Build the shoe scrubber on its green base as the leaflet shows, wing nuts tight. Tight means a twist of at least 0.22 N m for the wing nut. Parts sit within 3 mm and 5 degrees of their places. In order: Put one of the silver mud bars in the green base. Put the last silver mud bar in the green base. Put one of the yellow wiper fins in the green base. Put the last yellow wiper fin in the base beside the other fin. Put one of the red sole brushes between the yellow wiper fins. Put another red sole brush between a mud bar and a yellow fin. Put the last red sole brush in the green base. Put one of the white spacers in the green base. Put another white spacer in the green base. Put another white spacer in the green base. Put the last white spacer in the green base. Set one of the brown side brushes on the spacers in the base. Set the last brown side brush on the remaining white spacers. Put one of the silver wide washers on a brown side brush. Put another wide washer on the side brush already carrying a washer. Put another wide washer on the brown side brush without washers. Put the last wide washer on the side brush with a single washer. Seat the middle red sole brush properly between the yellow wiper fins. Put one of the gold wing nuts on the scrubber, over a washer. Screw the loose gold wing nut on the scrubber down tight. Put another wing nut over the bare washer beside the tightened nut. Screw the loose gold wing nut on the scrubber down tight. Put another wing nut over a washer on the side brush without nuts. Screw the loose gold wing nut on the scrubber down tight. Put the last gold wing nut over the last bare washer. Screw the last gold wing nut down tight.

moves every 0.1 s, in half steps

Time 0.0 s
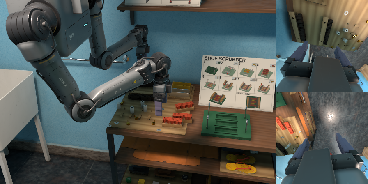C530 R518690546500600500475500403094e441656503 L500708695500600500475500403094e449660620

R500500500500500500460
R512496492500500500460 L500500485
R532492477500502500460e526492492 L498498460
R554492458500510500500e542486486 L498498431
R571500444500518500500e551480488 L497498409
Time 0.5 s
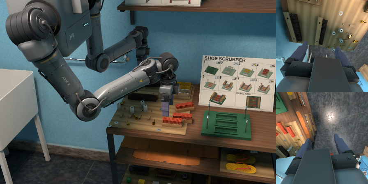C530 R527689540499600500470500405073e446654502 L500707684500600500475500403094e445661615

R581506438500526500460 L498498398
R584508435498532499460 L497498395
R583510432499534497470 L496498397
R580514431501534498500 L497498395
R575518426500534500500 L497498395e431484488
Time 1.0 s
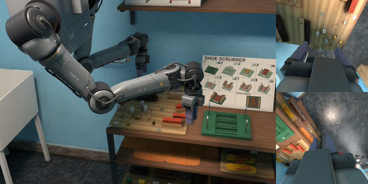C530 R549692521499600501443500418024e461646501 L499706655500600500475500403094e428659602

R568520421498534499500 L499498396e428482514
R553526416499534497500 L499498396e434482525
R532534409499536497500 L497498395e445482530
R499538410498536499500 L496500397
R462540419500534500500 L498500398
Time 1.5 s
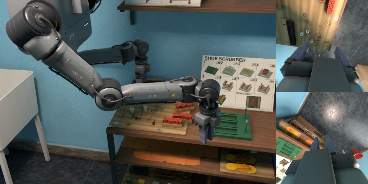C530 R557700498500600500419500441024e469641497 L498706626500600500475500403094e411653610

R432542432500534500500 L498500411e481490537
R416540447498534499500 L496500435
R411536460498534499500 L500500461
R406534466500534500500
R403534472500534500500
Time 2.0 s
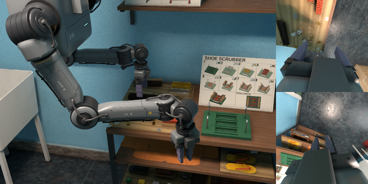C530 R533710485500600500404500471024e448654490 L498706614500600500475500403094e408652618

R402536473500534500500
R403538476500534500500
R404540479499532502500 L500500500
R413546483499524502500
R428550485500514500500
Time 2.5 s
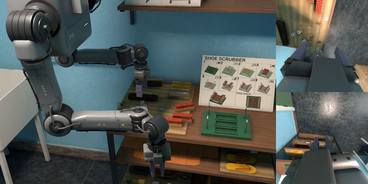C530 R508722479500600500400500498024e424660490 L498706613500600500475500403094e408652617

R454544490
R480530495
R496516498
R500506500
hold
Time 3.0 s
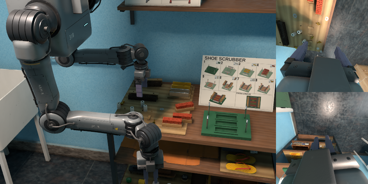C530 R503728478500600500400500499024e419661495 L498706614500600500475500403094e408652617

hold
hold
hold
hold
B502501505
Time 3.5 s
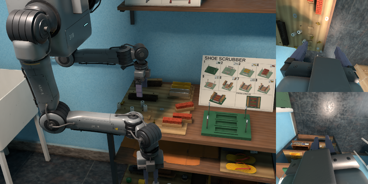C530 R504728478500600500400500499024e419661495 L498706614500600500475500403094e408652617

B504504512
B507507520
B510509528
B513511535
B516514542
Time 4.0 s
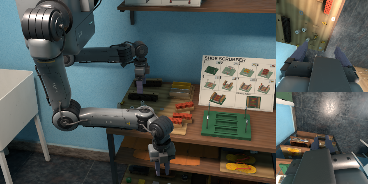C530 R517728490500600500401500489024e430661498 L498706624500600500485500401094e408652619

B518516549
B519518556
B521520561
B523522566
B525524570
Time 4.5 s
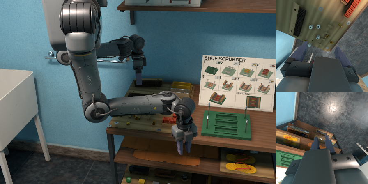C530 R543727523500600500406500466024e455661509 L493706649500600500508500400094e407652622

B526525574
R499500502 B527526577
B527527580
B528528581
B528528581
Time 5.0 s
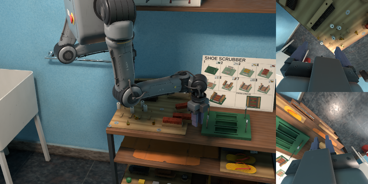C530 R564728573500600500420500439024e484661533 L478706678500600500537500407094e404652627

B528528581
B528527581
B527526580
B526526577
B525525573
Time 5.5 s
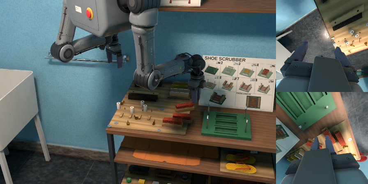C530 R569728627500600500442500418024e504661565 L456706702500600500564500423094e400652631

B525524570
B523522566
B521520560
B519517554
B517515548
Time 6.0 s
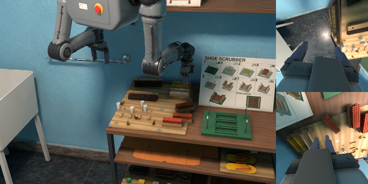C530 R561728668500600500463500407024e513661594 L434706715500600500580500440094e397652633

B515513541
B512511534
B509509527
B507506519
B504504511
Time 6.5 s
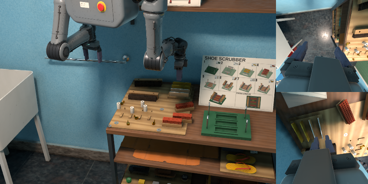C530 R554728686500600500473500404024e515661609 L423706719500600500586500449094e394652633

hold
hold
hold
hold
hold
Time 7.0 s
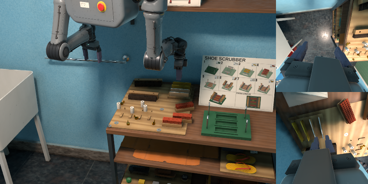C530 R554727686500600500473500404024e515661610 L423706719500600500586500449094e394652633

hold
hold
R500506500e500506500 L500506500e500506500
R500520500e500520500 L500520500e500520500
R500536500e500534500 L500536500e500534500
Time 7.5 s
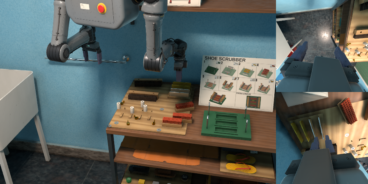C530 R554731686500600500473500404024e515662610 L423709719500600500586500449094e394654633

R500546500e497540503 L500546500e503540499
R500550500e494540504 L500550500e505542498
R500546500e497540503 L500546500e503540499
R500540500e500540500 L500538500e500540500
R500534500e503540497 L500534500e497540501
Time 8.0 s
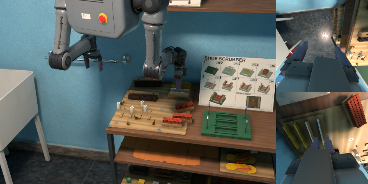C530 R554743686500600500473500404024e514674611 L423721719500600500586500449094e395665633

R500524500e510540493 L500524500e495538502
L500510500
hold
hold
hold
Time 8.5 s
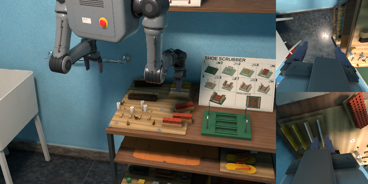C530 R554745686500600500473500404024e515679610 L422724719500600500586500449094e394670633

hold
R489496504500498500500
R480492511500496500500
R483498508
R494506504
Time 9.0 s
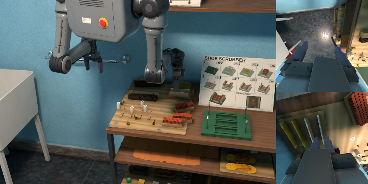C530 R551745688500600500475500403024e515679610 L422724719500600500586500449094e394670633

R497508501
hold
R500500500
hold
hold
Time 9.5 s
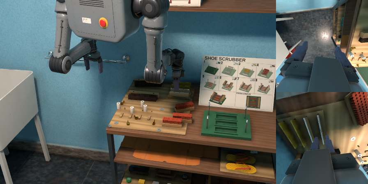C530 R551745688500600500475500403024e515679610 L423724719500600500586500449094e394670633

hold
hold
hold
R500516500
R499532502
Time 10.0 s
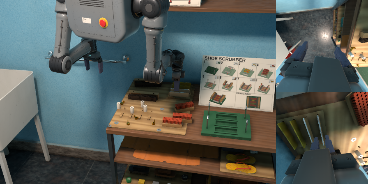C530 R551748688500600500475500403024e514678611 L423724719500600500586500449094e394670633

R497540501500502500500 L500500500
R500540500
R500532500
R500522500
hold
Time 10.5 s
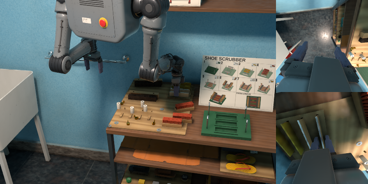C530 R551756688500600500474500403024e509678615 L423724719500600500586500449094e394670633

hold
R500500500
hold
R498500499499500502476
hold
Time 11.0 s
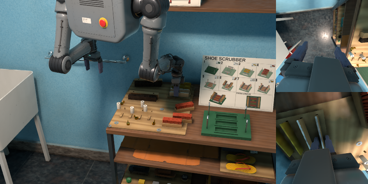C530 R551756688499600500474500403024e509678615 L423724719500600500586500449094e394670633

hold
hold
hold
hold
hold
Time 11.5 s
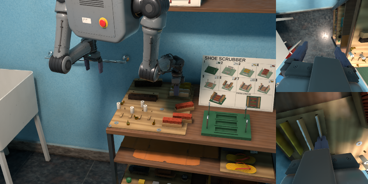C530 R551756688499600500474500403004e509678616 L423724719500600500586500449094e394670633

hold
R503478499
R510458493
R535452470
R561458447
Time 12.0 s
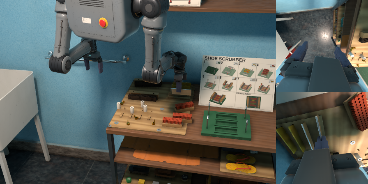C530 R556748684500600500474500403004e512678611 L422724719500600500586500449094e394670633

R577470432
R579482428
R580490429
R581496427
R583500428499500497500
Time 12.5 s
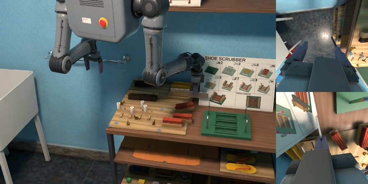C530 R578744664499600500474500403004e514679605 L423724719500600500586500449094e394670633

R583502428
R583504428
R581506427
R581510427
R580514429
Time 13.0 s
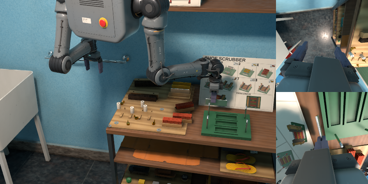C530 R601746644500600500475500403004e519679609 L423724719500600500586500449094e394670633

R575520435
R562524445
R537524466
R515518487
R501510498
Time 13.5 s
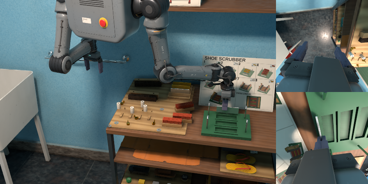C530 R612752634500600500475500403004e527678612 L423724719500600500586500449094e394670633

hold
hold
hold
hold
R500500500
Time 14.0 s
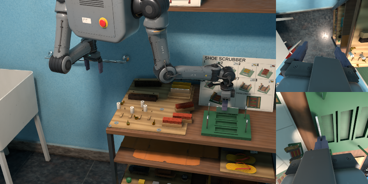C530 R612752634500600500474500403004e527678612 L423724719500600500586500449094e394670633

hold
hold
hold
hold
hold
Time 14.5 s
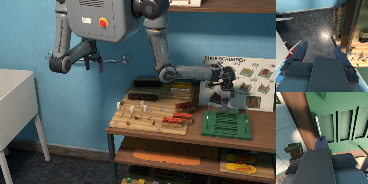C530 R612752634500600500474500403004e527678612 L423724719500600500586500449094e394670633

R499502502
R500506504499500497500
R500508504500500496500
R499508502
R497506501499500497500
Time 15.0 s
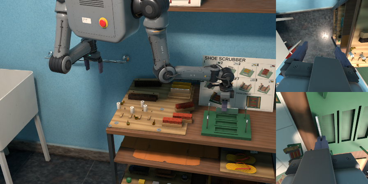C530 R612754634502600500474500403004e526678613 L423724719500600500586500449094e394670633

R497504501
hold
R498504499501500503500
R500506500
R502508501500500504500
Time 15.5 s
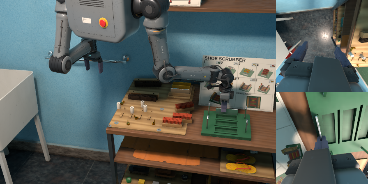C530 R611755635501600499475500403004e526678613 L423724719500600500586500449094e394670633

R503508499
R503508499501500503500
R500506500
hold
R500500500
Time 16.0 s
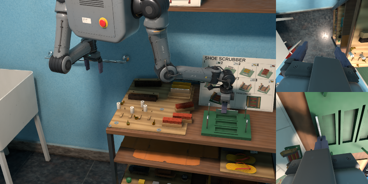C530 R612757634499600500475500403004e528677614 L423724719500600500586500449094e394670633

hold
hold
R500500500500500500520
hold
hold
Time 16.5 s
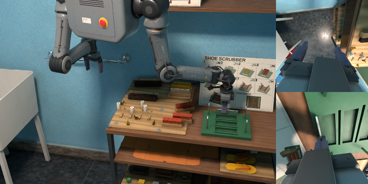C530 R612757634499600500475500403004e528677614 L423724719500600500586500449094e394670633

hold
hold
hold
hold
hold
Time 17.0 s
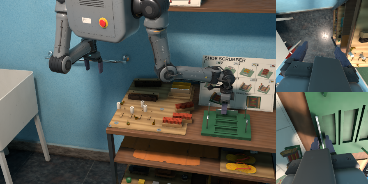C530 R612757634500600500475500403024e528677614 L423724719500600500586500449094e394670633

R500480500
R496460505
R478448525
R455448550
R439460567
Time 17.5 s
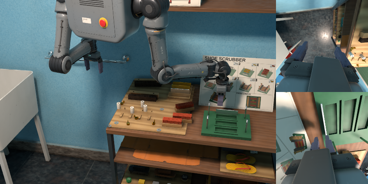C530 R605745642500600500475500403024e524678610 L423724719500600500586500449094e394670633

R434472573
R432480577
R432486579
R431490576
R431492576
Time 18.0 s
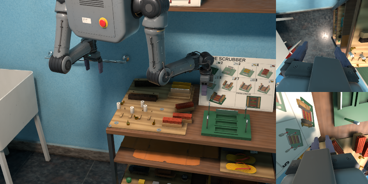C530 R586741663500600500474500403024e519679606 L423724719500600500586500449094e394670633

R431496576
R430498578
R432500579
R432502579
R432504579
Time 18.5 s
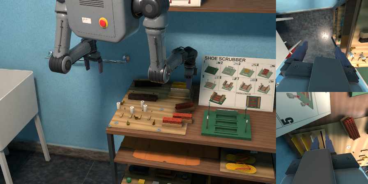C530 R567741684500600499474499403024e520678610 L423724719500600500586500449094e394670633

R431510576
R438516569
R448518558
R469518534
R488518512
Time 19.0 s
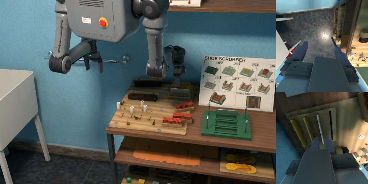C530 R554745699500600499475499403024e518677621 L422724719500600500586500449094e394670633

R499512502
hold
hold
hold
hold
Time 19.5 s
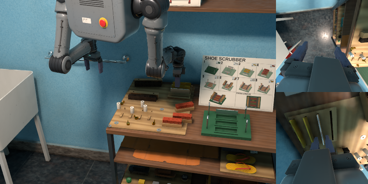C530 R554746699500600500475500403024e517677622 L423724719500600500586500449094e394670633

hold
R500514500
R500528500
R497536501
R499536502
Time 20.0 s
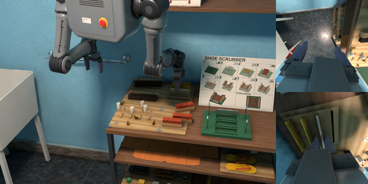C530 R553753699499600500474499403024e515677624 L423724719500600500586500449094e394670633

R500530500
R501520498
hold
R500502500
hold
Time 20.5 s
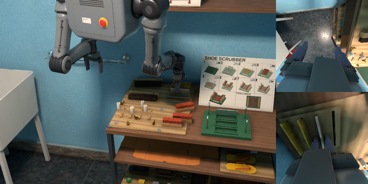C530 R554756699500600500475500403024e513676626 L423724719500600500586500449094e394670633

hold
R500500500500500500476
hold
hold
hold
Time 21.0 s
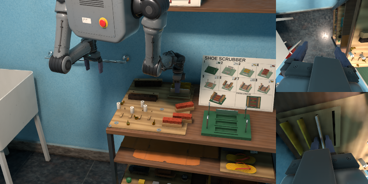C530 R554756699500600500475500403023e513676626 L423724719500600500586500449094e394670633

hold
hold
hold
hold
hold
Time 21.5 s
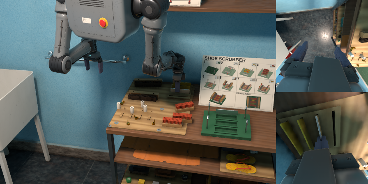C530 R554756699500600500475500403004e513676626 L423724719500600500586500449094e394670633

hold
R501480498
R504458495
R519444473
R534436449
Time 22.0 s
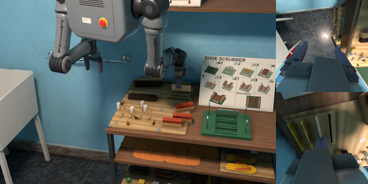C530 R556747695500600500475500403004e516677621 L423724719500600500586500449094e394670633

R546442433
R552454425
R554464419
R553468416
R552472414
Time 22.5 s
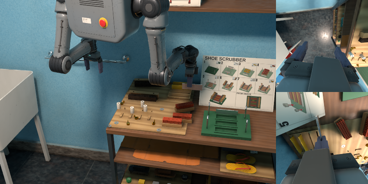C530 R570735674499600500475500403004e521679604 L423724719500600500586500449094e394670633

R551476411
R549480410
R547484409
R544486408
R542490407
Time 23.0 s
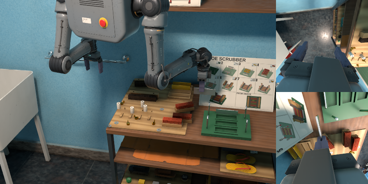C530 R583730648499600500475500403004e516678594 L423724719500600500586500449094e394670633

R538492405
R536496405
R535500402
R531504402
R529508401
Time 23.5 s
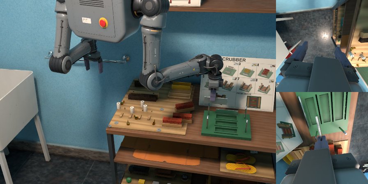C530 R593730621499600500475500403004e510678594 L423724719500600500586500449094e394670633

R527514402
R525522401
R523532405
R522548413
R519560423
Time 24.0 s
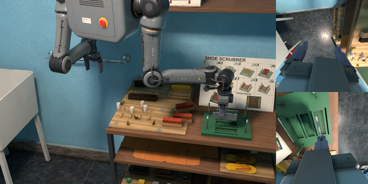C530 R599739596499600501475500403004e511678602 L423724719500600500586500449094e394670633

R513568447
R508568468499500497500
R503552488
R501530498
hold
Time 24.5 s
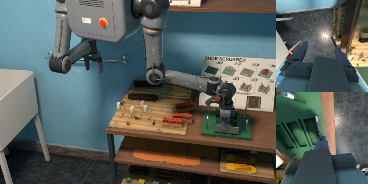C530 R600753589500600500475500403004e516679610 L423724719500600500586500449094e394670633

hold
R501500503
hold
hold
hold
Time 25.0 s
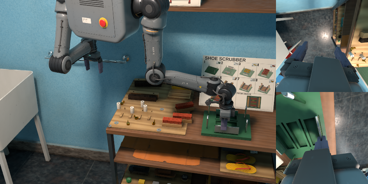C530 R600753589500600500475500403004e516679610 L423724719500600500586500449094e394670633

hold
hold
hold
R500502500
R498504499499500497500
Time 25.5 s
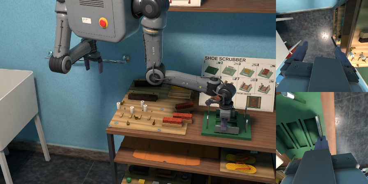C530 R600753589500600500475500403004e516679610 L423724719500600500586500449094e394670633

R498506499498500495500
R499506502
R499504502499500497500
R498502499
R498504499500500500500
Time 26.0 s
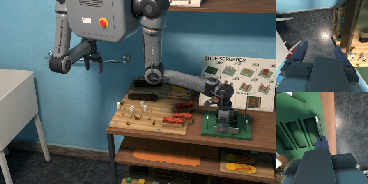C530 R600755590503600499475500403004e514678612 L423724719500600500586500449094e394670633

R498506499501500503500
R500506500501500503500
R502508501502500505500
R503508499
R503508499
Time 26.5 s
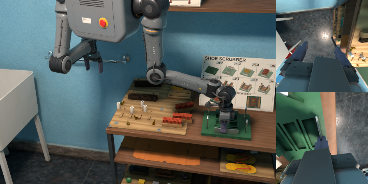C530 R600757589500600500475500403004e517678611 L423724719500600500586500449094e394670633

R500506500
hold
hold
R500500500500500500520
hold
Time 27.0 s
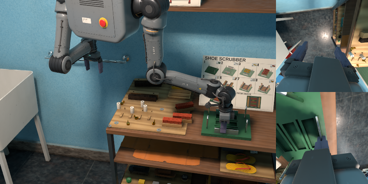C530 R600757590500600500475500403004e517678612 L423724719500600500586500449094e394670633

hold
hold
hold
hold
hold
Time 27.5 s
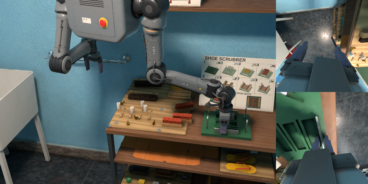C530 R600757590500600500475500403024e517678612 L423724719500600500586500449094e394670633

hold
hold
hold
R500480500
R498458504
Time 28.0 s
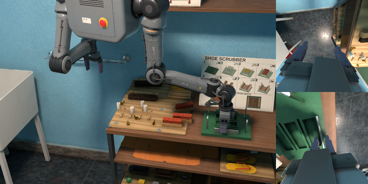C530 R600754590500600500475500403024e516678611 L423724719500600500586500449094e394670633

R493440521
R484430545
R476438568
R469456583
R465470592
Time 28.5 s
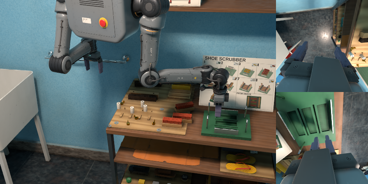C530 R594739606500600500475500403024e507678603 L423724719500600500586500449094e394670633

R465478596
R465484598
R466488599
R466492599
R466496599
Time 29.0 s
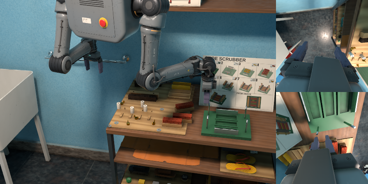C530 R584735633500600500475500403024e506677593 L423724719500600500586500449094e394670633

R466498599
R465500598
R465502598
R465504596
R466504599
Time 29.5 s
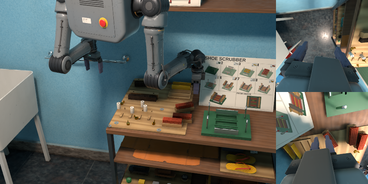C530 R575736660500600500475500403024e516678595 L423724719500600500586500449094e394670633

R466506599
R465508596
R465510596
R465512598
R465512598
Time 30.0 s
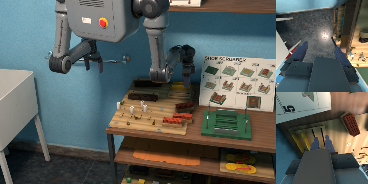C530 R565739687500600500475500403024e522678610 L423724719500600500586500449094e394670633

R465516596
R467518593
R468522585
R475524570
R484522541
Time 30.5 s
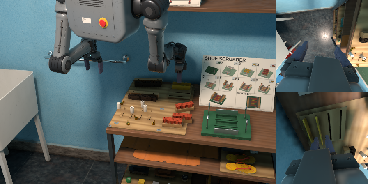C530 R557744709500600500475500403024e520674631 L423724719500600500586500449094e394670633

R493518515
R499510502
hold
R500500500
hold
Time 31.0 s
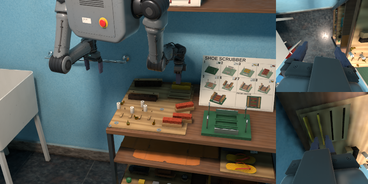C530 R556746710500600500475500403024e519674634 L423724719500600500586500449094e394670633

hold
hold
hold
hold
hold
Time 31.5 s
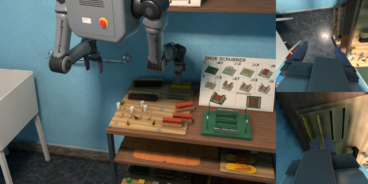C530 R556746710500600500475500403024e519674634 L423724719500600500586500449094e394670633

R503500499
hold
hold
hold
R503514499
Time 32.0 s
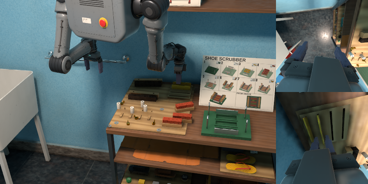C530 R557747710500600500475500403024e519674634 L423724719500600500586500449094e394670633

R503528499
R501536498
R500538500
R500530500
R500518500e503500499
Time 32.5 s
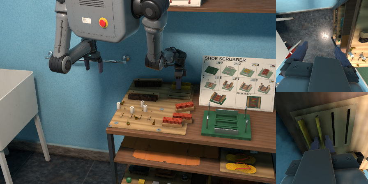C530 R557756709500600500475500403024e517672637 L423724719500600500586500449094e394670633

R499508502e504502495
hold
hold
hold
R501500498500500500476
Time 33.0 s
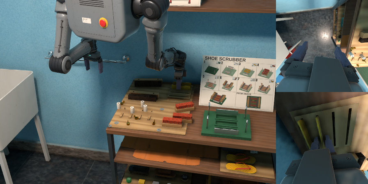C530 R557756710500600500475500403024e517673636 L423724719500600500586500449094e394670633

hold
hold
hold
hold
hold
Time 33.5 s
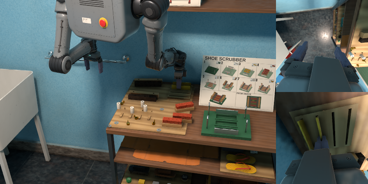C530 R557756709500600500475500403004e517673636 L423724719500600500586500449094e394670633

hold
hold
hold
hold
R502478501
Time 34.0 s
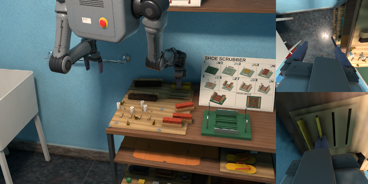C530 R557756710500600500475500403004e517673636 L423724719500600500586500449094e394670633

R502452496
R506428483
R506412463
R508414442
R512426424
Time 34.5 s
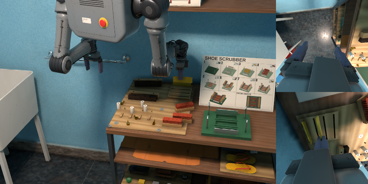C530 R559735700501600501475501403004e523677623 L423724719500600500586500449094e394670633

R514440410
R518452403
R525464397
R532472396
R535480397
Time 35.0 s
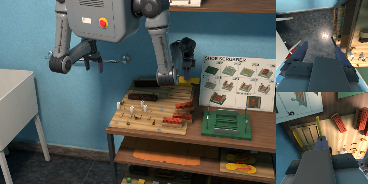C530 R565723673500600501475501403004e529677598 L423724719500600500586500449094e394670633

R541486400
R549494401
R554500404
R562506407
R568512412
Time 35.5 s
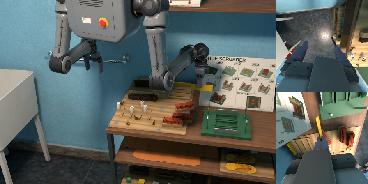C530 R580723646500600501475500403004e521676586 L423724719500600500586500449094e394670633

R572522418
R574528424
R574538428
R574548433
R570562442
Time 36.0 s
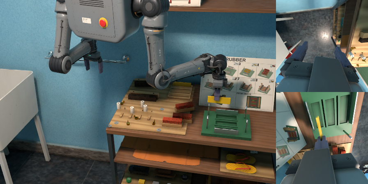C530 R600733626499600501475500403004e518678597 L423724719500600500586500449094e394670633

R562574451
R542582464
R525580478
R511560494
R504534502
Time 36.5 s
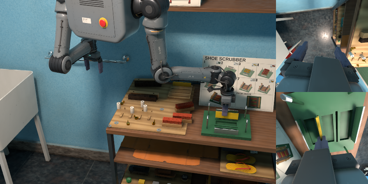C530 R609752619500600500475500403004e523678613 L423724719500600500586500449094e394670633

R501514503
hold
hold
hold
hold
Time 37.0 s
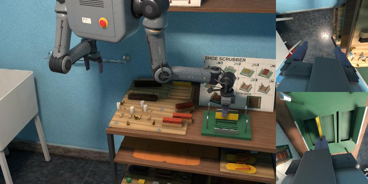C530 R609753619500600500475500403004e523678614 L423724719500600500586500449094e394670633

hold
hold
hold
hold
R502502501
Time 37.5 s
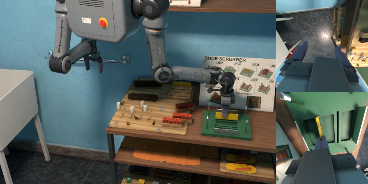C530 R609753619500600500475500403004e523678614 L423724719500600500586500449094e394670633

R502504501499500497500
R500504500498500495500
R498506499
R497506501499500497500
hold
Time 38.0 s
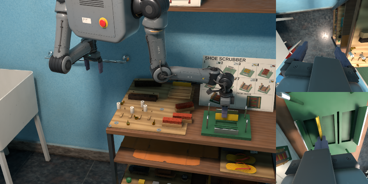C530 R608754619503600499475500403004e522678615 L423724719500600500586500449094e394670633

R497504501500500500500
R498506499501500503500
R500506500
R502508501502500505500
R503510499
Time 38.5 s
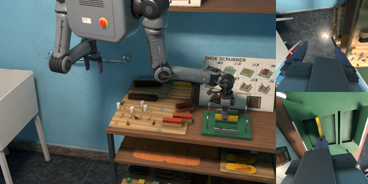C530 R609756619500600500475500403004e523678615 L423724719500600500586500449094e394670633

R503508499
R500506500
hold
hold
R500500500500500500520
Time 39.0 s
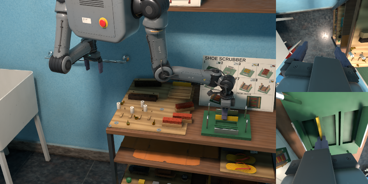C530 R609757619500600500475500403004e524678616 L423724719500600500586500449094e394670633

hold
hold
hold
hold
hold
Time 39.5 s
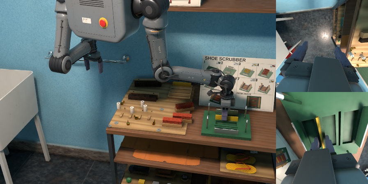C530 R609757619500600500474500403024e524678616 L423724719500600500586500449094e394670633

hold
hold
R500478500
R498454504
R489436524
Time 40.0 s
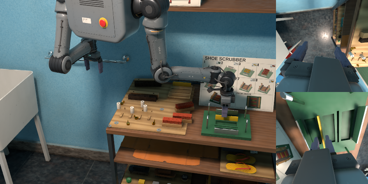C530 R608750620500600500474500403024e523678614 L423724719500600500586500449094e394670633

R477428551
R465434572
R460446583
R458454589
R456460592
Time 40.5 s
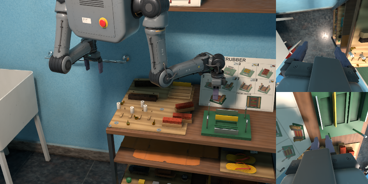C530 R598734641500600500475500403024e522679602 L423724719500600500586500449094e394670633

R454466593
R454470593
R455472596
R456476597
R456480598
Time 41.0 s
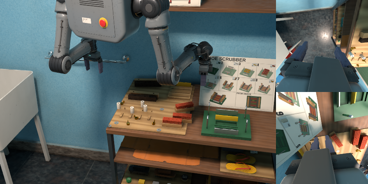C530 R585727667500600500474500403024e531677601 L423724719500600500586500449094e394670633

R454484598
R454488598
R454494598
R454500598
R454506598
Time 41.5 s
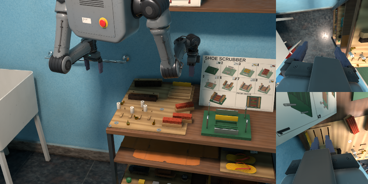C530 R572725694500600500474500403024e535676616 L423724719500600500586500449094e394670633

R452514597
R454524593
R459540587
R465556578
R473570556
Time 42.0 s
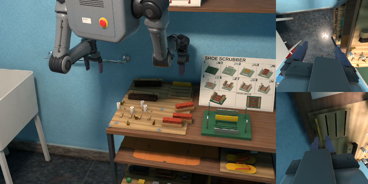C530 R561736718500600500474499403024e526671639 L423724719500600500586500449094e394670633

R483574532
R492556512
R498530504
R501514498
hold
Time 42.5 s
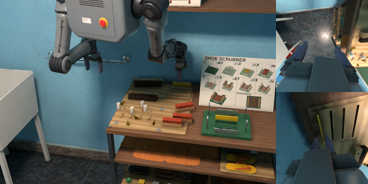C530 R559746721500600500475500403024e521668647 L423724719500600500586500449094e394670633

hold
hold
hold
R500514500
R500528500
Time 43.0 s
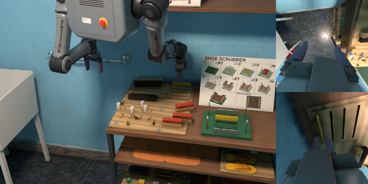C530 R559749721500600500474500403024e521668647 L423724719500600500586500449094e394670633

R500536500
R500538500
R500530500
R498518499
R498508499
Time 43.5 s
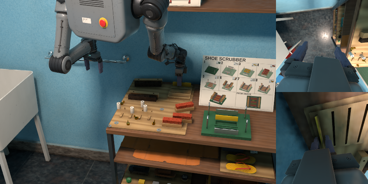C530 R559756720500600500474500403024e521666650 L423724719500600500586500449094e394670633

hold
hold
hold
R500500500500500500476
hold
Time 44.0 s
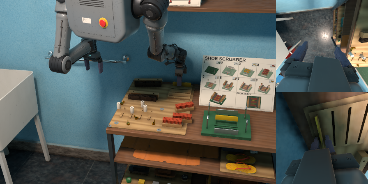C530 R559756720500600500474500403024e521666650 L423724719500600500586500449094e394670633

hold
hold
hold
hold
hold
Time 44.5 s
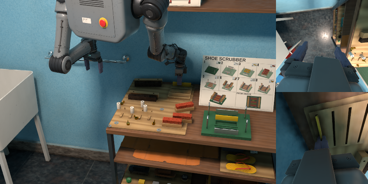C530 R559756721500600500475500403004e521666650 L423724719500600500586500449094e394670633

hold
hold
hold
R501480498
R501456492
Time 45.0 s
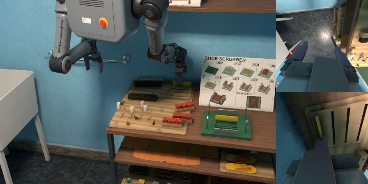C530 R559753720500600500475500403004e521666649 L423724719500600500586500449094e394670633

R506442463
R506438433
R505446410
R507456402
R508464399
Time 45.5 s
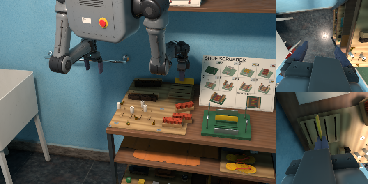C530 R561738700500600501474501403004e522676627 L423724719500600500586500449094e394670633

R512470396
R515474395
R517476394
R524480394
R527484396
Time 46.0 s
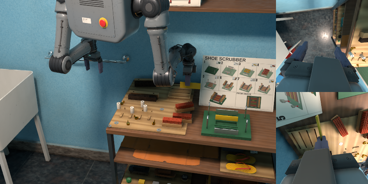C530 R566732671500600501475501403004e525678600 L423724719500600500586500449094e394670633

R531486398
R535488397
R543492401
R546496402
R550500404
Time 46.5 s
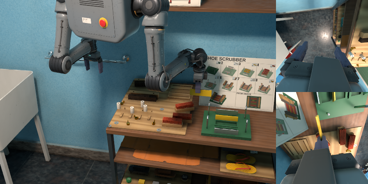C530 R577729643500600501475501403004e517677586 L423724719500600500586500449094e394670633

R554504406
R558510410
R562514412
R562522416
R563530419
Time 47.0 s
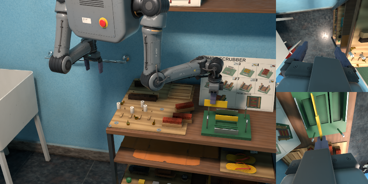C530 R593733618499600501474501403004e511678593 L423724719500600500586500449094e394670633

R561544424
R555558432
R539570452
R526574472
R512556488
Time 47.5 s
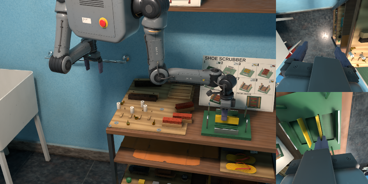C530 R604750604499600501474500403004e519679610 L423724719500600500586500449094e394670633

R504532500
R501514503
hold
hold
hold
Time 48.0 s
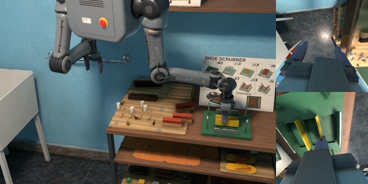C530 R605753604500600500474500403004e520678613 L423724719500600500586500449094e394670633

hold
hold
hold
hold
hold
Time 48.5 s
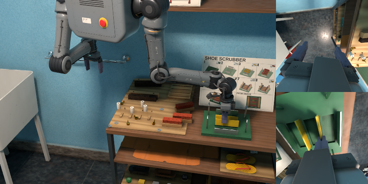C530 R605753604500600500474500403004e520678613 L423724719500600500586500449094e394670633

hold
R497504501499500497500
R497506501498500495500
R497506501e495498515
R500504500499500497500
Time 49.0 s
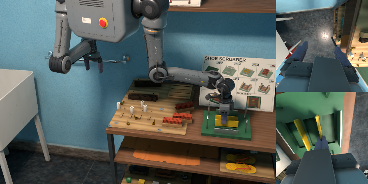C530 R604754604502600500475500403004e519678615 L422724719500600500586500449094e394670633

R499504502
R497506501
R497506501501500503500
R500506500
R503508499500500504500
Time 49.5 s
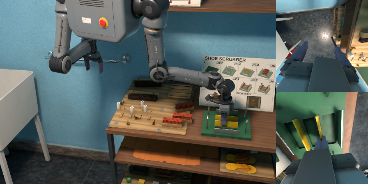C530 R604756605501600500475500403004e520678616 L423724719500600500586500449094e394670633

R503508499
R503506499502500501500
R500506500
R500504500500500500500
R500500500
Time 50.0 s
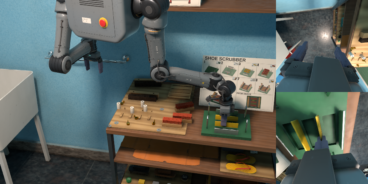C530 R604757605500600500475500403004e521678617 L423724719500600500586500449094e394670633

hold
hold
R500500500500500500520
hold
hold
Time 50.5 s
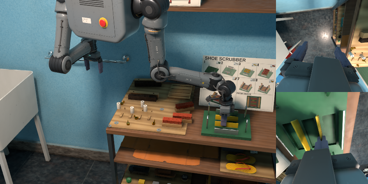C530 R604757605500600500475500403008e521678617 L423724719500600500586500449094e394670633

hold
hold
hold
hold
hold
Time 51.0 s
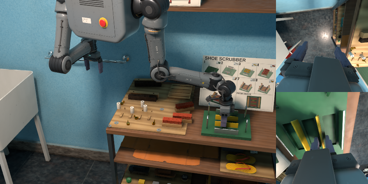C530 R604757605500600500475500403024e521678617 L423724719500600500586500449094e394670633

R500480500500500500526
R499458502500496500500
R494444508500482500500
R488442521500464500500
R483454528500450500500
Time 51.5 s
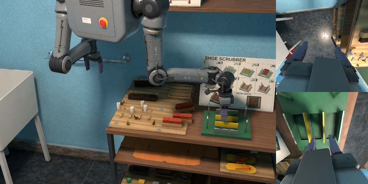C530 R602745608501600500493500400050e517679608 L423724719500600500586500449094e394670633

R482470529501442503500
R482478531501438503500
R482480531500438500500
R479482532500438500500
R480484535502438501500
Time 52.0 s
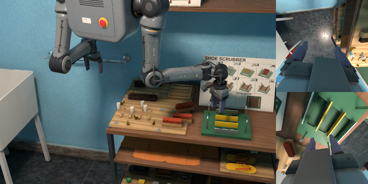C530 R597739616500600500550500413050e510678601 L423724719500600500586500449094e394670633

R482486536502438501500
R480490535500440500500
R479492532500440500500
R480492535500438500500
R479492537500438500500
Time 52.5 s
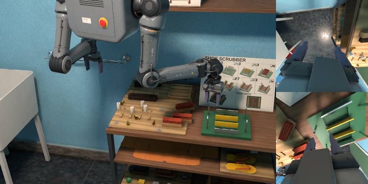C530 R592736626500600499590500456050e506678599 L423724719500600500586500449094e394670633

R479494537502440501500
R477496536502440501500
R479496537500438500500
R480496535500438500500
R480498535500440500500
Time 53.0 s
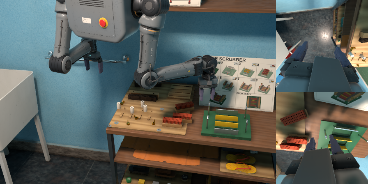C530 R586735636500600499599500514050e503677598 L423724719500600500586500449094e394670633

R479500537502440501500
R479502537502438501500
R479502537500438500500
R477504536500440500500
R480506535500440500500
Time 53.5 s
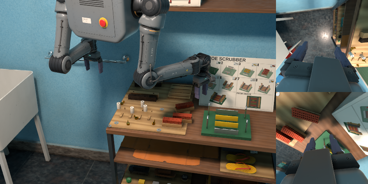C530 R580735646500600500574500567050e503677598 L423724719500600500586500449094e394670633

R479506537500438500500
R479508537502438501500
R479512537502442501500
R476524539500454500500
R476534538500468500500
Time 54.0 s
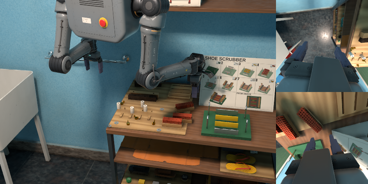C530 R573740656500600499531500595050e506678597 L423724719500600500586500449094e394670633

R486532522500482500500
R496522509
R499510502
hold
R500500500
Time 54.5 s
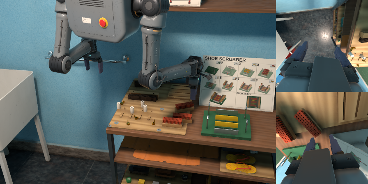C530 R572744658500600500526500596050e509678596 L423724719500600500586500449094e394670633

hold
B499500500
B492498500
B478495501
B464492502
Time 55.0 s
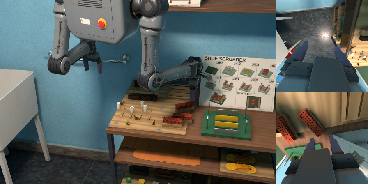C530 R571744653501600500526500596050e508678592 L421723713500600500586500449094e393670629

B453490502
B446488502
B445488502
B449489503
B458491502
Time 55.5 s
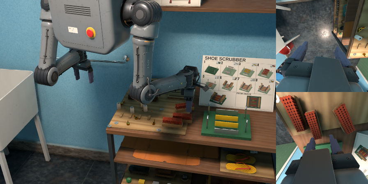C530 R561744625500600500526500597050e499678565 L410724684500600500587500450094e384670601

B470493501
B485497501
hold
hold
hold
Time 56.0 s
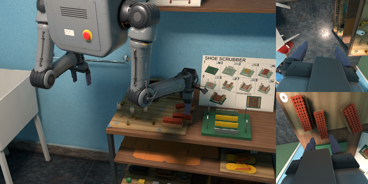C530 R559744621500600500525500597050e496678557 L409724679500600500587500450094e381670593

hold
hold
hold
hold
hold
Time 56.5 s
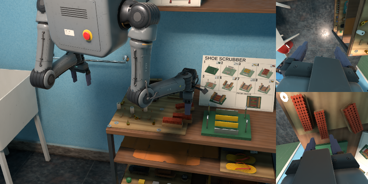C530 R559744620500600500525500597050e496678557 L409724679500600500587500450094e381670593

hold
hold
hold
hold
R499500502
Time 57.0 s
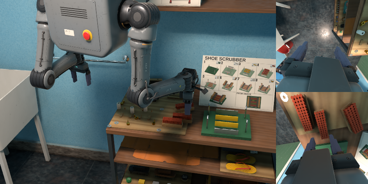C530 R559744620500600500525500597050e496678557 L409724679500600500587500450094e381670593

hold
hold
hold
R500512509500496500500
R502526516500494500500
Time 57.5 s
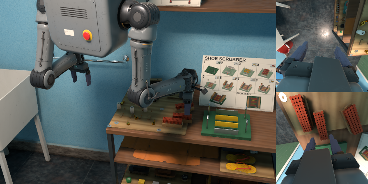C530 R559746622500600500523500597050e497678557 L408724679500600500587500450094e381670593

R501536512500494500500
R501538503502496501500
R500532500
R500520500
R500508500
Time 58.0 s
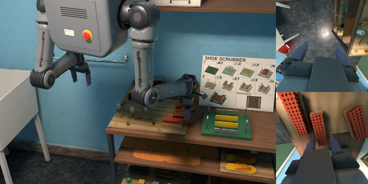C530 R559754623500600500521500598050e502678557 L409724679500600500587500450094e381670593

R500502500
hold
hold
R500500500500500500460
R500500500500500500460
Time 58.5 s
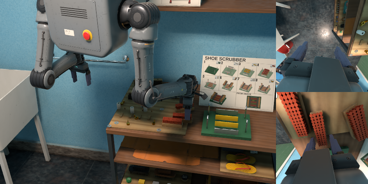C530 R559754623500600500521500598050e502678557 L409724679500600500587500450094e381670593

R500500500500500500460
hold
R500500500500500500462
hold
hold
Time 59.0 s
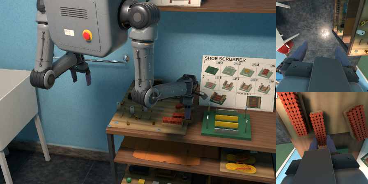C530 R559754623500600500521500598031e502678557 L409724679500600500587500450094e381670593

hold
R504482500
R517464497
R544452491
R571448484
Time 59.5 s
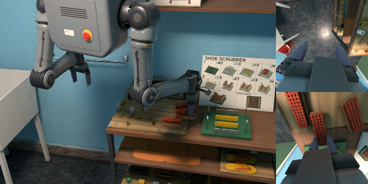C530 R566746621500600501521499598031e500678560 L408724679500600500587500450094e381670593

R588452480500502500500
R593460478
R596468477498504499500
R598474476
R601484475
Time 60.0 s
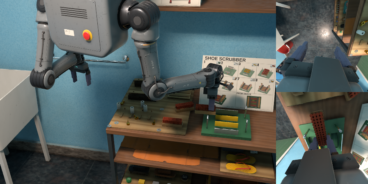C530 R592737615500600500524500597031e512678572 L409724679500600500587500450094e381670593

R600494477500502500500
R596512477
R589532479500502500500
R564552485
R539560491501502498500
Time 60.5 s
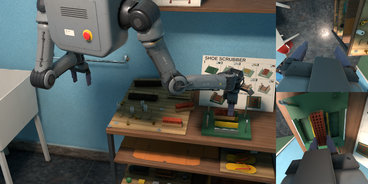C530 R614745610499600500525500597031e535673573 L409724679500600500587500450094e381670593

R515550496e521492492
R503528497e505498498
R497512501e498500499
hold
hold
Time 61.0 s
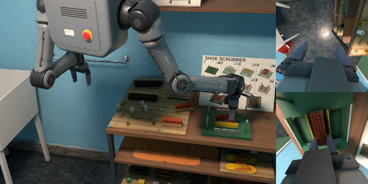C530 R615750610500600500526500597031e538671573 L408724679500600500587500450094e381670593

hold
hold
hold
hold
hold
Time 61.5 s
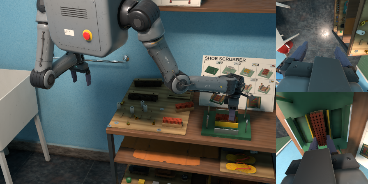C530 R615750610500600500526500597031e538671572 L409724679500600500587500450094e381670593

R500502500499500502500
R497504501500500504500
R497504501
R497506501501500503500
R500506500
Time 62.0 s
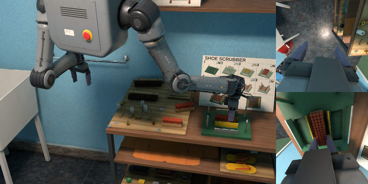C530 R615752610497600501526500597031e539671573 L408724679500600500587500450094e381670593

R504502500
R504502500
R500504500
R498508499499500497500
R497510501498500495500
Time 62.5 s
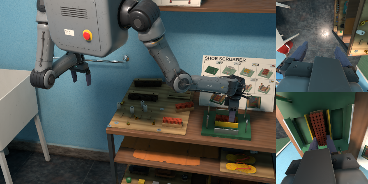C530 R616753610498600500525500597032e540670573 L409724679500600500587500450094e381670593

R496512500
R496512500
R497510501
hold
R497504501501500498500
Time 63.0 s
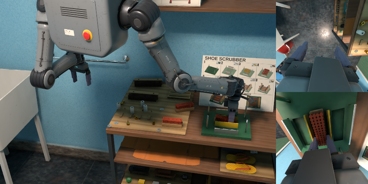C530 R615754610499600500526500597031e540671573 L409724679500600500587500450094e381670593

hold
hold
R500500500500500500500
hold
hold
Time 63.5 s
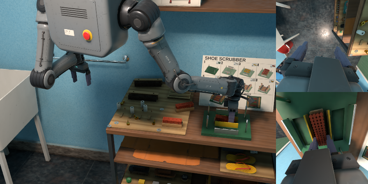C530 R615754610499600500526500597031e539671572 L409724679500600500587500450094e381670593

hold
R500500500500500500510
R500500500500500500503
hold
hold
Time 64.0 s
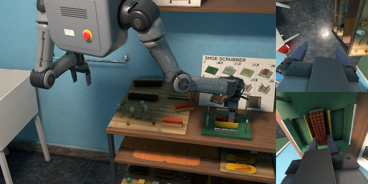C530 R615754610499600500526500597041e539671572 L409724679500600500587500450094e381670593

hold
hold
hold
hold
hold
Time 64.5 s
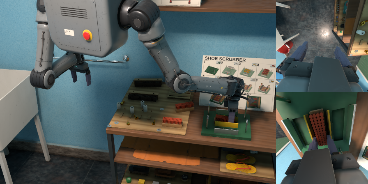C530 R615754610499600500526500597034e539671572 L409724679500600500587500450094e381670593

R499492502
R499486502
R497484501
R498484499
R500490500
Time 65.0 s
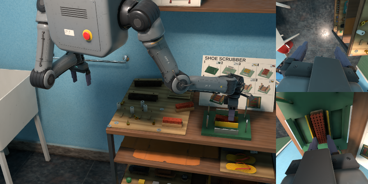C530 R615750610500600500526500597034e538671573 L408724679500600500587500450094e381670593

hold
hold
hold
R491478500500500500516
R479456502
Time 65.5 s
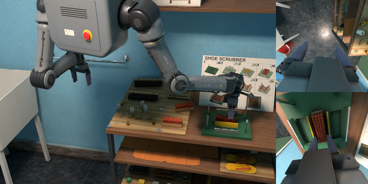C530 R614747610500600500526500597034e537672573 L409724679500600500587500450094e381670593

R448452503
R421454504
R404466503
R399476505498502499500
R396486506
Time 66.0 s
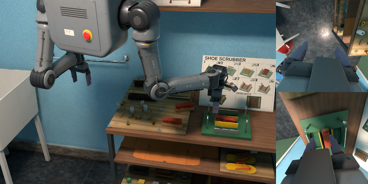C530 R591736611501600500526500596050e515678572 L409724679500600500587500450094e381670593

R396492506
R396496506
R396500506501502503500
R396506506
R396508506
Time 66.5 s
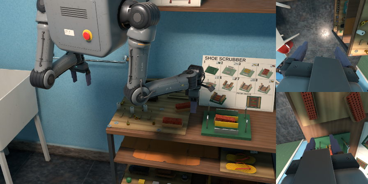C530 R562736613500600500527500596050e492678563 L408724679500600500587500450094e381670593

R397512504
R402518504
R412524504
R430526506
R459524503
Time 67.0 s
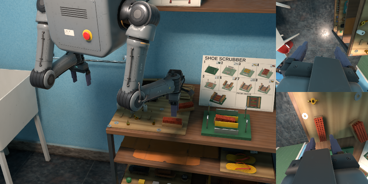C530 R539742614500600500527500596050e486674545 L408724679500600500587500450094e381670593

R485520500
hold
R500504500500502500500
hold
hold
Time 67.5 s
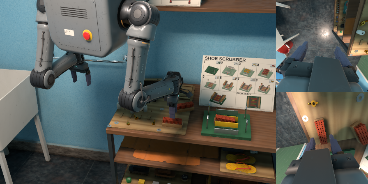C530 R538744614500600500528500596050e488673542 L409724679500600500587500450094e381670593

hold
hold
R502512501500498500500
R504528502500496500500
R502536501
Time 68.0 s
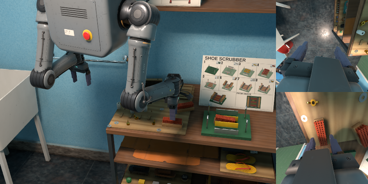C530 R539748614500600500526500596050e490674542 L409724679500600500587500450094e381670593

R500538500e519500493
R500530500
R500518500
R502508501
hold
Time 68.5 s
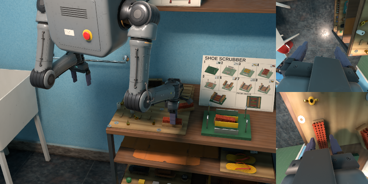C530 R539754614500600500526500596050e494674541 L409724679500600500587500450094e381670593

hold
R500500500500500500460
R500500500500500500460
R500500500500500500460
R500500500500500500460
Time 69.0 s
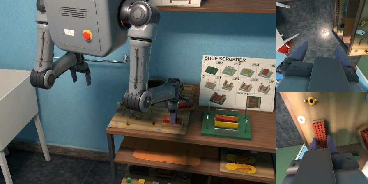C530 R539754614500600500526500596032e494674541 L409724679500600500587500450094e381670593

R500500500500500500466
hold
hold
hold
hold
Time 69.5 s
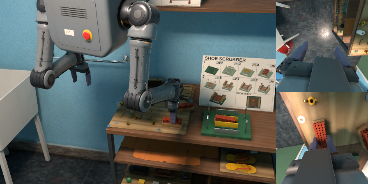C530 R539754614500600500526500596031e494674541 L409724679500600500587500450094e381670593

hold
hold
R500480500
R503456499
R520436494
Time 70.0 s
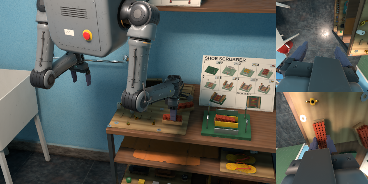C530 R539747614500600500526500597031e491674541 L408724679500600500587500450094e381670593

R543424487
R565430481
R582442478
R592454476e511512573
R597462480e537514558
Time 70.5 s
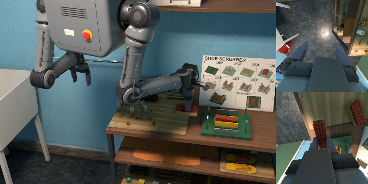C530 R560731608499600500526500596031e483676560 L408724679500600500587500450094e381670593

R602470489498498499500
R605474497
R606480508
R604490518501500498500
R601500530
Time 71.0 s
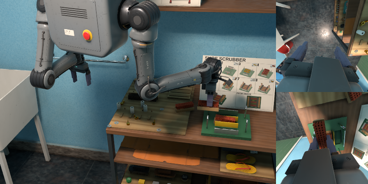C530 R588726610500600500525500597031e504678574 L409724679500600500587500450094e381670593

R596508539
R591518546
R585532549
R573552548
R562568543
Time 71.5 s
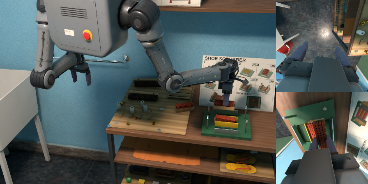C530 R611736623499600499525501597031e531673579 L409724679500600500587500450094e381670593

R541576530
R521574516
R506554507
R501530503
R499512502
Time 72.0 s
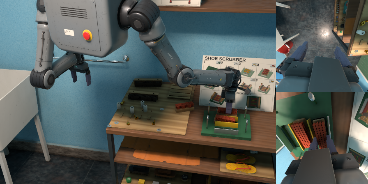C530 R616750626500600500525500597031e543668581 L409724679500600500587500450094e381670593

R498504499
hold
hold
hold
hold
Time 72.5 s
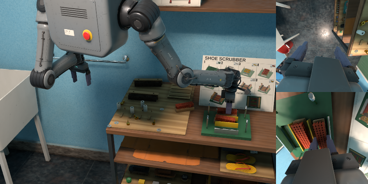C530 R615750626500600500525500597031e543668580 L409724679500600500587500450094e381670593

hold
hold
R499502502499500502500
R499504502500500504500
R500504500502500505500
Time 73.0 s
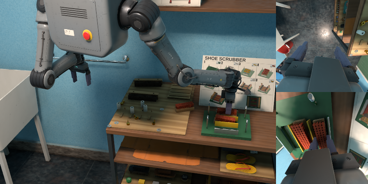C530 R615751626498600500525500597031e543667581 L409724679500600500587500450094e381670593

R501504498
R502504501
R502504501
R503504499
R503506499501500498500
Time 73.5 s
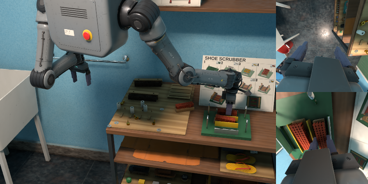C530 R616752626497600501525500597031e545667582 L409724679500600500587500450094e381670593

R500506500499500497500
R497508501498500495500
R497510501
R497508501
R502504501
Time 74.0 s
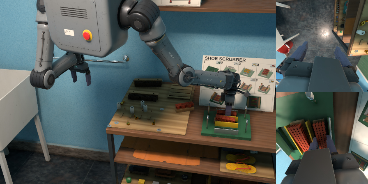C530 R615754626500600500525500597031e544667581 L409724679500600500587500450094e381670593

hold
hold
R500500500500500500510
R500500500500500500503
hold
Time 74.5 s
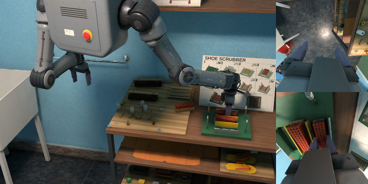C530 R615755626500600500525500597031e544667581 L409724679500600500587500450094e381670593

hold
hold
hold
hold
R500490500
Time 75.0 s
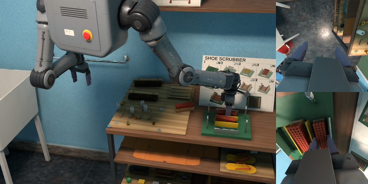C530 R615754626500600500525500597034e544667581 L409724679500600500587500450094e381670593

R500482500
R500480500
R500484500
R500490500
hold
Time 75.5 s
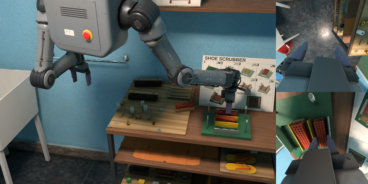C530 R615750626500600500525500597034e543668581 L409724679500600500587500450094e381670593

hold
hold
R492476503500508500516
R484454506500518500500
R473454512500536500500
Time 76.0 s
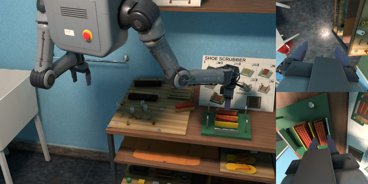C530 R613744627500600500535500594034e539670580 L409724679500600500587500450094e381670593

R465462515500556500500
R458472516500564500500
R455478517500564500500
R454482519499564502500
R456484520499566502500
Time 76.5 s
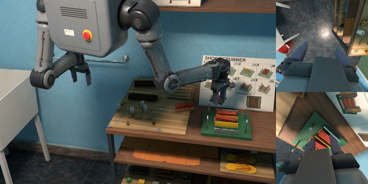C530 R601737631500600500582500557050e527674581 L409724679500600500587500450094e381670593

R456486520500566500500
R452490518500564500500
R452494518500562500500
R454494519500564500500
R452494520499564502500
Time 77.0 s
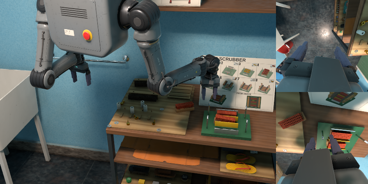C530 R588734636500600500600500498050e519676579 L409724679500600500587500450094e381670593

R452498520499564502500
R452500518500564500500
R454500519500564500500e495500498
R452502518500564500500e499500502
R453504521500564500500e497500501
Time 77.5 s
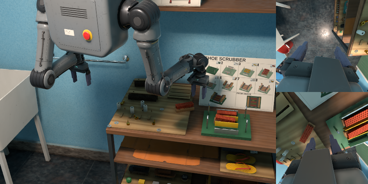C530 R575734642501600501580500440050e516677577 L409724679500600500587500450094e381670593

R452508518499564502500
R452508518499564502500
R454510519500564500500
R454514519500562500500
R452526520500550500500
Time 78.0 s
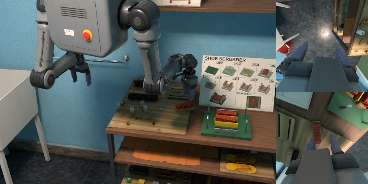C530 R562737647500600500532500405050e514677579 L409724679500600500587500450094e381670593

R452536520500536500500
R467532514500520500500
R489522506
R500512500
hold
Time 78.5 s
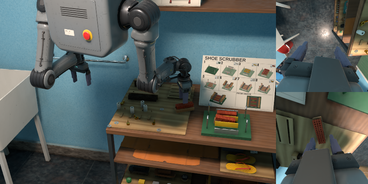C530 R556744649500600500520500402050e506677584 L409724679500600500587500450094e381670593

hold
hold
hold
hold
R506512507
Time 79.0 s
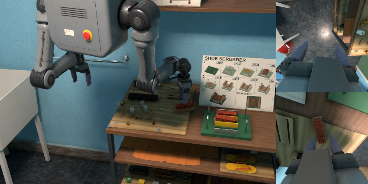C530 R556744649501600500520500402050e506677584 L409724679500600500587500450094e381670593

R509526515500498500500
R504534515
R500538504500498500500
R498532499
R500522500
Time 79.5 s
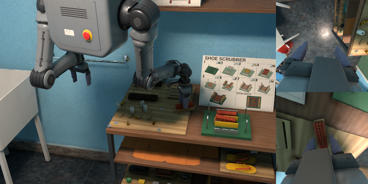C530 R557753651500600500522500402050e502675591 L408724679500600500587500450094e381670593

hold
hold
hold
hold
R500500500500500500460
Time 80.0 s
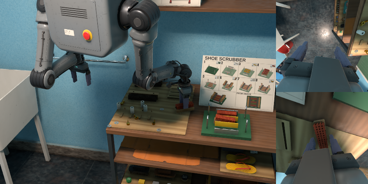C530 R557754651500600500522500402050e502675591 L409724679500600500587500450094e381670593

R500500500500500500460
R500500500500500500460
hold
R500500500500500500461
hold
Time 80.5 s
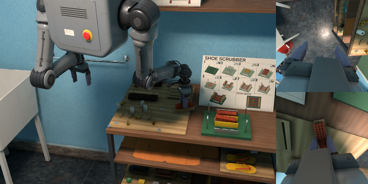C530 R557754651500600500522500402032e502675591 L409724679500600500587500450094e381670593

hold
hold
hold
hold
R500482500
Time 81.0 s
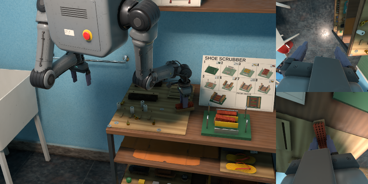C530 R557753651500600500522500402031e502675591 L409724679500600500587500450094e381670593

R501458498
R510432492500504500500
R520416480499510502500
R532418464499512502500
R543430449499514502500
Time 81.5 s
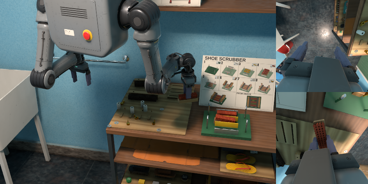C530 R562734646501600500515500401031e515677580 L409724679500600500587500450094e381670593

R552442438499516502500
R560454430499516502500e543494438
R563464428500516500500e519498447
R563474423500516500500e506498459
R566486422500516500500e493500473
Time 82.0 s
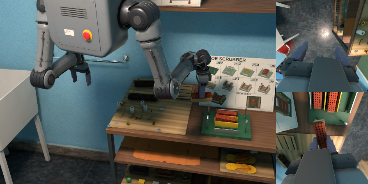C530 R579723626500600500500500400031e526676564 L408724679500600500587500450094e381670593

R568494423500516500500e485504484
R565506424498516499500e485504495
R564516426498516499500e490502507
R563532428499516497500e495502522
R561546433501516498500
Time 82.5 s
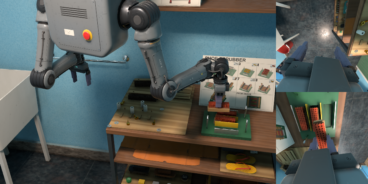C530 R597728605500600500484500401031e522677565 L409724679500600500587500450094e381670593

R550562443500516500500
R540576455498514499500
R525580469499510497500
R513574486
R503552497
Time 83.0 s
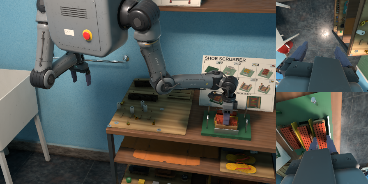C530 R605748596500600501475501403031e522675581 L408724679500600500587500450094e381669593

R502526501498500499500
R501510503
hold
hold
hold
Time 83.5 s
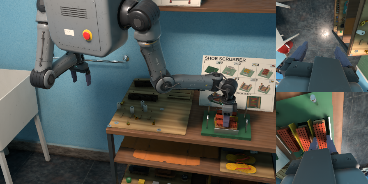C530 R605750597500600500475500403031e522675582 L408724679500600500587500450094e381669593

hold
hold
hold
hold
R501500498
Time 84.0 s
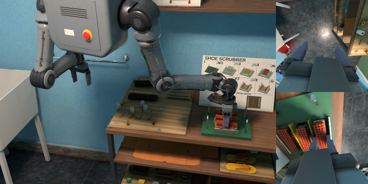C530 R605750597500600500475500403031e522675583 L409724679500600500587500450094e381670593

R501502498500500496500
R501504498498500495500
R498506499
R500506500499500497500
R499504502
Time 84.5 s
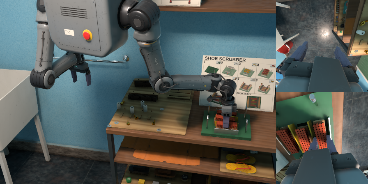C530 R605752596503600499475500403031e521675583 L409724679500600500587500450094e381670593

R497504501
R497504501501500503500
R500506500
R502508501502500505500
R502510501
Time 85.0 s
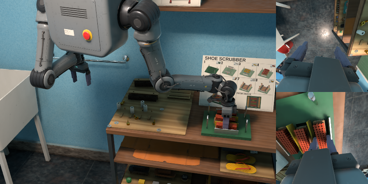C530 R605753596500600500475500403031e522675584 L408724679500600500587500450094e381670593

R501508498
R500504500
R500502500
hold
hold
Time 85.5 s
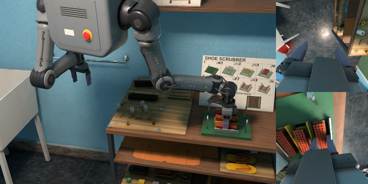C530 R605754596500600500475500403031e522674584 L409724679500600500587500450094e381669593

R500500500500500500510
R500500500500500500503
hold
hold
hold
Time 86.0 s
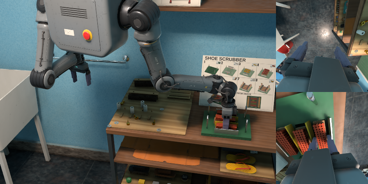C530 R605754596500600500475500403034e522674584 L409724679500600500587500450094e381669593

hold
hold
hold
hold
hold
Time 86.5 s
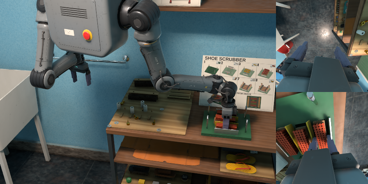C530 R605755596500600500475500403034e522674584 L409724679500600500587500450094e381670593

hold
hold
R501490498
R501482498
R500480500
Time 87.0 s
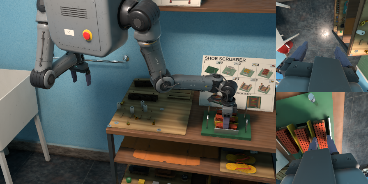C530 R605752596500600500475500403034e522675584 L409724679500600500587500450094e381670593

R499482502
hold
hold
R500500500
hold
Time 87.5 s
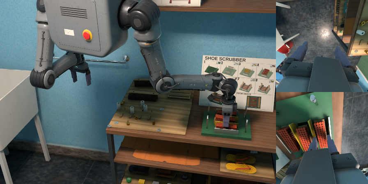C530 R605750596500600500475500403034e522675582 L409724679500600500587500450094e381670593

hold
hold
R501500498
hold
hold
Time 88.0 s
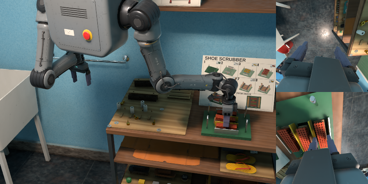C530 R605750596500600500475500403034e522675582 L409724679500600500587500450094e381670593

hold
R492476503500500500506
R480452511
R457446527500496500500
R434450545499490502500
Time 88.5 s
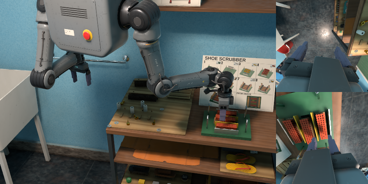C530 R598740600501600500477500403040e518677576 L409724679500600500587500450094e381670593

R418462555499488502500
R412474559500486500500
R407484559502486501500
R407490559501486503500
R407492559501486503500
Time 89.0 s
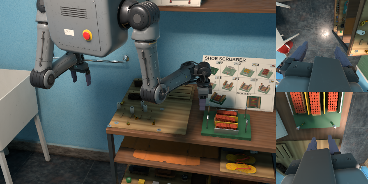C530 R574734616500600500490500400040e511678563 L408724679500600500587500450094e381670593

R409494560500486500500
R408500562500486500500
R409502560501486503500
R409502560501486503500
R409506560500486500500
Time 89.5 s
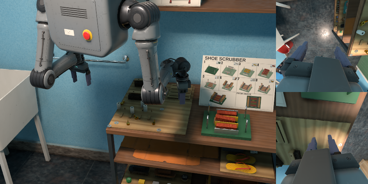C530 R549734633500600500503500400040e511678559 L409724679500600500587500450094e381670593

R410508558500486500500
R410508558502486501500
R412510559502488501500
R411512561501488503500
R411514561501486503500
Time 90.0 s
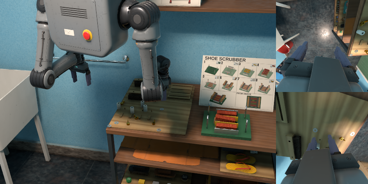C530 R524738649500600500516500401040e509678566 L409724679500600500587500450094e381669593

R410516558500486500500
R411518556500486500500
R415520558502488501500
R420524552502492501500
R432526544500496500500e446490548
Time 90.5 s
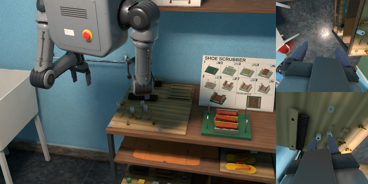C530 R501744664500600500526500403040e499677580 L408724679500600500587500450094e381669593

R460524526500498500500
R484518510
hold
R500502500
hold
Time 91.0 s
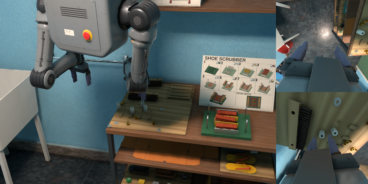C530 R497747667500600500527500404040e493676584 L409724679500600500587500450094e381670593

hold
hold
Re508502493
Re516504485
Re518506484
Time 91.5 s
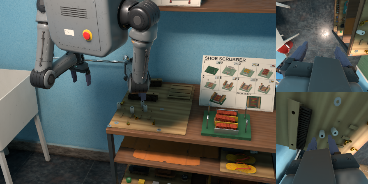C530 R497747667500600500527500404040e494676583 L409724679500600500587500450094e381669593

Re518506484
Re516504483
R500502500
R500514500e500502496
R499528502e491500500
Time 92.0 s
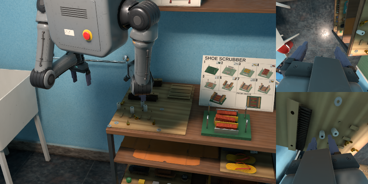C530 R497749667500600500527500404040e498677580 L409724679500600500587500450094e381670593

R500536500e485498504
R499536502e483498508
R500530500e489498506
R500520500
hold
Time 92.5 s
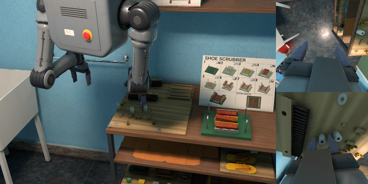C530 R497757667500600500527500404040e494677582 L409724679500600500587500450094e381670593

hold
R502500501
hold
hold
hold
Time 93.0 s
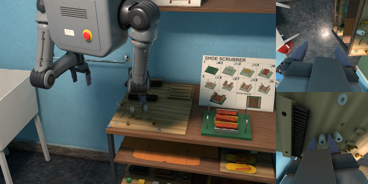C530 R497757667500600500527500404040e494677582 L409724679500600500587500450094e381670593

R500500500500500500460
hold
hold
hold
hold
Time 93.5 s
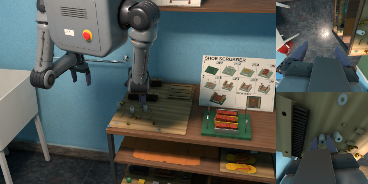C530 R497757667500600500527500404024e494677582 L409724679500600500587500450094e381670593

hold
hold
hold
hold
hold
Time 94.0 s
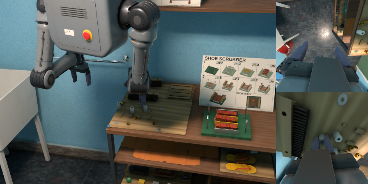C530 R497757667500600500527500404021e494677582 L409724679500600500587500450094e381670593

R505478498
R512456492
R537446477
R563442463
R580448453
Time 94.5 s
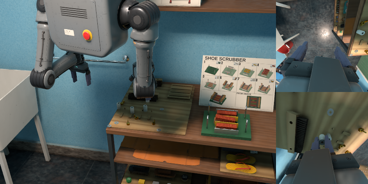C530 R507744661500600501527500404021e501678575 L409724679500600500587500450094e381670593

R587460447
R590468446
R593472445
R593476445
R593480445
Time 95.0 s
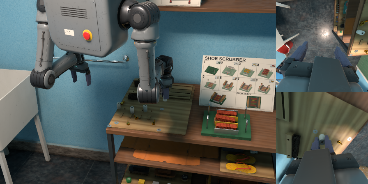C530 R533736646500600500527500404021e506678562 L409724679500600500587500450094e381670593

R593482445
R593484445
R593486445
R593486445
R595488446
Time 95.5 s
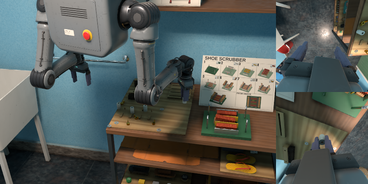C530 R558731631500600500527500404021e504678559 L408724679500600500587500450094e381670593

R595490444
R594490443
R594490443
R595492444
R595494446
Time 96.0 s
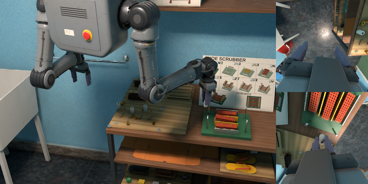C530 R585729615500600500527501404021e509678565 L409724679500600500587500450094e381670593

R593496445
R594496443
R595496444
R595498444
R595500444
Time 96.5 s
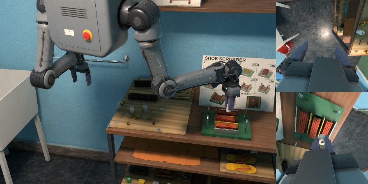C530 R611729600500600500527500404021e523676572 L409724679500600500587500450094e381670593

R593504445
R585508448
R573512456
R545516472
R518516489
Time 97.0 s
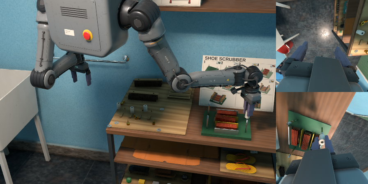C530 R629732589500600500527500404021e540670574 L409724679500600500587500450094e381670593

R503510499
hold
hold
hold
hold
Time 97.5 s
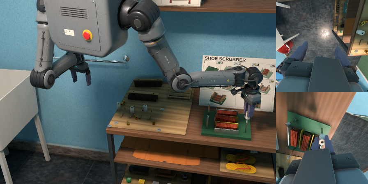C530 R629732589500600500527500404021e540670574 L409724679500600500587500450094e381670593

hold
hold
hold
hold
hold
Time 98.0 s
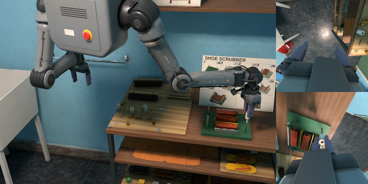C530 R629732589500600500527500404021e540670574 L409724679500600500587500450094e381670593

hold
R500508500
R500518500
R500528500
R501536498
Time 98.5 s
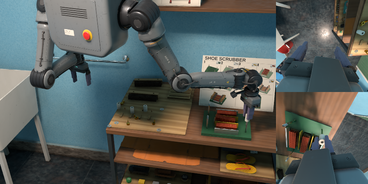C530 R629737589500600500527500404021e541670574 L409724679500600500587500450094e381670593

R501548498
R500556500
R500560500
R500556500
R500542500
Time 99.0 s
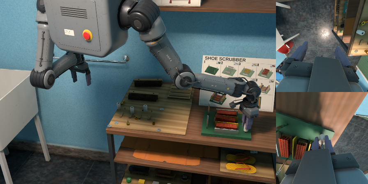C530 R629752589500600500527500404021e545668576 L409724679500600500587500450094e381670593

R500526500
R500512500
hold
hold
R498500499500500500513
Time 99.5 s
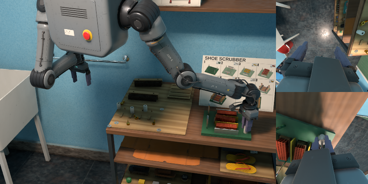C530 R629755589500600500527500404021e546667576 L409724679500600500587500450094e381670593

hold
hold
hold
hold
hold
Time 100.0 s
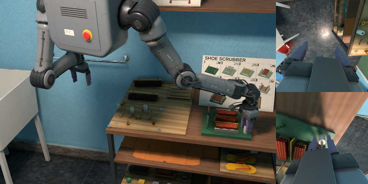C530 R629755589500600500527500404034e546667576 L409724679500600500587500450094e381670593

hold
hold
R500478500500500500506
R499452502
R497426503
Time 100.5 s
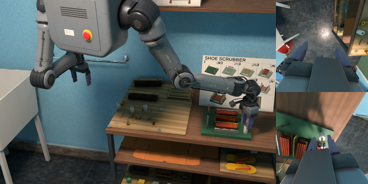C530 R629747589500600500527500404040e543668576 L409724679500600500587500450094e381670593

R489414506
R455436521
R420470541
R400492551
R400496551
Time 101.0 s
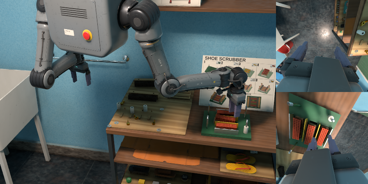C530 R611735598501600500527500404040e527675573 L408724679500600500587500450094e381670593

R403498550
R403502550
R400504551
R401502550
R403502549
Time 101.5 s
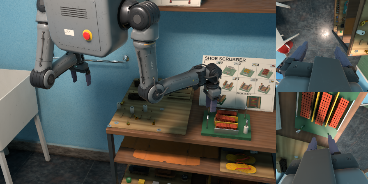C530 R584735612500600500527500404040e508678567 L408724679500600500587500450094e381670593

R403504549
R403506550
R403506550
R404504551
R405504549
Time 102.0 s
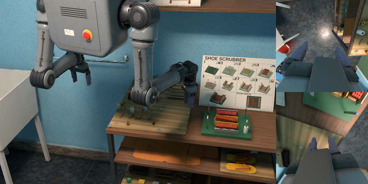C530 R558737626501600500526500404040e501678558 L409724679500600500587500450094e381670593

R403508549
R403508550
R403508550
R404508551
R404510551
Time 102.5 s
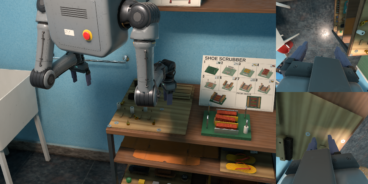C530 R531739639501600500526500404040e503678555 L409724679500600500587500450094e381670593

R403512549
R403514549
R405516549
R413520546
R425522539
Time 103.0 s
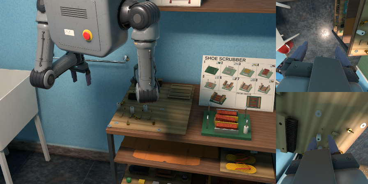C530 R505744652501600500526500404040e504679564 L408724679500600500587500450094e381670593

R454522523
R481518509
hold
hold
R500500500
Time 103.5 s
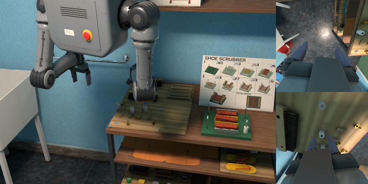C530 R501747654500600500526500404040e501678567 L409724679500600500587500450094e381670593

hold
hold
hold
R502514501
R501530503
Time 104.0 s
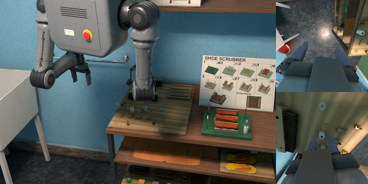C530 R501749654500600500526500404040e500678568 L409724679500600500587500450094e381670593

R497538501
R498538499
R500530500
R500518500
R502508501
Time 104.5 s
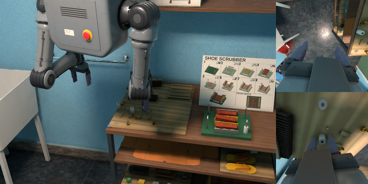C530 R501757654500600500527500404040e495678570 L409724679500600500587500450094e381670593

hold
hold
hold
hold
R500500500500500500460
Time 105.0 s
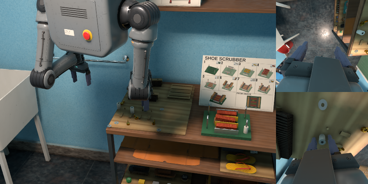C530 R501757655500600500527500404040e495678570 L409724679500600500587500450094e381670593

hold
hold
hold
hold
hold
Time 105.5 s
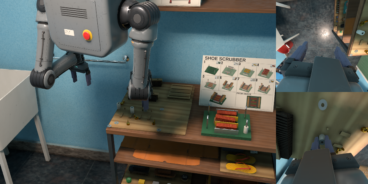C530 R501757655500600500527500404021e495678570 L409724679500600500587500450094e381670593

hold
hold
R505480498
R518460495
R547450488
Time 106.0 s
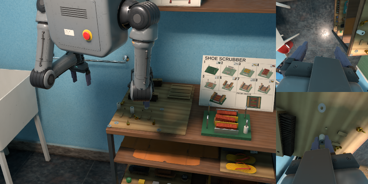C530 R504751654500600500527500404021e497678568 L408724679500600500587500450094e381670593

R574448481
R591452478
R598460476
R598466476
R599470475
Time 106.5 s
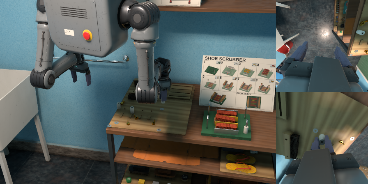C530 R530739648500600500527500404021e504678563 L409724679500600500587500450094e381670593

R601472475
R603474476
R603476476
R604480474
R604482474
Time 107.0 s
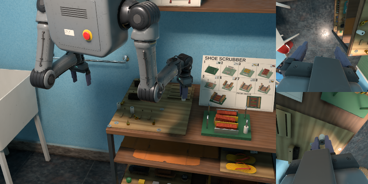C530 R558733640500600500527500404021e507678566 L409724679500600500587500450094e381670593

R604482474
R603486476
R601490475
R594496477
R582504478
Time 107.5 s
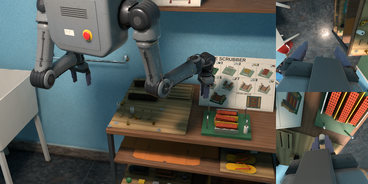C530 R585730634500600500527500404021e516677575 L409724679500600500587500450094e381670593

R551512488
R520514496
R503510499
hold
hold
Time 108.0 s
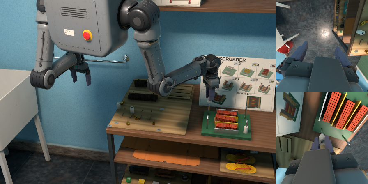C530 R590733633500600500527500404021e519676577 L409724679500600500587500450094e381670593

R499500502
hold
hold
hold
hold
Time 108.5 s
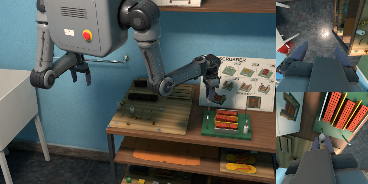C530 R590733633500600500527500404021e519676577 L409724679500600500587500450094e381670593

hold
hold
R500508500
R500518500
R500528500
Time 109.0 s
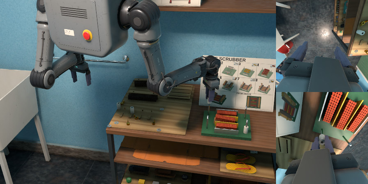C530 R590735633500600500527500404021e519676578 L409724679500600500587500450094e381670593

R500536500
R501548498
R501556498
R500560500
R500556500
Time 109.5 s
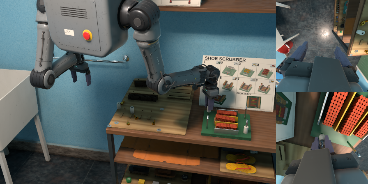C530 R590750633500600500527500404021e519676581 L408724679500600500587500450094e381670593

R500540500
R498526499
hold
R500502500
hold
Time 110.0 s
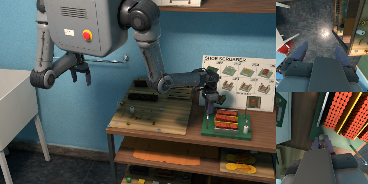C530 R590755633500600500527500404021e519676583 L409724679500600500587500450094e381670593

hold
R500500500500500500513
hold
hold
hold
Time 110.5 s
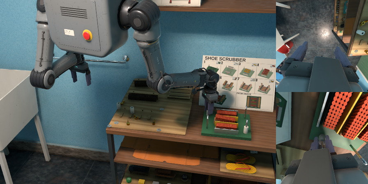C530 R590755633500600500527500404032e519676583 L409724679500600500587500450094e381670593

hold
hold
hold
hold
R500480500500500500506
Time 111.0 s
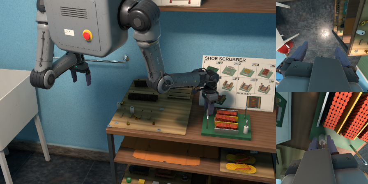C530 R590754633500600500527500404034e519676583 L409724679500600500587500450094e381670593

R500458500
R496432500
R486418502
R455430508500498500500
R422454513499496502500
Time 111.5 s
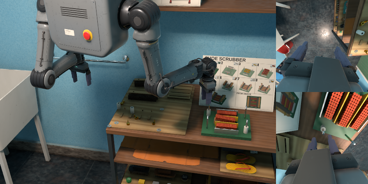C530 R583736634501600500527500404040e516677576 L409724679500600500587500450094e381670593

R400474517499494502500
R398484518499492502500
R398492518499492502500
R398498518502492501500
R398502518502492501500
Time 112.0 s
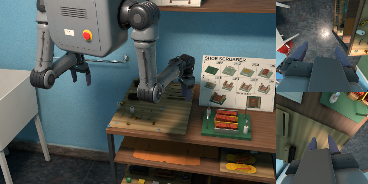C530 R555733639500600501534500406040e507678564 L409724679500600500587500450094e381670593

R398502518499492502500
R400504518499492502500
R400506518500492500500
R398510518500492500500
R400510517501492503500
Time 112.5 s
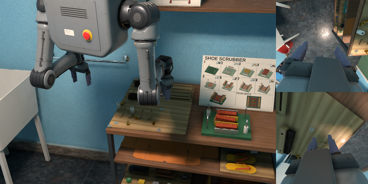C530 R527735643500600500541500409040e506678557 L409724679500600500587500450094e381670593

R402512517501492503500
R400514518500492500500
R400514518500492500500
R402516517501492503500
R400520517501492503500
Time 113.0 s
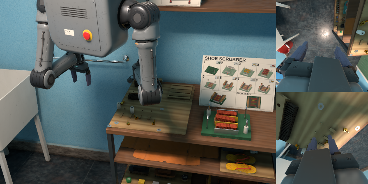C530 R500739648500600500548500412040e506678559 L409724679500600500587500450094e381670593

R402522517500494500500
R414526516500496500500
R433530513
R458526505
R484518502
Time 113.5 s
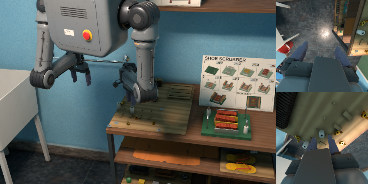C530 R482746651500600500550500414040e502679566 L408724679500600500587500450094e381670593

R498510499
hold
R500500500
hold
hold
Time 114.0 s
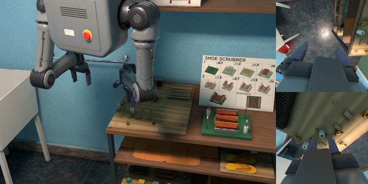C530 R482747651500600500550500414040e501678566 L409724679500600500587500450094e381670593

R500514500
R500528500
R500536500
R499538502
R502530501
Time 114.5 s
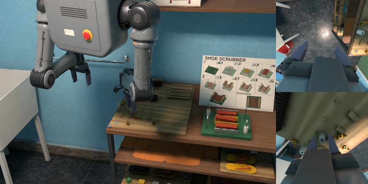C530 R482755651500600500550500414040e497678566 L409724679500600500587500450094e381670593

R500518500
R500510500
hold
hold
hold
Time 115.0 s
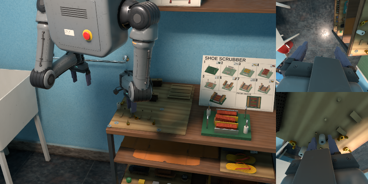C530 R482757651500600500550500414040e496678567 L409724679500600500587500450094e381670593

R500500500500500500460
hold
hold
hold
hold
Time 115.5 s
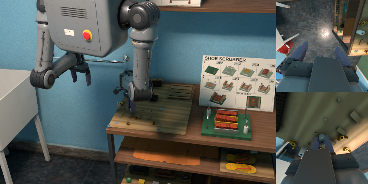C530 R482757651500600500550500414021e496678567 L409724679500600500587500450094e381670593

hold
hold
hold
R508480497
R517462492
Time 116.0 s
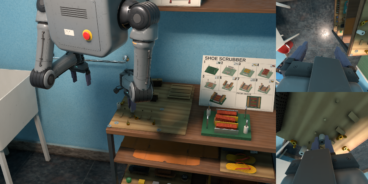C530 R483754651500600500550500414021e497678566 L408724679500600500587500450094e381670593

R543454478
R566454466
R582458458
R588464456
R590470455
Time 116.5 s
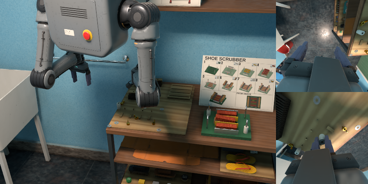C530 R503742641499600500550501414021e504678553 L409724679500600500587500450094e381670593

R590474455
R590476455
R591478453
R591480453
R590480455
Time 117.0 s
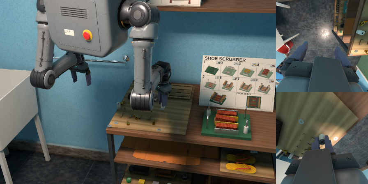C530 R528736628499600500550501414021e499675544 L409724679500600500587500450094e381670593

R592482456
R593482454
R591484453
R591486453
R592488456
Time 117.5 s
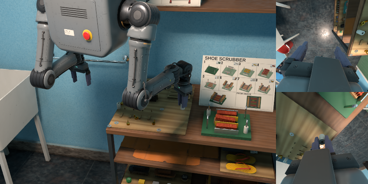C530 R553732615499600501550501414021e492676549 L408724679500600500587500450094e381670593

R594488457
R595490455
R593494454
R584500459
R571506464
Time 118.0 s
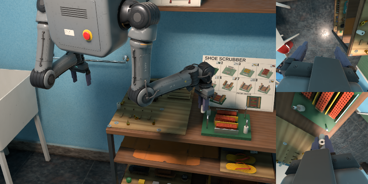C530 R578730603499600501550501414021e497678560 L409724679500600500587500450094e381670593

R543512478
R517514492
R503510499
hold
hold
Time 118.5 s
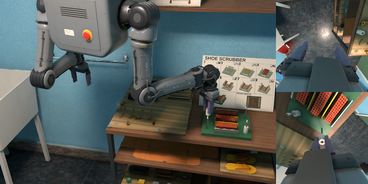C530 R582733601500600500550500414021e500678562 L409724679500600500587500450094e381670593

hold
hold
hold
hold
hold
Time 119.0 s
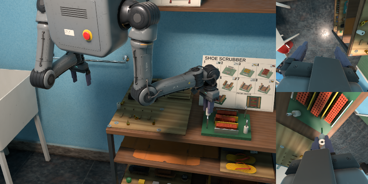C530 R582732601500600500550500414021e500678562 L409724679500600500587500450094e381670593

hold
R500510500
R500518500
R500528500
R500536500
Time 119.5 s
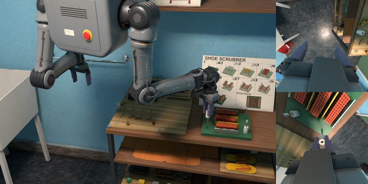C530 R582737601499600500550500414021e500678563 L409724679500600500587500450094e381670593

R500548500
R500556500
R500560500
R500556500
R500542500
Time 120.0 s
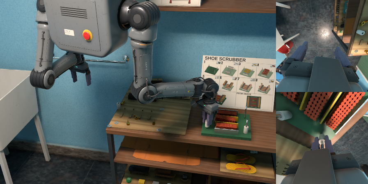C530 R582752601499600500550500414021e500678567 L409724679500600500587500450094e381670593

R500526500
R500512500
hold
hold
R500500500500500500513
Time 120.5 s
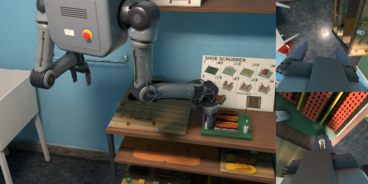C530 R582755601500600500550500414021e501678568 L409724679500600500587500450094e381670593

hold
hold
hold
hold
R500500500
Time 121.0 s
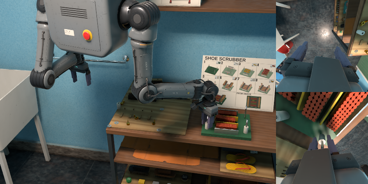C530 R582755601500600500550500414034e501678568 L409724679500600500587500450094e381670593

hold
hold
R500480500500500500506
R500454500
R498428499
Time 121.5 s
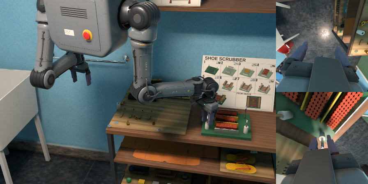C530 R581748601500600500550500414034e500678566 L409724679500600500587500450094e381670593

R494414504
R467432529500498500500
R438462555
R421484568500498500500
R419490569500496500500
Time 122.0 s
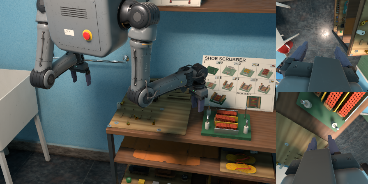C530 R568735613501600500552500414040e497678558 L408724679500600500587500450094e381670593

R416494565
R413498562
R410500558501498503500
R409500556501496503500
R406502548
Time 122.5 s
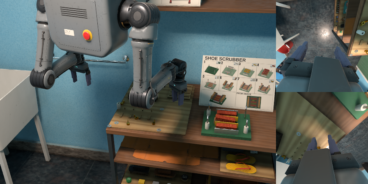C530 R543734629500600500554500416040e498677552 L409724679500600500587500450094e381670593

R401502539500498500500
R400504532500496500500
R398506526
R397508519502498501500
R396510512
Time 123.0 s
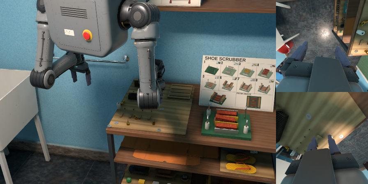C530 R515736636501600500555500417040e505676547 L409724679500600500587500450094e381670593

R396510508501498503500
R395512503501496503500
R395518499
R400524494500498500500
R410530495500498500500
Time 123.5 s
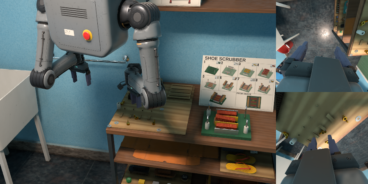C530 R487741636501600500557500418040e510677550 L409724679500600500587500450094e381670593

R428534494
R456530496
R483520499
R498510499
hold
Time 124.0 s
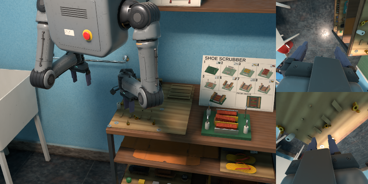C530 R479747635500600500558500418040e507677552 L409724679500600500587500450094e381670593

hold
hold
B502502505
B509506518
B518512535
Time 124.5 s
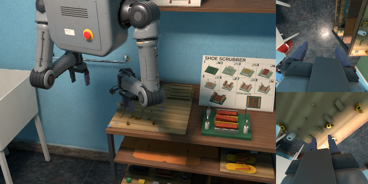C530 R477747639500600500561500420040e508677555 L405724680500600500588500453094e381670594

B525518550
R499500506 B529521559
B529521559
B525519552
B518514538
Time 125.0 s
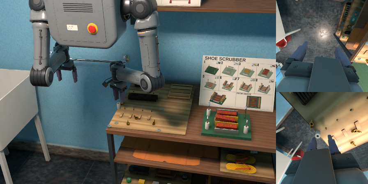C530 R463747663500600500576500434040e510677587 L384724689500600500596500472094e379670598

B509507520
hold
hold
hold
hold
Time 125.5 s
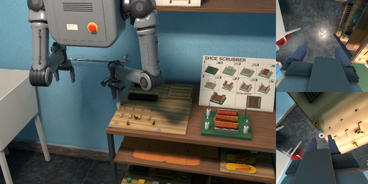C530 R461747664500600500577500436040e510677591 L382724688500600500597500474094e378670598

hold
hold
hold
hold
hold
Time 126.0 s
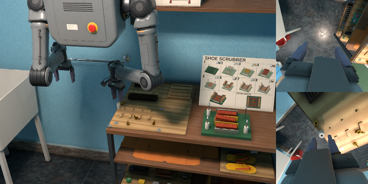C530 R461747664500600500577500436040e510677592 L382724688500600500597500474094e378670598

R501514503
R501528503
R500536500
R500538500
R501530503
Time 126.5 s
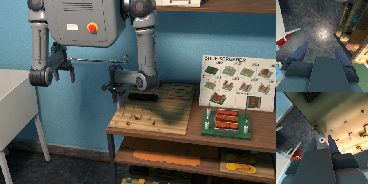C530 R461755665500600500577500436040e505677591 L382724688500600500597500474094e378670598

R500520500
hold
R501502498
hold
hold
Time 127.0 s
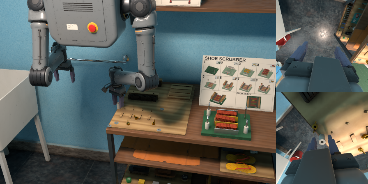C530 R461757665500600500577500436040e504677590 L382724688500600500597500474094e378670598

R500500500500500500460
hold
hold
hold
hold
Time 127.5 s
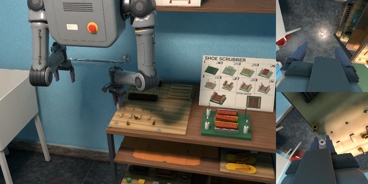C530 R461757665500600500577500436022e504677590 L382724688500600500597500474094e378670598

hold
hold
hold
hold
hold
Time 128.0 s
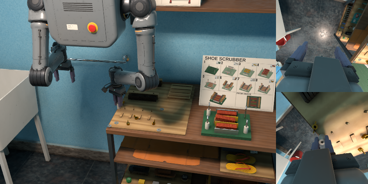C530 R461757665500600500577500436021e504677590 L382724688500600500597500474094e378670598

R510482502
R524466504
R555462509
R585464512
R601468515
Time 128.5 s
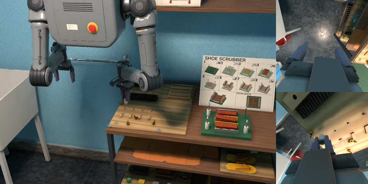C530 R476748667500600500577500436021e508676587 L382724688500600500597500474094e378670598

R603474514
R603478514
R605480515
R606480513
R606482508
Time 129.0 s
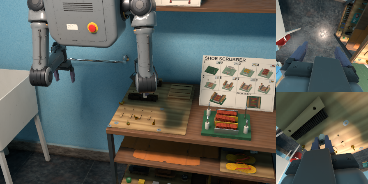C530 R505742671499600500577501436021e503675581 L382724688500600500597500474094e378670598

R607484506
R607484502
R607484500
R607484496
R605486490
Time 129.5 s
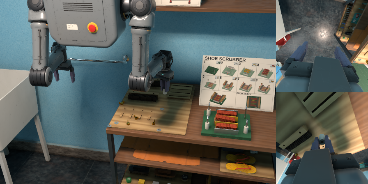C530 R534738670499600500577501436021e496677587 L382724688500600500597500474094e378670598

R604486488
R606486484
R606488480
R605488473
R604488470
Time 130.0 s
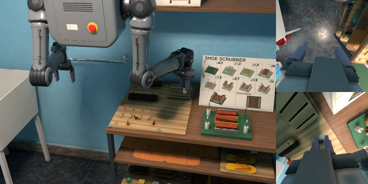C530 R563734665499600500577501436021e498678599 L382724688500600500597500474094e378670598

R602488465
R601490460
R599490457
R596490453
R596492449
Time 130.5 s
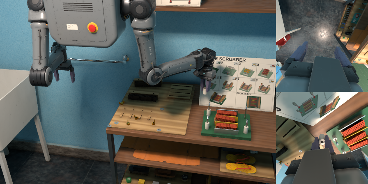C530 R590732653499600500577501436021e510678609 L382724688500600500597500474094e378670598

R593492445
R591492444
R590492442
R589494439
R589496439
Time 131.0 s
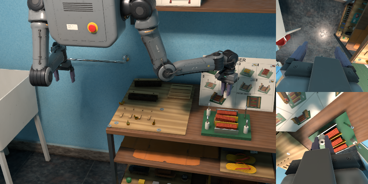C530 R616730637499600500577501436021e527675612 L382724688500600500597500474094e378670598

R587498438
R586498436
R578502439
R567506449
R541512468
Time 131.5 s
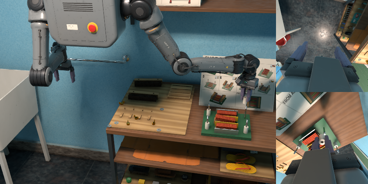C530 R637731621499600500577501436021e546667609 L382724688500600500597500474094e378670598

R517512488
R502510496
R498504499
hold
hold
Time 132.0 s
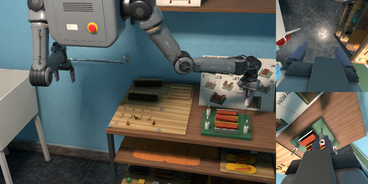C530 R637732620500600500577500436021e549665609 L382724688500600500597500474094e378670598

hold
hold
hold
hold
hold
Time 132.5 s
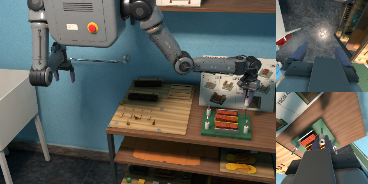C530 R637733621500600500577500436021e548665609 L382724688500600500597500474094e378670598

hold
hold
R500508500
R500518500
R500528500
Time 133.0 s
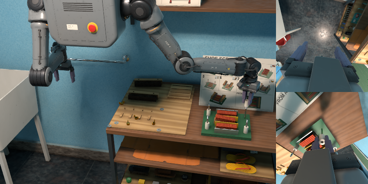C530 R637735621500600500577500436021e549665609 L382724688500600500597500474094e378670598

R500536500
R500548500
R500556500
R500558500
R500556500
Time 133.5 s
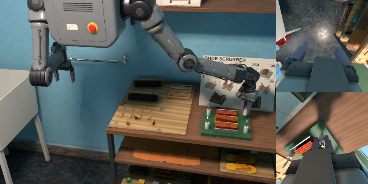C530 R637750621500600500577501436021e553662609 L382724688500600500597500474094e378670598

R500542500
R500524500
R500512500
hold
hold
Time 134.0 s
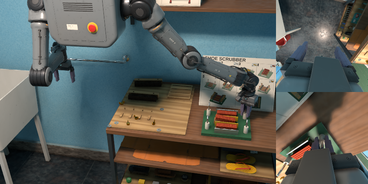C530 R637755620500600500577500436021e557659609 L382724688500600500597500474094e378670598

R500500500500500500513
hold
hold
hold
hold
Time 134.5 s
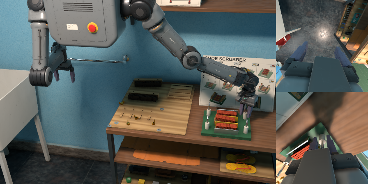C530 R637755621500600500577500436034e557659609 L382724688500600500597500474094e378670598

hold
hold
hold
R500474500
R500448500
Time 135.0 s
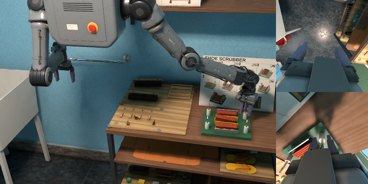C530 R637751620500600500577500436034e555661609 L382724688500600500597500474094e378670598

R500444500
R500452500
R500470500
R498490499
hold
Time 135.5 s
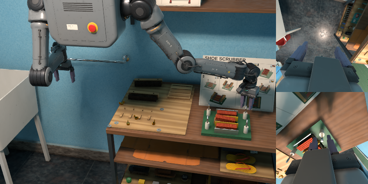C530 R637742620500600500577500436034e551664608 L382724688500600500597500474094e378670598

hold
R488484512500500500540
R473466525500502500540
R450466543500506500540
R432474557500510500539
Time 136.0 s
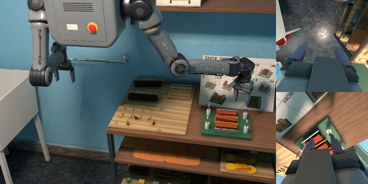C530 R629736627500600500575500434062e543669610 L382724688500600500597500474094e378670599

R422482566500514500500
R420486569499516502500
R420490569499518502500
R420494569500518500500
R419498569500518500500
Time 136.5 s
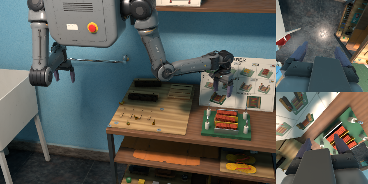C530 R607733646501600500563500423080e525675612 L382724688500600500597500474094e378670599

R419498569501520503500
R421498568502520501500
R423500568500518500500
R421502568499518502500
R420502569500518500500
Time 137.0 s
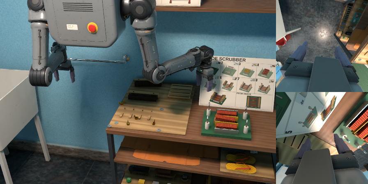C530 R585733665500600500548500412080e514678611 L382724688500600500597500474094e378670598

R421504568500518500500
R421504568502518501500
R421504568502518501500
R420504569501518503500
R421506568499518502500
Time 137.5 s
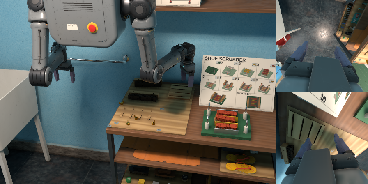C530 R563734684500600500531500405080e511678611 L382724688500600500597500474094e378670599

R420506569500518500500
R421506568500518500500
R421506568502518501500
R423508568502518501500
R420508569500518500500
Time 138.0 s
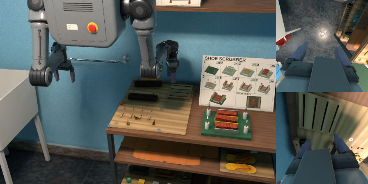C530 R542736703500600500514500401080e510677619 L382724688500600500597500474094e378670598

R420508569500518500500
R421510568502518501500
R421512568502518501500
R421512568500518500500
R421514568500516500500
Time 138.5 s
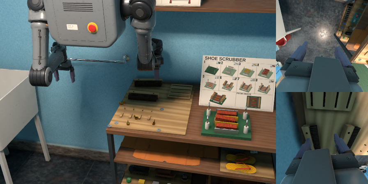C530 R520739721500600500497500400080e504673634 L382724688500600500597500474094e378670598

R424516567502514501500
R429520560502510501500
R442522551
R465520530
R486516511
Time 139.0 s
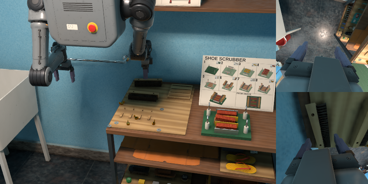C530 R505745734500600500491500400080e495665650 L382724688500600500597500474094e378670598

R497510501
hold
hold
hold
hold
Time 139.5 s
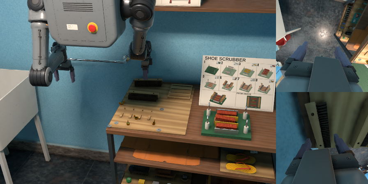C530 R505745734500600500491500400080e495664651 L382724688500600500597500474094e378670598

hold
R500518500
R498536499
R497544501500502500500
R499544502
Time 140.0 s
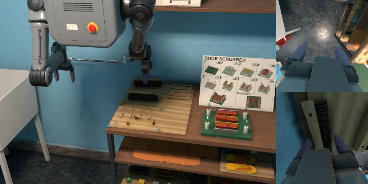C530 R504753734500600500490500400080e494663653 L382724688500600500597500474094e378670598

R500536500
R500524500500500500500
R500514500
hold
hold
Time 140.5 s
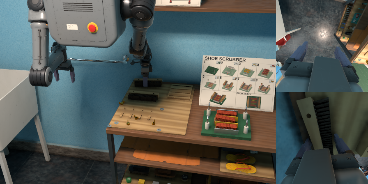C530 R504758734500600500490500400080e495660657 L382724688500600500597500474094e378670598

hold
hold
R500500500500500500460
R500500500500500500460
R500500500500500500460
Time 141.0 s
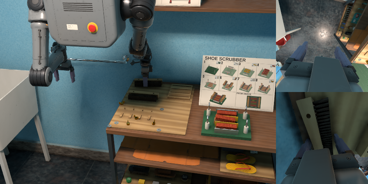C530 R504758734500600500490500400076e495660657 L382724688500600500597500474094e378670598

hold
R500500500500500500460
R500500500500500500490
R500500500500500500490
R500500500500500500490
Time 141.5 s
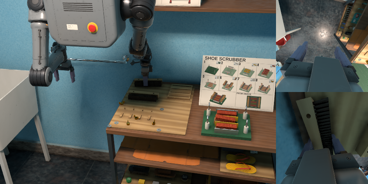C530 R504758734500600500490500400062e495660657 L382724688500600500597500474094e378670598

hold
hold
hold
hold
R505480494
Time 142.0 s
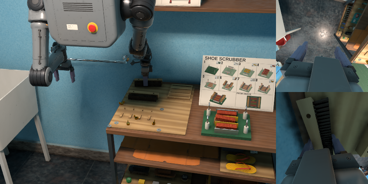C530 R504757734500600500490500400062e495660657 L382724688500600500597500474094e378670598

R516462485
R538456464500506500500
R561456442498514499500
R572462427498522499500
R573470425500528500500
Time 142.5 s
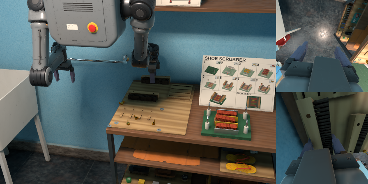C530 R518746720500600500478500403062e498671640 L382724688500600500597500474094e378670599

R575474426500532500500
R577476427498534499500
R578478425498534499500
R578478425500534500500
R578480425500534500500
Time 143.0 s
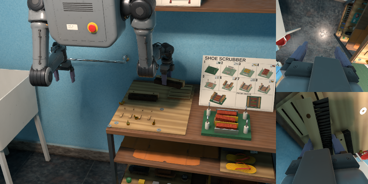C530 R539740700499600501448500415062e505676623 L382724688500600500597500474094e378670599

R578482425498534499500
R578482425498534499500
R578482425498534499500
R578484425498534499500
R578486423501534498500
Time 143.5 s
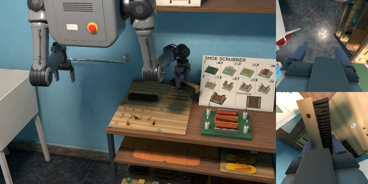C530 R560735679500600500423500436062e513678611 L382724688500600500597500474094e378670598

R576486424500534500500
R576486424498532499500
R578486425498532499500
R578488423500534500500
R577488423500534500500
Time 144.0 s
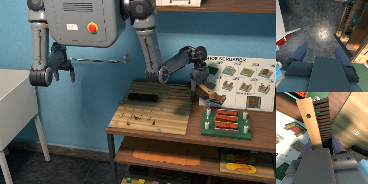C530 R581732658499600501407500464062e517677606 L382724688500600500597500474094e378670598

R576488424498534499500
R578490423498534499500
R578490423498532499500
R576490424498532499500
R578490425499534497500
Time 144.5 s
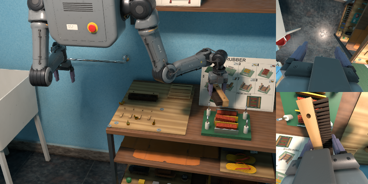C530 R603729637499600500400499495062e526675605 L382724688500600500597500474094e378670598

R578494423501534498500
R578496423500532500500
R577498423498530499500
R576500424498526499500
R571508431498518499500
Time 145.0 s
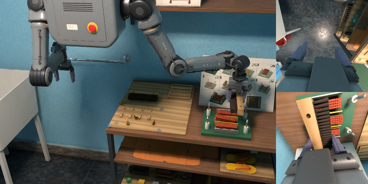C530 R624730616499600501403499523062e540670611 L382724688500600500597500474094e378670598

R561514442
R535518465499502497500
R513516486
R502510496
R502502501
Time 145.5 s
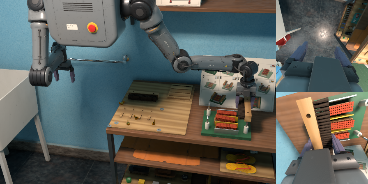C530 R630734609500600500403500525062e547666614 L382724688500600500597500474094e378670598

hold
hold
hold
hold
hold
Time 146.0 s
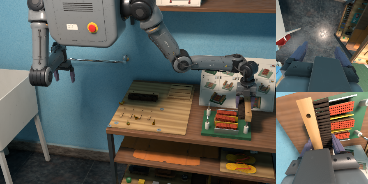C530 R630734609500600500403500525062e547666615 L382724688500600500597500474094e378670598

hold
R500506500
R500514500
R499522502
R502528501
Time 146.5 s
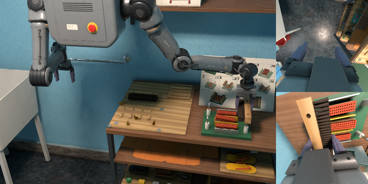C530 R630738609500600500403500525062e547665616 L382724688500600500597500474094e378670598

R501538498
R501544498
R500536500
R499520502
R502508501
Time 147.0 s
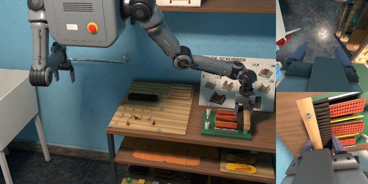C530 R630747609500600500403500525062e549664619 L382724688500600500597500474094e378670598

hold
hold
hold
hold
hold
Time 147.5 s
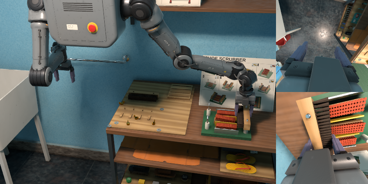C530 R630747609500600500403500525062e549663619 L382724688500600500597500474094e378670598

R501498498
hold
R501498498
hold
hold
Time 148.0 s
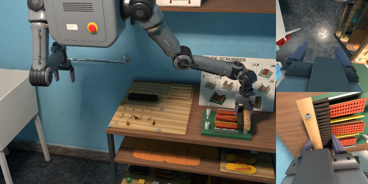C530 R630747609500600500403500525062e549664619 L382724688500600500597500474094e378670598

R501500498500500500514
hold
hold
hold
hold
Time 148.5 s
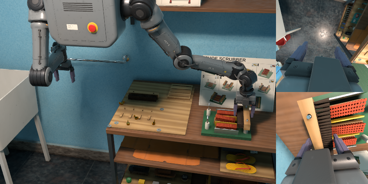C530 R630747609500600500403500525076e550663619 L382724688500600500597500474094e378670598

hold
R499500502
hold
hold
hold
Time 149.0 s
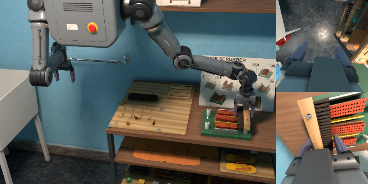C530 R630747609500600500403500525076e550663619 L382724688500600500597500474094e378670598

hold
R500480500499500502504
R495458502
R474452514500498500500
R443462534500494500500
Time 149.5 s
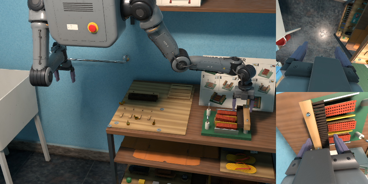C530 R627738611500600500403500524079e546666617 L382724688500600500597500474094e378670598

R421476548500486500500
R412488555500476500500
R407496555501468503500
R406498557501466503500
R407498555499466502500
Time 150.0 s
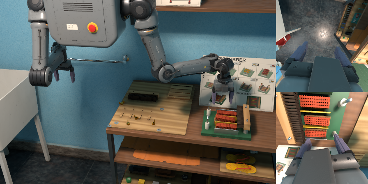C530 R603735626501600500400501499080e525676609 L382724688500600500597500474094e378670599

R407500555499464502500
R407502555501464503500e433510463
R409502556502466501500e438506468
R407502555502466501500
R409502556502466501500
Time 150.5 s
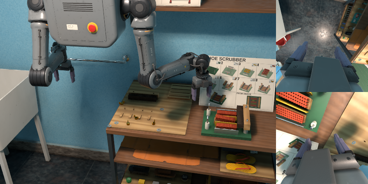C530 R577735641500600500406500466080e509678598 L382724688500600500597500474094e378670599

R410502554499466502500
R410502554499466502500
R412502555502464501500
R411504556502464501500
R409504556500466500500
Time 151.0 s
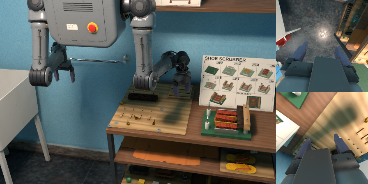C530 R552736656500600500423500437080e503677590 L382724688500600500597500474094e378670599

R411504552500466500500
R412504555502466501500
R411506556501466503500
R409506556499466502500
R410506554500466500500
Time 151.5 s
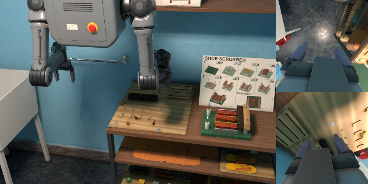C530 R527738671501600499447500415080e506677590 L382724688500600500597500474094e378670599

R412508555502466501500
R412510555501466503500
R411512556500468500500
R412514555500472500500
R420518547501482503500
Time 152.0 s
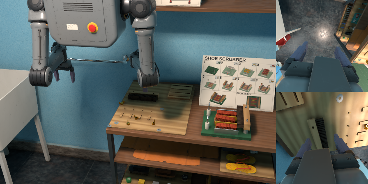C530 R503741686501600499474500403080e506678601 L382724688500600500597500474094e378670598

R432520539501490503500
R459520523
R485516509
R499510502
hold
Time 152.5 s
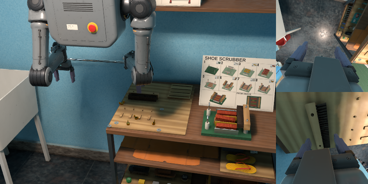C530 R495745690500600500477500403080e499678606 L382724688500600500597500474094e378670598

R500500500
hold
hold
R499516502500502500500
R498534505
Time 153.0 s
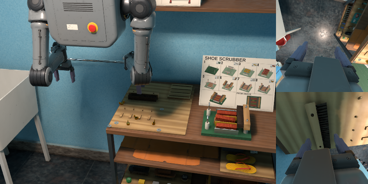C530 R495748690500600500476500403080e497678606 L382724688500600500597500474094e378670598

R495544502500502500500
R497546501501502498500
R501538498
R500526500
R500512500
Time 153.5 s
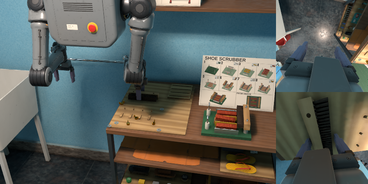C530 R495758691500600500475500403080e489677608 L382724688500600500597500474094e378670598

R500504500
hold
hold
R500500500500500500460
R500500500500500500460
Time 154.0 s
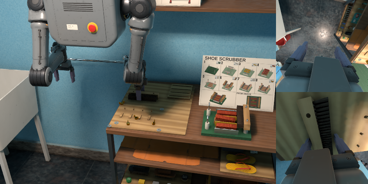C530 R495758691500600500475500403080e488677608 L382724688500600500597500474094e378670598

R500500500500500500460
hold
R500498500500502500460
R500498500500500500460
R500500500500500500490
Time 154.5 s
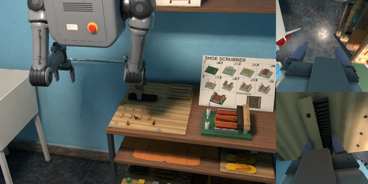C530 R495758691500600500475500403062e488677608 L382724688500600500597500474094e378670598

R500500500500500500490
R500500500500500500490
hold
hold
hold
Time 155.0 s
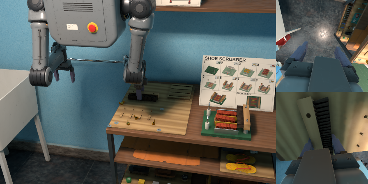C530 R495758691500600500475500403062e488677608 L382724688500600500597500474094e378670598

hold
hold
hold
R499500502
hold
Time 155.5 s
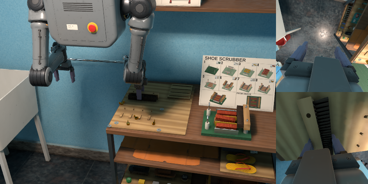C530 R495758691500600500475500403062e488677609 L382724688500600500597500474094e378670598

hold
R507480499
R517460492500498500500
R544452476500488500500
R568452461500478500500
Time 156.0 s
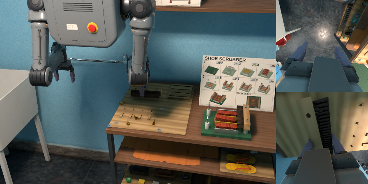C530 R501750687500600500481500402062e494678604 L382724688500600500597500474094e378670598

R580460455500470500500
R579468457500466500500
R576474458500464500500
R577476456498464499500
R577478451498464499500
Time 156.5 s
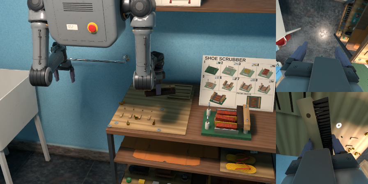C530 R523741675500600500514500401062e501677591 L382724688500600500597500474094e378670599

R577480451500462500500
R573482450500462500500
R574482448501464498500
R575482446501464498500
R571482444498464499500
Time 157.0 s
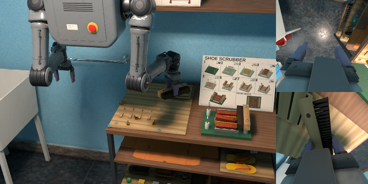C530 R543737660500600500548501412062e494676586 L382724688500600500597500474094e378670598

R569484444498464499500
R570486442500462500500
R567486438501462498500
R566486437501464498500
R565488435498464499500
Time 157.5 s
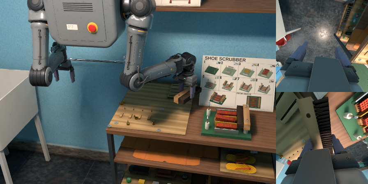C530 R562733643499600500576501435062e487676592 L382724688500600500597500474094e378670598

R565488435498462499500
R565490433500462500500
R561492433500464500500
R562492431499464497500
R563494428499466497500
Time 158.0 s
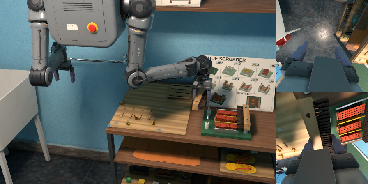C530 R579731624500600500594500466062e490678601 L382724688500600500597500474094e378670598

R561500429500476500500
R553504436500486500500
R533510460
R515512482
R503508497
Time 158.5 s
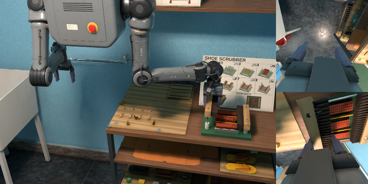C530 R589733613500600500597500474062e499678605 L382724688500600500597500474094e378670598

hold
hold
hold
hold
hold
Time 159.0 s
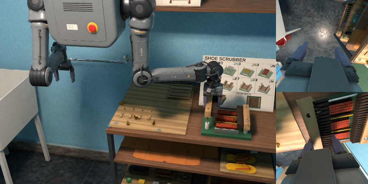C530 R589733613500600500597500474062e499678605 L382724688500600500597500474094e378670598

hold
hold
R500506500
R500516500
R500522500500498500500
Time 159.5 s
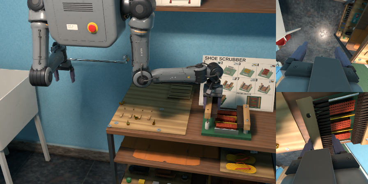C530 R589736613500600500597500474062e499678605 L382724688500600500597500474094e378670598

R500528500
R500538500
R500544500
R500536500
R500522500
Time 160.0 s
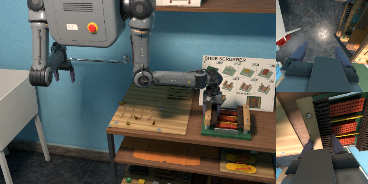C530 R589746613500600500597500475062e500678603 L382724688500600500597500474094e378670598

hold
hold
hold
R497490501
R497474501
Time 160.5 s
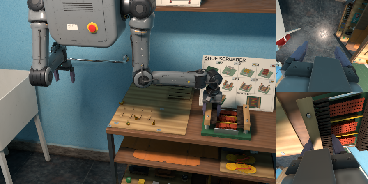C530 R589744613500600500597500475062e499678603 L382724688500600500597500474094e378670598

R500456500
R500448500
R500454500
R502468501
R500482500
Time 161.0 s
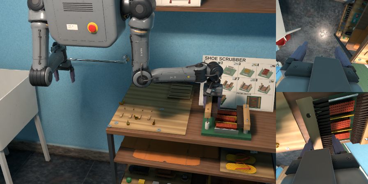C530 R589734613500600500597500475062e499678605 L382724688500600500597500474094e378670598

hold
hold
hold
hold
hold
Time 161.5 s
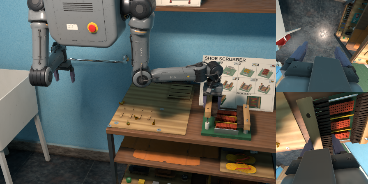C530 R589733613500600500597500475062e498678605 L382724688500600500597500474094e378670598

hold
hold
R502506501
R502516501
R500522500
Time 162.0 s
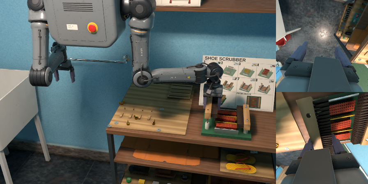C530 R589736613500600500597500475062e499678605 L382724688500600500597500474094e378670598

R500528500
R500538500
R502544501
R500536500
R500520500
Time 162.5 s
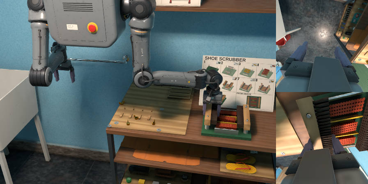C530 R589746613500600500597500475062e500678603 L382724688500600500597500474094e378670598

R500508500
hold
hold
R500498500500500500500
hold
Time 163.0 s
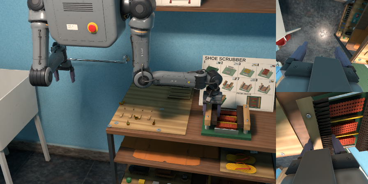C530 R589746613501600500597499475062e499678603 L382724688500600500597500474094e378670598

hold
hold
R500500500500500500514
hold
hold
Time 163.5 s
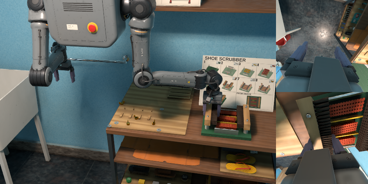C530 R589746613501600500597499475068e500678603 L382724688500600500597500474094e378670598

hold
hold
hold
hold
hold
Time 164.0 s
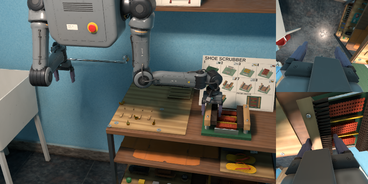C530 R589746613500600500597500475076e500678603 L382724688500600500597500474094e378670598

R500488500
R498474499
R500468500
R500472500
R500482500
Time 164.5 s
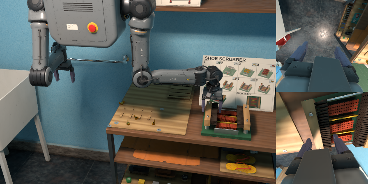C530 R589739613501600500597499475076e499678604 L382724688500600500597500474094e378670598

hold
hold
hold
R493490521500502500460
R480480544
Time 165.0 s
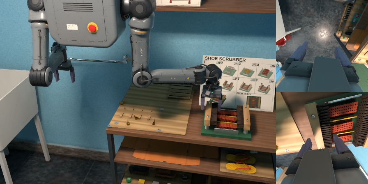C530 R588737616500600500597499474076e498678604 L382724688500600500597500474094e378670598

R467482568
R455490585501502503500
R447496593501504503500
R442500590500504500500
R433504581
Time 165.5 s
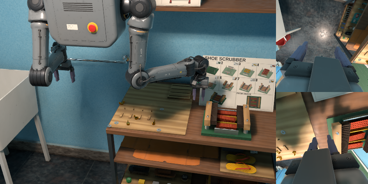C530 R574736639500600499596500472036e493678600 L382724688500600500597500474094e378670599

R423506573502504501500
R415510562502504501500
R409514551502504501500
R402518537
R398522526500504500500
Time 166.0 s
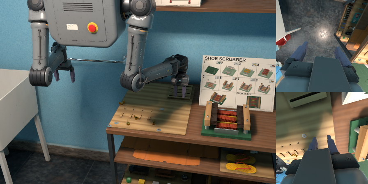C530 R548739653500600500595500469036e488676588 L382724688500600500597500474094e378670599

R400526518
R403532511502502501500
R416542506502502501500
R433548503
R463538503
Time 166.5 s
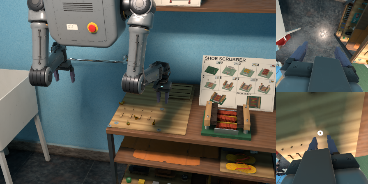C530 R526750655500600500594500467036e489672576 L382724688500600500597500474094e378670599

R488526501
R499512502
hold
R500500500
hold
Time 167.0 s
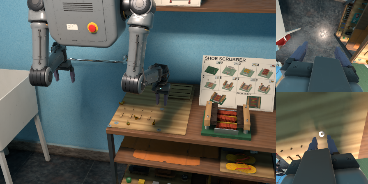C530 R525752655500600500594500467036e489672576 L382724688500600500597500474094e378670598

hold
R500514500
R498528499
R498536499
R500538500
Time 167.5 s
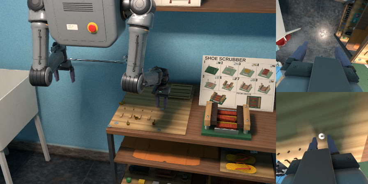C530 R525759655500600500594500467036e489673578 L382724688500600500597500474094e378670598

R501530503500502500500
R500518500
R500508500
hold
hold
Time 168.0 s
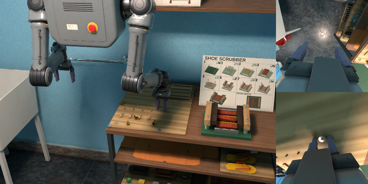C530 R525762656500600500594500466036e489674580 L382724688500600500597500474094e378670598

R500502500500500500464
hold
hold
hold
hold
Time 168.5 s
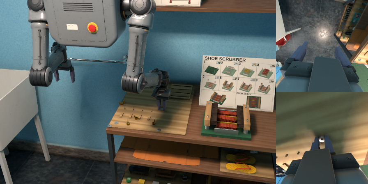C530 R525762656500600500594500466022e489674580 L382724688500600500597500474094e378670598

hold
hold
hold
R505484498
R517466497
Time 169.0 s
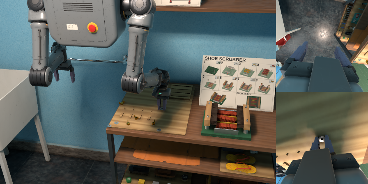C530 R526759655500600500594500466022e489673579 L382724688500600500597500474094e378670598

R544452496
R569448492
R586452490
R591458488500502500500
R595464488
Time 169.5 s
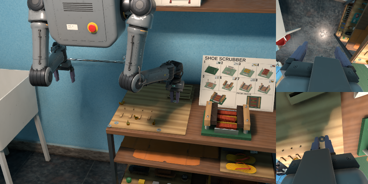C530 R547747653500600500594501465022e487675586 L382724688500600500597500474094e378670598

R596468486498502499500
R598470483
R597472480501502498500
R598474478501502498500
R597476476498502499500
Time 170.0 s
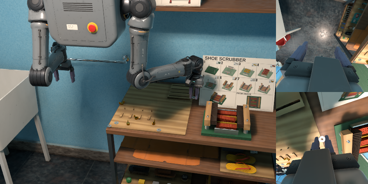C530 R574739648500600500593500464022e495678600 L382724688500600500597500474094e378670598

R597476474498502499500
R596476471
R594478468500502500500
R593480463
R592482460
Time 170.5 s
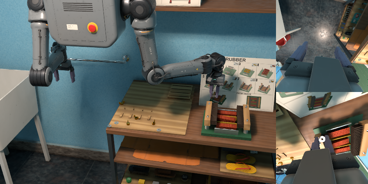C530 R600733639499600500593501463022e513678609 L382724688500600500597500474094e378670598

R593482459498502499500
R591484458
R590484455501502498500
R589488453501502498500
R589492453
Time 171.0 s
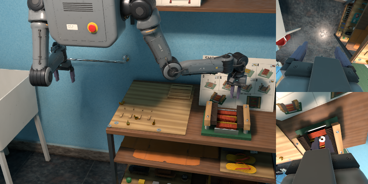C530 R625730626499600500592501461022e534672610 L382724688500600500597500474094e378670598

R581496457
R567502464500502500500
R538510478
R515512491
R501510498
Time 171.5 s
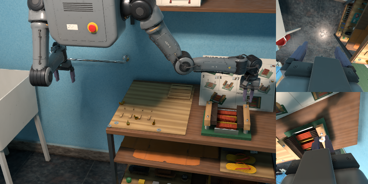C530 R637731620499600500592501460022e549665608 L382724688500600500597500474094e378670598

R500504500
hold
hold
hold
hold
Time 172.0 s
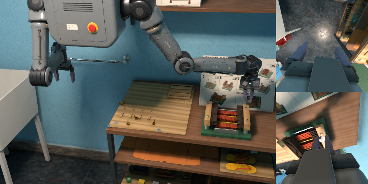C530 R637731620500600500592501460022e549665608 L382724688500600500597500474094e378670598

hold
hold
hold
R500518500
R500534500
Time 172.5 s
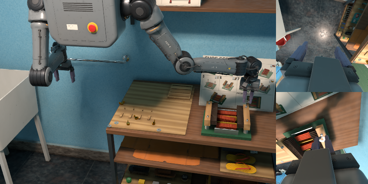C530 R637734620499600500592501460022e549665608 L382724688500600500597500474094e378670598

R500536500
R500528500
R500520500501500498500
R500516500
R500514500
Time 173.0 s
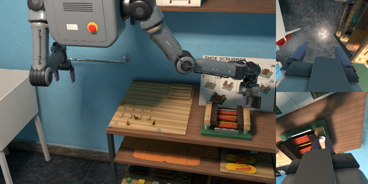C530 R637741620500600500592500460022e550664608 L382724688500600500597500474094e378670598

R500512500
R500506500
hold
hold
R500500500500500500512
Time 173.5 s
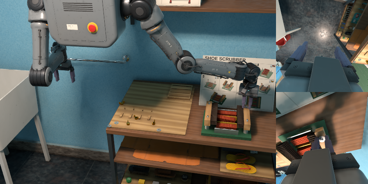C530 R637742620500600500592500460022e551664607 L382724688500600500597500474094e378670598

hold
hold
hold
hold
hold
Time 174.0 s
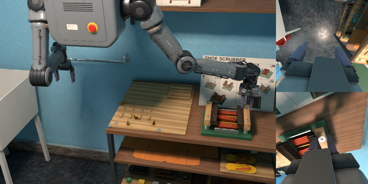C530 R637742620500600500592500460034e551664607 L382724688500600500597500474094e378670598

hold
hold
R495482502500500500503
R486464507
R457466522
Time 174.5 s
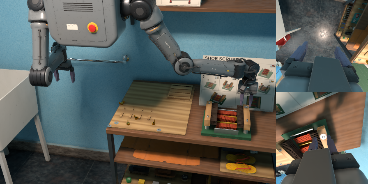C530 R635736621500600500592500460034e548666608 L382724688500600500597500474094e378670598

R428476538
R409488547
R406494548
R405500545
R403502544
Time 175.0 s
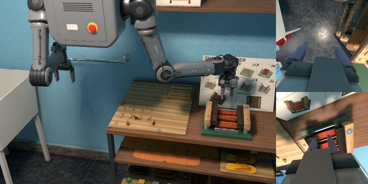C530 R610734633501600500592499460037e525676610 L382724688500600500597500474094e378670598

R401506543
R402508542
R404508538
R403510535
R402512533
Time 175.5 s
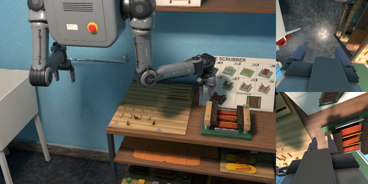C530 R583736644501600500592500460037e503679605 L382724688500600500597500474094e378670599

R402512528
R401514525
R400514523
R399516520
R400518518
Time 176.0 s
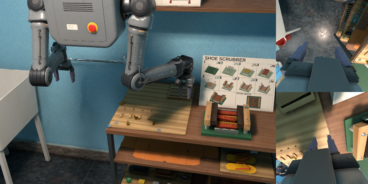C530 R555740650501600500592499460037e489676592 L382724688500600500597500474094e378670599

R400520517
R399520516
R399522514
R403528511
R414534510
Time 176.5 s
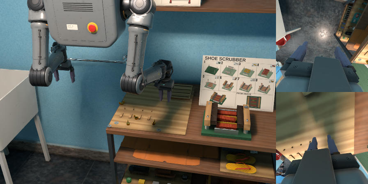C530 R528746654501600500592499460037e488672575 L382724688500600500597500474094e378670599

R431536506
R459528503e502498496
R484520502
R497510503
hold
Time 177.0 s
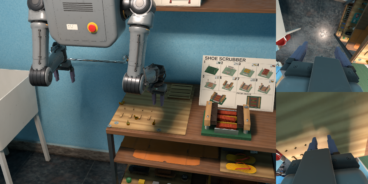C530 R521752655500600500592500460037e490671573 L382724688500600500597500474094e378670598

hold
hold
B499500500
B493499500
B480496500
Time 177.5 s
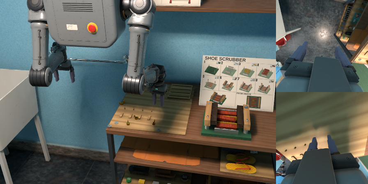C530 R520752654500600501592500460037e490671572 L382723687500600500597500474094e378670597

B466493500
B454491500
B447489500
B443488500
B442488500
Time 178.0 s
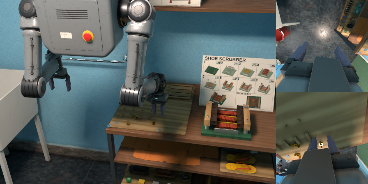C530 R519752625500600500592500460037e489671547 L380724658500600500597500474094e376670572

B445489500
B453490501
R500500504 B464493501
B477495500
B490498500
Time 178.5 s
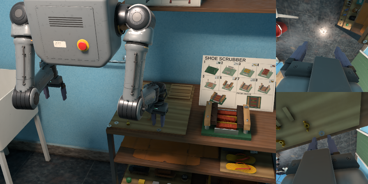C530 R517752603500600500592500460037e487671523 L379724637500600500597500474094e375669548

hold
hold
hold
hold
hold
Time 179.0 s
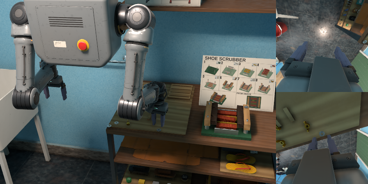C530 R518752604500600500592500460037e487671523 L379724638500600500597500475094e375670548

hold
hold
hold
hold
R500514500
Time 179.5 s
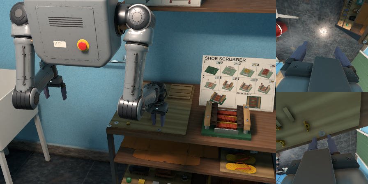C530 R518753604500600500592500460037e487671523 L379724637500600500597500475094e375670548

R500528500
R500536500
R500538500
R500530500
R502518501
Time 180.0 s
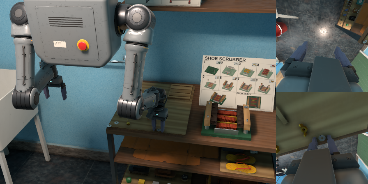C530 R518761604500600500592500460037e486672526 L379724637500600500597500475094e375670548

R500508500
R500502500
hold
hold
R500502500500500500463
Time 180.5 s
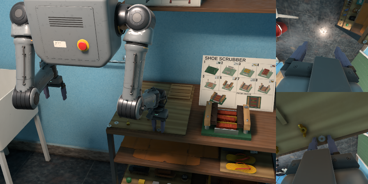C530 R518762604500600500592500460037e486673526 L379724637500600500597500475094e375670548

hold
hold
hold
hold
hold
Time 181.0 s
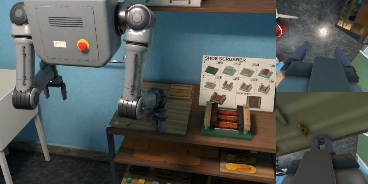C530 R518762604500600500592500460022e487673526 L379724637500600500597500475094e375670548

hold
hold
hold
hold
R506484501
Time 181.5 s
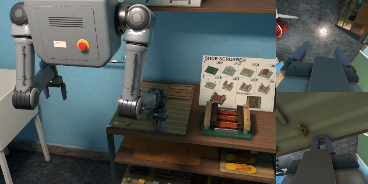C530 R518761604500600500592500460022e486673526 L379724637500600500597500475094e375670548

R516464498
R545450494
R573446489
R589448487
R594456485
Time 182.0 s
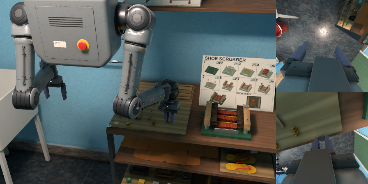C530 R535748602500600501592500461022e483673529 L379724637500600500597500475094e375670548

R599462485
R601466486
R601470486
R603470485
R603472485
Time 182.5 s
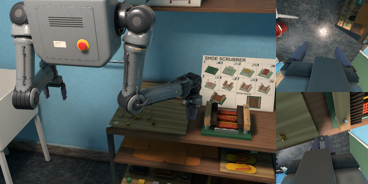C530 R563739598500600501592501461022e487677545 L379724637500600500597500475094e375670548

R603474485
R601476484
R603476485
R603478485
R604480483
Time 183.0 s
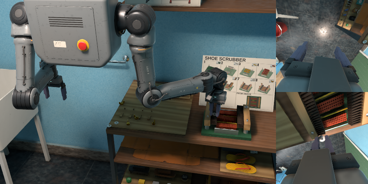C530 R591733594500600500592501460022e506678558 L379724637500600500597500475094e375670548

R604482483
R603482485
R605484486
R603488485
R594496485
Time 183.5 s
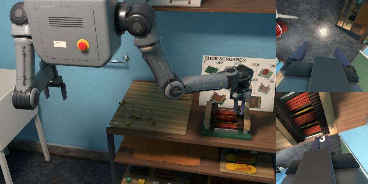C530 R620729589499600500592501460022e531672563 L379724637500600500597500475094e375670548

R580502488
R550510492
R520514496
hold
R498504499
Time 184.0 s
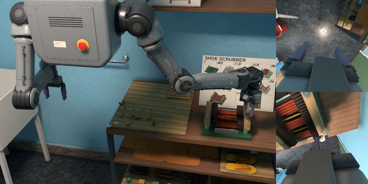C530 R629731588500600500592500460022e542667564 L379724637500600500597500475094e375670548

R502500501
hold
hold
hold
hold
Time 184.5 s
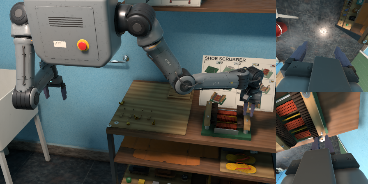C530 R629731588500600500592500460022e542667563 L379724637500600500597500475094e375670548

hold
R499500502
hold
hold
hold
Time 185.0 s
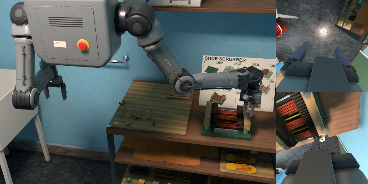C530 R629731588500600500592500460022e542667564 L379724637500600500597500475094e375670548

hold
hold
hold
R500518500
R500534500
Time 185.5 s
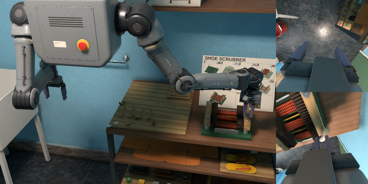C530 R629734588500600500592500460022e543667564 L379724637500600500597500475094e375670548

R500536500
R500528500
R500520500
R500516500
R500514500
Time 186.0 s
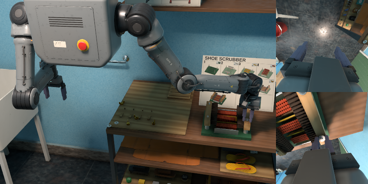C530 R629741588500600500592500460022e544666563 L379724637500600500597500475094e375670548

R500510500
R500506500
hold
hold
R500502500500500500512
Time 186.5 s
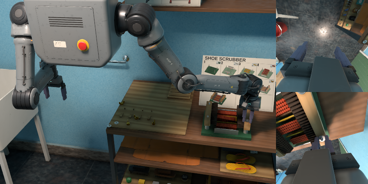C530 R629742588500600500592500460022e545665563 L379724637500600500597500475094e375670548

hold
hold
hold
hold
hold
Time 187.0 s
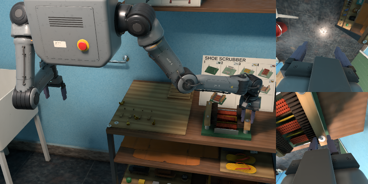C530 R629742588500600500592500460034e545665563 L379724637500600500597500475094e375670548

hold
hold
R493482501500500500503
R481466507
R453468522500496500500
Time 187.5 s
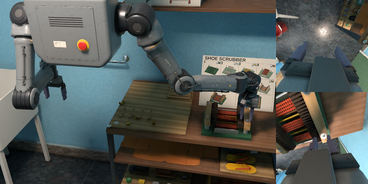C530 R626737589500600500592500461037e542667563 L379724637500600500597500475094e375670548

R424476536500492500500
R404488542499486502500
R401494543499482502500
R402496542500478500500
R402498542500476500500
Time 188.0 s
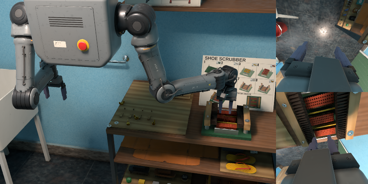C530 R600734601501600500597499476037e521676562 L379724637500600500597500475094e375670548

R400500541499476502500
R400502541501476503500
R402504537502476501500
R399504534500476500500
R399504534499476502500
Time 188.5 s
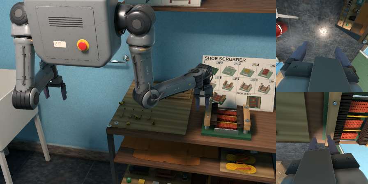C530 R573734611501600500600499499037e502678557 L379724637500600500597500475094e375670548

R400506532499476502500
R399506529500476500500
R397506524502476501500
R397508524501478503500
R398508522499476502500
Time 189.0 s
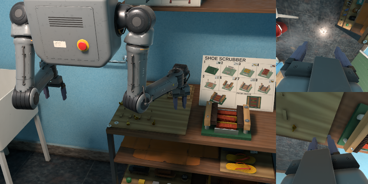C530 R544736618500600500598500521037e492678546 L379724637500600500597500475094e375670548

R398508518500476500500
R397508515502476501500
R396510512501476503500
R397510510499476502500
R396510508500478500500
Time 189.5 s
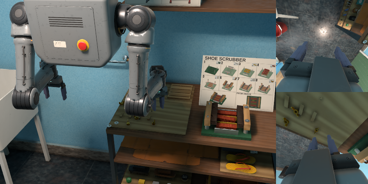C530 R515738622500600500590500543037e494676535 L379724637500600500597500475094e375670548

R396510506500478500500
R395512503499476502500
R395514503501476503500
R397514500502476501500
R396514497500476500500
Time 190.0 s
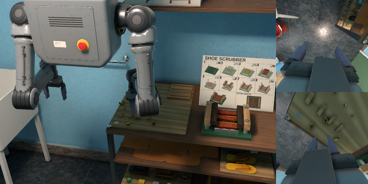C530 R486742622501600500578499562037e504676534 L379724637500600500597500475094e375670548

R397516495499476502500
R398516498499478502500
R397518495500480500500
R400522494500482500500
R411526493499488502500
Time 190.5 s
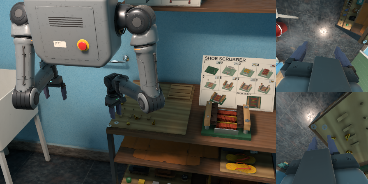C530 R458747620501600500565500576037e508678545 L379724637500600500597500475094e375670548

R425528495501494503500
R455524497
R482518501
R496510500
R500504500
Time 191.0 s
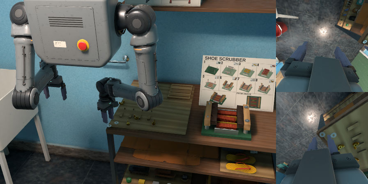C530 R450752619500600500564500577037e506678551 L379724637500600500597500475094e375670548

hold
hold
hold
R504514500500500500494
R507528499
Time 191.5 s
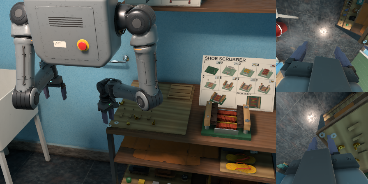C530 R450754619500600500564500577036e506678551 L379724637500600500597500475094e375670548

R507536499
R502538501
R500530500
R500518500
R500508500
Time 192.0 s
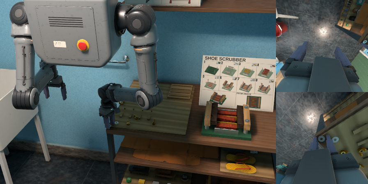C530 R451762619500600500564500577030e506678553 L379724637500600500597500475094e375670548

hold
hold
R500502500500500500470
hold
hold
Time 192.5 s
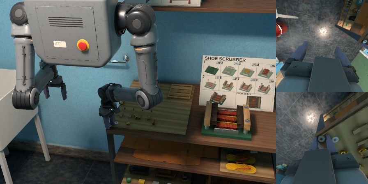C530 R451762619500600500564500577030e506678554 L379724637500600500597500475094e375670548

hold
hold
hold
hold
hold
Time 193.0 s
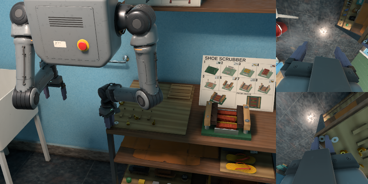C530 R451762619500600500564500577023e506678554 L379724637500600500597500475094e375670548

R506484501
R520464500
R549452502500504500500
R578450507500508500500
R597456509498512499500
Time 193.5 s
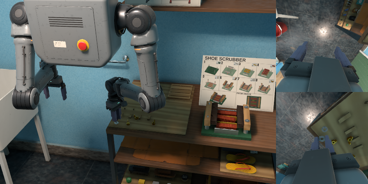C530 R464751621500600500567500574023e509678546 L379724637500600500597500475094e375670548

R601462508498516499500
R601466510500516500500
R602470511501516498500
R605472510501518498500
R605474510500518500500
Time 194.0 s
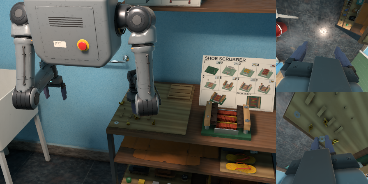C530 R493742623499600500578500563023e503676535 L379724637500600500597500475094e375670548

R603476509498516499500
R605478510499516497500
R607478511501518498500
R607480511500518500500
R605480510500516500500
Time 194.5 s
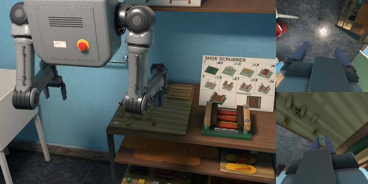C530 R522736626499600500587501549023e492677541 L379724637500600500597500475094e375670548

R604480512499516497500
R607482511499516497500
R609482512501516498500
R607484511500518500500
R607484511500518500500
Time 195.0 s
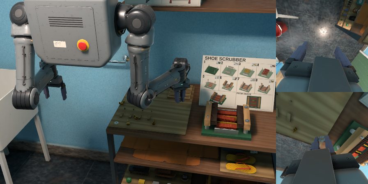C530 R551732628499600500594501535023e496678556 L379724637500600500597500475094e375670548

R607486511501516498500
R607488511499516497500
R608490509499516497500
R607492511501514498500
R597496509500510500500
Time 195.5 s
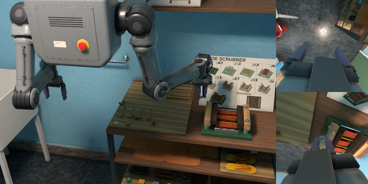C530 R581729631500600500598500521023e514676569 L379724637500600500597500475094e375670548

R583502507
R553510504501502498500
R522514501
R503510499
R500504500
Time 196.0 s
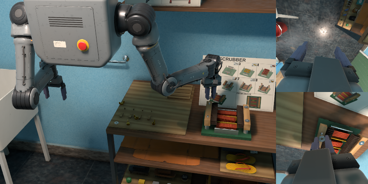C530 R590731632500600500598500519023e523673573 L379724637500600500597500475094e375670548

hold
hold
hold
hold
hold
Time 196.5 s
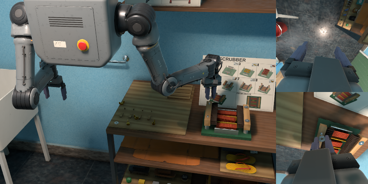C530 R590731632500600500598500519023e523673573 L379724637500600500597500475094e375670548

hold
hold
hold
hold
R499518502
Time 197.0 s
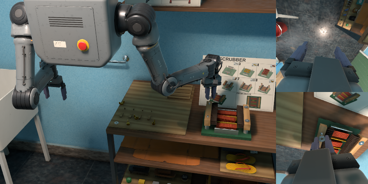C530 R590732632500600500598500519023e523673573 L379724637500600500597500475094e375670548

R499534502
R498536499
R500528500
R500520500
R502514501
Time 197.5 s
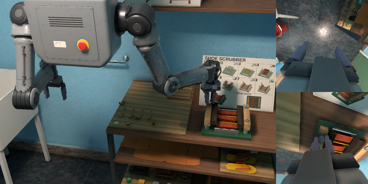C530 R590740632500600500598500519023e525673572 L379724637500600500597500475094e375670548

R500514500
R499512502
R499506502
hold
hold
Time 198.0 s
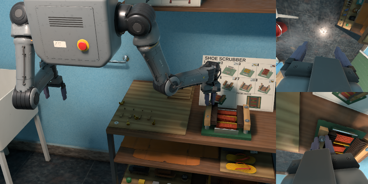C530 R590741632500600500598500519023e526673571 L379724637500600500597500475094e375669548

R500500500
hold
hold
hold
R499500502500500500511
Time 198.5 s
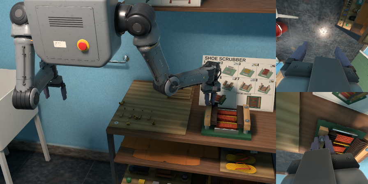C530 R590741632500600500598500519023e526673571 L379724637500600500597500475094e375670548

hold
hold
hold
hold
R500500500
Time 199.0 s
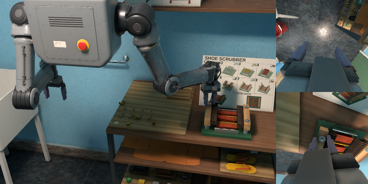C530 R590741632500600500598500520034e526673571 L379724637500600500597500475094e375670548

hold
hold
hold
hold
hold
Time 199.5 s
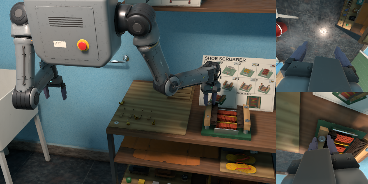C530 R590741632500600500598500520034e526673571 L379724637500600500597500475094e375670548

hold
R499500497
hold
hold
hold
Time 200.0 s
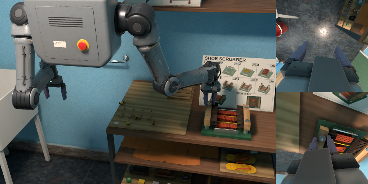C530 R590741632500600500598500520034e525673571 L379724637500600500597500475094e375670548

R493486501500500500503
R478472501
R443474501
R409484496499502502500
R391492495499504502500
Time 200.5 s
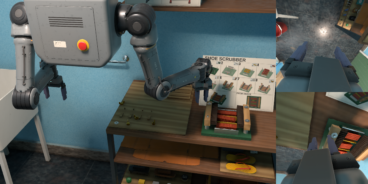C530 R575736632500600500598500519037e515676568 L379724637500600500597500475094e375670548

R389496494500504500500
R391498495500504500500
R391500495499506502500
R390502496
R390504496500504500500
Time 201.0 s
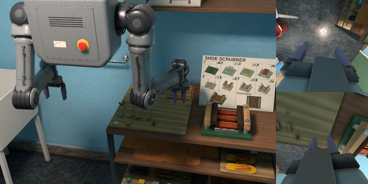C530 R545735630500600500599500514037e499678555 L379724637500600500597500475094e375670548

R391506495500506500500
R392506495501504503500
R392506495501504503500
R391508495499504502500
R393510494500504500500
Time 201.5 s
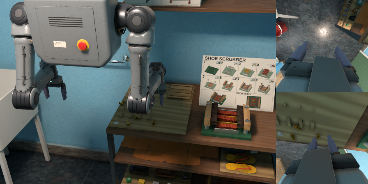C530 R514737629500600500600500510037e496677541 L379724637500600500597500475094e375670548

R392510495502504501500
R392512495501506503500
R391514495499506502500
R392518497
R394520496500504500500
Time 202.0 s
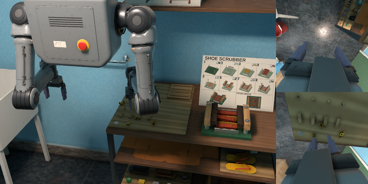C530 R485741627500600500600500505037e503677538 L379724637500600500597500475094e375670548

R394522496
R396528497501504503500
R409538496
R427542496499502502500
R457534498
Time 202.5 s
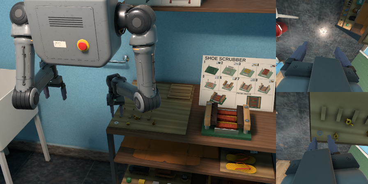C530 R461751626500600500600500502037e503678547 L379724637500600500597500475094e375670548

R484524502
R498512499
hold
R500500500
hold
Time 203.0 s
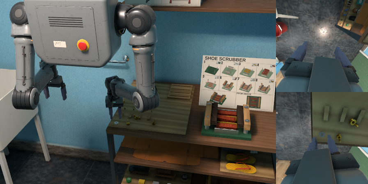C530 R460753626499600500600501502037e502678548 L379724637500600500597500475094e375670548

hold
hold
R498514499
R498528499
R500536500501500498500
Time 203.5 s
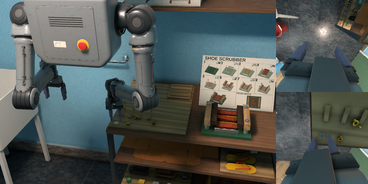C530 R460757626500600500600500502037e502678549 L379724637500600500597500475094e375670548

R500536500
R500528500
R499516502
R500508500
hold
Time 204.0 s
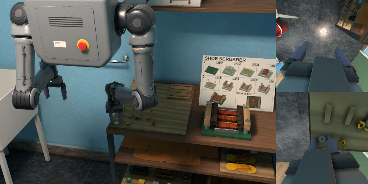C530 R459762626500600500600500502037e501678550 L379724637500600500597500475094e375669548

hold
R502504501500500500463
hold
hold
hold
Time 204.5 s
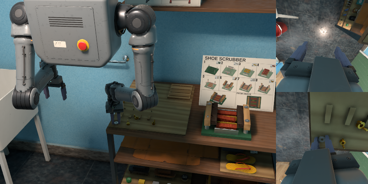C530 R459762626500600500600500502023e501678551 L379724637500600500597500475094e375670548

hold
hold
hold
hold
R508486497
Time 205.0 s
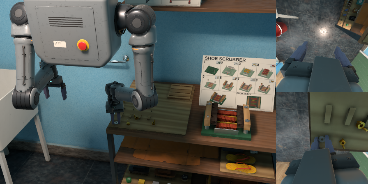C530 R460762626500600500600500502023e501678551 L379724637500600500597500475094e375670548

R521466498
R548450500
R575448499
R594454496
R598460496
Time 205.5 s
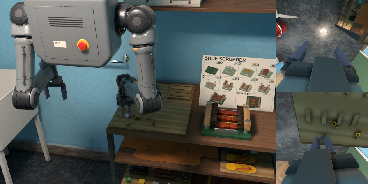C530 R478749626500600500600500502023e505677542 L379724637500600500597500475094e375670548

R601464495
R604468494
R602472493
R603474491500502500500
R603474490
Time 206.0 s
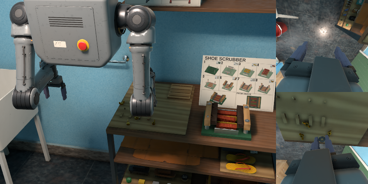C530 R506740623499600500600501501023e498676534 L379724637500600500597500475094e375670548

R603476485
R604476483
R603478481
R602478478
R603480476
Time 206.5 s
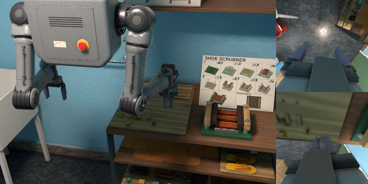C530 R534734618499600500600501501023e489676539 L379724637500600500597500475094e375670548

R602482474
R601484471499502497500
R602484469
R603484467
R599488466
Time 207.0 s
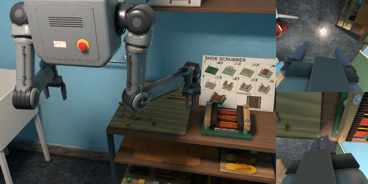C530 R562730609499600500600501501023e491678552 L379724637500600500597500475094e375670548

R598490463
R593496465
R579502470
R548510482
R519514493
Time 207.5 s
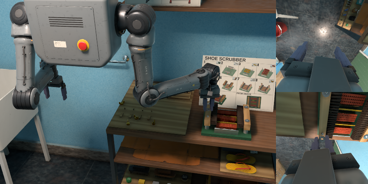C530 R582731601500600500600500501023e502678559 L379724637500600500597500475094e375670548

R503510499
hold
hold
R500500500
hold
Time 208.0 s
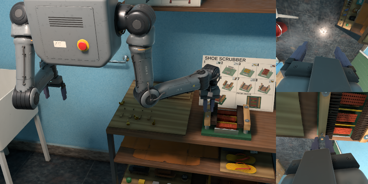C530 R582732601500600500600500501023e503678559 L379724637500600500597500475094e375670548

hold
hold
hold
hold
R500518500
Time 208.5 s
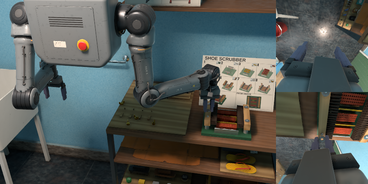C530 R582732601500600500600500501023e503678559 L379724637500600500597500475094e375670548

R501534498
R501536498
R500528500
R500520500
R500514500
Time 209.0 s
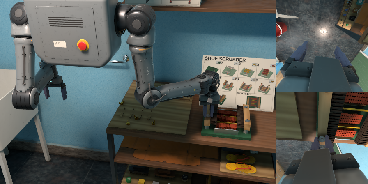C530 R582740601500600500600500501023e504678556 L379724637500600500597500475094e375670548

R500512500
R500512500
hold
hold
R500500500
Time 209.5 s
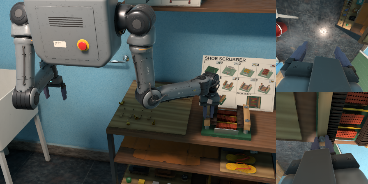C530 R582741601500600500600500501023e505678556 L379724637500600500597500475094e375669548

hold
hold
hold
R500500500500500500511
hold
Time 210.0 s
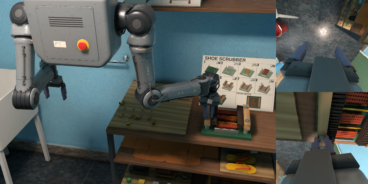C530 R582741601500600500600500501023e505678556 L379724637500600500597500475094e375670548

hold
hold
hold
hold
hold
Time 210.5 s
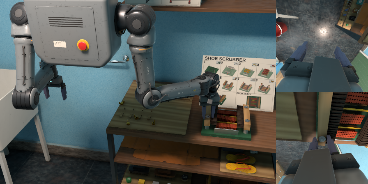C530 R582741601500600500600500501034e505678556 L379724637500600500597500475094e375670548

hold
R504486502500502500510
R507472503500506500500
R516474509500526500500
R521486512500548500500
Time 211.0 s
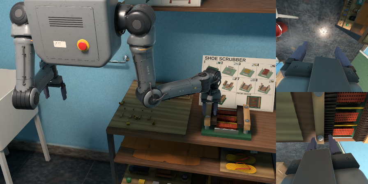C530 R584737602500600500599500486044e506678558 L379724637500600500597500475094e375670548

R525492513500558500500
R524494511500562500500
R523496513500562500500
R523498513500562500500
R522500510500562500500
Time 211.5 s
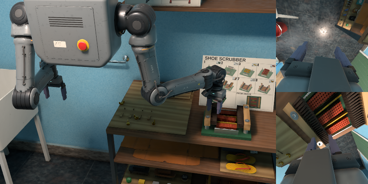C530 R591736606500600500574500433044e512677560 L379724637500600500597500475094e375670548

R522500510500560500500
R523500513501560498500
R523502513500562500500
R524504511500562500500
R524502511500560500500
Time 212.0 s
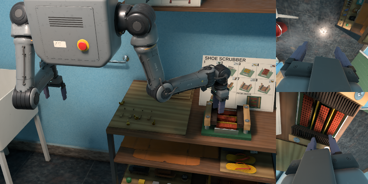C530 R597736609500600500524500403044e518676564 L379724637500600500597500475094e375670548

R521504512500560500500
R521506512500560500500
R523512513498554499500
R527516514499544497500
R517518510501526498500
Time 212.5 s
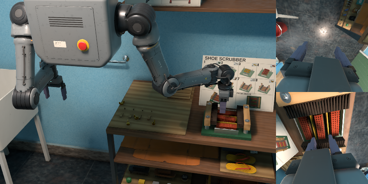C530 R604739612501600500476500403044e525673571 L379724637500600500597500475094e375670548

R507516503
R500510500500500500500
R500504500
hold
hold
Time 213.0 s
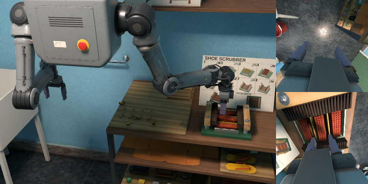C530 R604741613500600500474500403044e525673572 L379724637500600500597500475094e375670548

hold
R498514499502500510500
R497530501503500517500
R498538504504498515500
R497540501504500511500
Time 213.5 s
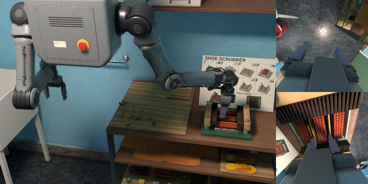C530 R604748613490600502475500403044e529670577 L379724638500600500597500475094e375670548

R496532500502500505500
R497520501
R502510501500500500500
hold
hold
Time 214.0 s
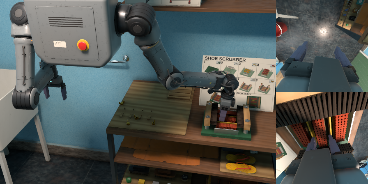C530 R603752613489599503475500403044e531669579 L379724637500600500597500475094e375670548

hold
R498500499500500500460
R500500500500500500460
R500500500500500500460
hold
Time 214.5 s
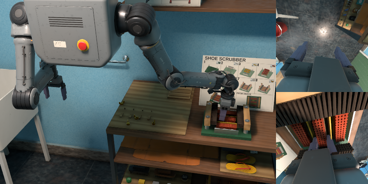C530 R603752613489599503475500403032e531669579 L379724637500600500597500475094e375670548

R500500500500500500468
hold
hold
hold
hold
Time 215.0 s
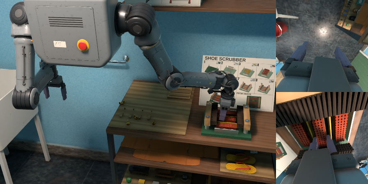C530 R603752613489599503475500403031e531669579 L379724637500600500597500475094e375670548

hold
R503500499
R505500498
R511500496
R515500496
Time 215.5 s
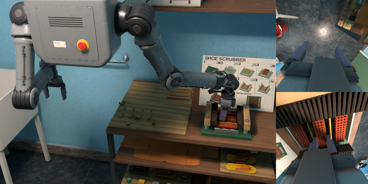C530 R604752612489599503475500403031e532668579 L378724637500600500597500475094e375670548

R511502496499500497500
R503504499499500493500
R497506501498500490500
R497506501498500490500
R497506501498500490500
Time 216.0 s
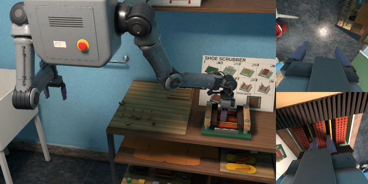C530 R605753612496600501475500403031e530670578 L379724637500600500597500475094e375670548

R496506500498500490500
R496506500499500493500
R500502500499500497500
hold
hold
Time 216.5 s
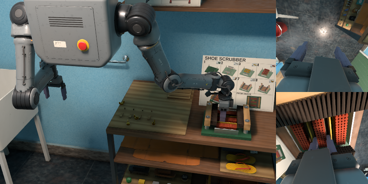C530 R604754612500600500475500403031e527671577 L379724637500600500597500475094e375670548

R500500500500500500510
R500500500500500500503
hold
hold
hold
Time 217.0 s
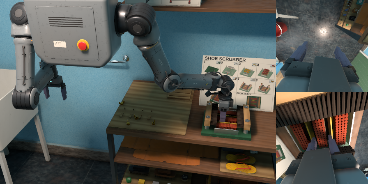C530 R604754612500600500475500403040e527671577 L379724637500600500597500475094e375670548

hold
hold
hold
hold
hold
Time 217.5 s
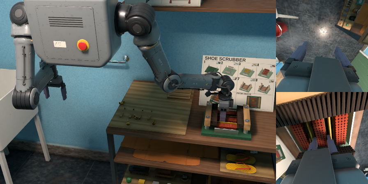C530 R604754612500600500475500403034e527671577 L379724637500600500597500475094e375670548

Re501504483
Re503506473
R501502498e505504474
Re506504476
R500500500e508502477
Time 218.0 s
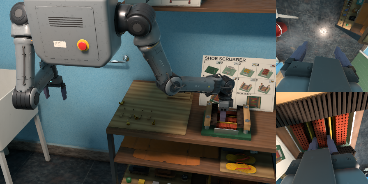C530 R604754612500600500475500403034e529672571 L379724637500600500597500475094e375670548

Re510500478
R500500500500500500503e514498480
R500486500500500500503e505500485
R500464500502500501503
R492442503
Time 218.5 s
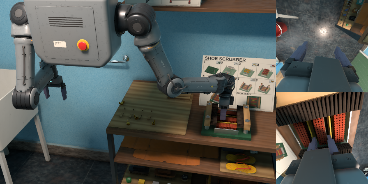C530 R604749612500600500475500403037e530672567 L379724637500600500597500475094e375669548

R483424508
R455438521500496500500
R423468535500492500500
R402492542499488502500
R401498545499486502500
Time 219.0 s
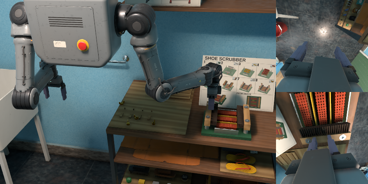C530 R587738620500600500481500402037e517676565 L378724637500600500597500475094e375670548

R405498545500484500500
R403500544500484500500
R401504543499484502500
R402504546499484502500
R405504545500486500500
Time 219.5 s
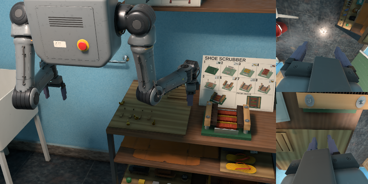C530 R560738633500600500497500400037e506678561 L379724637500600500597500475094e375670548

R403504544502486501500
R401504543501484503500
R402504546500484500500
R405506545500484500500
R406508543499484502500
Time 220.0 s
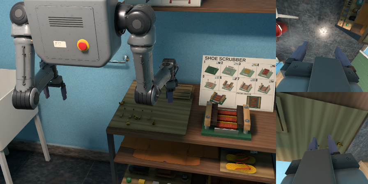C530 R533739645500600500511500401037e503678559 L379724637500600500597500475094e375669548

R403508544501486503500
R403506544502486501500
R403508544500484500500
R405508545500484500500
R405508545502484501500
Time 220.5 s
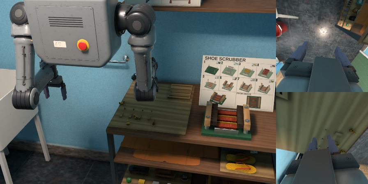C530 R506741657501600500526500403037e502678566 L379724638500600500597500475094e375669548

R403510544501484503500
R403512544499486502500
R403512544500486500500
R403514544500486500500e483484556
R404518542502486501500e477478562
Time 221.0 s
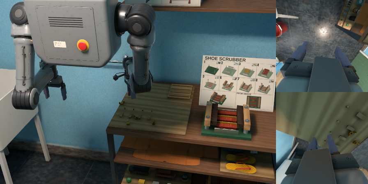C530 R480745669501600500539499408037e497674580 L379724637500600500597500475094e375670548

R414520540502490501500e469474559
R423524535500494500500e469472559
R448524523e479478546
R478518510e492488523
R496512500501500503500e499496506
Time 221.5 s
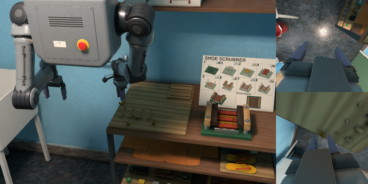C530 R465751675501600500543499409037e491668593 L379724637500600500597500475094e375669548

hold
hold
hold
hold
hold
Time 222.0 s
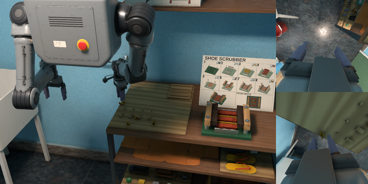C530 R465751675500600500542500409037e491668593 L379724637500600500597500475094e375669548

hold
R504518502
R507534503
R505542502
R502544501
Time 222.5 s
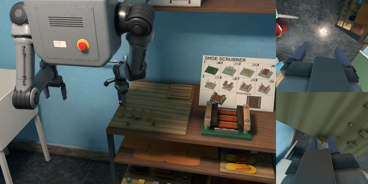C530 R466759676500600500543500409037e491666596 L379724637500600500597500475094e375669548

R500536500
R500524500
R500514500
R501514498500500500497
R502514496
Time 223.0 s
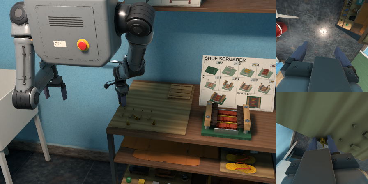C530 R466762676500600500542500409037e489663600 L379724637500600500597500475094e375669548

hold
hold
hold
hold
hold
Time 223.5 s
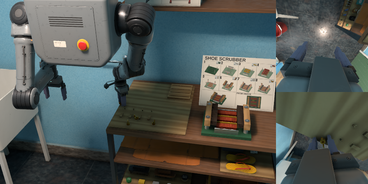C530 R466762676500600500543500409036e489664600 L379724637500600500597500475094e375669548

R502492495
R502472495
R500458500
R500460500
R500476500
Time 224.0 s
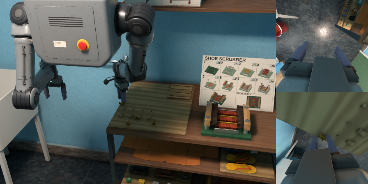C530 R466754676500600500542500409036e491667595 L379724638500600500597500475094e375669548

R500492500
hold
hold
hold
hold
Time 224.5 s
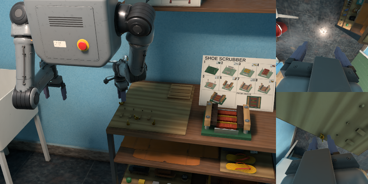C530 R466753676500600500542500409036e491667594 L379724637500600500597500475094e375669548

hold
R500514500
R500530500
R498538499
R500536500
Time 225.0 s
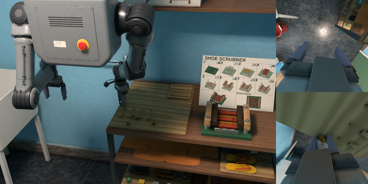C530 R466760676500600500542500409036e490666597 L379724637500600500597500475094e375669548

R500530500
R502518501
R501514498
hold
hold
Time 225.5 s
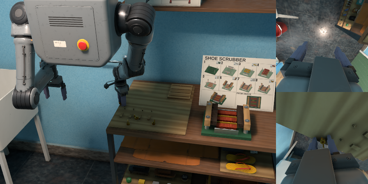C530 R466762676500600500543500409036e489663600 L379724637500600500597500475094e375669548

hold
R502492496
R502472496
R501458498
R500460500
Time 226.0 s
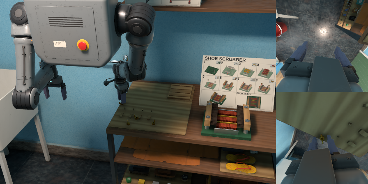C530 R466756676500600500542500409036e490667596 L379724637500600500597500475094e375669548

R500476500
R500492500
hold
hold
hold
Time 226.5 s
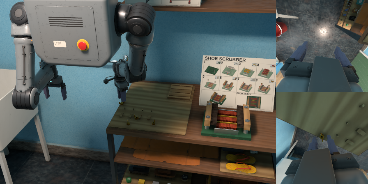C530 R466754676500600500542500409036e491667594 L379724637500600500597500475094e375669548

hold
hold
R496518500500502500500
R492536499
R494538499
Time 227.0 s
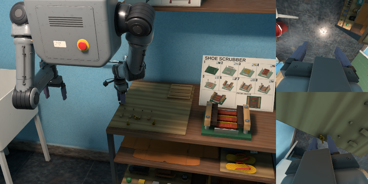C530 R465759676500600500542500409036e490666596 L379724637500600500597500475094e375669548

R498528499
R500516500
hold
hold
hold
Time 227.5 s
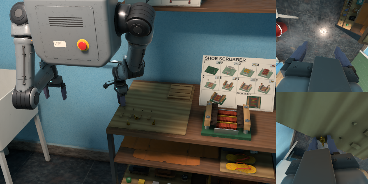C530 R465761676500600500542500409036e489664599 L379724637500600500597500475094e375669548

R501500498500500500464
hold
hold
hold
hold
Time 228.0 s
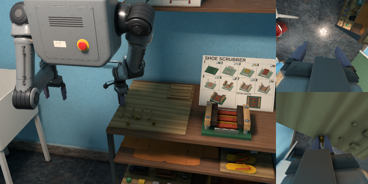C530 R465761676500600500542500409017e489665599 L379724637500600500597500475094e375669548

hold
hold
hold
R505482498
R515464496
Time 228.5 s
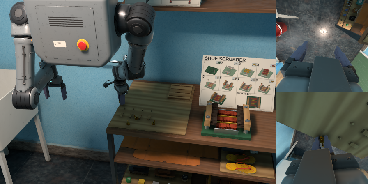C530 R466758676500600500542500409017e489666597 L379724638500600500597500475094e375669548

R542454484e537532451
R571452475
R588456470500498500500
R591462469
R594468468498498499500
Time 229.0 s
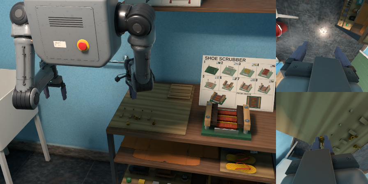C530 R486746668500600501543501410017e499674582 L379724637500600500597500475094e375670548

R596470467498496499500
R596472467
R594476466500498500500
R594478468500498500500
R595478468498496499500
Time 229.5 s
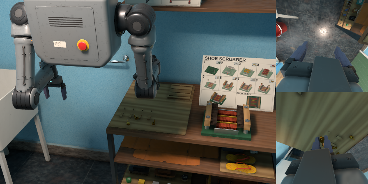C530 R513739659499600501545501411017e503677571 L379724637500600500597500475094e375670548

R595478468
R596478467501498498500
R596480467501498498500
R596482467498496499500
R595482468
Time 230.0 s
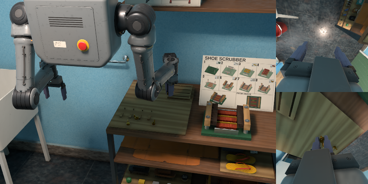C530 R539734650500600500548500412017e504677568 L379724637500600500597500475094e375670548

R595482468500498500500
R596484467500496500500
R596486467
R596486467499498497500
R596488467499498497500
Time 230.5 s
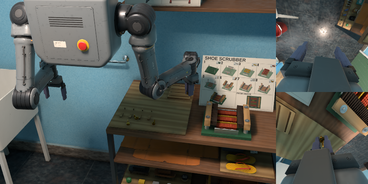C530 R566729641500600500550500414017e510676571 L379724637500600500597500475094e375670548

R596490467500498500500
R596492467500498500500
R588498470
R573504474e552484506
R544510485
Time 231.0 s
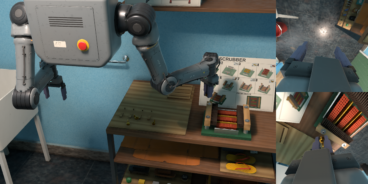C530 R589729633500600500551500414017e523673574 L379724637500600500597500475094e375669548

R518512495
R501510498
hold
hold
hold
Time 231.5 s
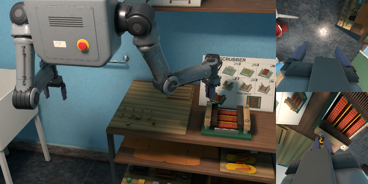C530 R590731633500600500551500414017e525672574 L379724637500600500597500475094e375669548

hold
hold
hold
R502500501500498500500
hold
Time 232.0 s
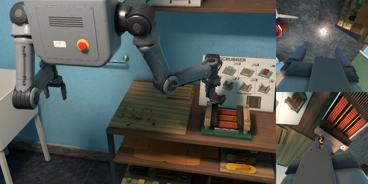C530 R590731633500600500552500415017e525672574 L379724637500600500597500475094e375669548

R500500500500500500500
hold
hold
hold
hold
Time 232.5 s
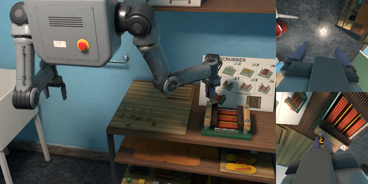C530 R590731633500600500552500414017e525672574 L379724637500600500597500475094e375669548

hold
R500516500
R500532500
R500536500
R500530500
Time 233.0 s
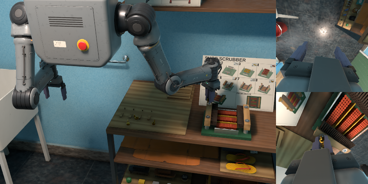C530 R590737633500600500552500414017e527672572 L379724637500600500597500475094e375669548

R500520500
R500512500
R500506500
hold
hold
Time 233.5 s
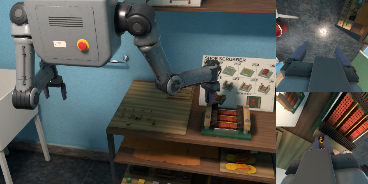C530 R590739633500600500552500414017e528672572 L379724637500600500597500475094e375669548

R500502500500538500500
R500502500500578500500
R500502500500592500500
R500502500500592500500
R500502500501592498500
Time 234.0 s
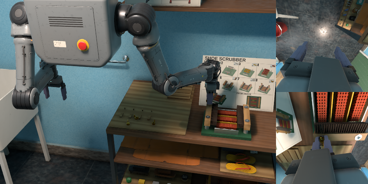C530 R590739633500600500483500401017e525673572 L379724637500600500597500475094e375669548

R500502500501592498500
R500502500502592501500
R500502500502594501500
R500502500500594500500
R500502500500592500500
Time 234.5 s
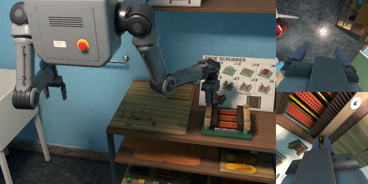C530 R590739633500600500413500450017e522673574 L379724637500600500597500475094e375669548

R500502500500592500500
R499502502500586500500
R499502502500554500500
R499502502501520498500
hold
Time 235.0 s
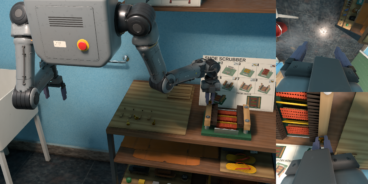C530 R590739632500600500400500498016e521672577 L379724637500600500597500475094e375669548

hold
R499502502500500500530
hold
hold
hold
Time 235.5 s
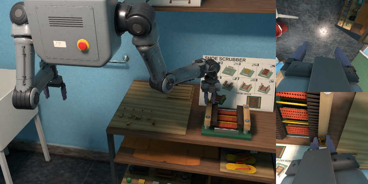C530 R590740633500600500400500498036e522672577 L379724637500600500597500475094e375669548

hold
hold
R496494500
R487484501
R482482487500494500500
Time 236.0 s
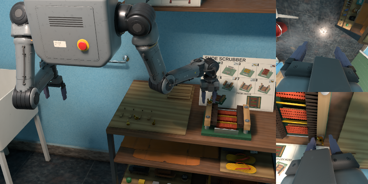C530 R588737633500600500400500497046e521673576 L379724638500600500597500475094e375669548

R483492464500484500500
R481500454500478500500
R474502466500476500500
R467500490499476502500
R464502512499476502500
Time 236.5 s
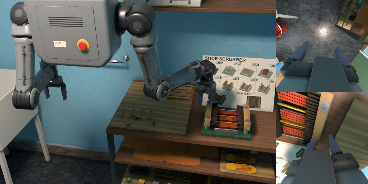C530 R582737625501600500403501477047e514676567 L379724637500600500597500475094e375669548

R470502533499476502500
R481502546499476502500
R498500548500476500500
R517498536500476500500
R533498515500476500500
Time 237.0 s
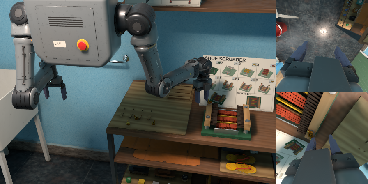C530 R580737635500600499411499455045e517675572 L379724637500600500597500475094e375669548

R541498497503474499500
R545498479503474499500
R543500458501476498500
R533500447498478499500
R514500445498478499500
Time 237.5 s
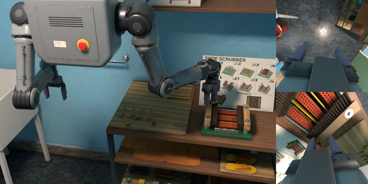C530 R590737626500600500424500435046e520674571 L379724637500600500597500475094e375669548

R491500461500476500500
R471502476500476500500
R461504493500476500500
R455504513499476502500
R463502529499476502500
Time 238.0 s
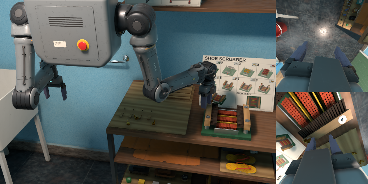C530 R582737624500600500440500420046e514677565 L379724637500600500597500475094e375669548

R476500539500476500500
R500500535500476500500
R520500529500476500500
R538500517502476501500
R553498504502476501500
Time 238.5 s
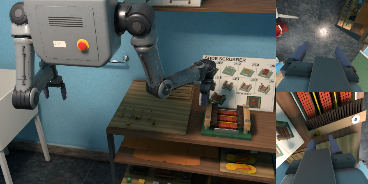C530 R585738631499600500461500408046e518675570 L378724638500600500597500475094e375669548

R560498483501476498500
R556498468501476498500
R534500463500476500500
R510500463500478500500
R489502466499478497500
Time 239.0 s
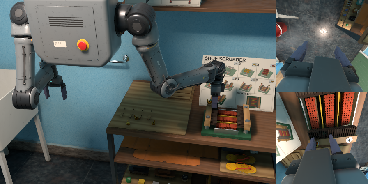C530 R594737624500600501483501402047e522674570 L379724638500600500597500475094e375669548

R468502473498476499500
R455502488499476502500
R451502506499476502500
R462502520500476500500
R482502531500476500500
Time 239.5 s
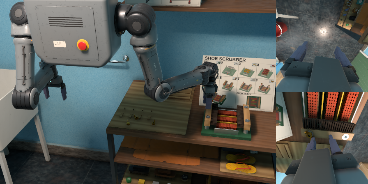C530 R584738624500600500505500400046e515676565 L379724637500600500597500475094e375669548

R506500536500476500500
R527500536500474500500e545486527
R543500530502476501500
R559500520502476501500
R560498503501476498500
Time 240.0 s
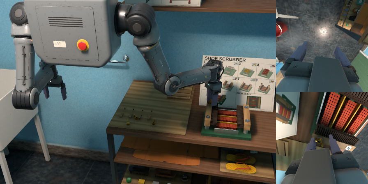C530 R594738631500600500529500404046e526672572 L379724638500600500597500475094e375669548

R546498486500476500500
R524500471500476500500
R504500462500478500500
R485500460500478500500
R465502467500476500500
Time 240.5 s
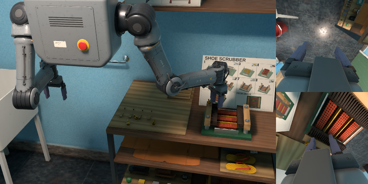C530 R597737623500600501549501413046e529672569 L379724638500600500597500475094e375669548

R455504482498476499500
R456504500498476499500
R473500521500476500500
R488500536499476502500
R505500546499476502500
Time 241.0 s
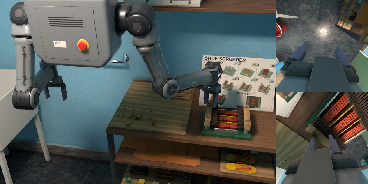C530 R590738626500600499568499427045e524674568 L379724637500600500597500475094e375669548

R524500553502474501500
R540500547502474501500
R550498531502476501500
R544498509500478500500
R534498487501478498500
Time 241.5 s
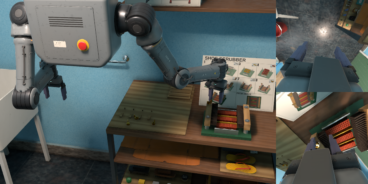C530 R599738634499600500583500445047e538667575 L379724638500600500597500475094e375669548

R520498470501476498500
R505500454500476500500
R486502454500476500500
R470504460500476500500
R464502482500476500500
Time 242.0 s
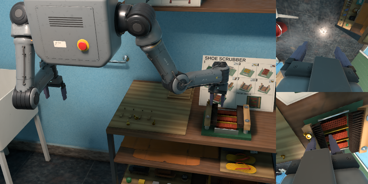C530 R597738624500600501594500465046e535669569 L379724637500600500597500475094e375669548

R464502506500476500500
R472502527499476502500e505496509
R481502546499476502500
R486502546500472500500
R482504529500466500500
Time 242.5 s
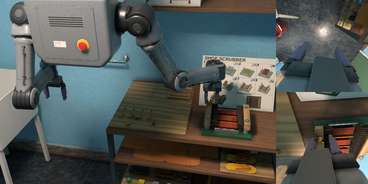C530 R591739632500600500599500490046e536668571 L379724638500600500597500475094e375669548

R485508509500464500500
R494510499500462500500
R499508497500470500500
R502502501
hold
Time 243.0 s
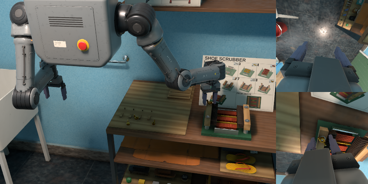C530 R590740633500600500599500514046e539667570 L379724637500600500597500475094e375669548

hold
hold
R500500500500500500460
R500500500499500502460
R500500500499500502460
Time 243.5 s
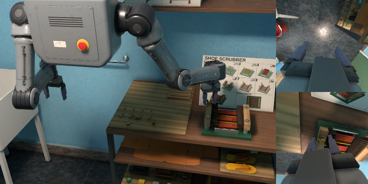C530 R590740633499600500599501514035e539667571 L379724637500600500597500475094e375669548

R500500500500500500460
R498500499500500500472
hold
hold
hold
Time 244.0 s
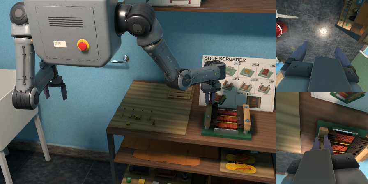C530 R590740633500600500599500514016e539667571 L379724637500600500597500475094e375669548

hold
hold
R500500500500540500500
R500500500500580500500
R500500500500594500500
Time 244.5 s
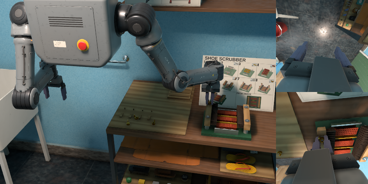C530 R590740633500600500597500476016e536669571 L379724637500600500597500475094e375669548

R500500500500596500500
R500500500500598500500
R500500500500598500500
R500500500500596500500
R500500500500596500500
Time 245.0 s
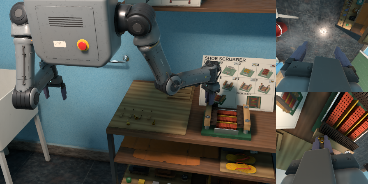C530 R590740633500600500540500408016e527672572 L379724637500600500597500475094e375669548

R500500500500596500500
R500500500500596500500
R500500500500598500500
R500500500501592498500
R500500500501556498500
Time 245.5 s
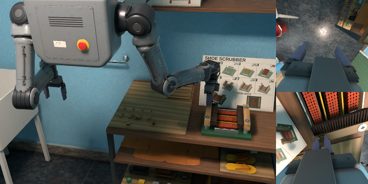C530 R590740633500600500458500409016e523673573 L379724637500600500597500475094e375669548

R500500500500522500500
hold
hold
R500500500500504500520
hold
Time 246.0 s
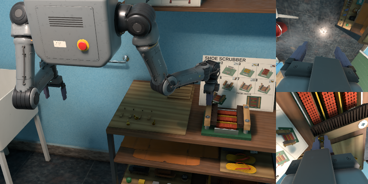C530 R590740633500600500454500411016e523673573 L379724637500600500597500475094e375669548

hold
hold
hold
hold
hold
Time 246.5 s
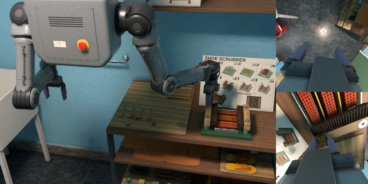C530 R590740633500600500453500412036e523673573 L379724637500600500597500475094e375669548

hold
hold
hold
R500480500
R494460499500498500500
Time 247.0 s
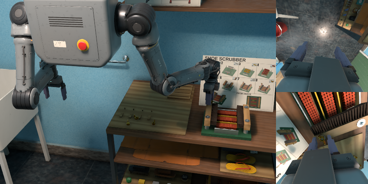C530 R590737633500600500453500412036e523673573 L379724637500600500597500475094e375669548

R459462493500486500500
R422474487500472500500
R403492482499454502500
R404502483499442502500
R408508485500436500500
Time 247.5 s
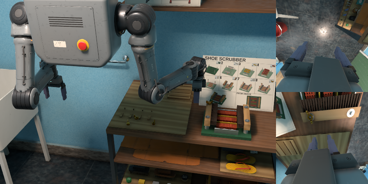C530 R569733629501600500490500401036e509677563 L379724637500600500597500475094e375669548

R406512484500436500500
R406514484499438502500
R408514485499438502500
R408516485500436500500
R409518483500436500500
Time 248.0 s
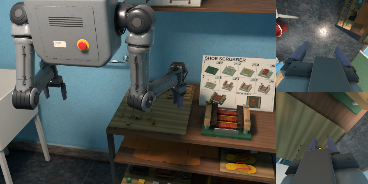C530 R543737625501600500549500413036e496678550 L379724637500600500597500475094e375669548

R409520483499438502500
R410522486499438502500
R410528486499438502500
R414532487501440503500
R422540487502454501500
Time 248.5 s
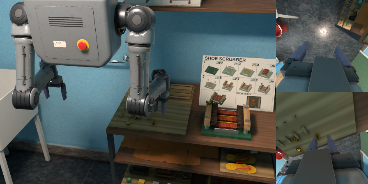C530 R518744621500600500589500454036e495676537 L379724637500600500597500475094e375669548

R435544488500472500500e547496478
R462538492499488502500e538498493
R489524500e519500502
R499512502e505502502
Re500502500
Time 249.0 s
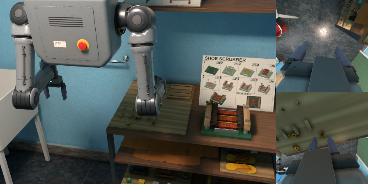C530 R511752619500600500592500462036e504676534 L379724637500600500597500475094e375669548

hold
hold
hold
hold
hold
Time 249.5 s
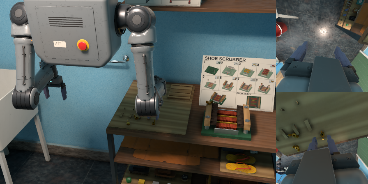C530 R511752619500600500592501462036e504676534 L379724637500600500597500475094e375669548

R502514501
R503528499
R503536499
R502538501
R501530503
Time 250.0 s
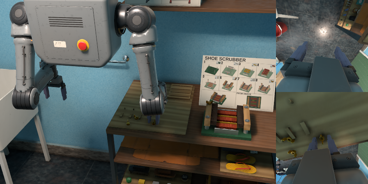C530 R512760619500600500592500462036e509676535 L379724637500600500597500475094e375669548

R500518500
R499508497
hold
hold
hold
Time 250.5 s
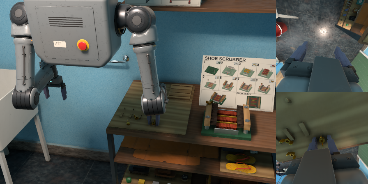C530 R512761619499600500592501462036e510676536 L379724637500600500597500475094e375669548

R500500500500500500464
hold
hold
hold
hold
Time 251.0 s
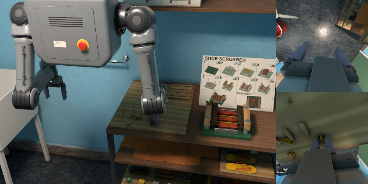C530 R512761619499600500592501462018e510676536 L379724637500600500597500475094e375669548

hold
hold
hold
hold
hold
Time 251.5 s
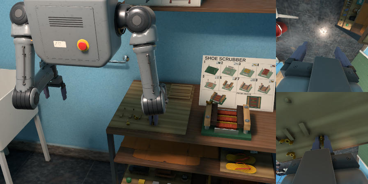C530 R512761619499600500592501462017e510676536 L379724637500600500597500475094e375669548

R504480500
R512460499
R534444493
R559436487
R579438481
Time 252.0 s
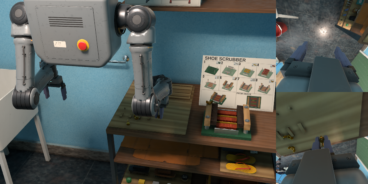C530 R521748617499600501592501462017e501676534 L379724637500600500597500475094e375669548

R587446478
R591452478499500497500
R594458477
R595460475
R594464477
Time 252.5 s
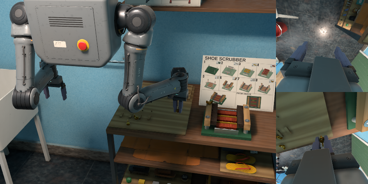C530 R547736610500600501592501462017e487677548 L379724637500600500597500475094e375669548

R596466477
R598468476
R600472477
R600478477
R593488478
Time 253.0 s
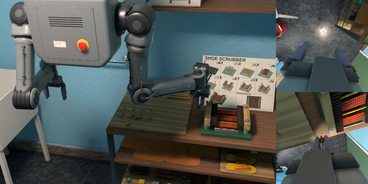C530 R573729604500600501592500462017e496678565 L379724637500600500597500475094e375669548

R578498483
R547506488
R518512495
hold
R500504500
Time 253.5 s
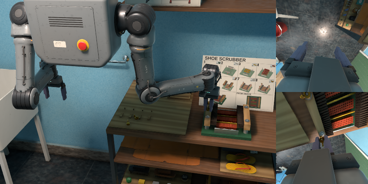C530 R582731601500600500592500462017e505678565 L379724637500600500597500475094e375669548

hold
R500500500
hold
hold
hold
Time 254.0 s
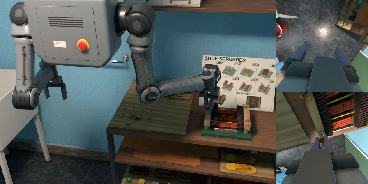C530 R582731601500600500592500462017e505678565 L379724637500600500597500475094e375669548

hold
hold
hold
R500516500
R500532500
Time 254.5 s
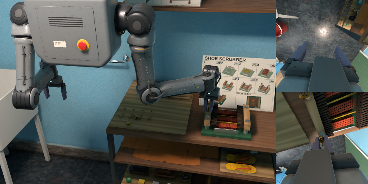C530 R582733602500600500592500462017e505678564 L379724638500600500597500475094e375669548

R501536498
R500530500
R499520502
R500512500
R500506500
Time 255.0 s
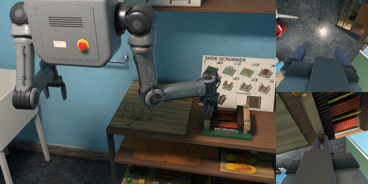C530 R582739601500600500592500462017e508678558 L379724637500600500597500475094e375669548

hold
hold
R500502500500540500500
R500502500500578500500
R500502500500590500500
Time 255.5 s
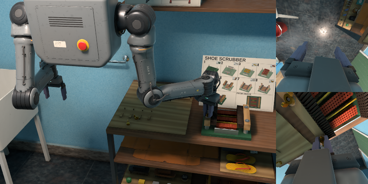C530 R582739601500600500572500431017e507678557 L379724637500600500597500475094e375669548

R500502500500592500500
R500502500500594500500
R500502500500594500500
R500502500502592501500
R500502500502592501500
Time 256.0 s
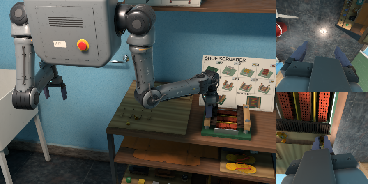C530 R582739601500600500493500400017e504678556 L379724637500600500597500475094e375669548

R500502500500592500500
R500502500500592500500
R500502500500594500500
R500502500500588500500
R499502502501554498500
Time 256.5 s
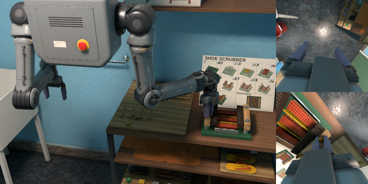C530 R582739601500600500422500437016e504678556 L379724637500600500597500475094e375669548

hold
R499502502500502500500
hold
R500500500
hold
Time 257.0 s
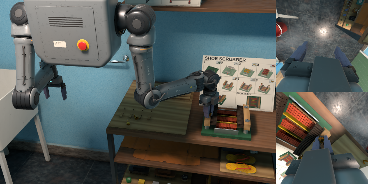C530 R582739601500600500420500439016e504678556 L379724637500600500597500475094e375669548

hold
hold
R499500502500500500530
hold
hold
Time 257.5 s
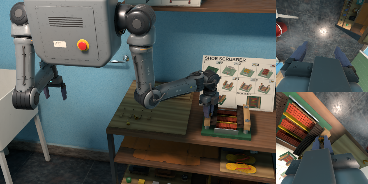C530 R582739601500600500420500439016e504678556 L379724637500600500597500475094e375669548

hold
R500500500
hold
hold
R493492497
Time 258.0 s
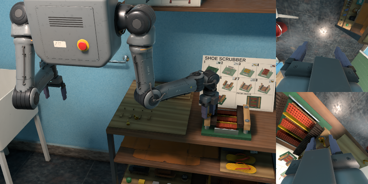C530 R582739601500600500420500439046e504678556 L379724637500600500597500475094e375669548

R487482490
R496486474500492500500
R511496457500482500500
R508500453500476500500
R493500462500476500500
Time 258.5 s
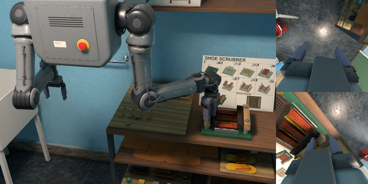C530 R582737593501600501430501429047e500678553 L379724638500600500597500475094e375669548

R472502479499476502500
R459502493499476502500
R457502513500476500500
R463502529500476500500
R476502538500474500500
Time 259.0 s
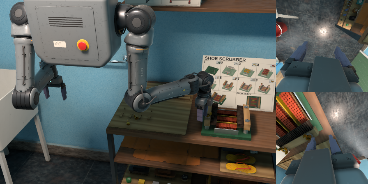C530 R572737595500600500448500415046e494678550 L379724637500600500597500475094e375669548

R499500537500476500500
R523500528500476500500
R541498521500476500500
R553498504500476500500
R560498488500476500500
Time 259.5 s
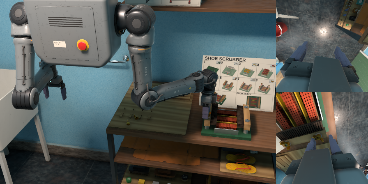C530 R581737599500600500469499405046e501678554 L378724638500600500597500475094e375669548

R553500471501476498500
R534500463501476498500
R506502463500476500500
R487502466500476500500
R468502474500476500500
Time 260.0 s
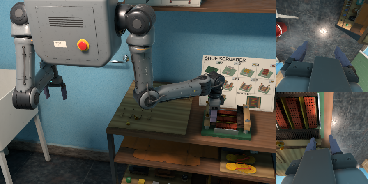C530 R585737590501600500492501400047e502678555 L379724638500600500597500475094e375669548

R453502488499476502500
R453502507499476502500
R462502520500476500500
R484500530500476500500
R505500537500476500500
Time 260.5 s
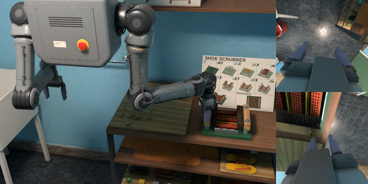C530 R577737594500600500514500401045e496678553 L379724637500600500597500475094e375669548

R527500538500476500500
R546500534500476500500
R557498519502476501500
R562496504503476499500
R543500487500476500500
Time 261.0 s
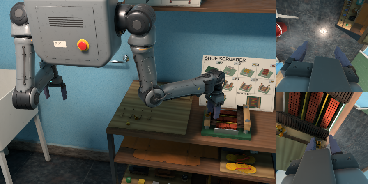C530 R589737599500600500537500407047e508678558 L379724638500600500597500475094e375669548

R523502473500476500500
R503500464500476500500
R484500458498476499500
R465502467498476499500
R454504481500476500500
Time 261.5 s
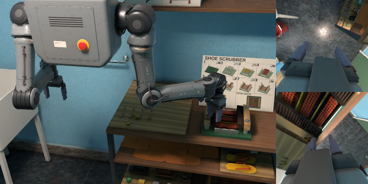C530 R586737591500600500557500418046e505678557 L379724637500600500597500475094e375669548

R458502501499476502500
R471500520499476502500
R490500537500476500500
R505502548500476500500
R523502550502476501500
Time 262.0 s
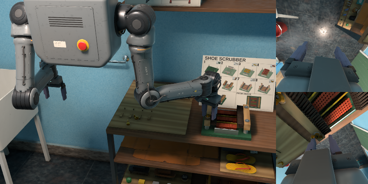C530 R583738598500600499574499433046e504678556 L379724637500600500597500475094e375669548

R540500549502476501500
R547498532500476500500
R544498509500476500500
R533500486502476501500
R520498470501476498500
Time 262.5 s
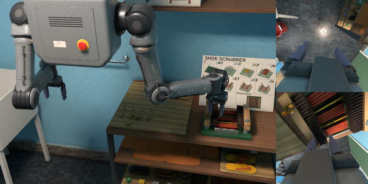C530 R593738602499600500588501452047e515677561 L379724638500600500597500475094e375669548

R502498457499476497500
R486500452500476500500
R473502462499476502500
R465502480497476501500
R464502506500476500500
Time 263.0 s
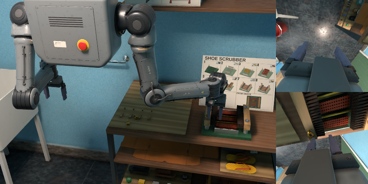C530 R588738594500600500596500473045e510678559 L379724638500600500597500475094e375669548

R471502526500476500500
R480504544499476502500
R493502558499476502500
R511500562502476501500
R525498551500476500500
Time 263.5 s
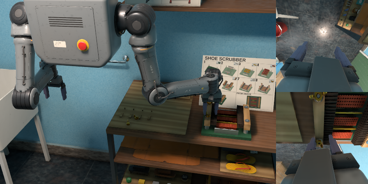C530 R586738606500600500600500497046e513677560 L379724638500600500597500475094e375669548

R532500526500476500500
R536500503502476501500e545490507
R533498480503476499500
R526498461501476498500
R508500453498476499500
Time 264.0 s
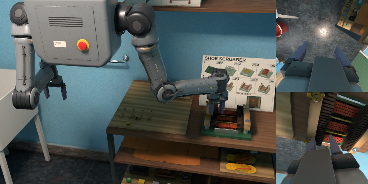C530 R593738603500600500598500520046e522675562 L379724638500600500597500475094e375669548

R495500452498476499500
R479502469500476500500
R466502489500476500500
R459502512499476502500
R458504529499476502500
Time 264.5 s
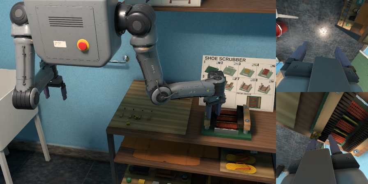C530 R587738600500600500591500541046e516677560 L379724637500600500597500475094e375669548

R464506526500470500500
R474508508500466500500
R486508496499464502500e494502493
R495508496500464500500e499502493
R499506502502474501500e502500495
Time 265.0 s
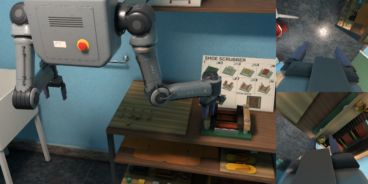C530 R582740601500600500573500568046e514677558 L379724637500600500597500475094e375670548

hold
hold
hold
R500500500498500499460
R500500500498500499460
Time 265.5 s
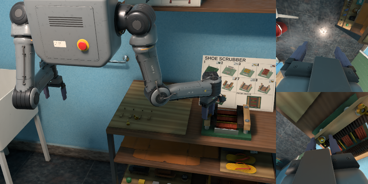C530 R582740602500600500572500570046e515677558 L379724637500600500597500475094e375669548

R501500498500500500460
hold
R500500500500500500460
hold
hold
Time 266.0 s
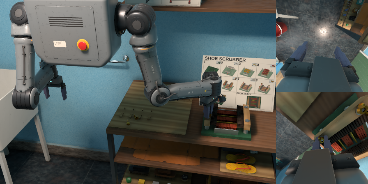C530 R582740601500600500572500570016e515677558 L379724637500600500597500475094e375669548

hold
hold
hold
R499500502500542500500
R499500502500582500500
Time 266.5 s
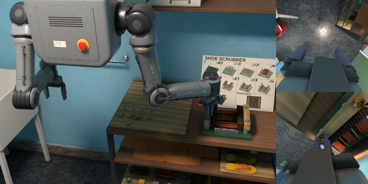C530 R582740601500600500585500553016e514677558 L379724637500600500597500475094e375669548

R499500502500594500500
R499500502500596500500
R499500502500598500500
R499500502500598500500
R499500502501596498500
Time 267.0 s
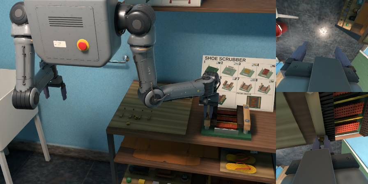C530 R582740601500600499594500465016e508678557 L379724637500600500597500475094e375669548

R499500502501596498500
R499500502502596501500
R499500502502598501500
R499500502500598500500
R500500500500590500500
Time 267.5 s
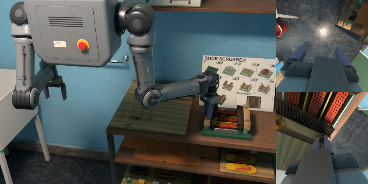C530 R582740601500600500532500405016e505678556 L379724637500600500597500475094e375669548

R500500500501558498500
hold
hold
hold
R499500502500504500520
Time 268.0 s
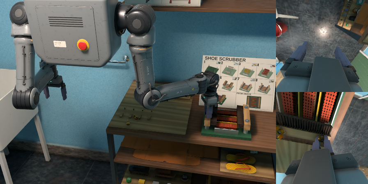C530 R582740601500600500516500401017e504678555 L379724637500600500597500475094e375669548

hold
hold
hold
hold
R501500498
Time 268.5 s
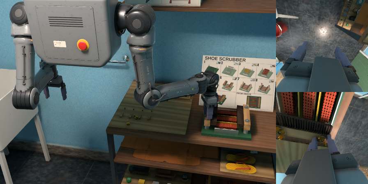C530 R582740602500600500515500401037e504678556 L379724637500600500597500475094e375669548

hold
hold
hold
R500478500
R492458503
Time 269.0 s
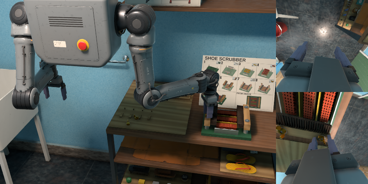C530 R582737601500600500515500401037e504678556 L379724637500600500597500475094e375669548

R458460516500496500500
R421474528500488500500
R405486532500476500500
R405494532500468500500
R405498532501464503500
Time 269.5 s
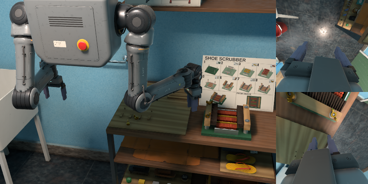C530 R560732609501600500534500406037e494678549 L379724637500600500597500475094e375669548

R405500532501462503500
R404502529500462500500
R405504525500462500500
R404504523499462502500
R403506524501462503500e494496473
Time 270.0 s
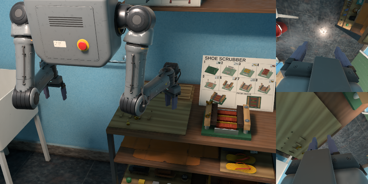C530 R533732616500600500565500424037e489676538 L379724637500600500597500475094e375669548

R402508522502464501500e503496475
R402508517500464500500e513496475
R403508516499462502500e521498479
R404510514499462502500e524500487
R403512511502462501500
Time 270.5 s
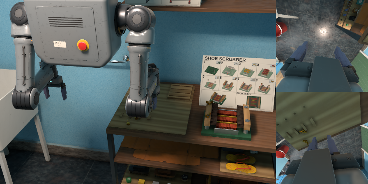C530 R506735621500600500588499452037e494675532 L379724637500600500597500475094e375670548

R402512508502462501500
R403514507499464502500
R403516507499464502500
R404518505500462500500
R403520502500462500500
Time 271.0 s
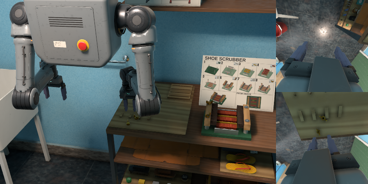C530 R479739622501600500599499486037e504676536 L379724637500600500597500475094e375670548

R403524500499464502500
R403530500501466503500
R415540499501476503500
R432544500499488502500
R461536500
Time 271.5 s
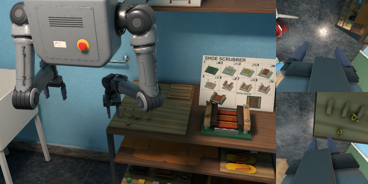C530 R456749622500600500600500509037e506678548 L379724637500600500597500475094e375670548

R485524500
R500514500500500500500
hold
hold
hold
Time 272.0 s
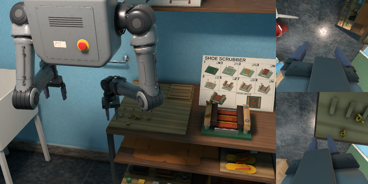C530 R456752622500600500600500509037e507678550 L379724637500600500597500475094e375670548

B500499500
B502490500
B506476500
B510463500
B511458500
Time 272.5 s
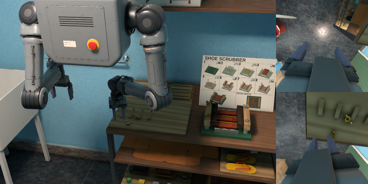C530 R468751622500600500600500509037e516678550 L391724637500600500597500475094e385670547

B509463500
B506477500
hold
hold
hold
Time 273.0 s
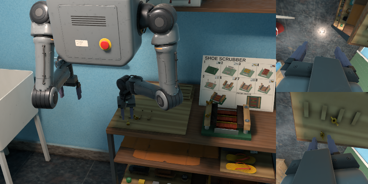C530 R476751622500600500600500509037e527678550 L399724637500600500597500475094e395670548

hold
R504500500
hold
hold
hold
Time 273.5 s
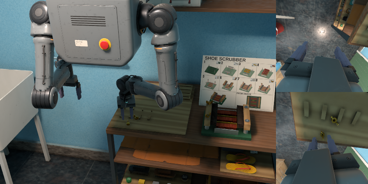C530 R476751621500600500600500509037e527678550 L399724637500600500597500475094e395670547

hold
hold
hold
R503514499
R503528499
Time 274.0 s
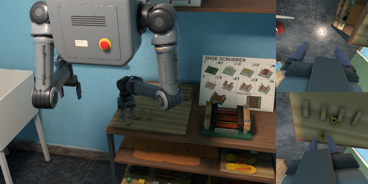C530 R476754621500600500600500509037e527678550 L399724637500600500597500475094e395670547

R503536499
R502538501
R500530500
R500518500
R500508500
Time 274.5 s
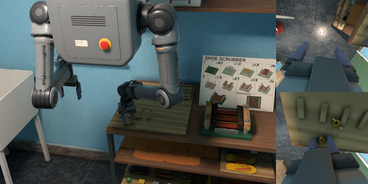C530 R477761621500600500600500509037e528678554 L399724637500600500597500475094e395670547

hold
R500500500
hold
R500500500502502501464
hold
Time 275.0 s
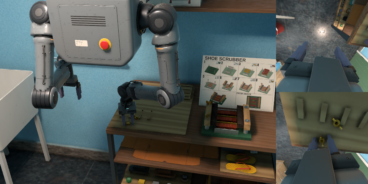C530 R477761621500600500600500508037e529678553 L399724637500600500597500475094e395670547

R500500500500500500500
hold
hold
hold
hold
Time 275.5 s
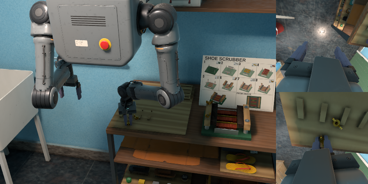C530 R477761621500600500600500508017e529678554 L399724637500600500597500475094e395670547

hold
R507482499
R520462500
R551454499
R580456499
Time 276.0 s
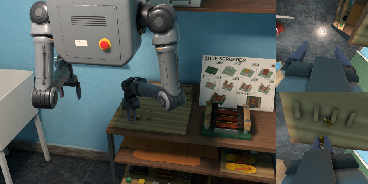C530 R484753621500600500600500508017e530678548 L399724637500600500597500475094e395670547

R596460497498504499500
R599466499
R600470501501504498500
R603472500501504498500
R604476499500504500500
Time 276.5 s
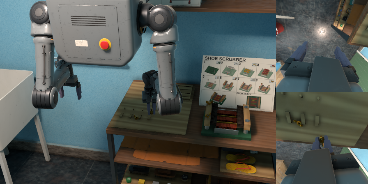C530 R512744621499600500600500505017e525676535 L399724637500600500597500475094e395670547

R604478499500504500500
R603478500499504497500
R605478501499504497500
R605478501
R603480500500504500500
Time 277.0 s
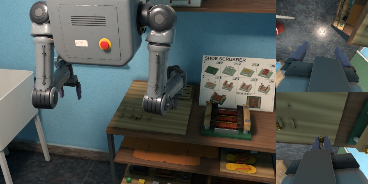C530 R541738621500600500600500501017e512677538 L399724637500600500597500475094e395670547

R605482501
R605482501501504498500
R604482503501504498500
R605484501498504499500
R606484504498504499500
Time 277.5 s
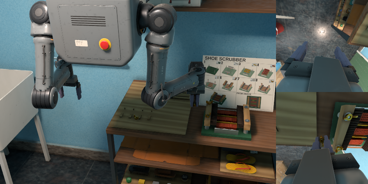C530 R570734620499600500600501498017e512678554 L399724637500600500597500475094e395670547

R607484502501504498500
R607484502501504498500
R605486501
R607486502501504498500
R606486499
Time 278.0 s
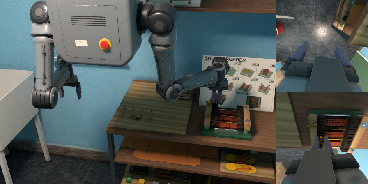C530 R599730621500600501600500494017e528677567 L399724637500600500597500475094e395670547

R606488498500504500500
R606490499500504500500
R606492499499504497500
R604494499499504497500
R597498500e596456506
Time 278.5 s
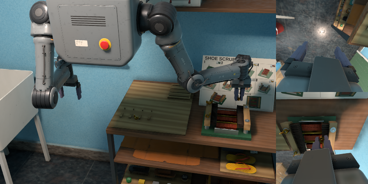C530 R628728620500600500600500491017e553670572 L399724637500600500597500475094e395670547

R582504502
R551510499
R519514497
hold
R500504500
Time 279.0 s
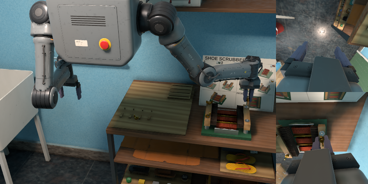C530 R637731620500600500600500491017e566663572 L399724637500600500597500475094e395669547

hold
hold
R497500501
hold
hold
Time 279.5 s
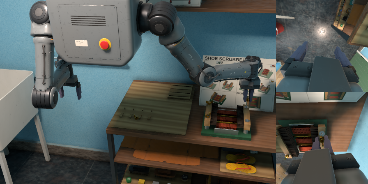C530 R637731620500600500600500491017e566663572 L399724637500600500597500475094e395669547

hold
hold
hold
hold
R500516500
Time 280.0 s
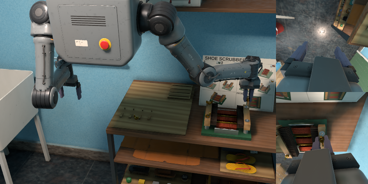C530 R637731620500600500600500491017e566663572 L399724637500600500597500475094e395669547

R500532500
R500536500
R502528501
R502520501
R500514500
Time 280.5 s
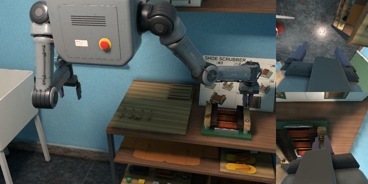C530 R637739620500600500600500491017e568662571 L399724637500600500597500475094e395669547

hold
hold
R500502500500540500500
R500502500502578501500
R500502500502590501500
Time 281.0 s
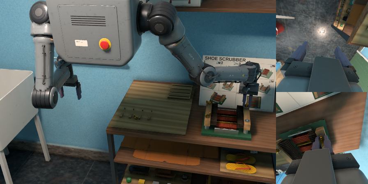C530 R637739620500600500590500456017e566663572 L399724637500600500597500475094e395669547

R500502500500592500500
R500502500500594500500
R500502500500594500500
R500502500500594500500
R500502500500592500500
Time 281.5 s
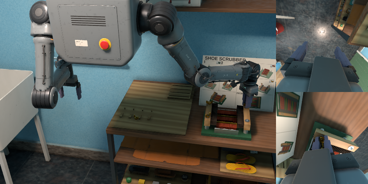C530 R637739620500600500523500403017e561665575 L399724637500600500597500475094e395669547

R500502500500592500500
R500502500501594498500
R500502500501594498500
R500502500502586501500
R500502500502554501500
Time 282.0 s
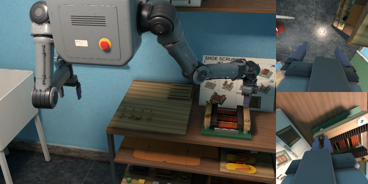C530 R637739621500600500445500416017e559664581 L399724637500600500597500475094e395669547

R500502500500520500500
hold
hold
R500500500
hold
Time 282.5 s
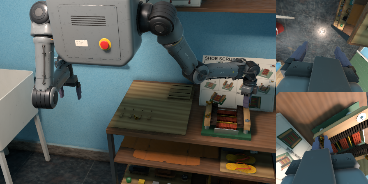C530 R637739621500600500442500418017e559664581 L399724637500600500597500475094e395669547

hold
hold
R500500500500500500529
hold
hold
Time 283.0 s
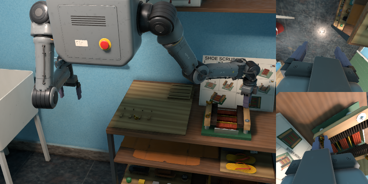C530 R637739621500600500442500418017e559664581 L399724637500600500597500475094e395669547

hold
hold
hold
hold
hold
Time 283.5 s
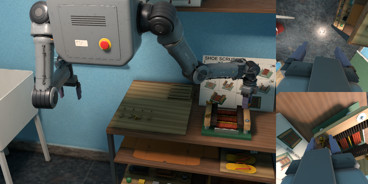C530 R637739621500600500442500418046e559664581 L399724637500600500597500475094e395669547

hold
R496492494
R491484485
R504486471500492500500
R524496461500482500500
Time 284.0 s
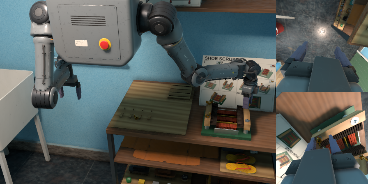C530 R638737616500600500446500416046e558666578 L399724637500600500597500475094e395669547

R523498458500476500500
R504500462500476500500
R479502473500476500500
R464504484499476502500
R454504499499476502500
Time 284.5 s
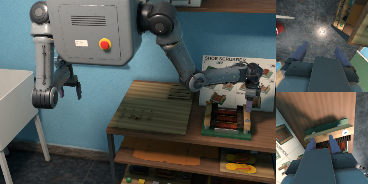C530 R635737609500600500466500406047e555669572 L399724637500600500597500475094e395669548

R453502516500476500500
R465502528500474500500
R488500536500474500500
R515500535500476500500
R533500530499476502500
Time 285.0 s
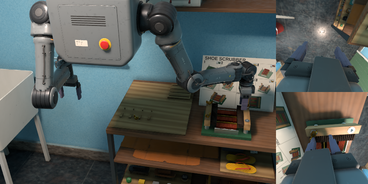C530 R632737616500600500489500401045e552670573 L399724637500600500597500475094e395669547

R549500518502476501500
R561498506503476499500
R560496490501476498500
R546498477500476500500
R519502467500476500500
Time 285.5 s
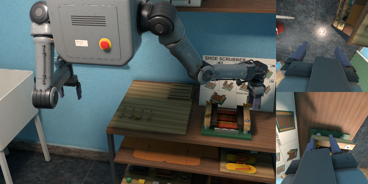C530 R644737615499600500513500401047e565663576 L399724638500600500597500475094e395669547

R497500463501476498500
R476502465498476499500
R459504475498476499500
R453504492500476500500
R455504506500476500500
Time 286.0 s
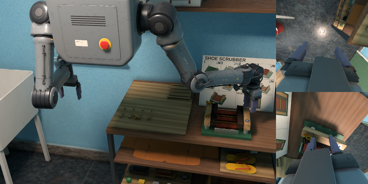C530 R636737609501600500535500406046e557669570 L399724637500600500597500475094e395669548

R476500524500476500500
R494500537499476502500
R515500544499476502500
R534500546502476501500
R550500536502476501500
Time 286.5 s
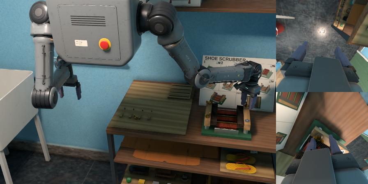C530 R639738619500600500556500417046e561666574 L399724637500600500597500475094e395669547

R557496519501476498500
R546496496501476498500
R531500479500478500500
R512500468500478500500
R495500458500476500500
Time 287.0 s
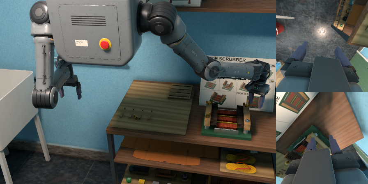C530 R648737616500600500573500432047e572658575 L399724638500600500597500475094e395669547

R475502458500476500500
R464504468500476500500
R462504487500476500500
R467502509500476500500
R479502532499476502500
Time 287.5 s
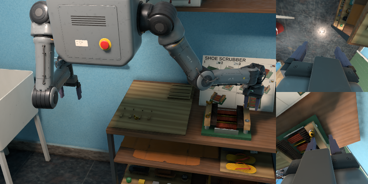C530 R640738612501600500587500450045e563666569 L399724637500600500597500475094e395669547

R489502548499474502500
R507500558500474500500
R524500559502476501500
R538498543502478501500
R542498519500478500500
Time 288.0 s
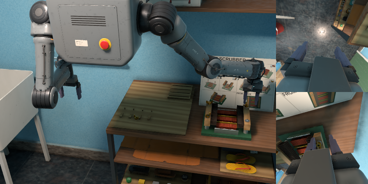C530 R644738625500600500596501472047e573657577 L399724637500600500597500475094e395669547

R536498494500476500500
R529498476501476498500
R516498459501476498500
R500500452500476500500
R485502456500476500500
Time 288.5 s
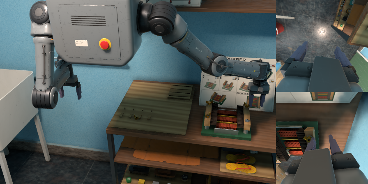C530 R648738617500600501600500494046e578653574 L399724637500600500597500475094e395669548

R472502470500476500500
R465502495499476502500
R462502516497476501500
R468504538497474501500
R475504555499476502500
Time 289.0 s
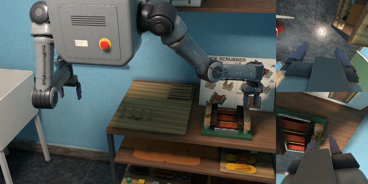C530 R641738619500600499598500518046e573658570 L399724637500600500597500475094e395669548

R492502562502476501500
R507500558502476501500
R524498535502476501500
R535496514502476501500
R537498490501478498500
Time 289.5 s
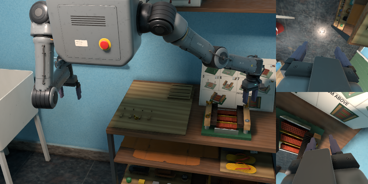C530 R644738629499600500592501540047e581648581 L399724637500600500597500475094e395669547

R535498470501478498500
R522500457500476500500
R510498454498474499500
R490502465500474500500
R470502480500476500500
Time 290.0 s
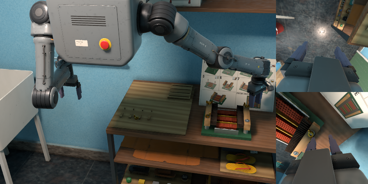C530 R647738620500600501580500560045e584646575 L399724637500600500597500475094e395669547

R457502498500476500500
R450504513499476502500
R457508512499472502500
R471510502499466502500
R485510493500462500500
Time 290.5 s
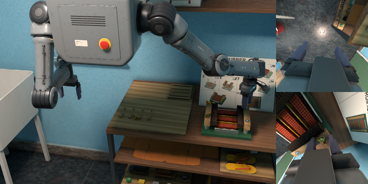C530 R637740621500600500560500580046e580653570 L399724637500600500597500475094e395669547

R498508495500462500500
R501504498500476500500
hold
R500500500500498500500
hold
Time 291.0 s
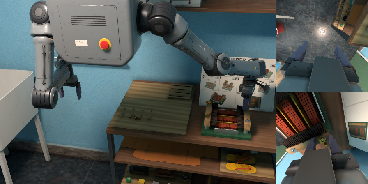C530 R637740620500600500548500588046e581652570 L399724637500600500597500475094e395669547

R502500501500500500460
R500500500500500500460
R500500500500500500460
R500500500500500500461
hold
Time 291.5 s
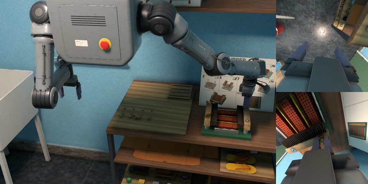C530 R637740621500600500547500588016e581652570 L399724637500600500597500475094e395669547

hold
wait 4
R500500500500542500500
R500500500500582500500
R500500500500594500500e471526500
R500500500500596500500
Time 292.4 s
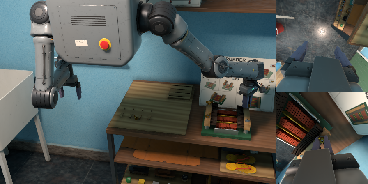C530 R637740621500600500583500556016e577655570 L399724637500600500597500475094e395669547

R500500500502596501500
R500500500502596501500
R500500500500596500500
R500500500500596500500
R500500500500596500500
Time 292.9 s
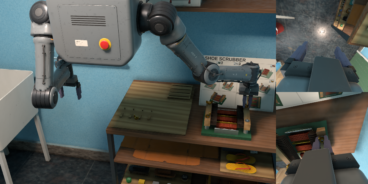C530 R637740621500600500595500468016e569661571 L399724637500600500597500475094e395669547

R500500500500596500500
R500500500500596500500
R500500500500590500500
R500500500502556501500
hold
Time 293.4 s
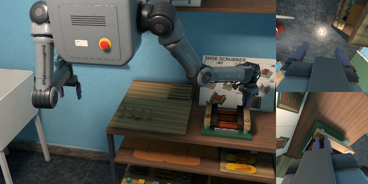C530 R637740621500600500546500411016e563664574 L399724637500600500597500475094e395669547

R500500500500506500500
hold
hold
R500500500500504500520
hold
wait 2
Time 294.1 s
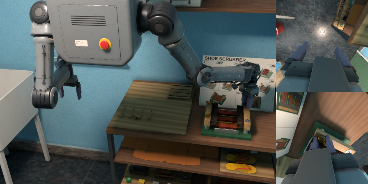C530 R637740620500600500544500410035e563664574 L399724637500600500597500475094e395669547

hold
hold
hold
hold
R500478500500500500490
R493458501
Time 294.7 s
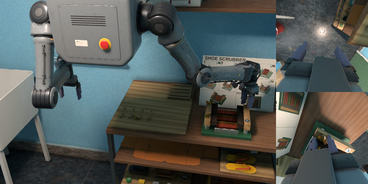C530 R637737621500600500543500410037e562665574 L399724637500600500597500475094e395669547

R459456503500494500500
R421464506500488500500
R397480509500476500500
R392490511499466502500
R392496511499460502500
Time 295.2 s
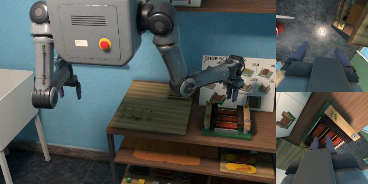C530 R614730623500600501561500420027e544674570 L399724637500600500597500475094e395669548

R392500511500458500500
R390504510499456502500
R390504510499456502500
R392504511500458500500
R392506511500458500500
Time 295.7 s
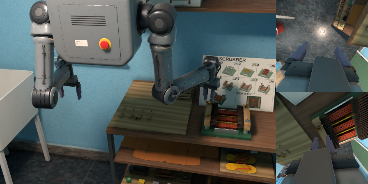C530 R584730625501600501587500451027e524678562 L399724637500600500597500475094e395669548

R392508511499458502500
R394508511499458502500
R394510511499458502500
R392510511499458502500
R392510511500458500500
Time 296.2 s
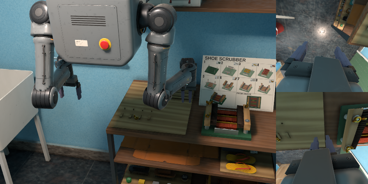C530 R554733628500600500599500490027e513678552 L399724637500600500597500475094e395669548

R393512509502458501500
R395512510501458503500
R394514511499458502500
R394514511500458500500
R395516510500458500500
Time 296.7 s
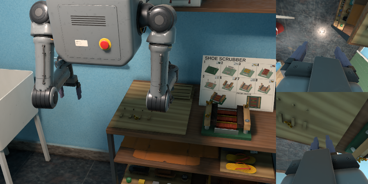C530 R525736631501600500595499530027e515678544 L399724637500600500597500475094e395669548

R395518510499458502500
R394518511499458502500
R393520513501460503500
R398524511501464503500
R408530509500476500500
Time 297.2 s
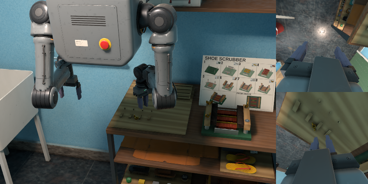C530 R496742634500600500578500563027e522678550 L399724637500600500597500475094e395669547

R424534508500488500500
R455528506
R483520503
R497512501
hold
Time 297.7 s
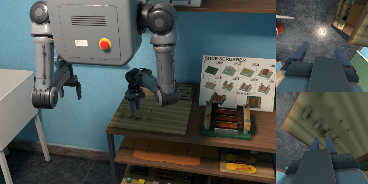C530 R487748634500600500576500565027e525678556 L399724637500600500597500475094e395669547

hold
hold
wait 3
R500514500
R500528500
R503536499500502500500
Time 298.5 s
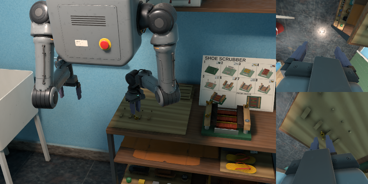C530 R487751634500600500576500565027e526678558 L399724637500600500597500475094e395669547

R503538499e520498520
R502530501
R499518502
R498508499
R501504498
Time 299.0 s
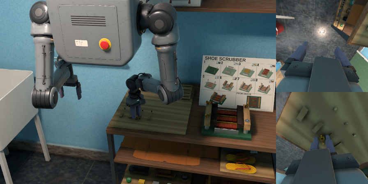C530 R487758634500600500577500564027e529678561 L399724637500600500597500475094e395670547

hold
R500500500
R500500500500500500474
R500500500
hold
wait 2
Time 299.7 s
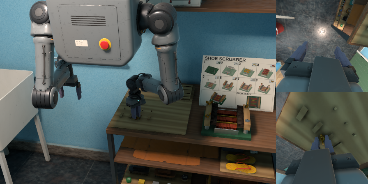C530 R488758634500600500577500564014e530678561 L399724637500600500597500475094e395670547

hold
hold
hold
hold
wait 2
Re487502485
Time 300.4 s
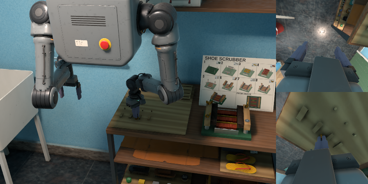C530 R488758634500600500577500564003e530678561 L399724637500600500597500475094e395670547

Re478504475
Re479502478
Re482502481
Re481502485
R500496500e484502486
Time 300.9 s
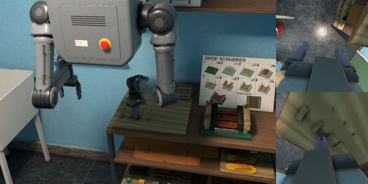C530 R488758634499600500577501564003e524678555 L399724637500600500597500475094e395670547

R505480498e494500484
R518464495
R549456485500506500500
R575454475500510500500
R590458470498516499500
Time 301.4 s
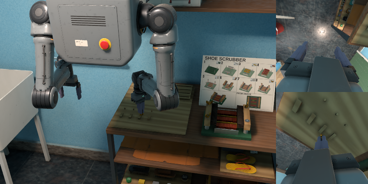C530 R497749631499600501579500561003e524678546 L399724637500600500597500475094e395670548

R595462470498520499500
R595468470501522498500
R597472469501524498500
R600474468498524499500
R597476469498522499500
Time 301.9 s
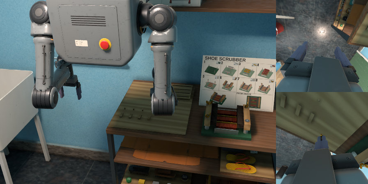C530 R524740623499600500590501543003e518676533 L399724637500600500597500475094e395670547

R597476469501522498500
R600478468501522498500
R600480468500522500500
R599480470498524499500
R599482470498524499500
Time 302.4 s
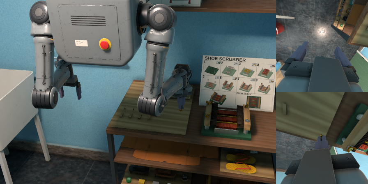C530 R551734614499600500597501523003e507675535 L399724637500600500597500475094e395669547

R602482469499522497500
R600482468501522498500
R600482468500522500500
R601484471500522500500e534510542
R601486471498522499500e548508535
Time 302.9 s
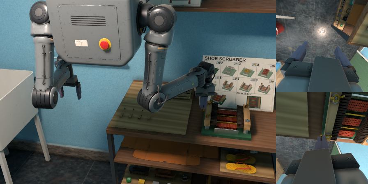C530 R579729605499600501600501502003e509677547 L399724637500600500597500475094e395670547

R602486469499524497500
R602486469501524498500
R602488469500522500500
R602490469498522499500
R602490469498520499500
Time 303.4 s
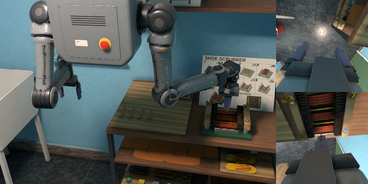C530 R607726596499600500598501480003e525678557 L399724637500600500597500475094e395669547

R598492467501518498500
R590498470501512498500
R577504475498506499500
R549510485
R520514494
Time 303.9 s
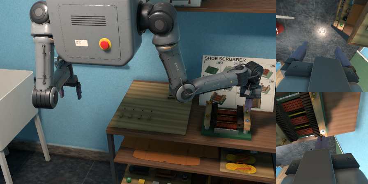C530 R629726589499600500596500471003e543675561 L399724637500600500597500475094e395669547

R503512499501500498500
hold
hold
hold
hold
hold
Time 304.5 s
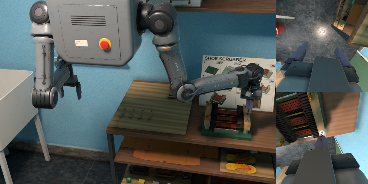C530 R629727589500600500596500471003e543675561 L399724637500600500597500475094e395669547

hold
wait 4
R500516500
R500532500
R498534499
R500528500
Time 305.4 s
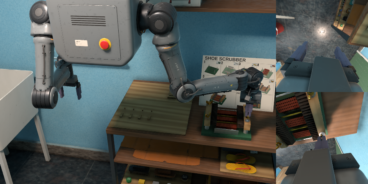C530 R629733589500600500596500471003e543675561 L399724637500600500597500475094e395669547

R500522500
R500514500
hold
hold
R500502500500540500500
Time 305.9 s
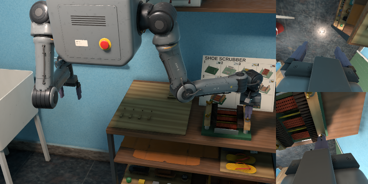C530 R629736589500600500594500467003e543675561 L399724637500600500597500475094e395669547

R500502500500578500500
R500502500500590500500
R500502500502592501500
R500502500502592501500
R500502500500592500500
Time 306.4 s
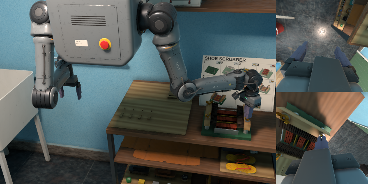C530 R629736589500600500537500407003e543675562 L399724637500600500597500475094e395669547

R500502500500594500500
R500502500500594500500
R500502500500592500500
R500502500500592500500
R500502500500592500500
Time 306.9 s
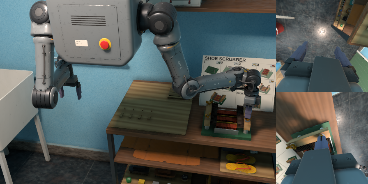C530 R629736589500600500452500412003e546674565 L399724637500600500597500475094e395669547

R500502500501586498500
R500502500501554498500
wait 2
R498502499500500500540
R498502499500500500540
R498502499500500500540
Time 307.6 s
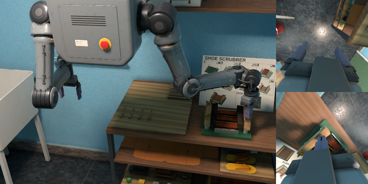C530 R629736589501600500427500432003e548673567 L399724637500600500597500475094e395669547

R500502500500500500540
R500500500500500500538
R502498501
hold
hold
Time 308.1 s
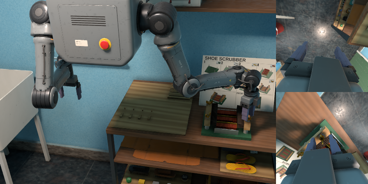C530 R629736589500600500427500432047e548673567 L399724637500600500597500475094e395669547

R498500499
R494502495
R490504484500498500500
R503504469500490500500
R515502456500480500500
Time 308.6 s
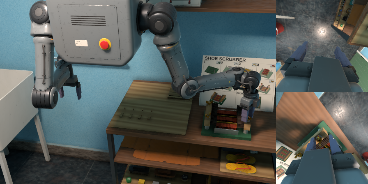C530 R628737585501600500429500430047e546674565 L399724637500600500597500475094e395669547

R511500457500476500500
R492500464500476500500
R471502481499476502500
R459502493499476502500
R457502513500476500500
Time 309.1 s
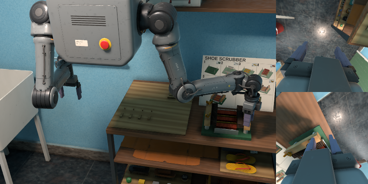C530 R625737578500600500447500415047e541676560 L399724637500600500597500475094e395669548

R461502528500476500500
R477502536500476500500
R501500536500476500500
R524500530500476500500
R540500523502474501500
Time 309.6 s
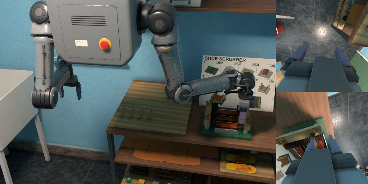C530 R622737585500600499467500406046e539676560 L399724637500600500597500475094e395669547

R555498505502474501500
R560498488500476500500
R554498474501478498500
R533500466501476498500
R505500465501476498500
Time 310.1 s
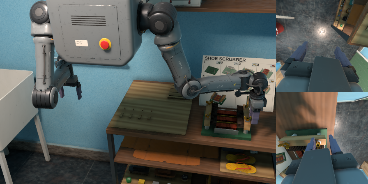C530 R635737583500600500491500400048e549673564 L399724637500600500597500475094e395669547

R485500465498476499500
R467502472498476499500
R454502486500476500500
R452504505499476502500
R465502519499476502500
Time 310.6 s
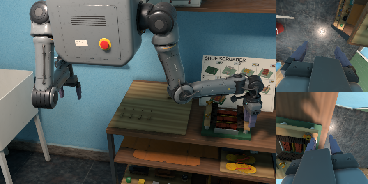C530 R626737578500600500513500401046e539676559 L399724637500600500597500475094e395669547

R488500532500476500500
R507500538500476500500
R528500539502476501500
R545500536502476501500
R556498521501476498500
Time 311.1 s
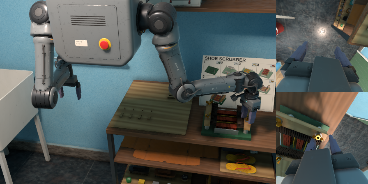C530 R629738586499600500536500407046e544675562 L399724637500600500597500475094e395669547

R559496505501476498500
R542500486500476500500
R523500473500476500500
R502500461500476500500
R481500459500476500500
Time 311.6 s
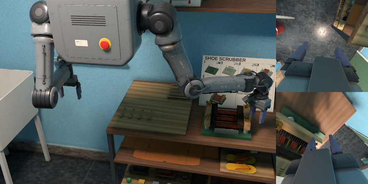C530 R639737583500600500557501418047e551672562 L399724638500600500597500475094e395669547

R465502467498476499500
R457502478498476499500
R462502501500476500500
R472502523500476500500
R489502539500476500500
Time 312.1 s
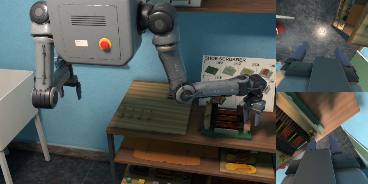C530 R630737580501600500574499433046e542676559 L399724637500600500597500475094e395669547

R504502550501476503500
R524500553501476503500
R539498550500476500500
R545498531501476498500
R541500507501476498500
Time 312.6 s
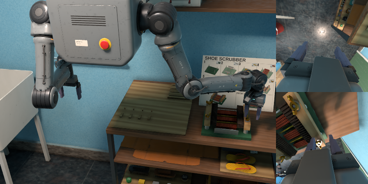C530 R636738592500600500588500452047e551672563 L399724638500600500597500475094e395669547

R531500485501476498500
R521498468500476500500
R505498454500476500500
R489500451500478500500
R473502462500476500500
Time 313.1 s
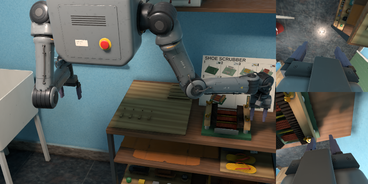C530 R640738583500600500596500472047e553672560 L399724637500600500597500475094e395669548

R465502484500476500500
R465502509500476500500
R470502528500476500500
R477504547499476502500
R491502559499476502500
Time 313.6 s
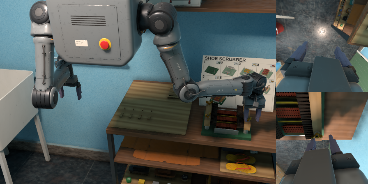C530 R632738586500600500600500495046e546674560 L399724637500600500597500475094e395669547

R510500561500474500500
R524498548500476500500
R531500523500476500500
R535498500502476501500
R533498480503476499500
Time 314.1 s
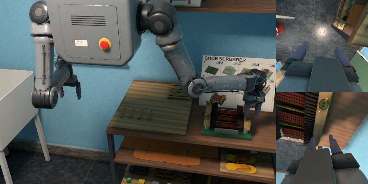C530 R637738596499600500598501519047e555670563 L399724637500600500597500475094e395669547

R527498464501476498500
R510500454500476500500
R495500454500476500500
R478502470500476500500
R465502491497476501500
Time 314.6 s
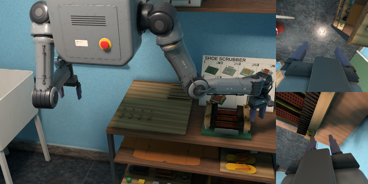C530 R639738587500600501591499541046e555671559 L399724637500600500597500475094e395669547

R457502512497476501500
R454504523499476502500
R461508518499470502500
R474510504500464500500e479508497
R491508496500462500500
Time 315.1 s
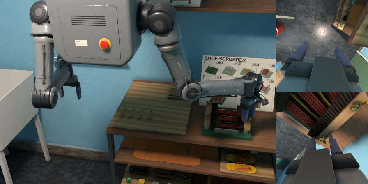C530 R629739589500600500577500564047e548674558 L399724637500600500597500475094e395669547

R497508497502466501500
R502504501502478501500
R500502500
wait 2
R500500500500500500460
R500500500500500500460
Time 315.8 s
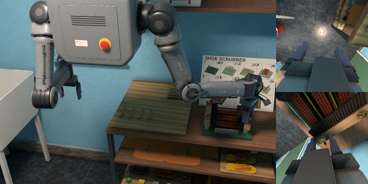C530 R629740589500600500564500576047e549674558 L399724637500600500597500475094e395669547

R500500500500500500460
hold
R500500500500500500463
hold
hold
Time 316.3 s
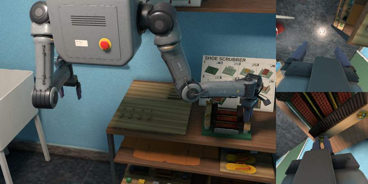C530 R629740589500600500564500576016e549674558 L399724637500600500597500475094e395669547

hold
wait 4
R500500500498542499500
R500500500498582499500
R500500500500594500500
R500500500500596500500
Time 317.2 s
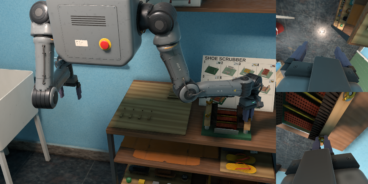C530 R629740589500600500596500529016e546674559 L399724637500600500597500475094e395669547

R500500500500598500500
R498500499500596500500
R498500499500596500500
R498500499502596501500
R498500499502596501500
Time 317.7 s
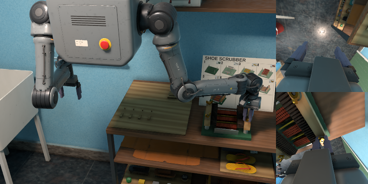C530 R629740589500600500581500442016e544675561 L399724637500600500597500475094e395669547

R498500499500596500500
R498500499500596500500
R498500499500590500500
R498500499500556500500
R498500499502522501500
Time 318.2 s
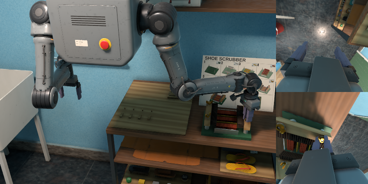C530 R629740589501600500526500403017e544675563 L399724637500600500597500475094e395669547

hold
hold
R498500499500502500520
hold
hold
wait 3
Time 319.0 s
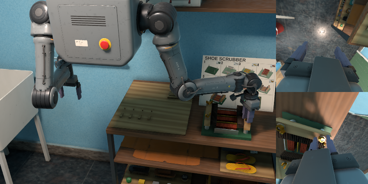C530 R629740589500600500525500403036e544675563 L399724637500600500597500475094e395669547

R500500500500502500500
hold
hold
hold
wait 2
Re498502490
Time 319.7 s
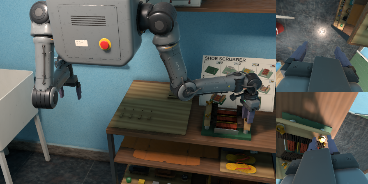C530 R629740589500600500524500403037e544675563 L399724637500600500597500475094e395669547

hold
Re499502487
R501500503
Re507498490
hold
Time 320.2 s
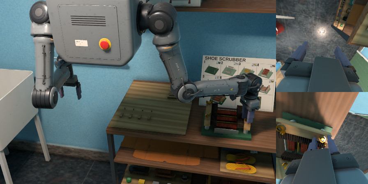C530 R629740589500600500524500403037e544675560 L399724637500600500597500475094e395669547

Re510498492
hold
Re517496492
R499500502502500501540e522494490
R501484498500500500540e513496499
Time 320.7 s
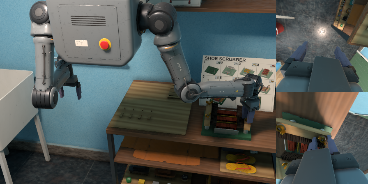C530 R629740589500600500524500403037e548674558 L399724637500600500597500475094e395670547

R501464498500500500540
R499442502502500501540
R499420502501500503540
R502410501499500502540
R502410501498500499535
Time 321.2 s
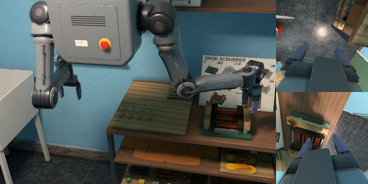C530 R629720589500600501524500403081e546674567 L399724637500600500597500475094e395670547

R498424499
R498446499499500502500
R500470500
hold
hold
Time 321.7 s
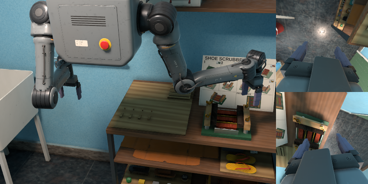C530 R629710589500600500524500403094e545672574 L399724637500600500597500475094e395670547

hold
hold
hold
hold
hold
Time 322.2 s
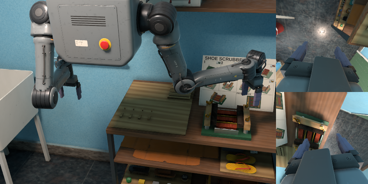C530 R629710589500600500524500403094e545672574 L399724637500600500597500475094e395670547

hold
hold
hold
hold
hold
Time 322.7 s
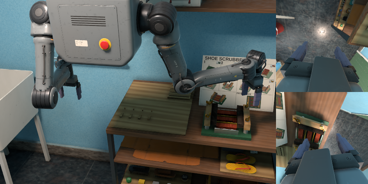C530 R629710589500600500524500403094e545672574 L399724637500600500597500475094e395670547

done
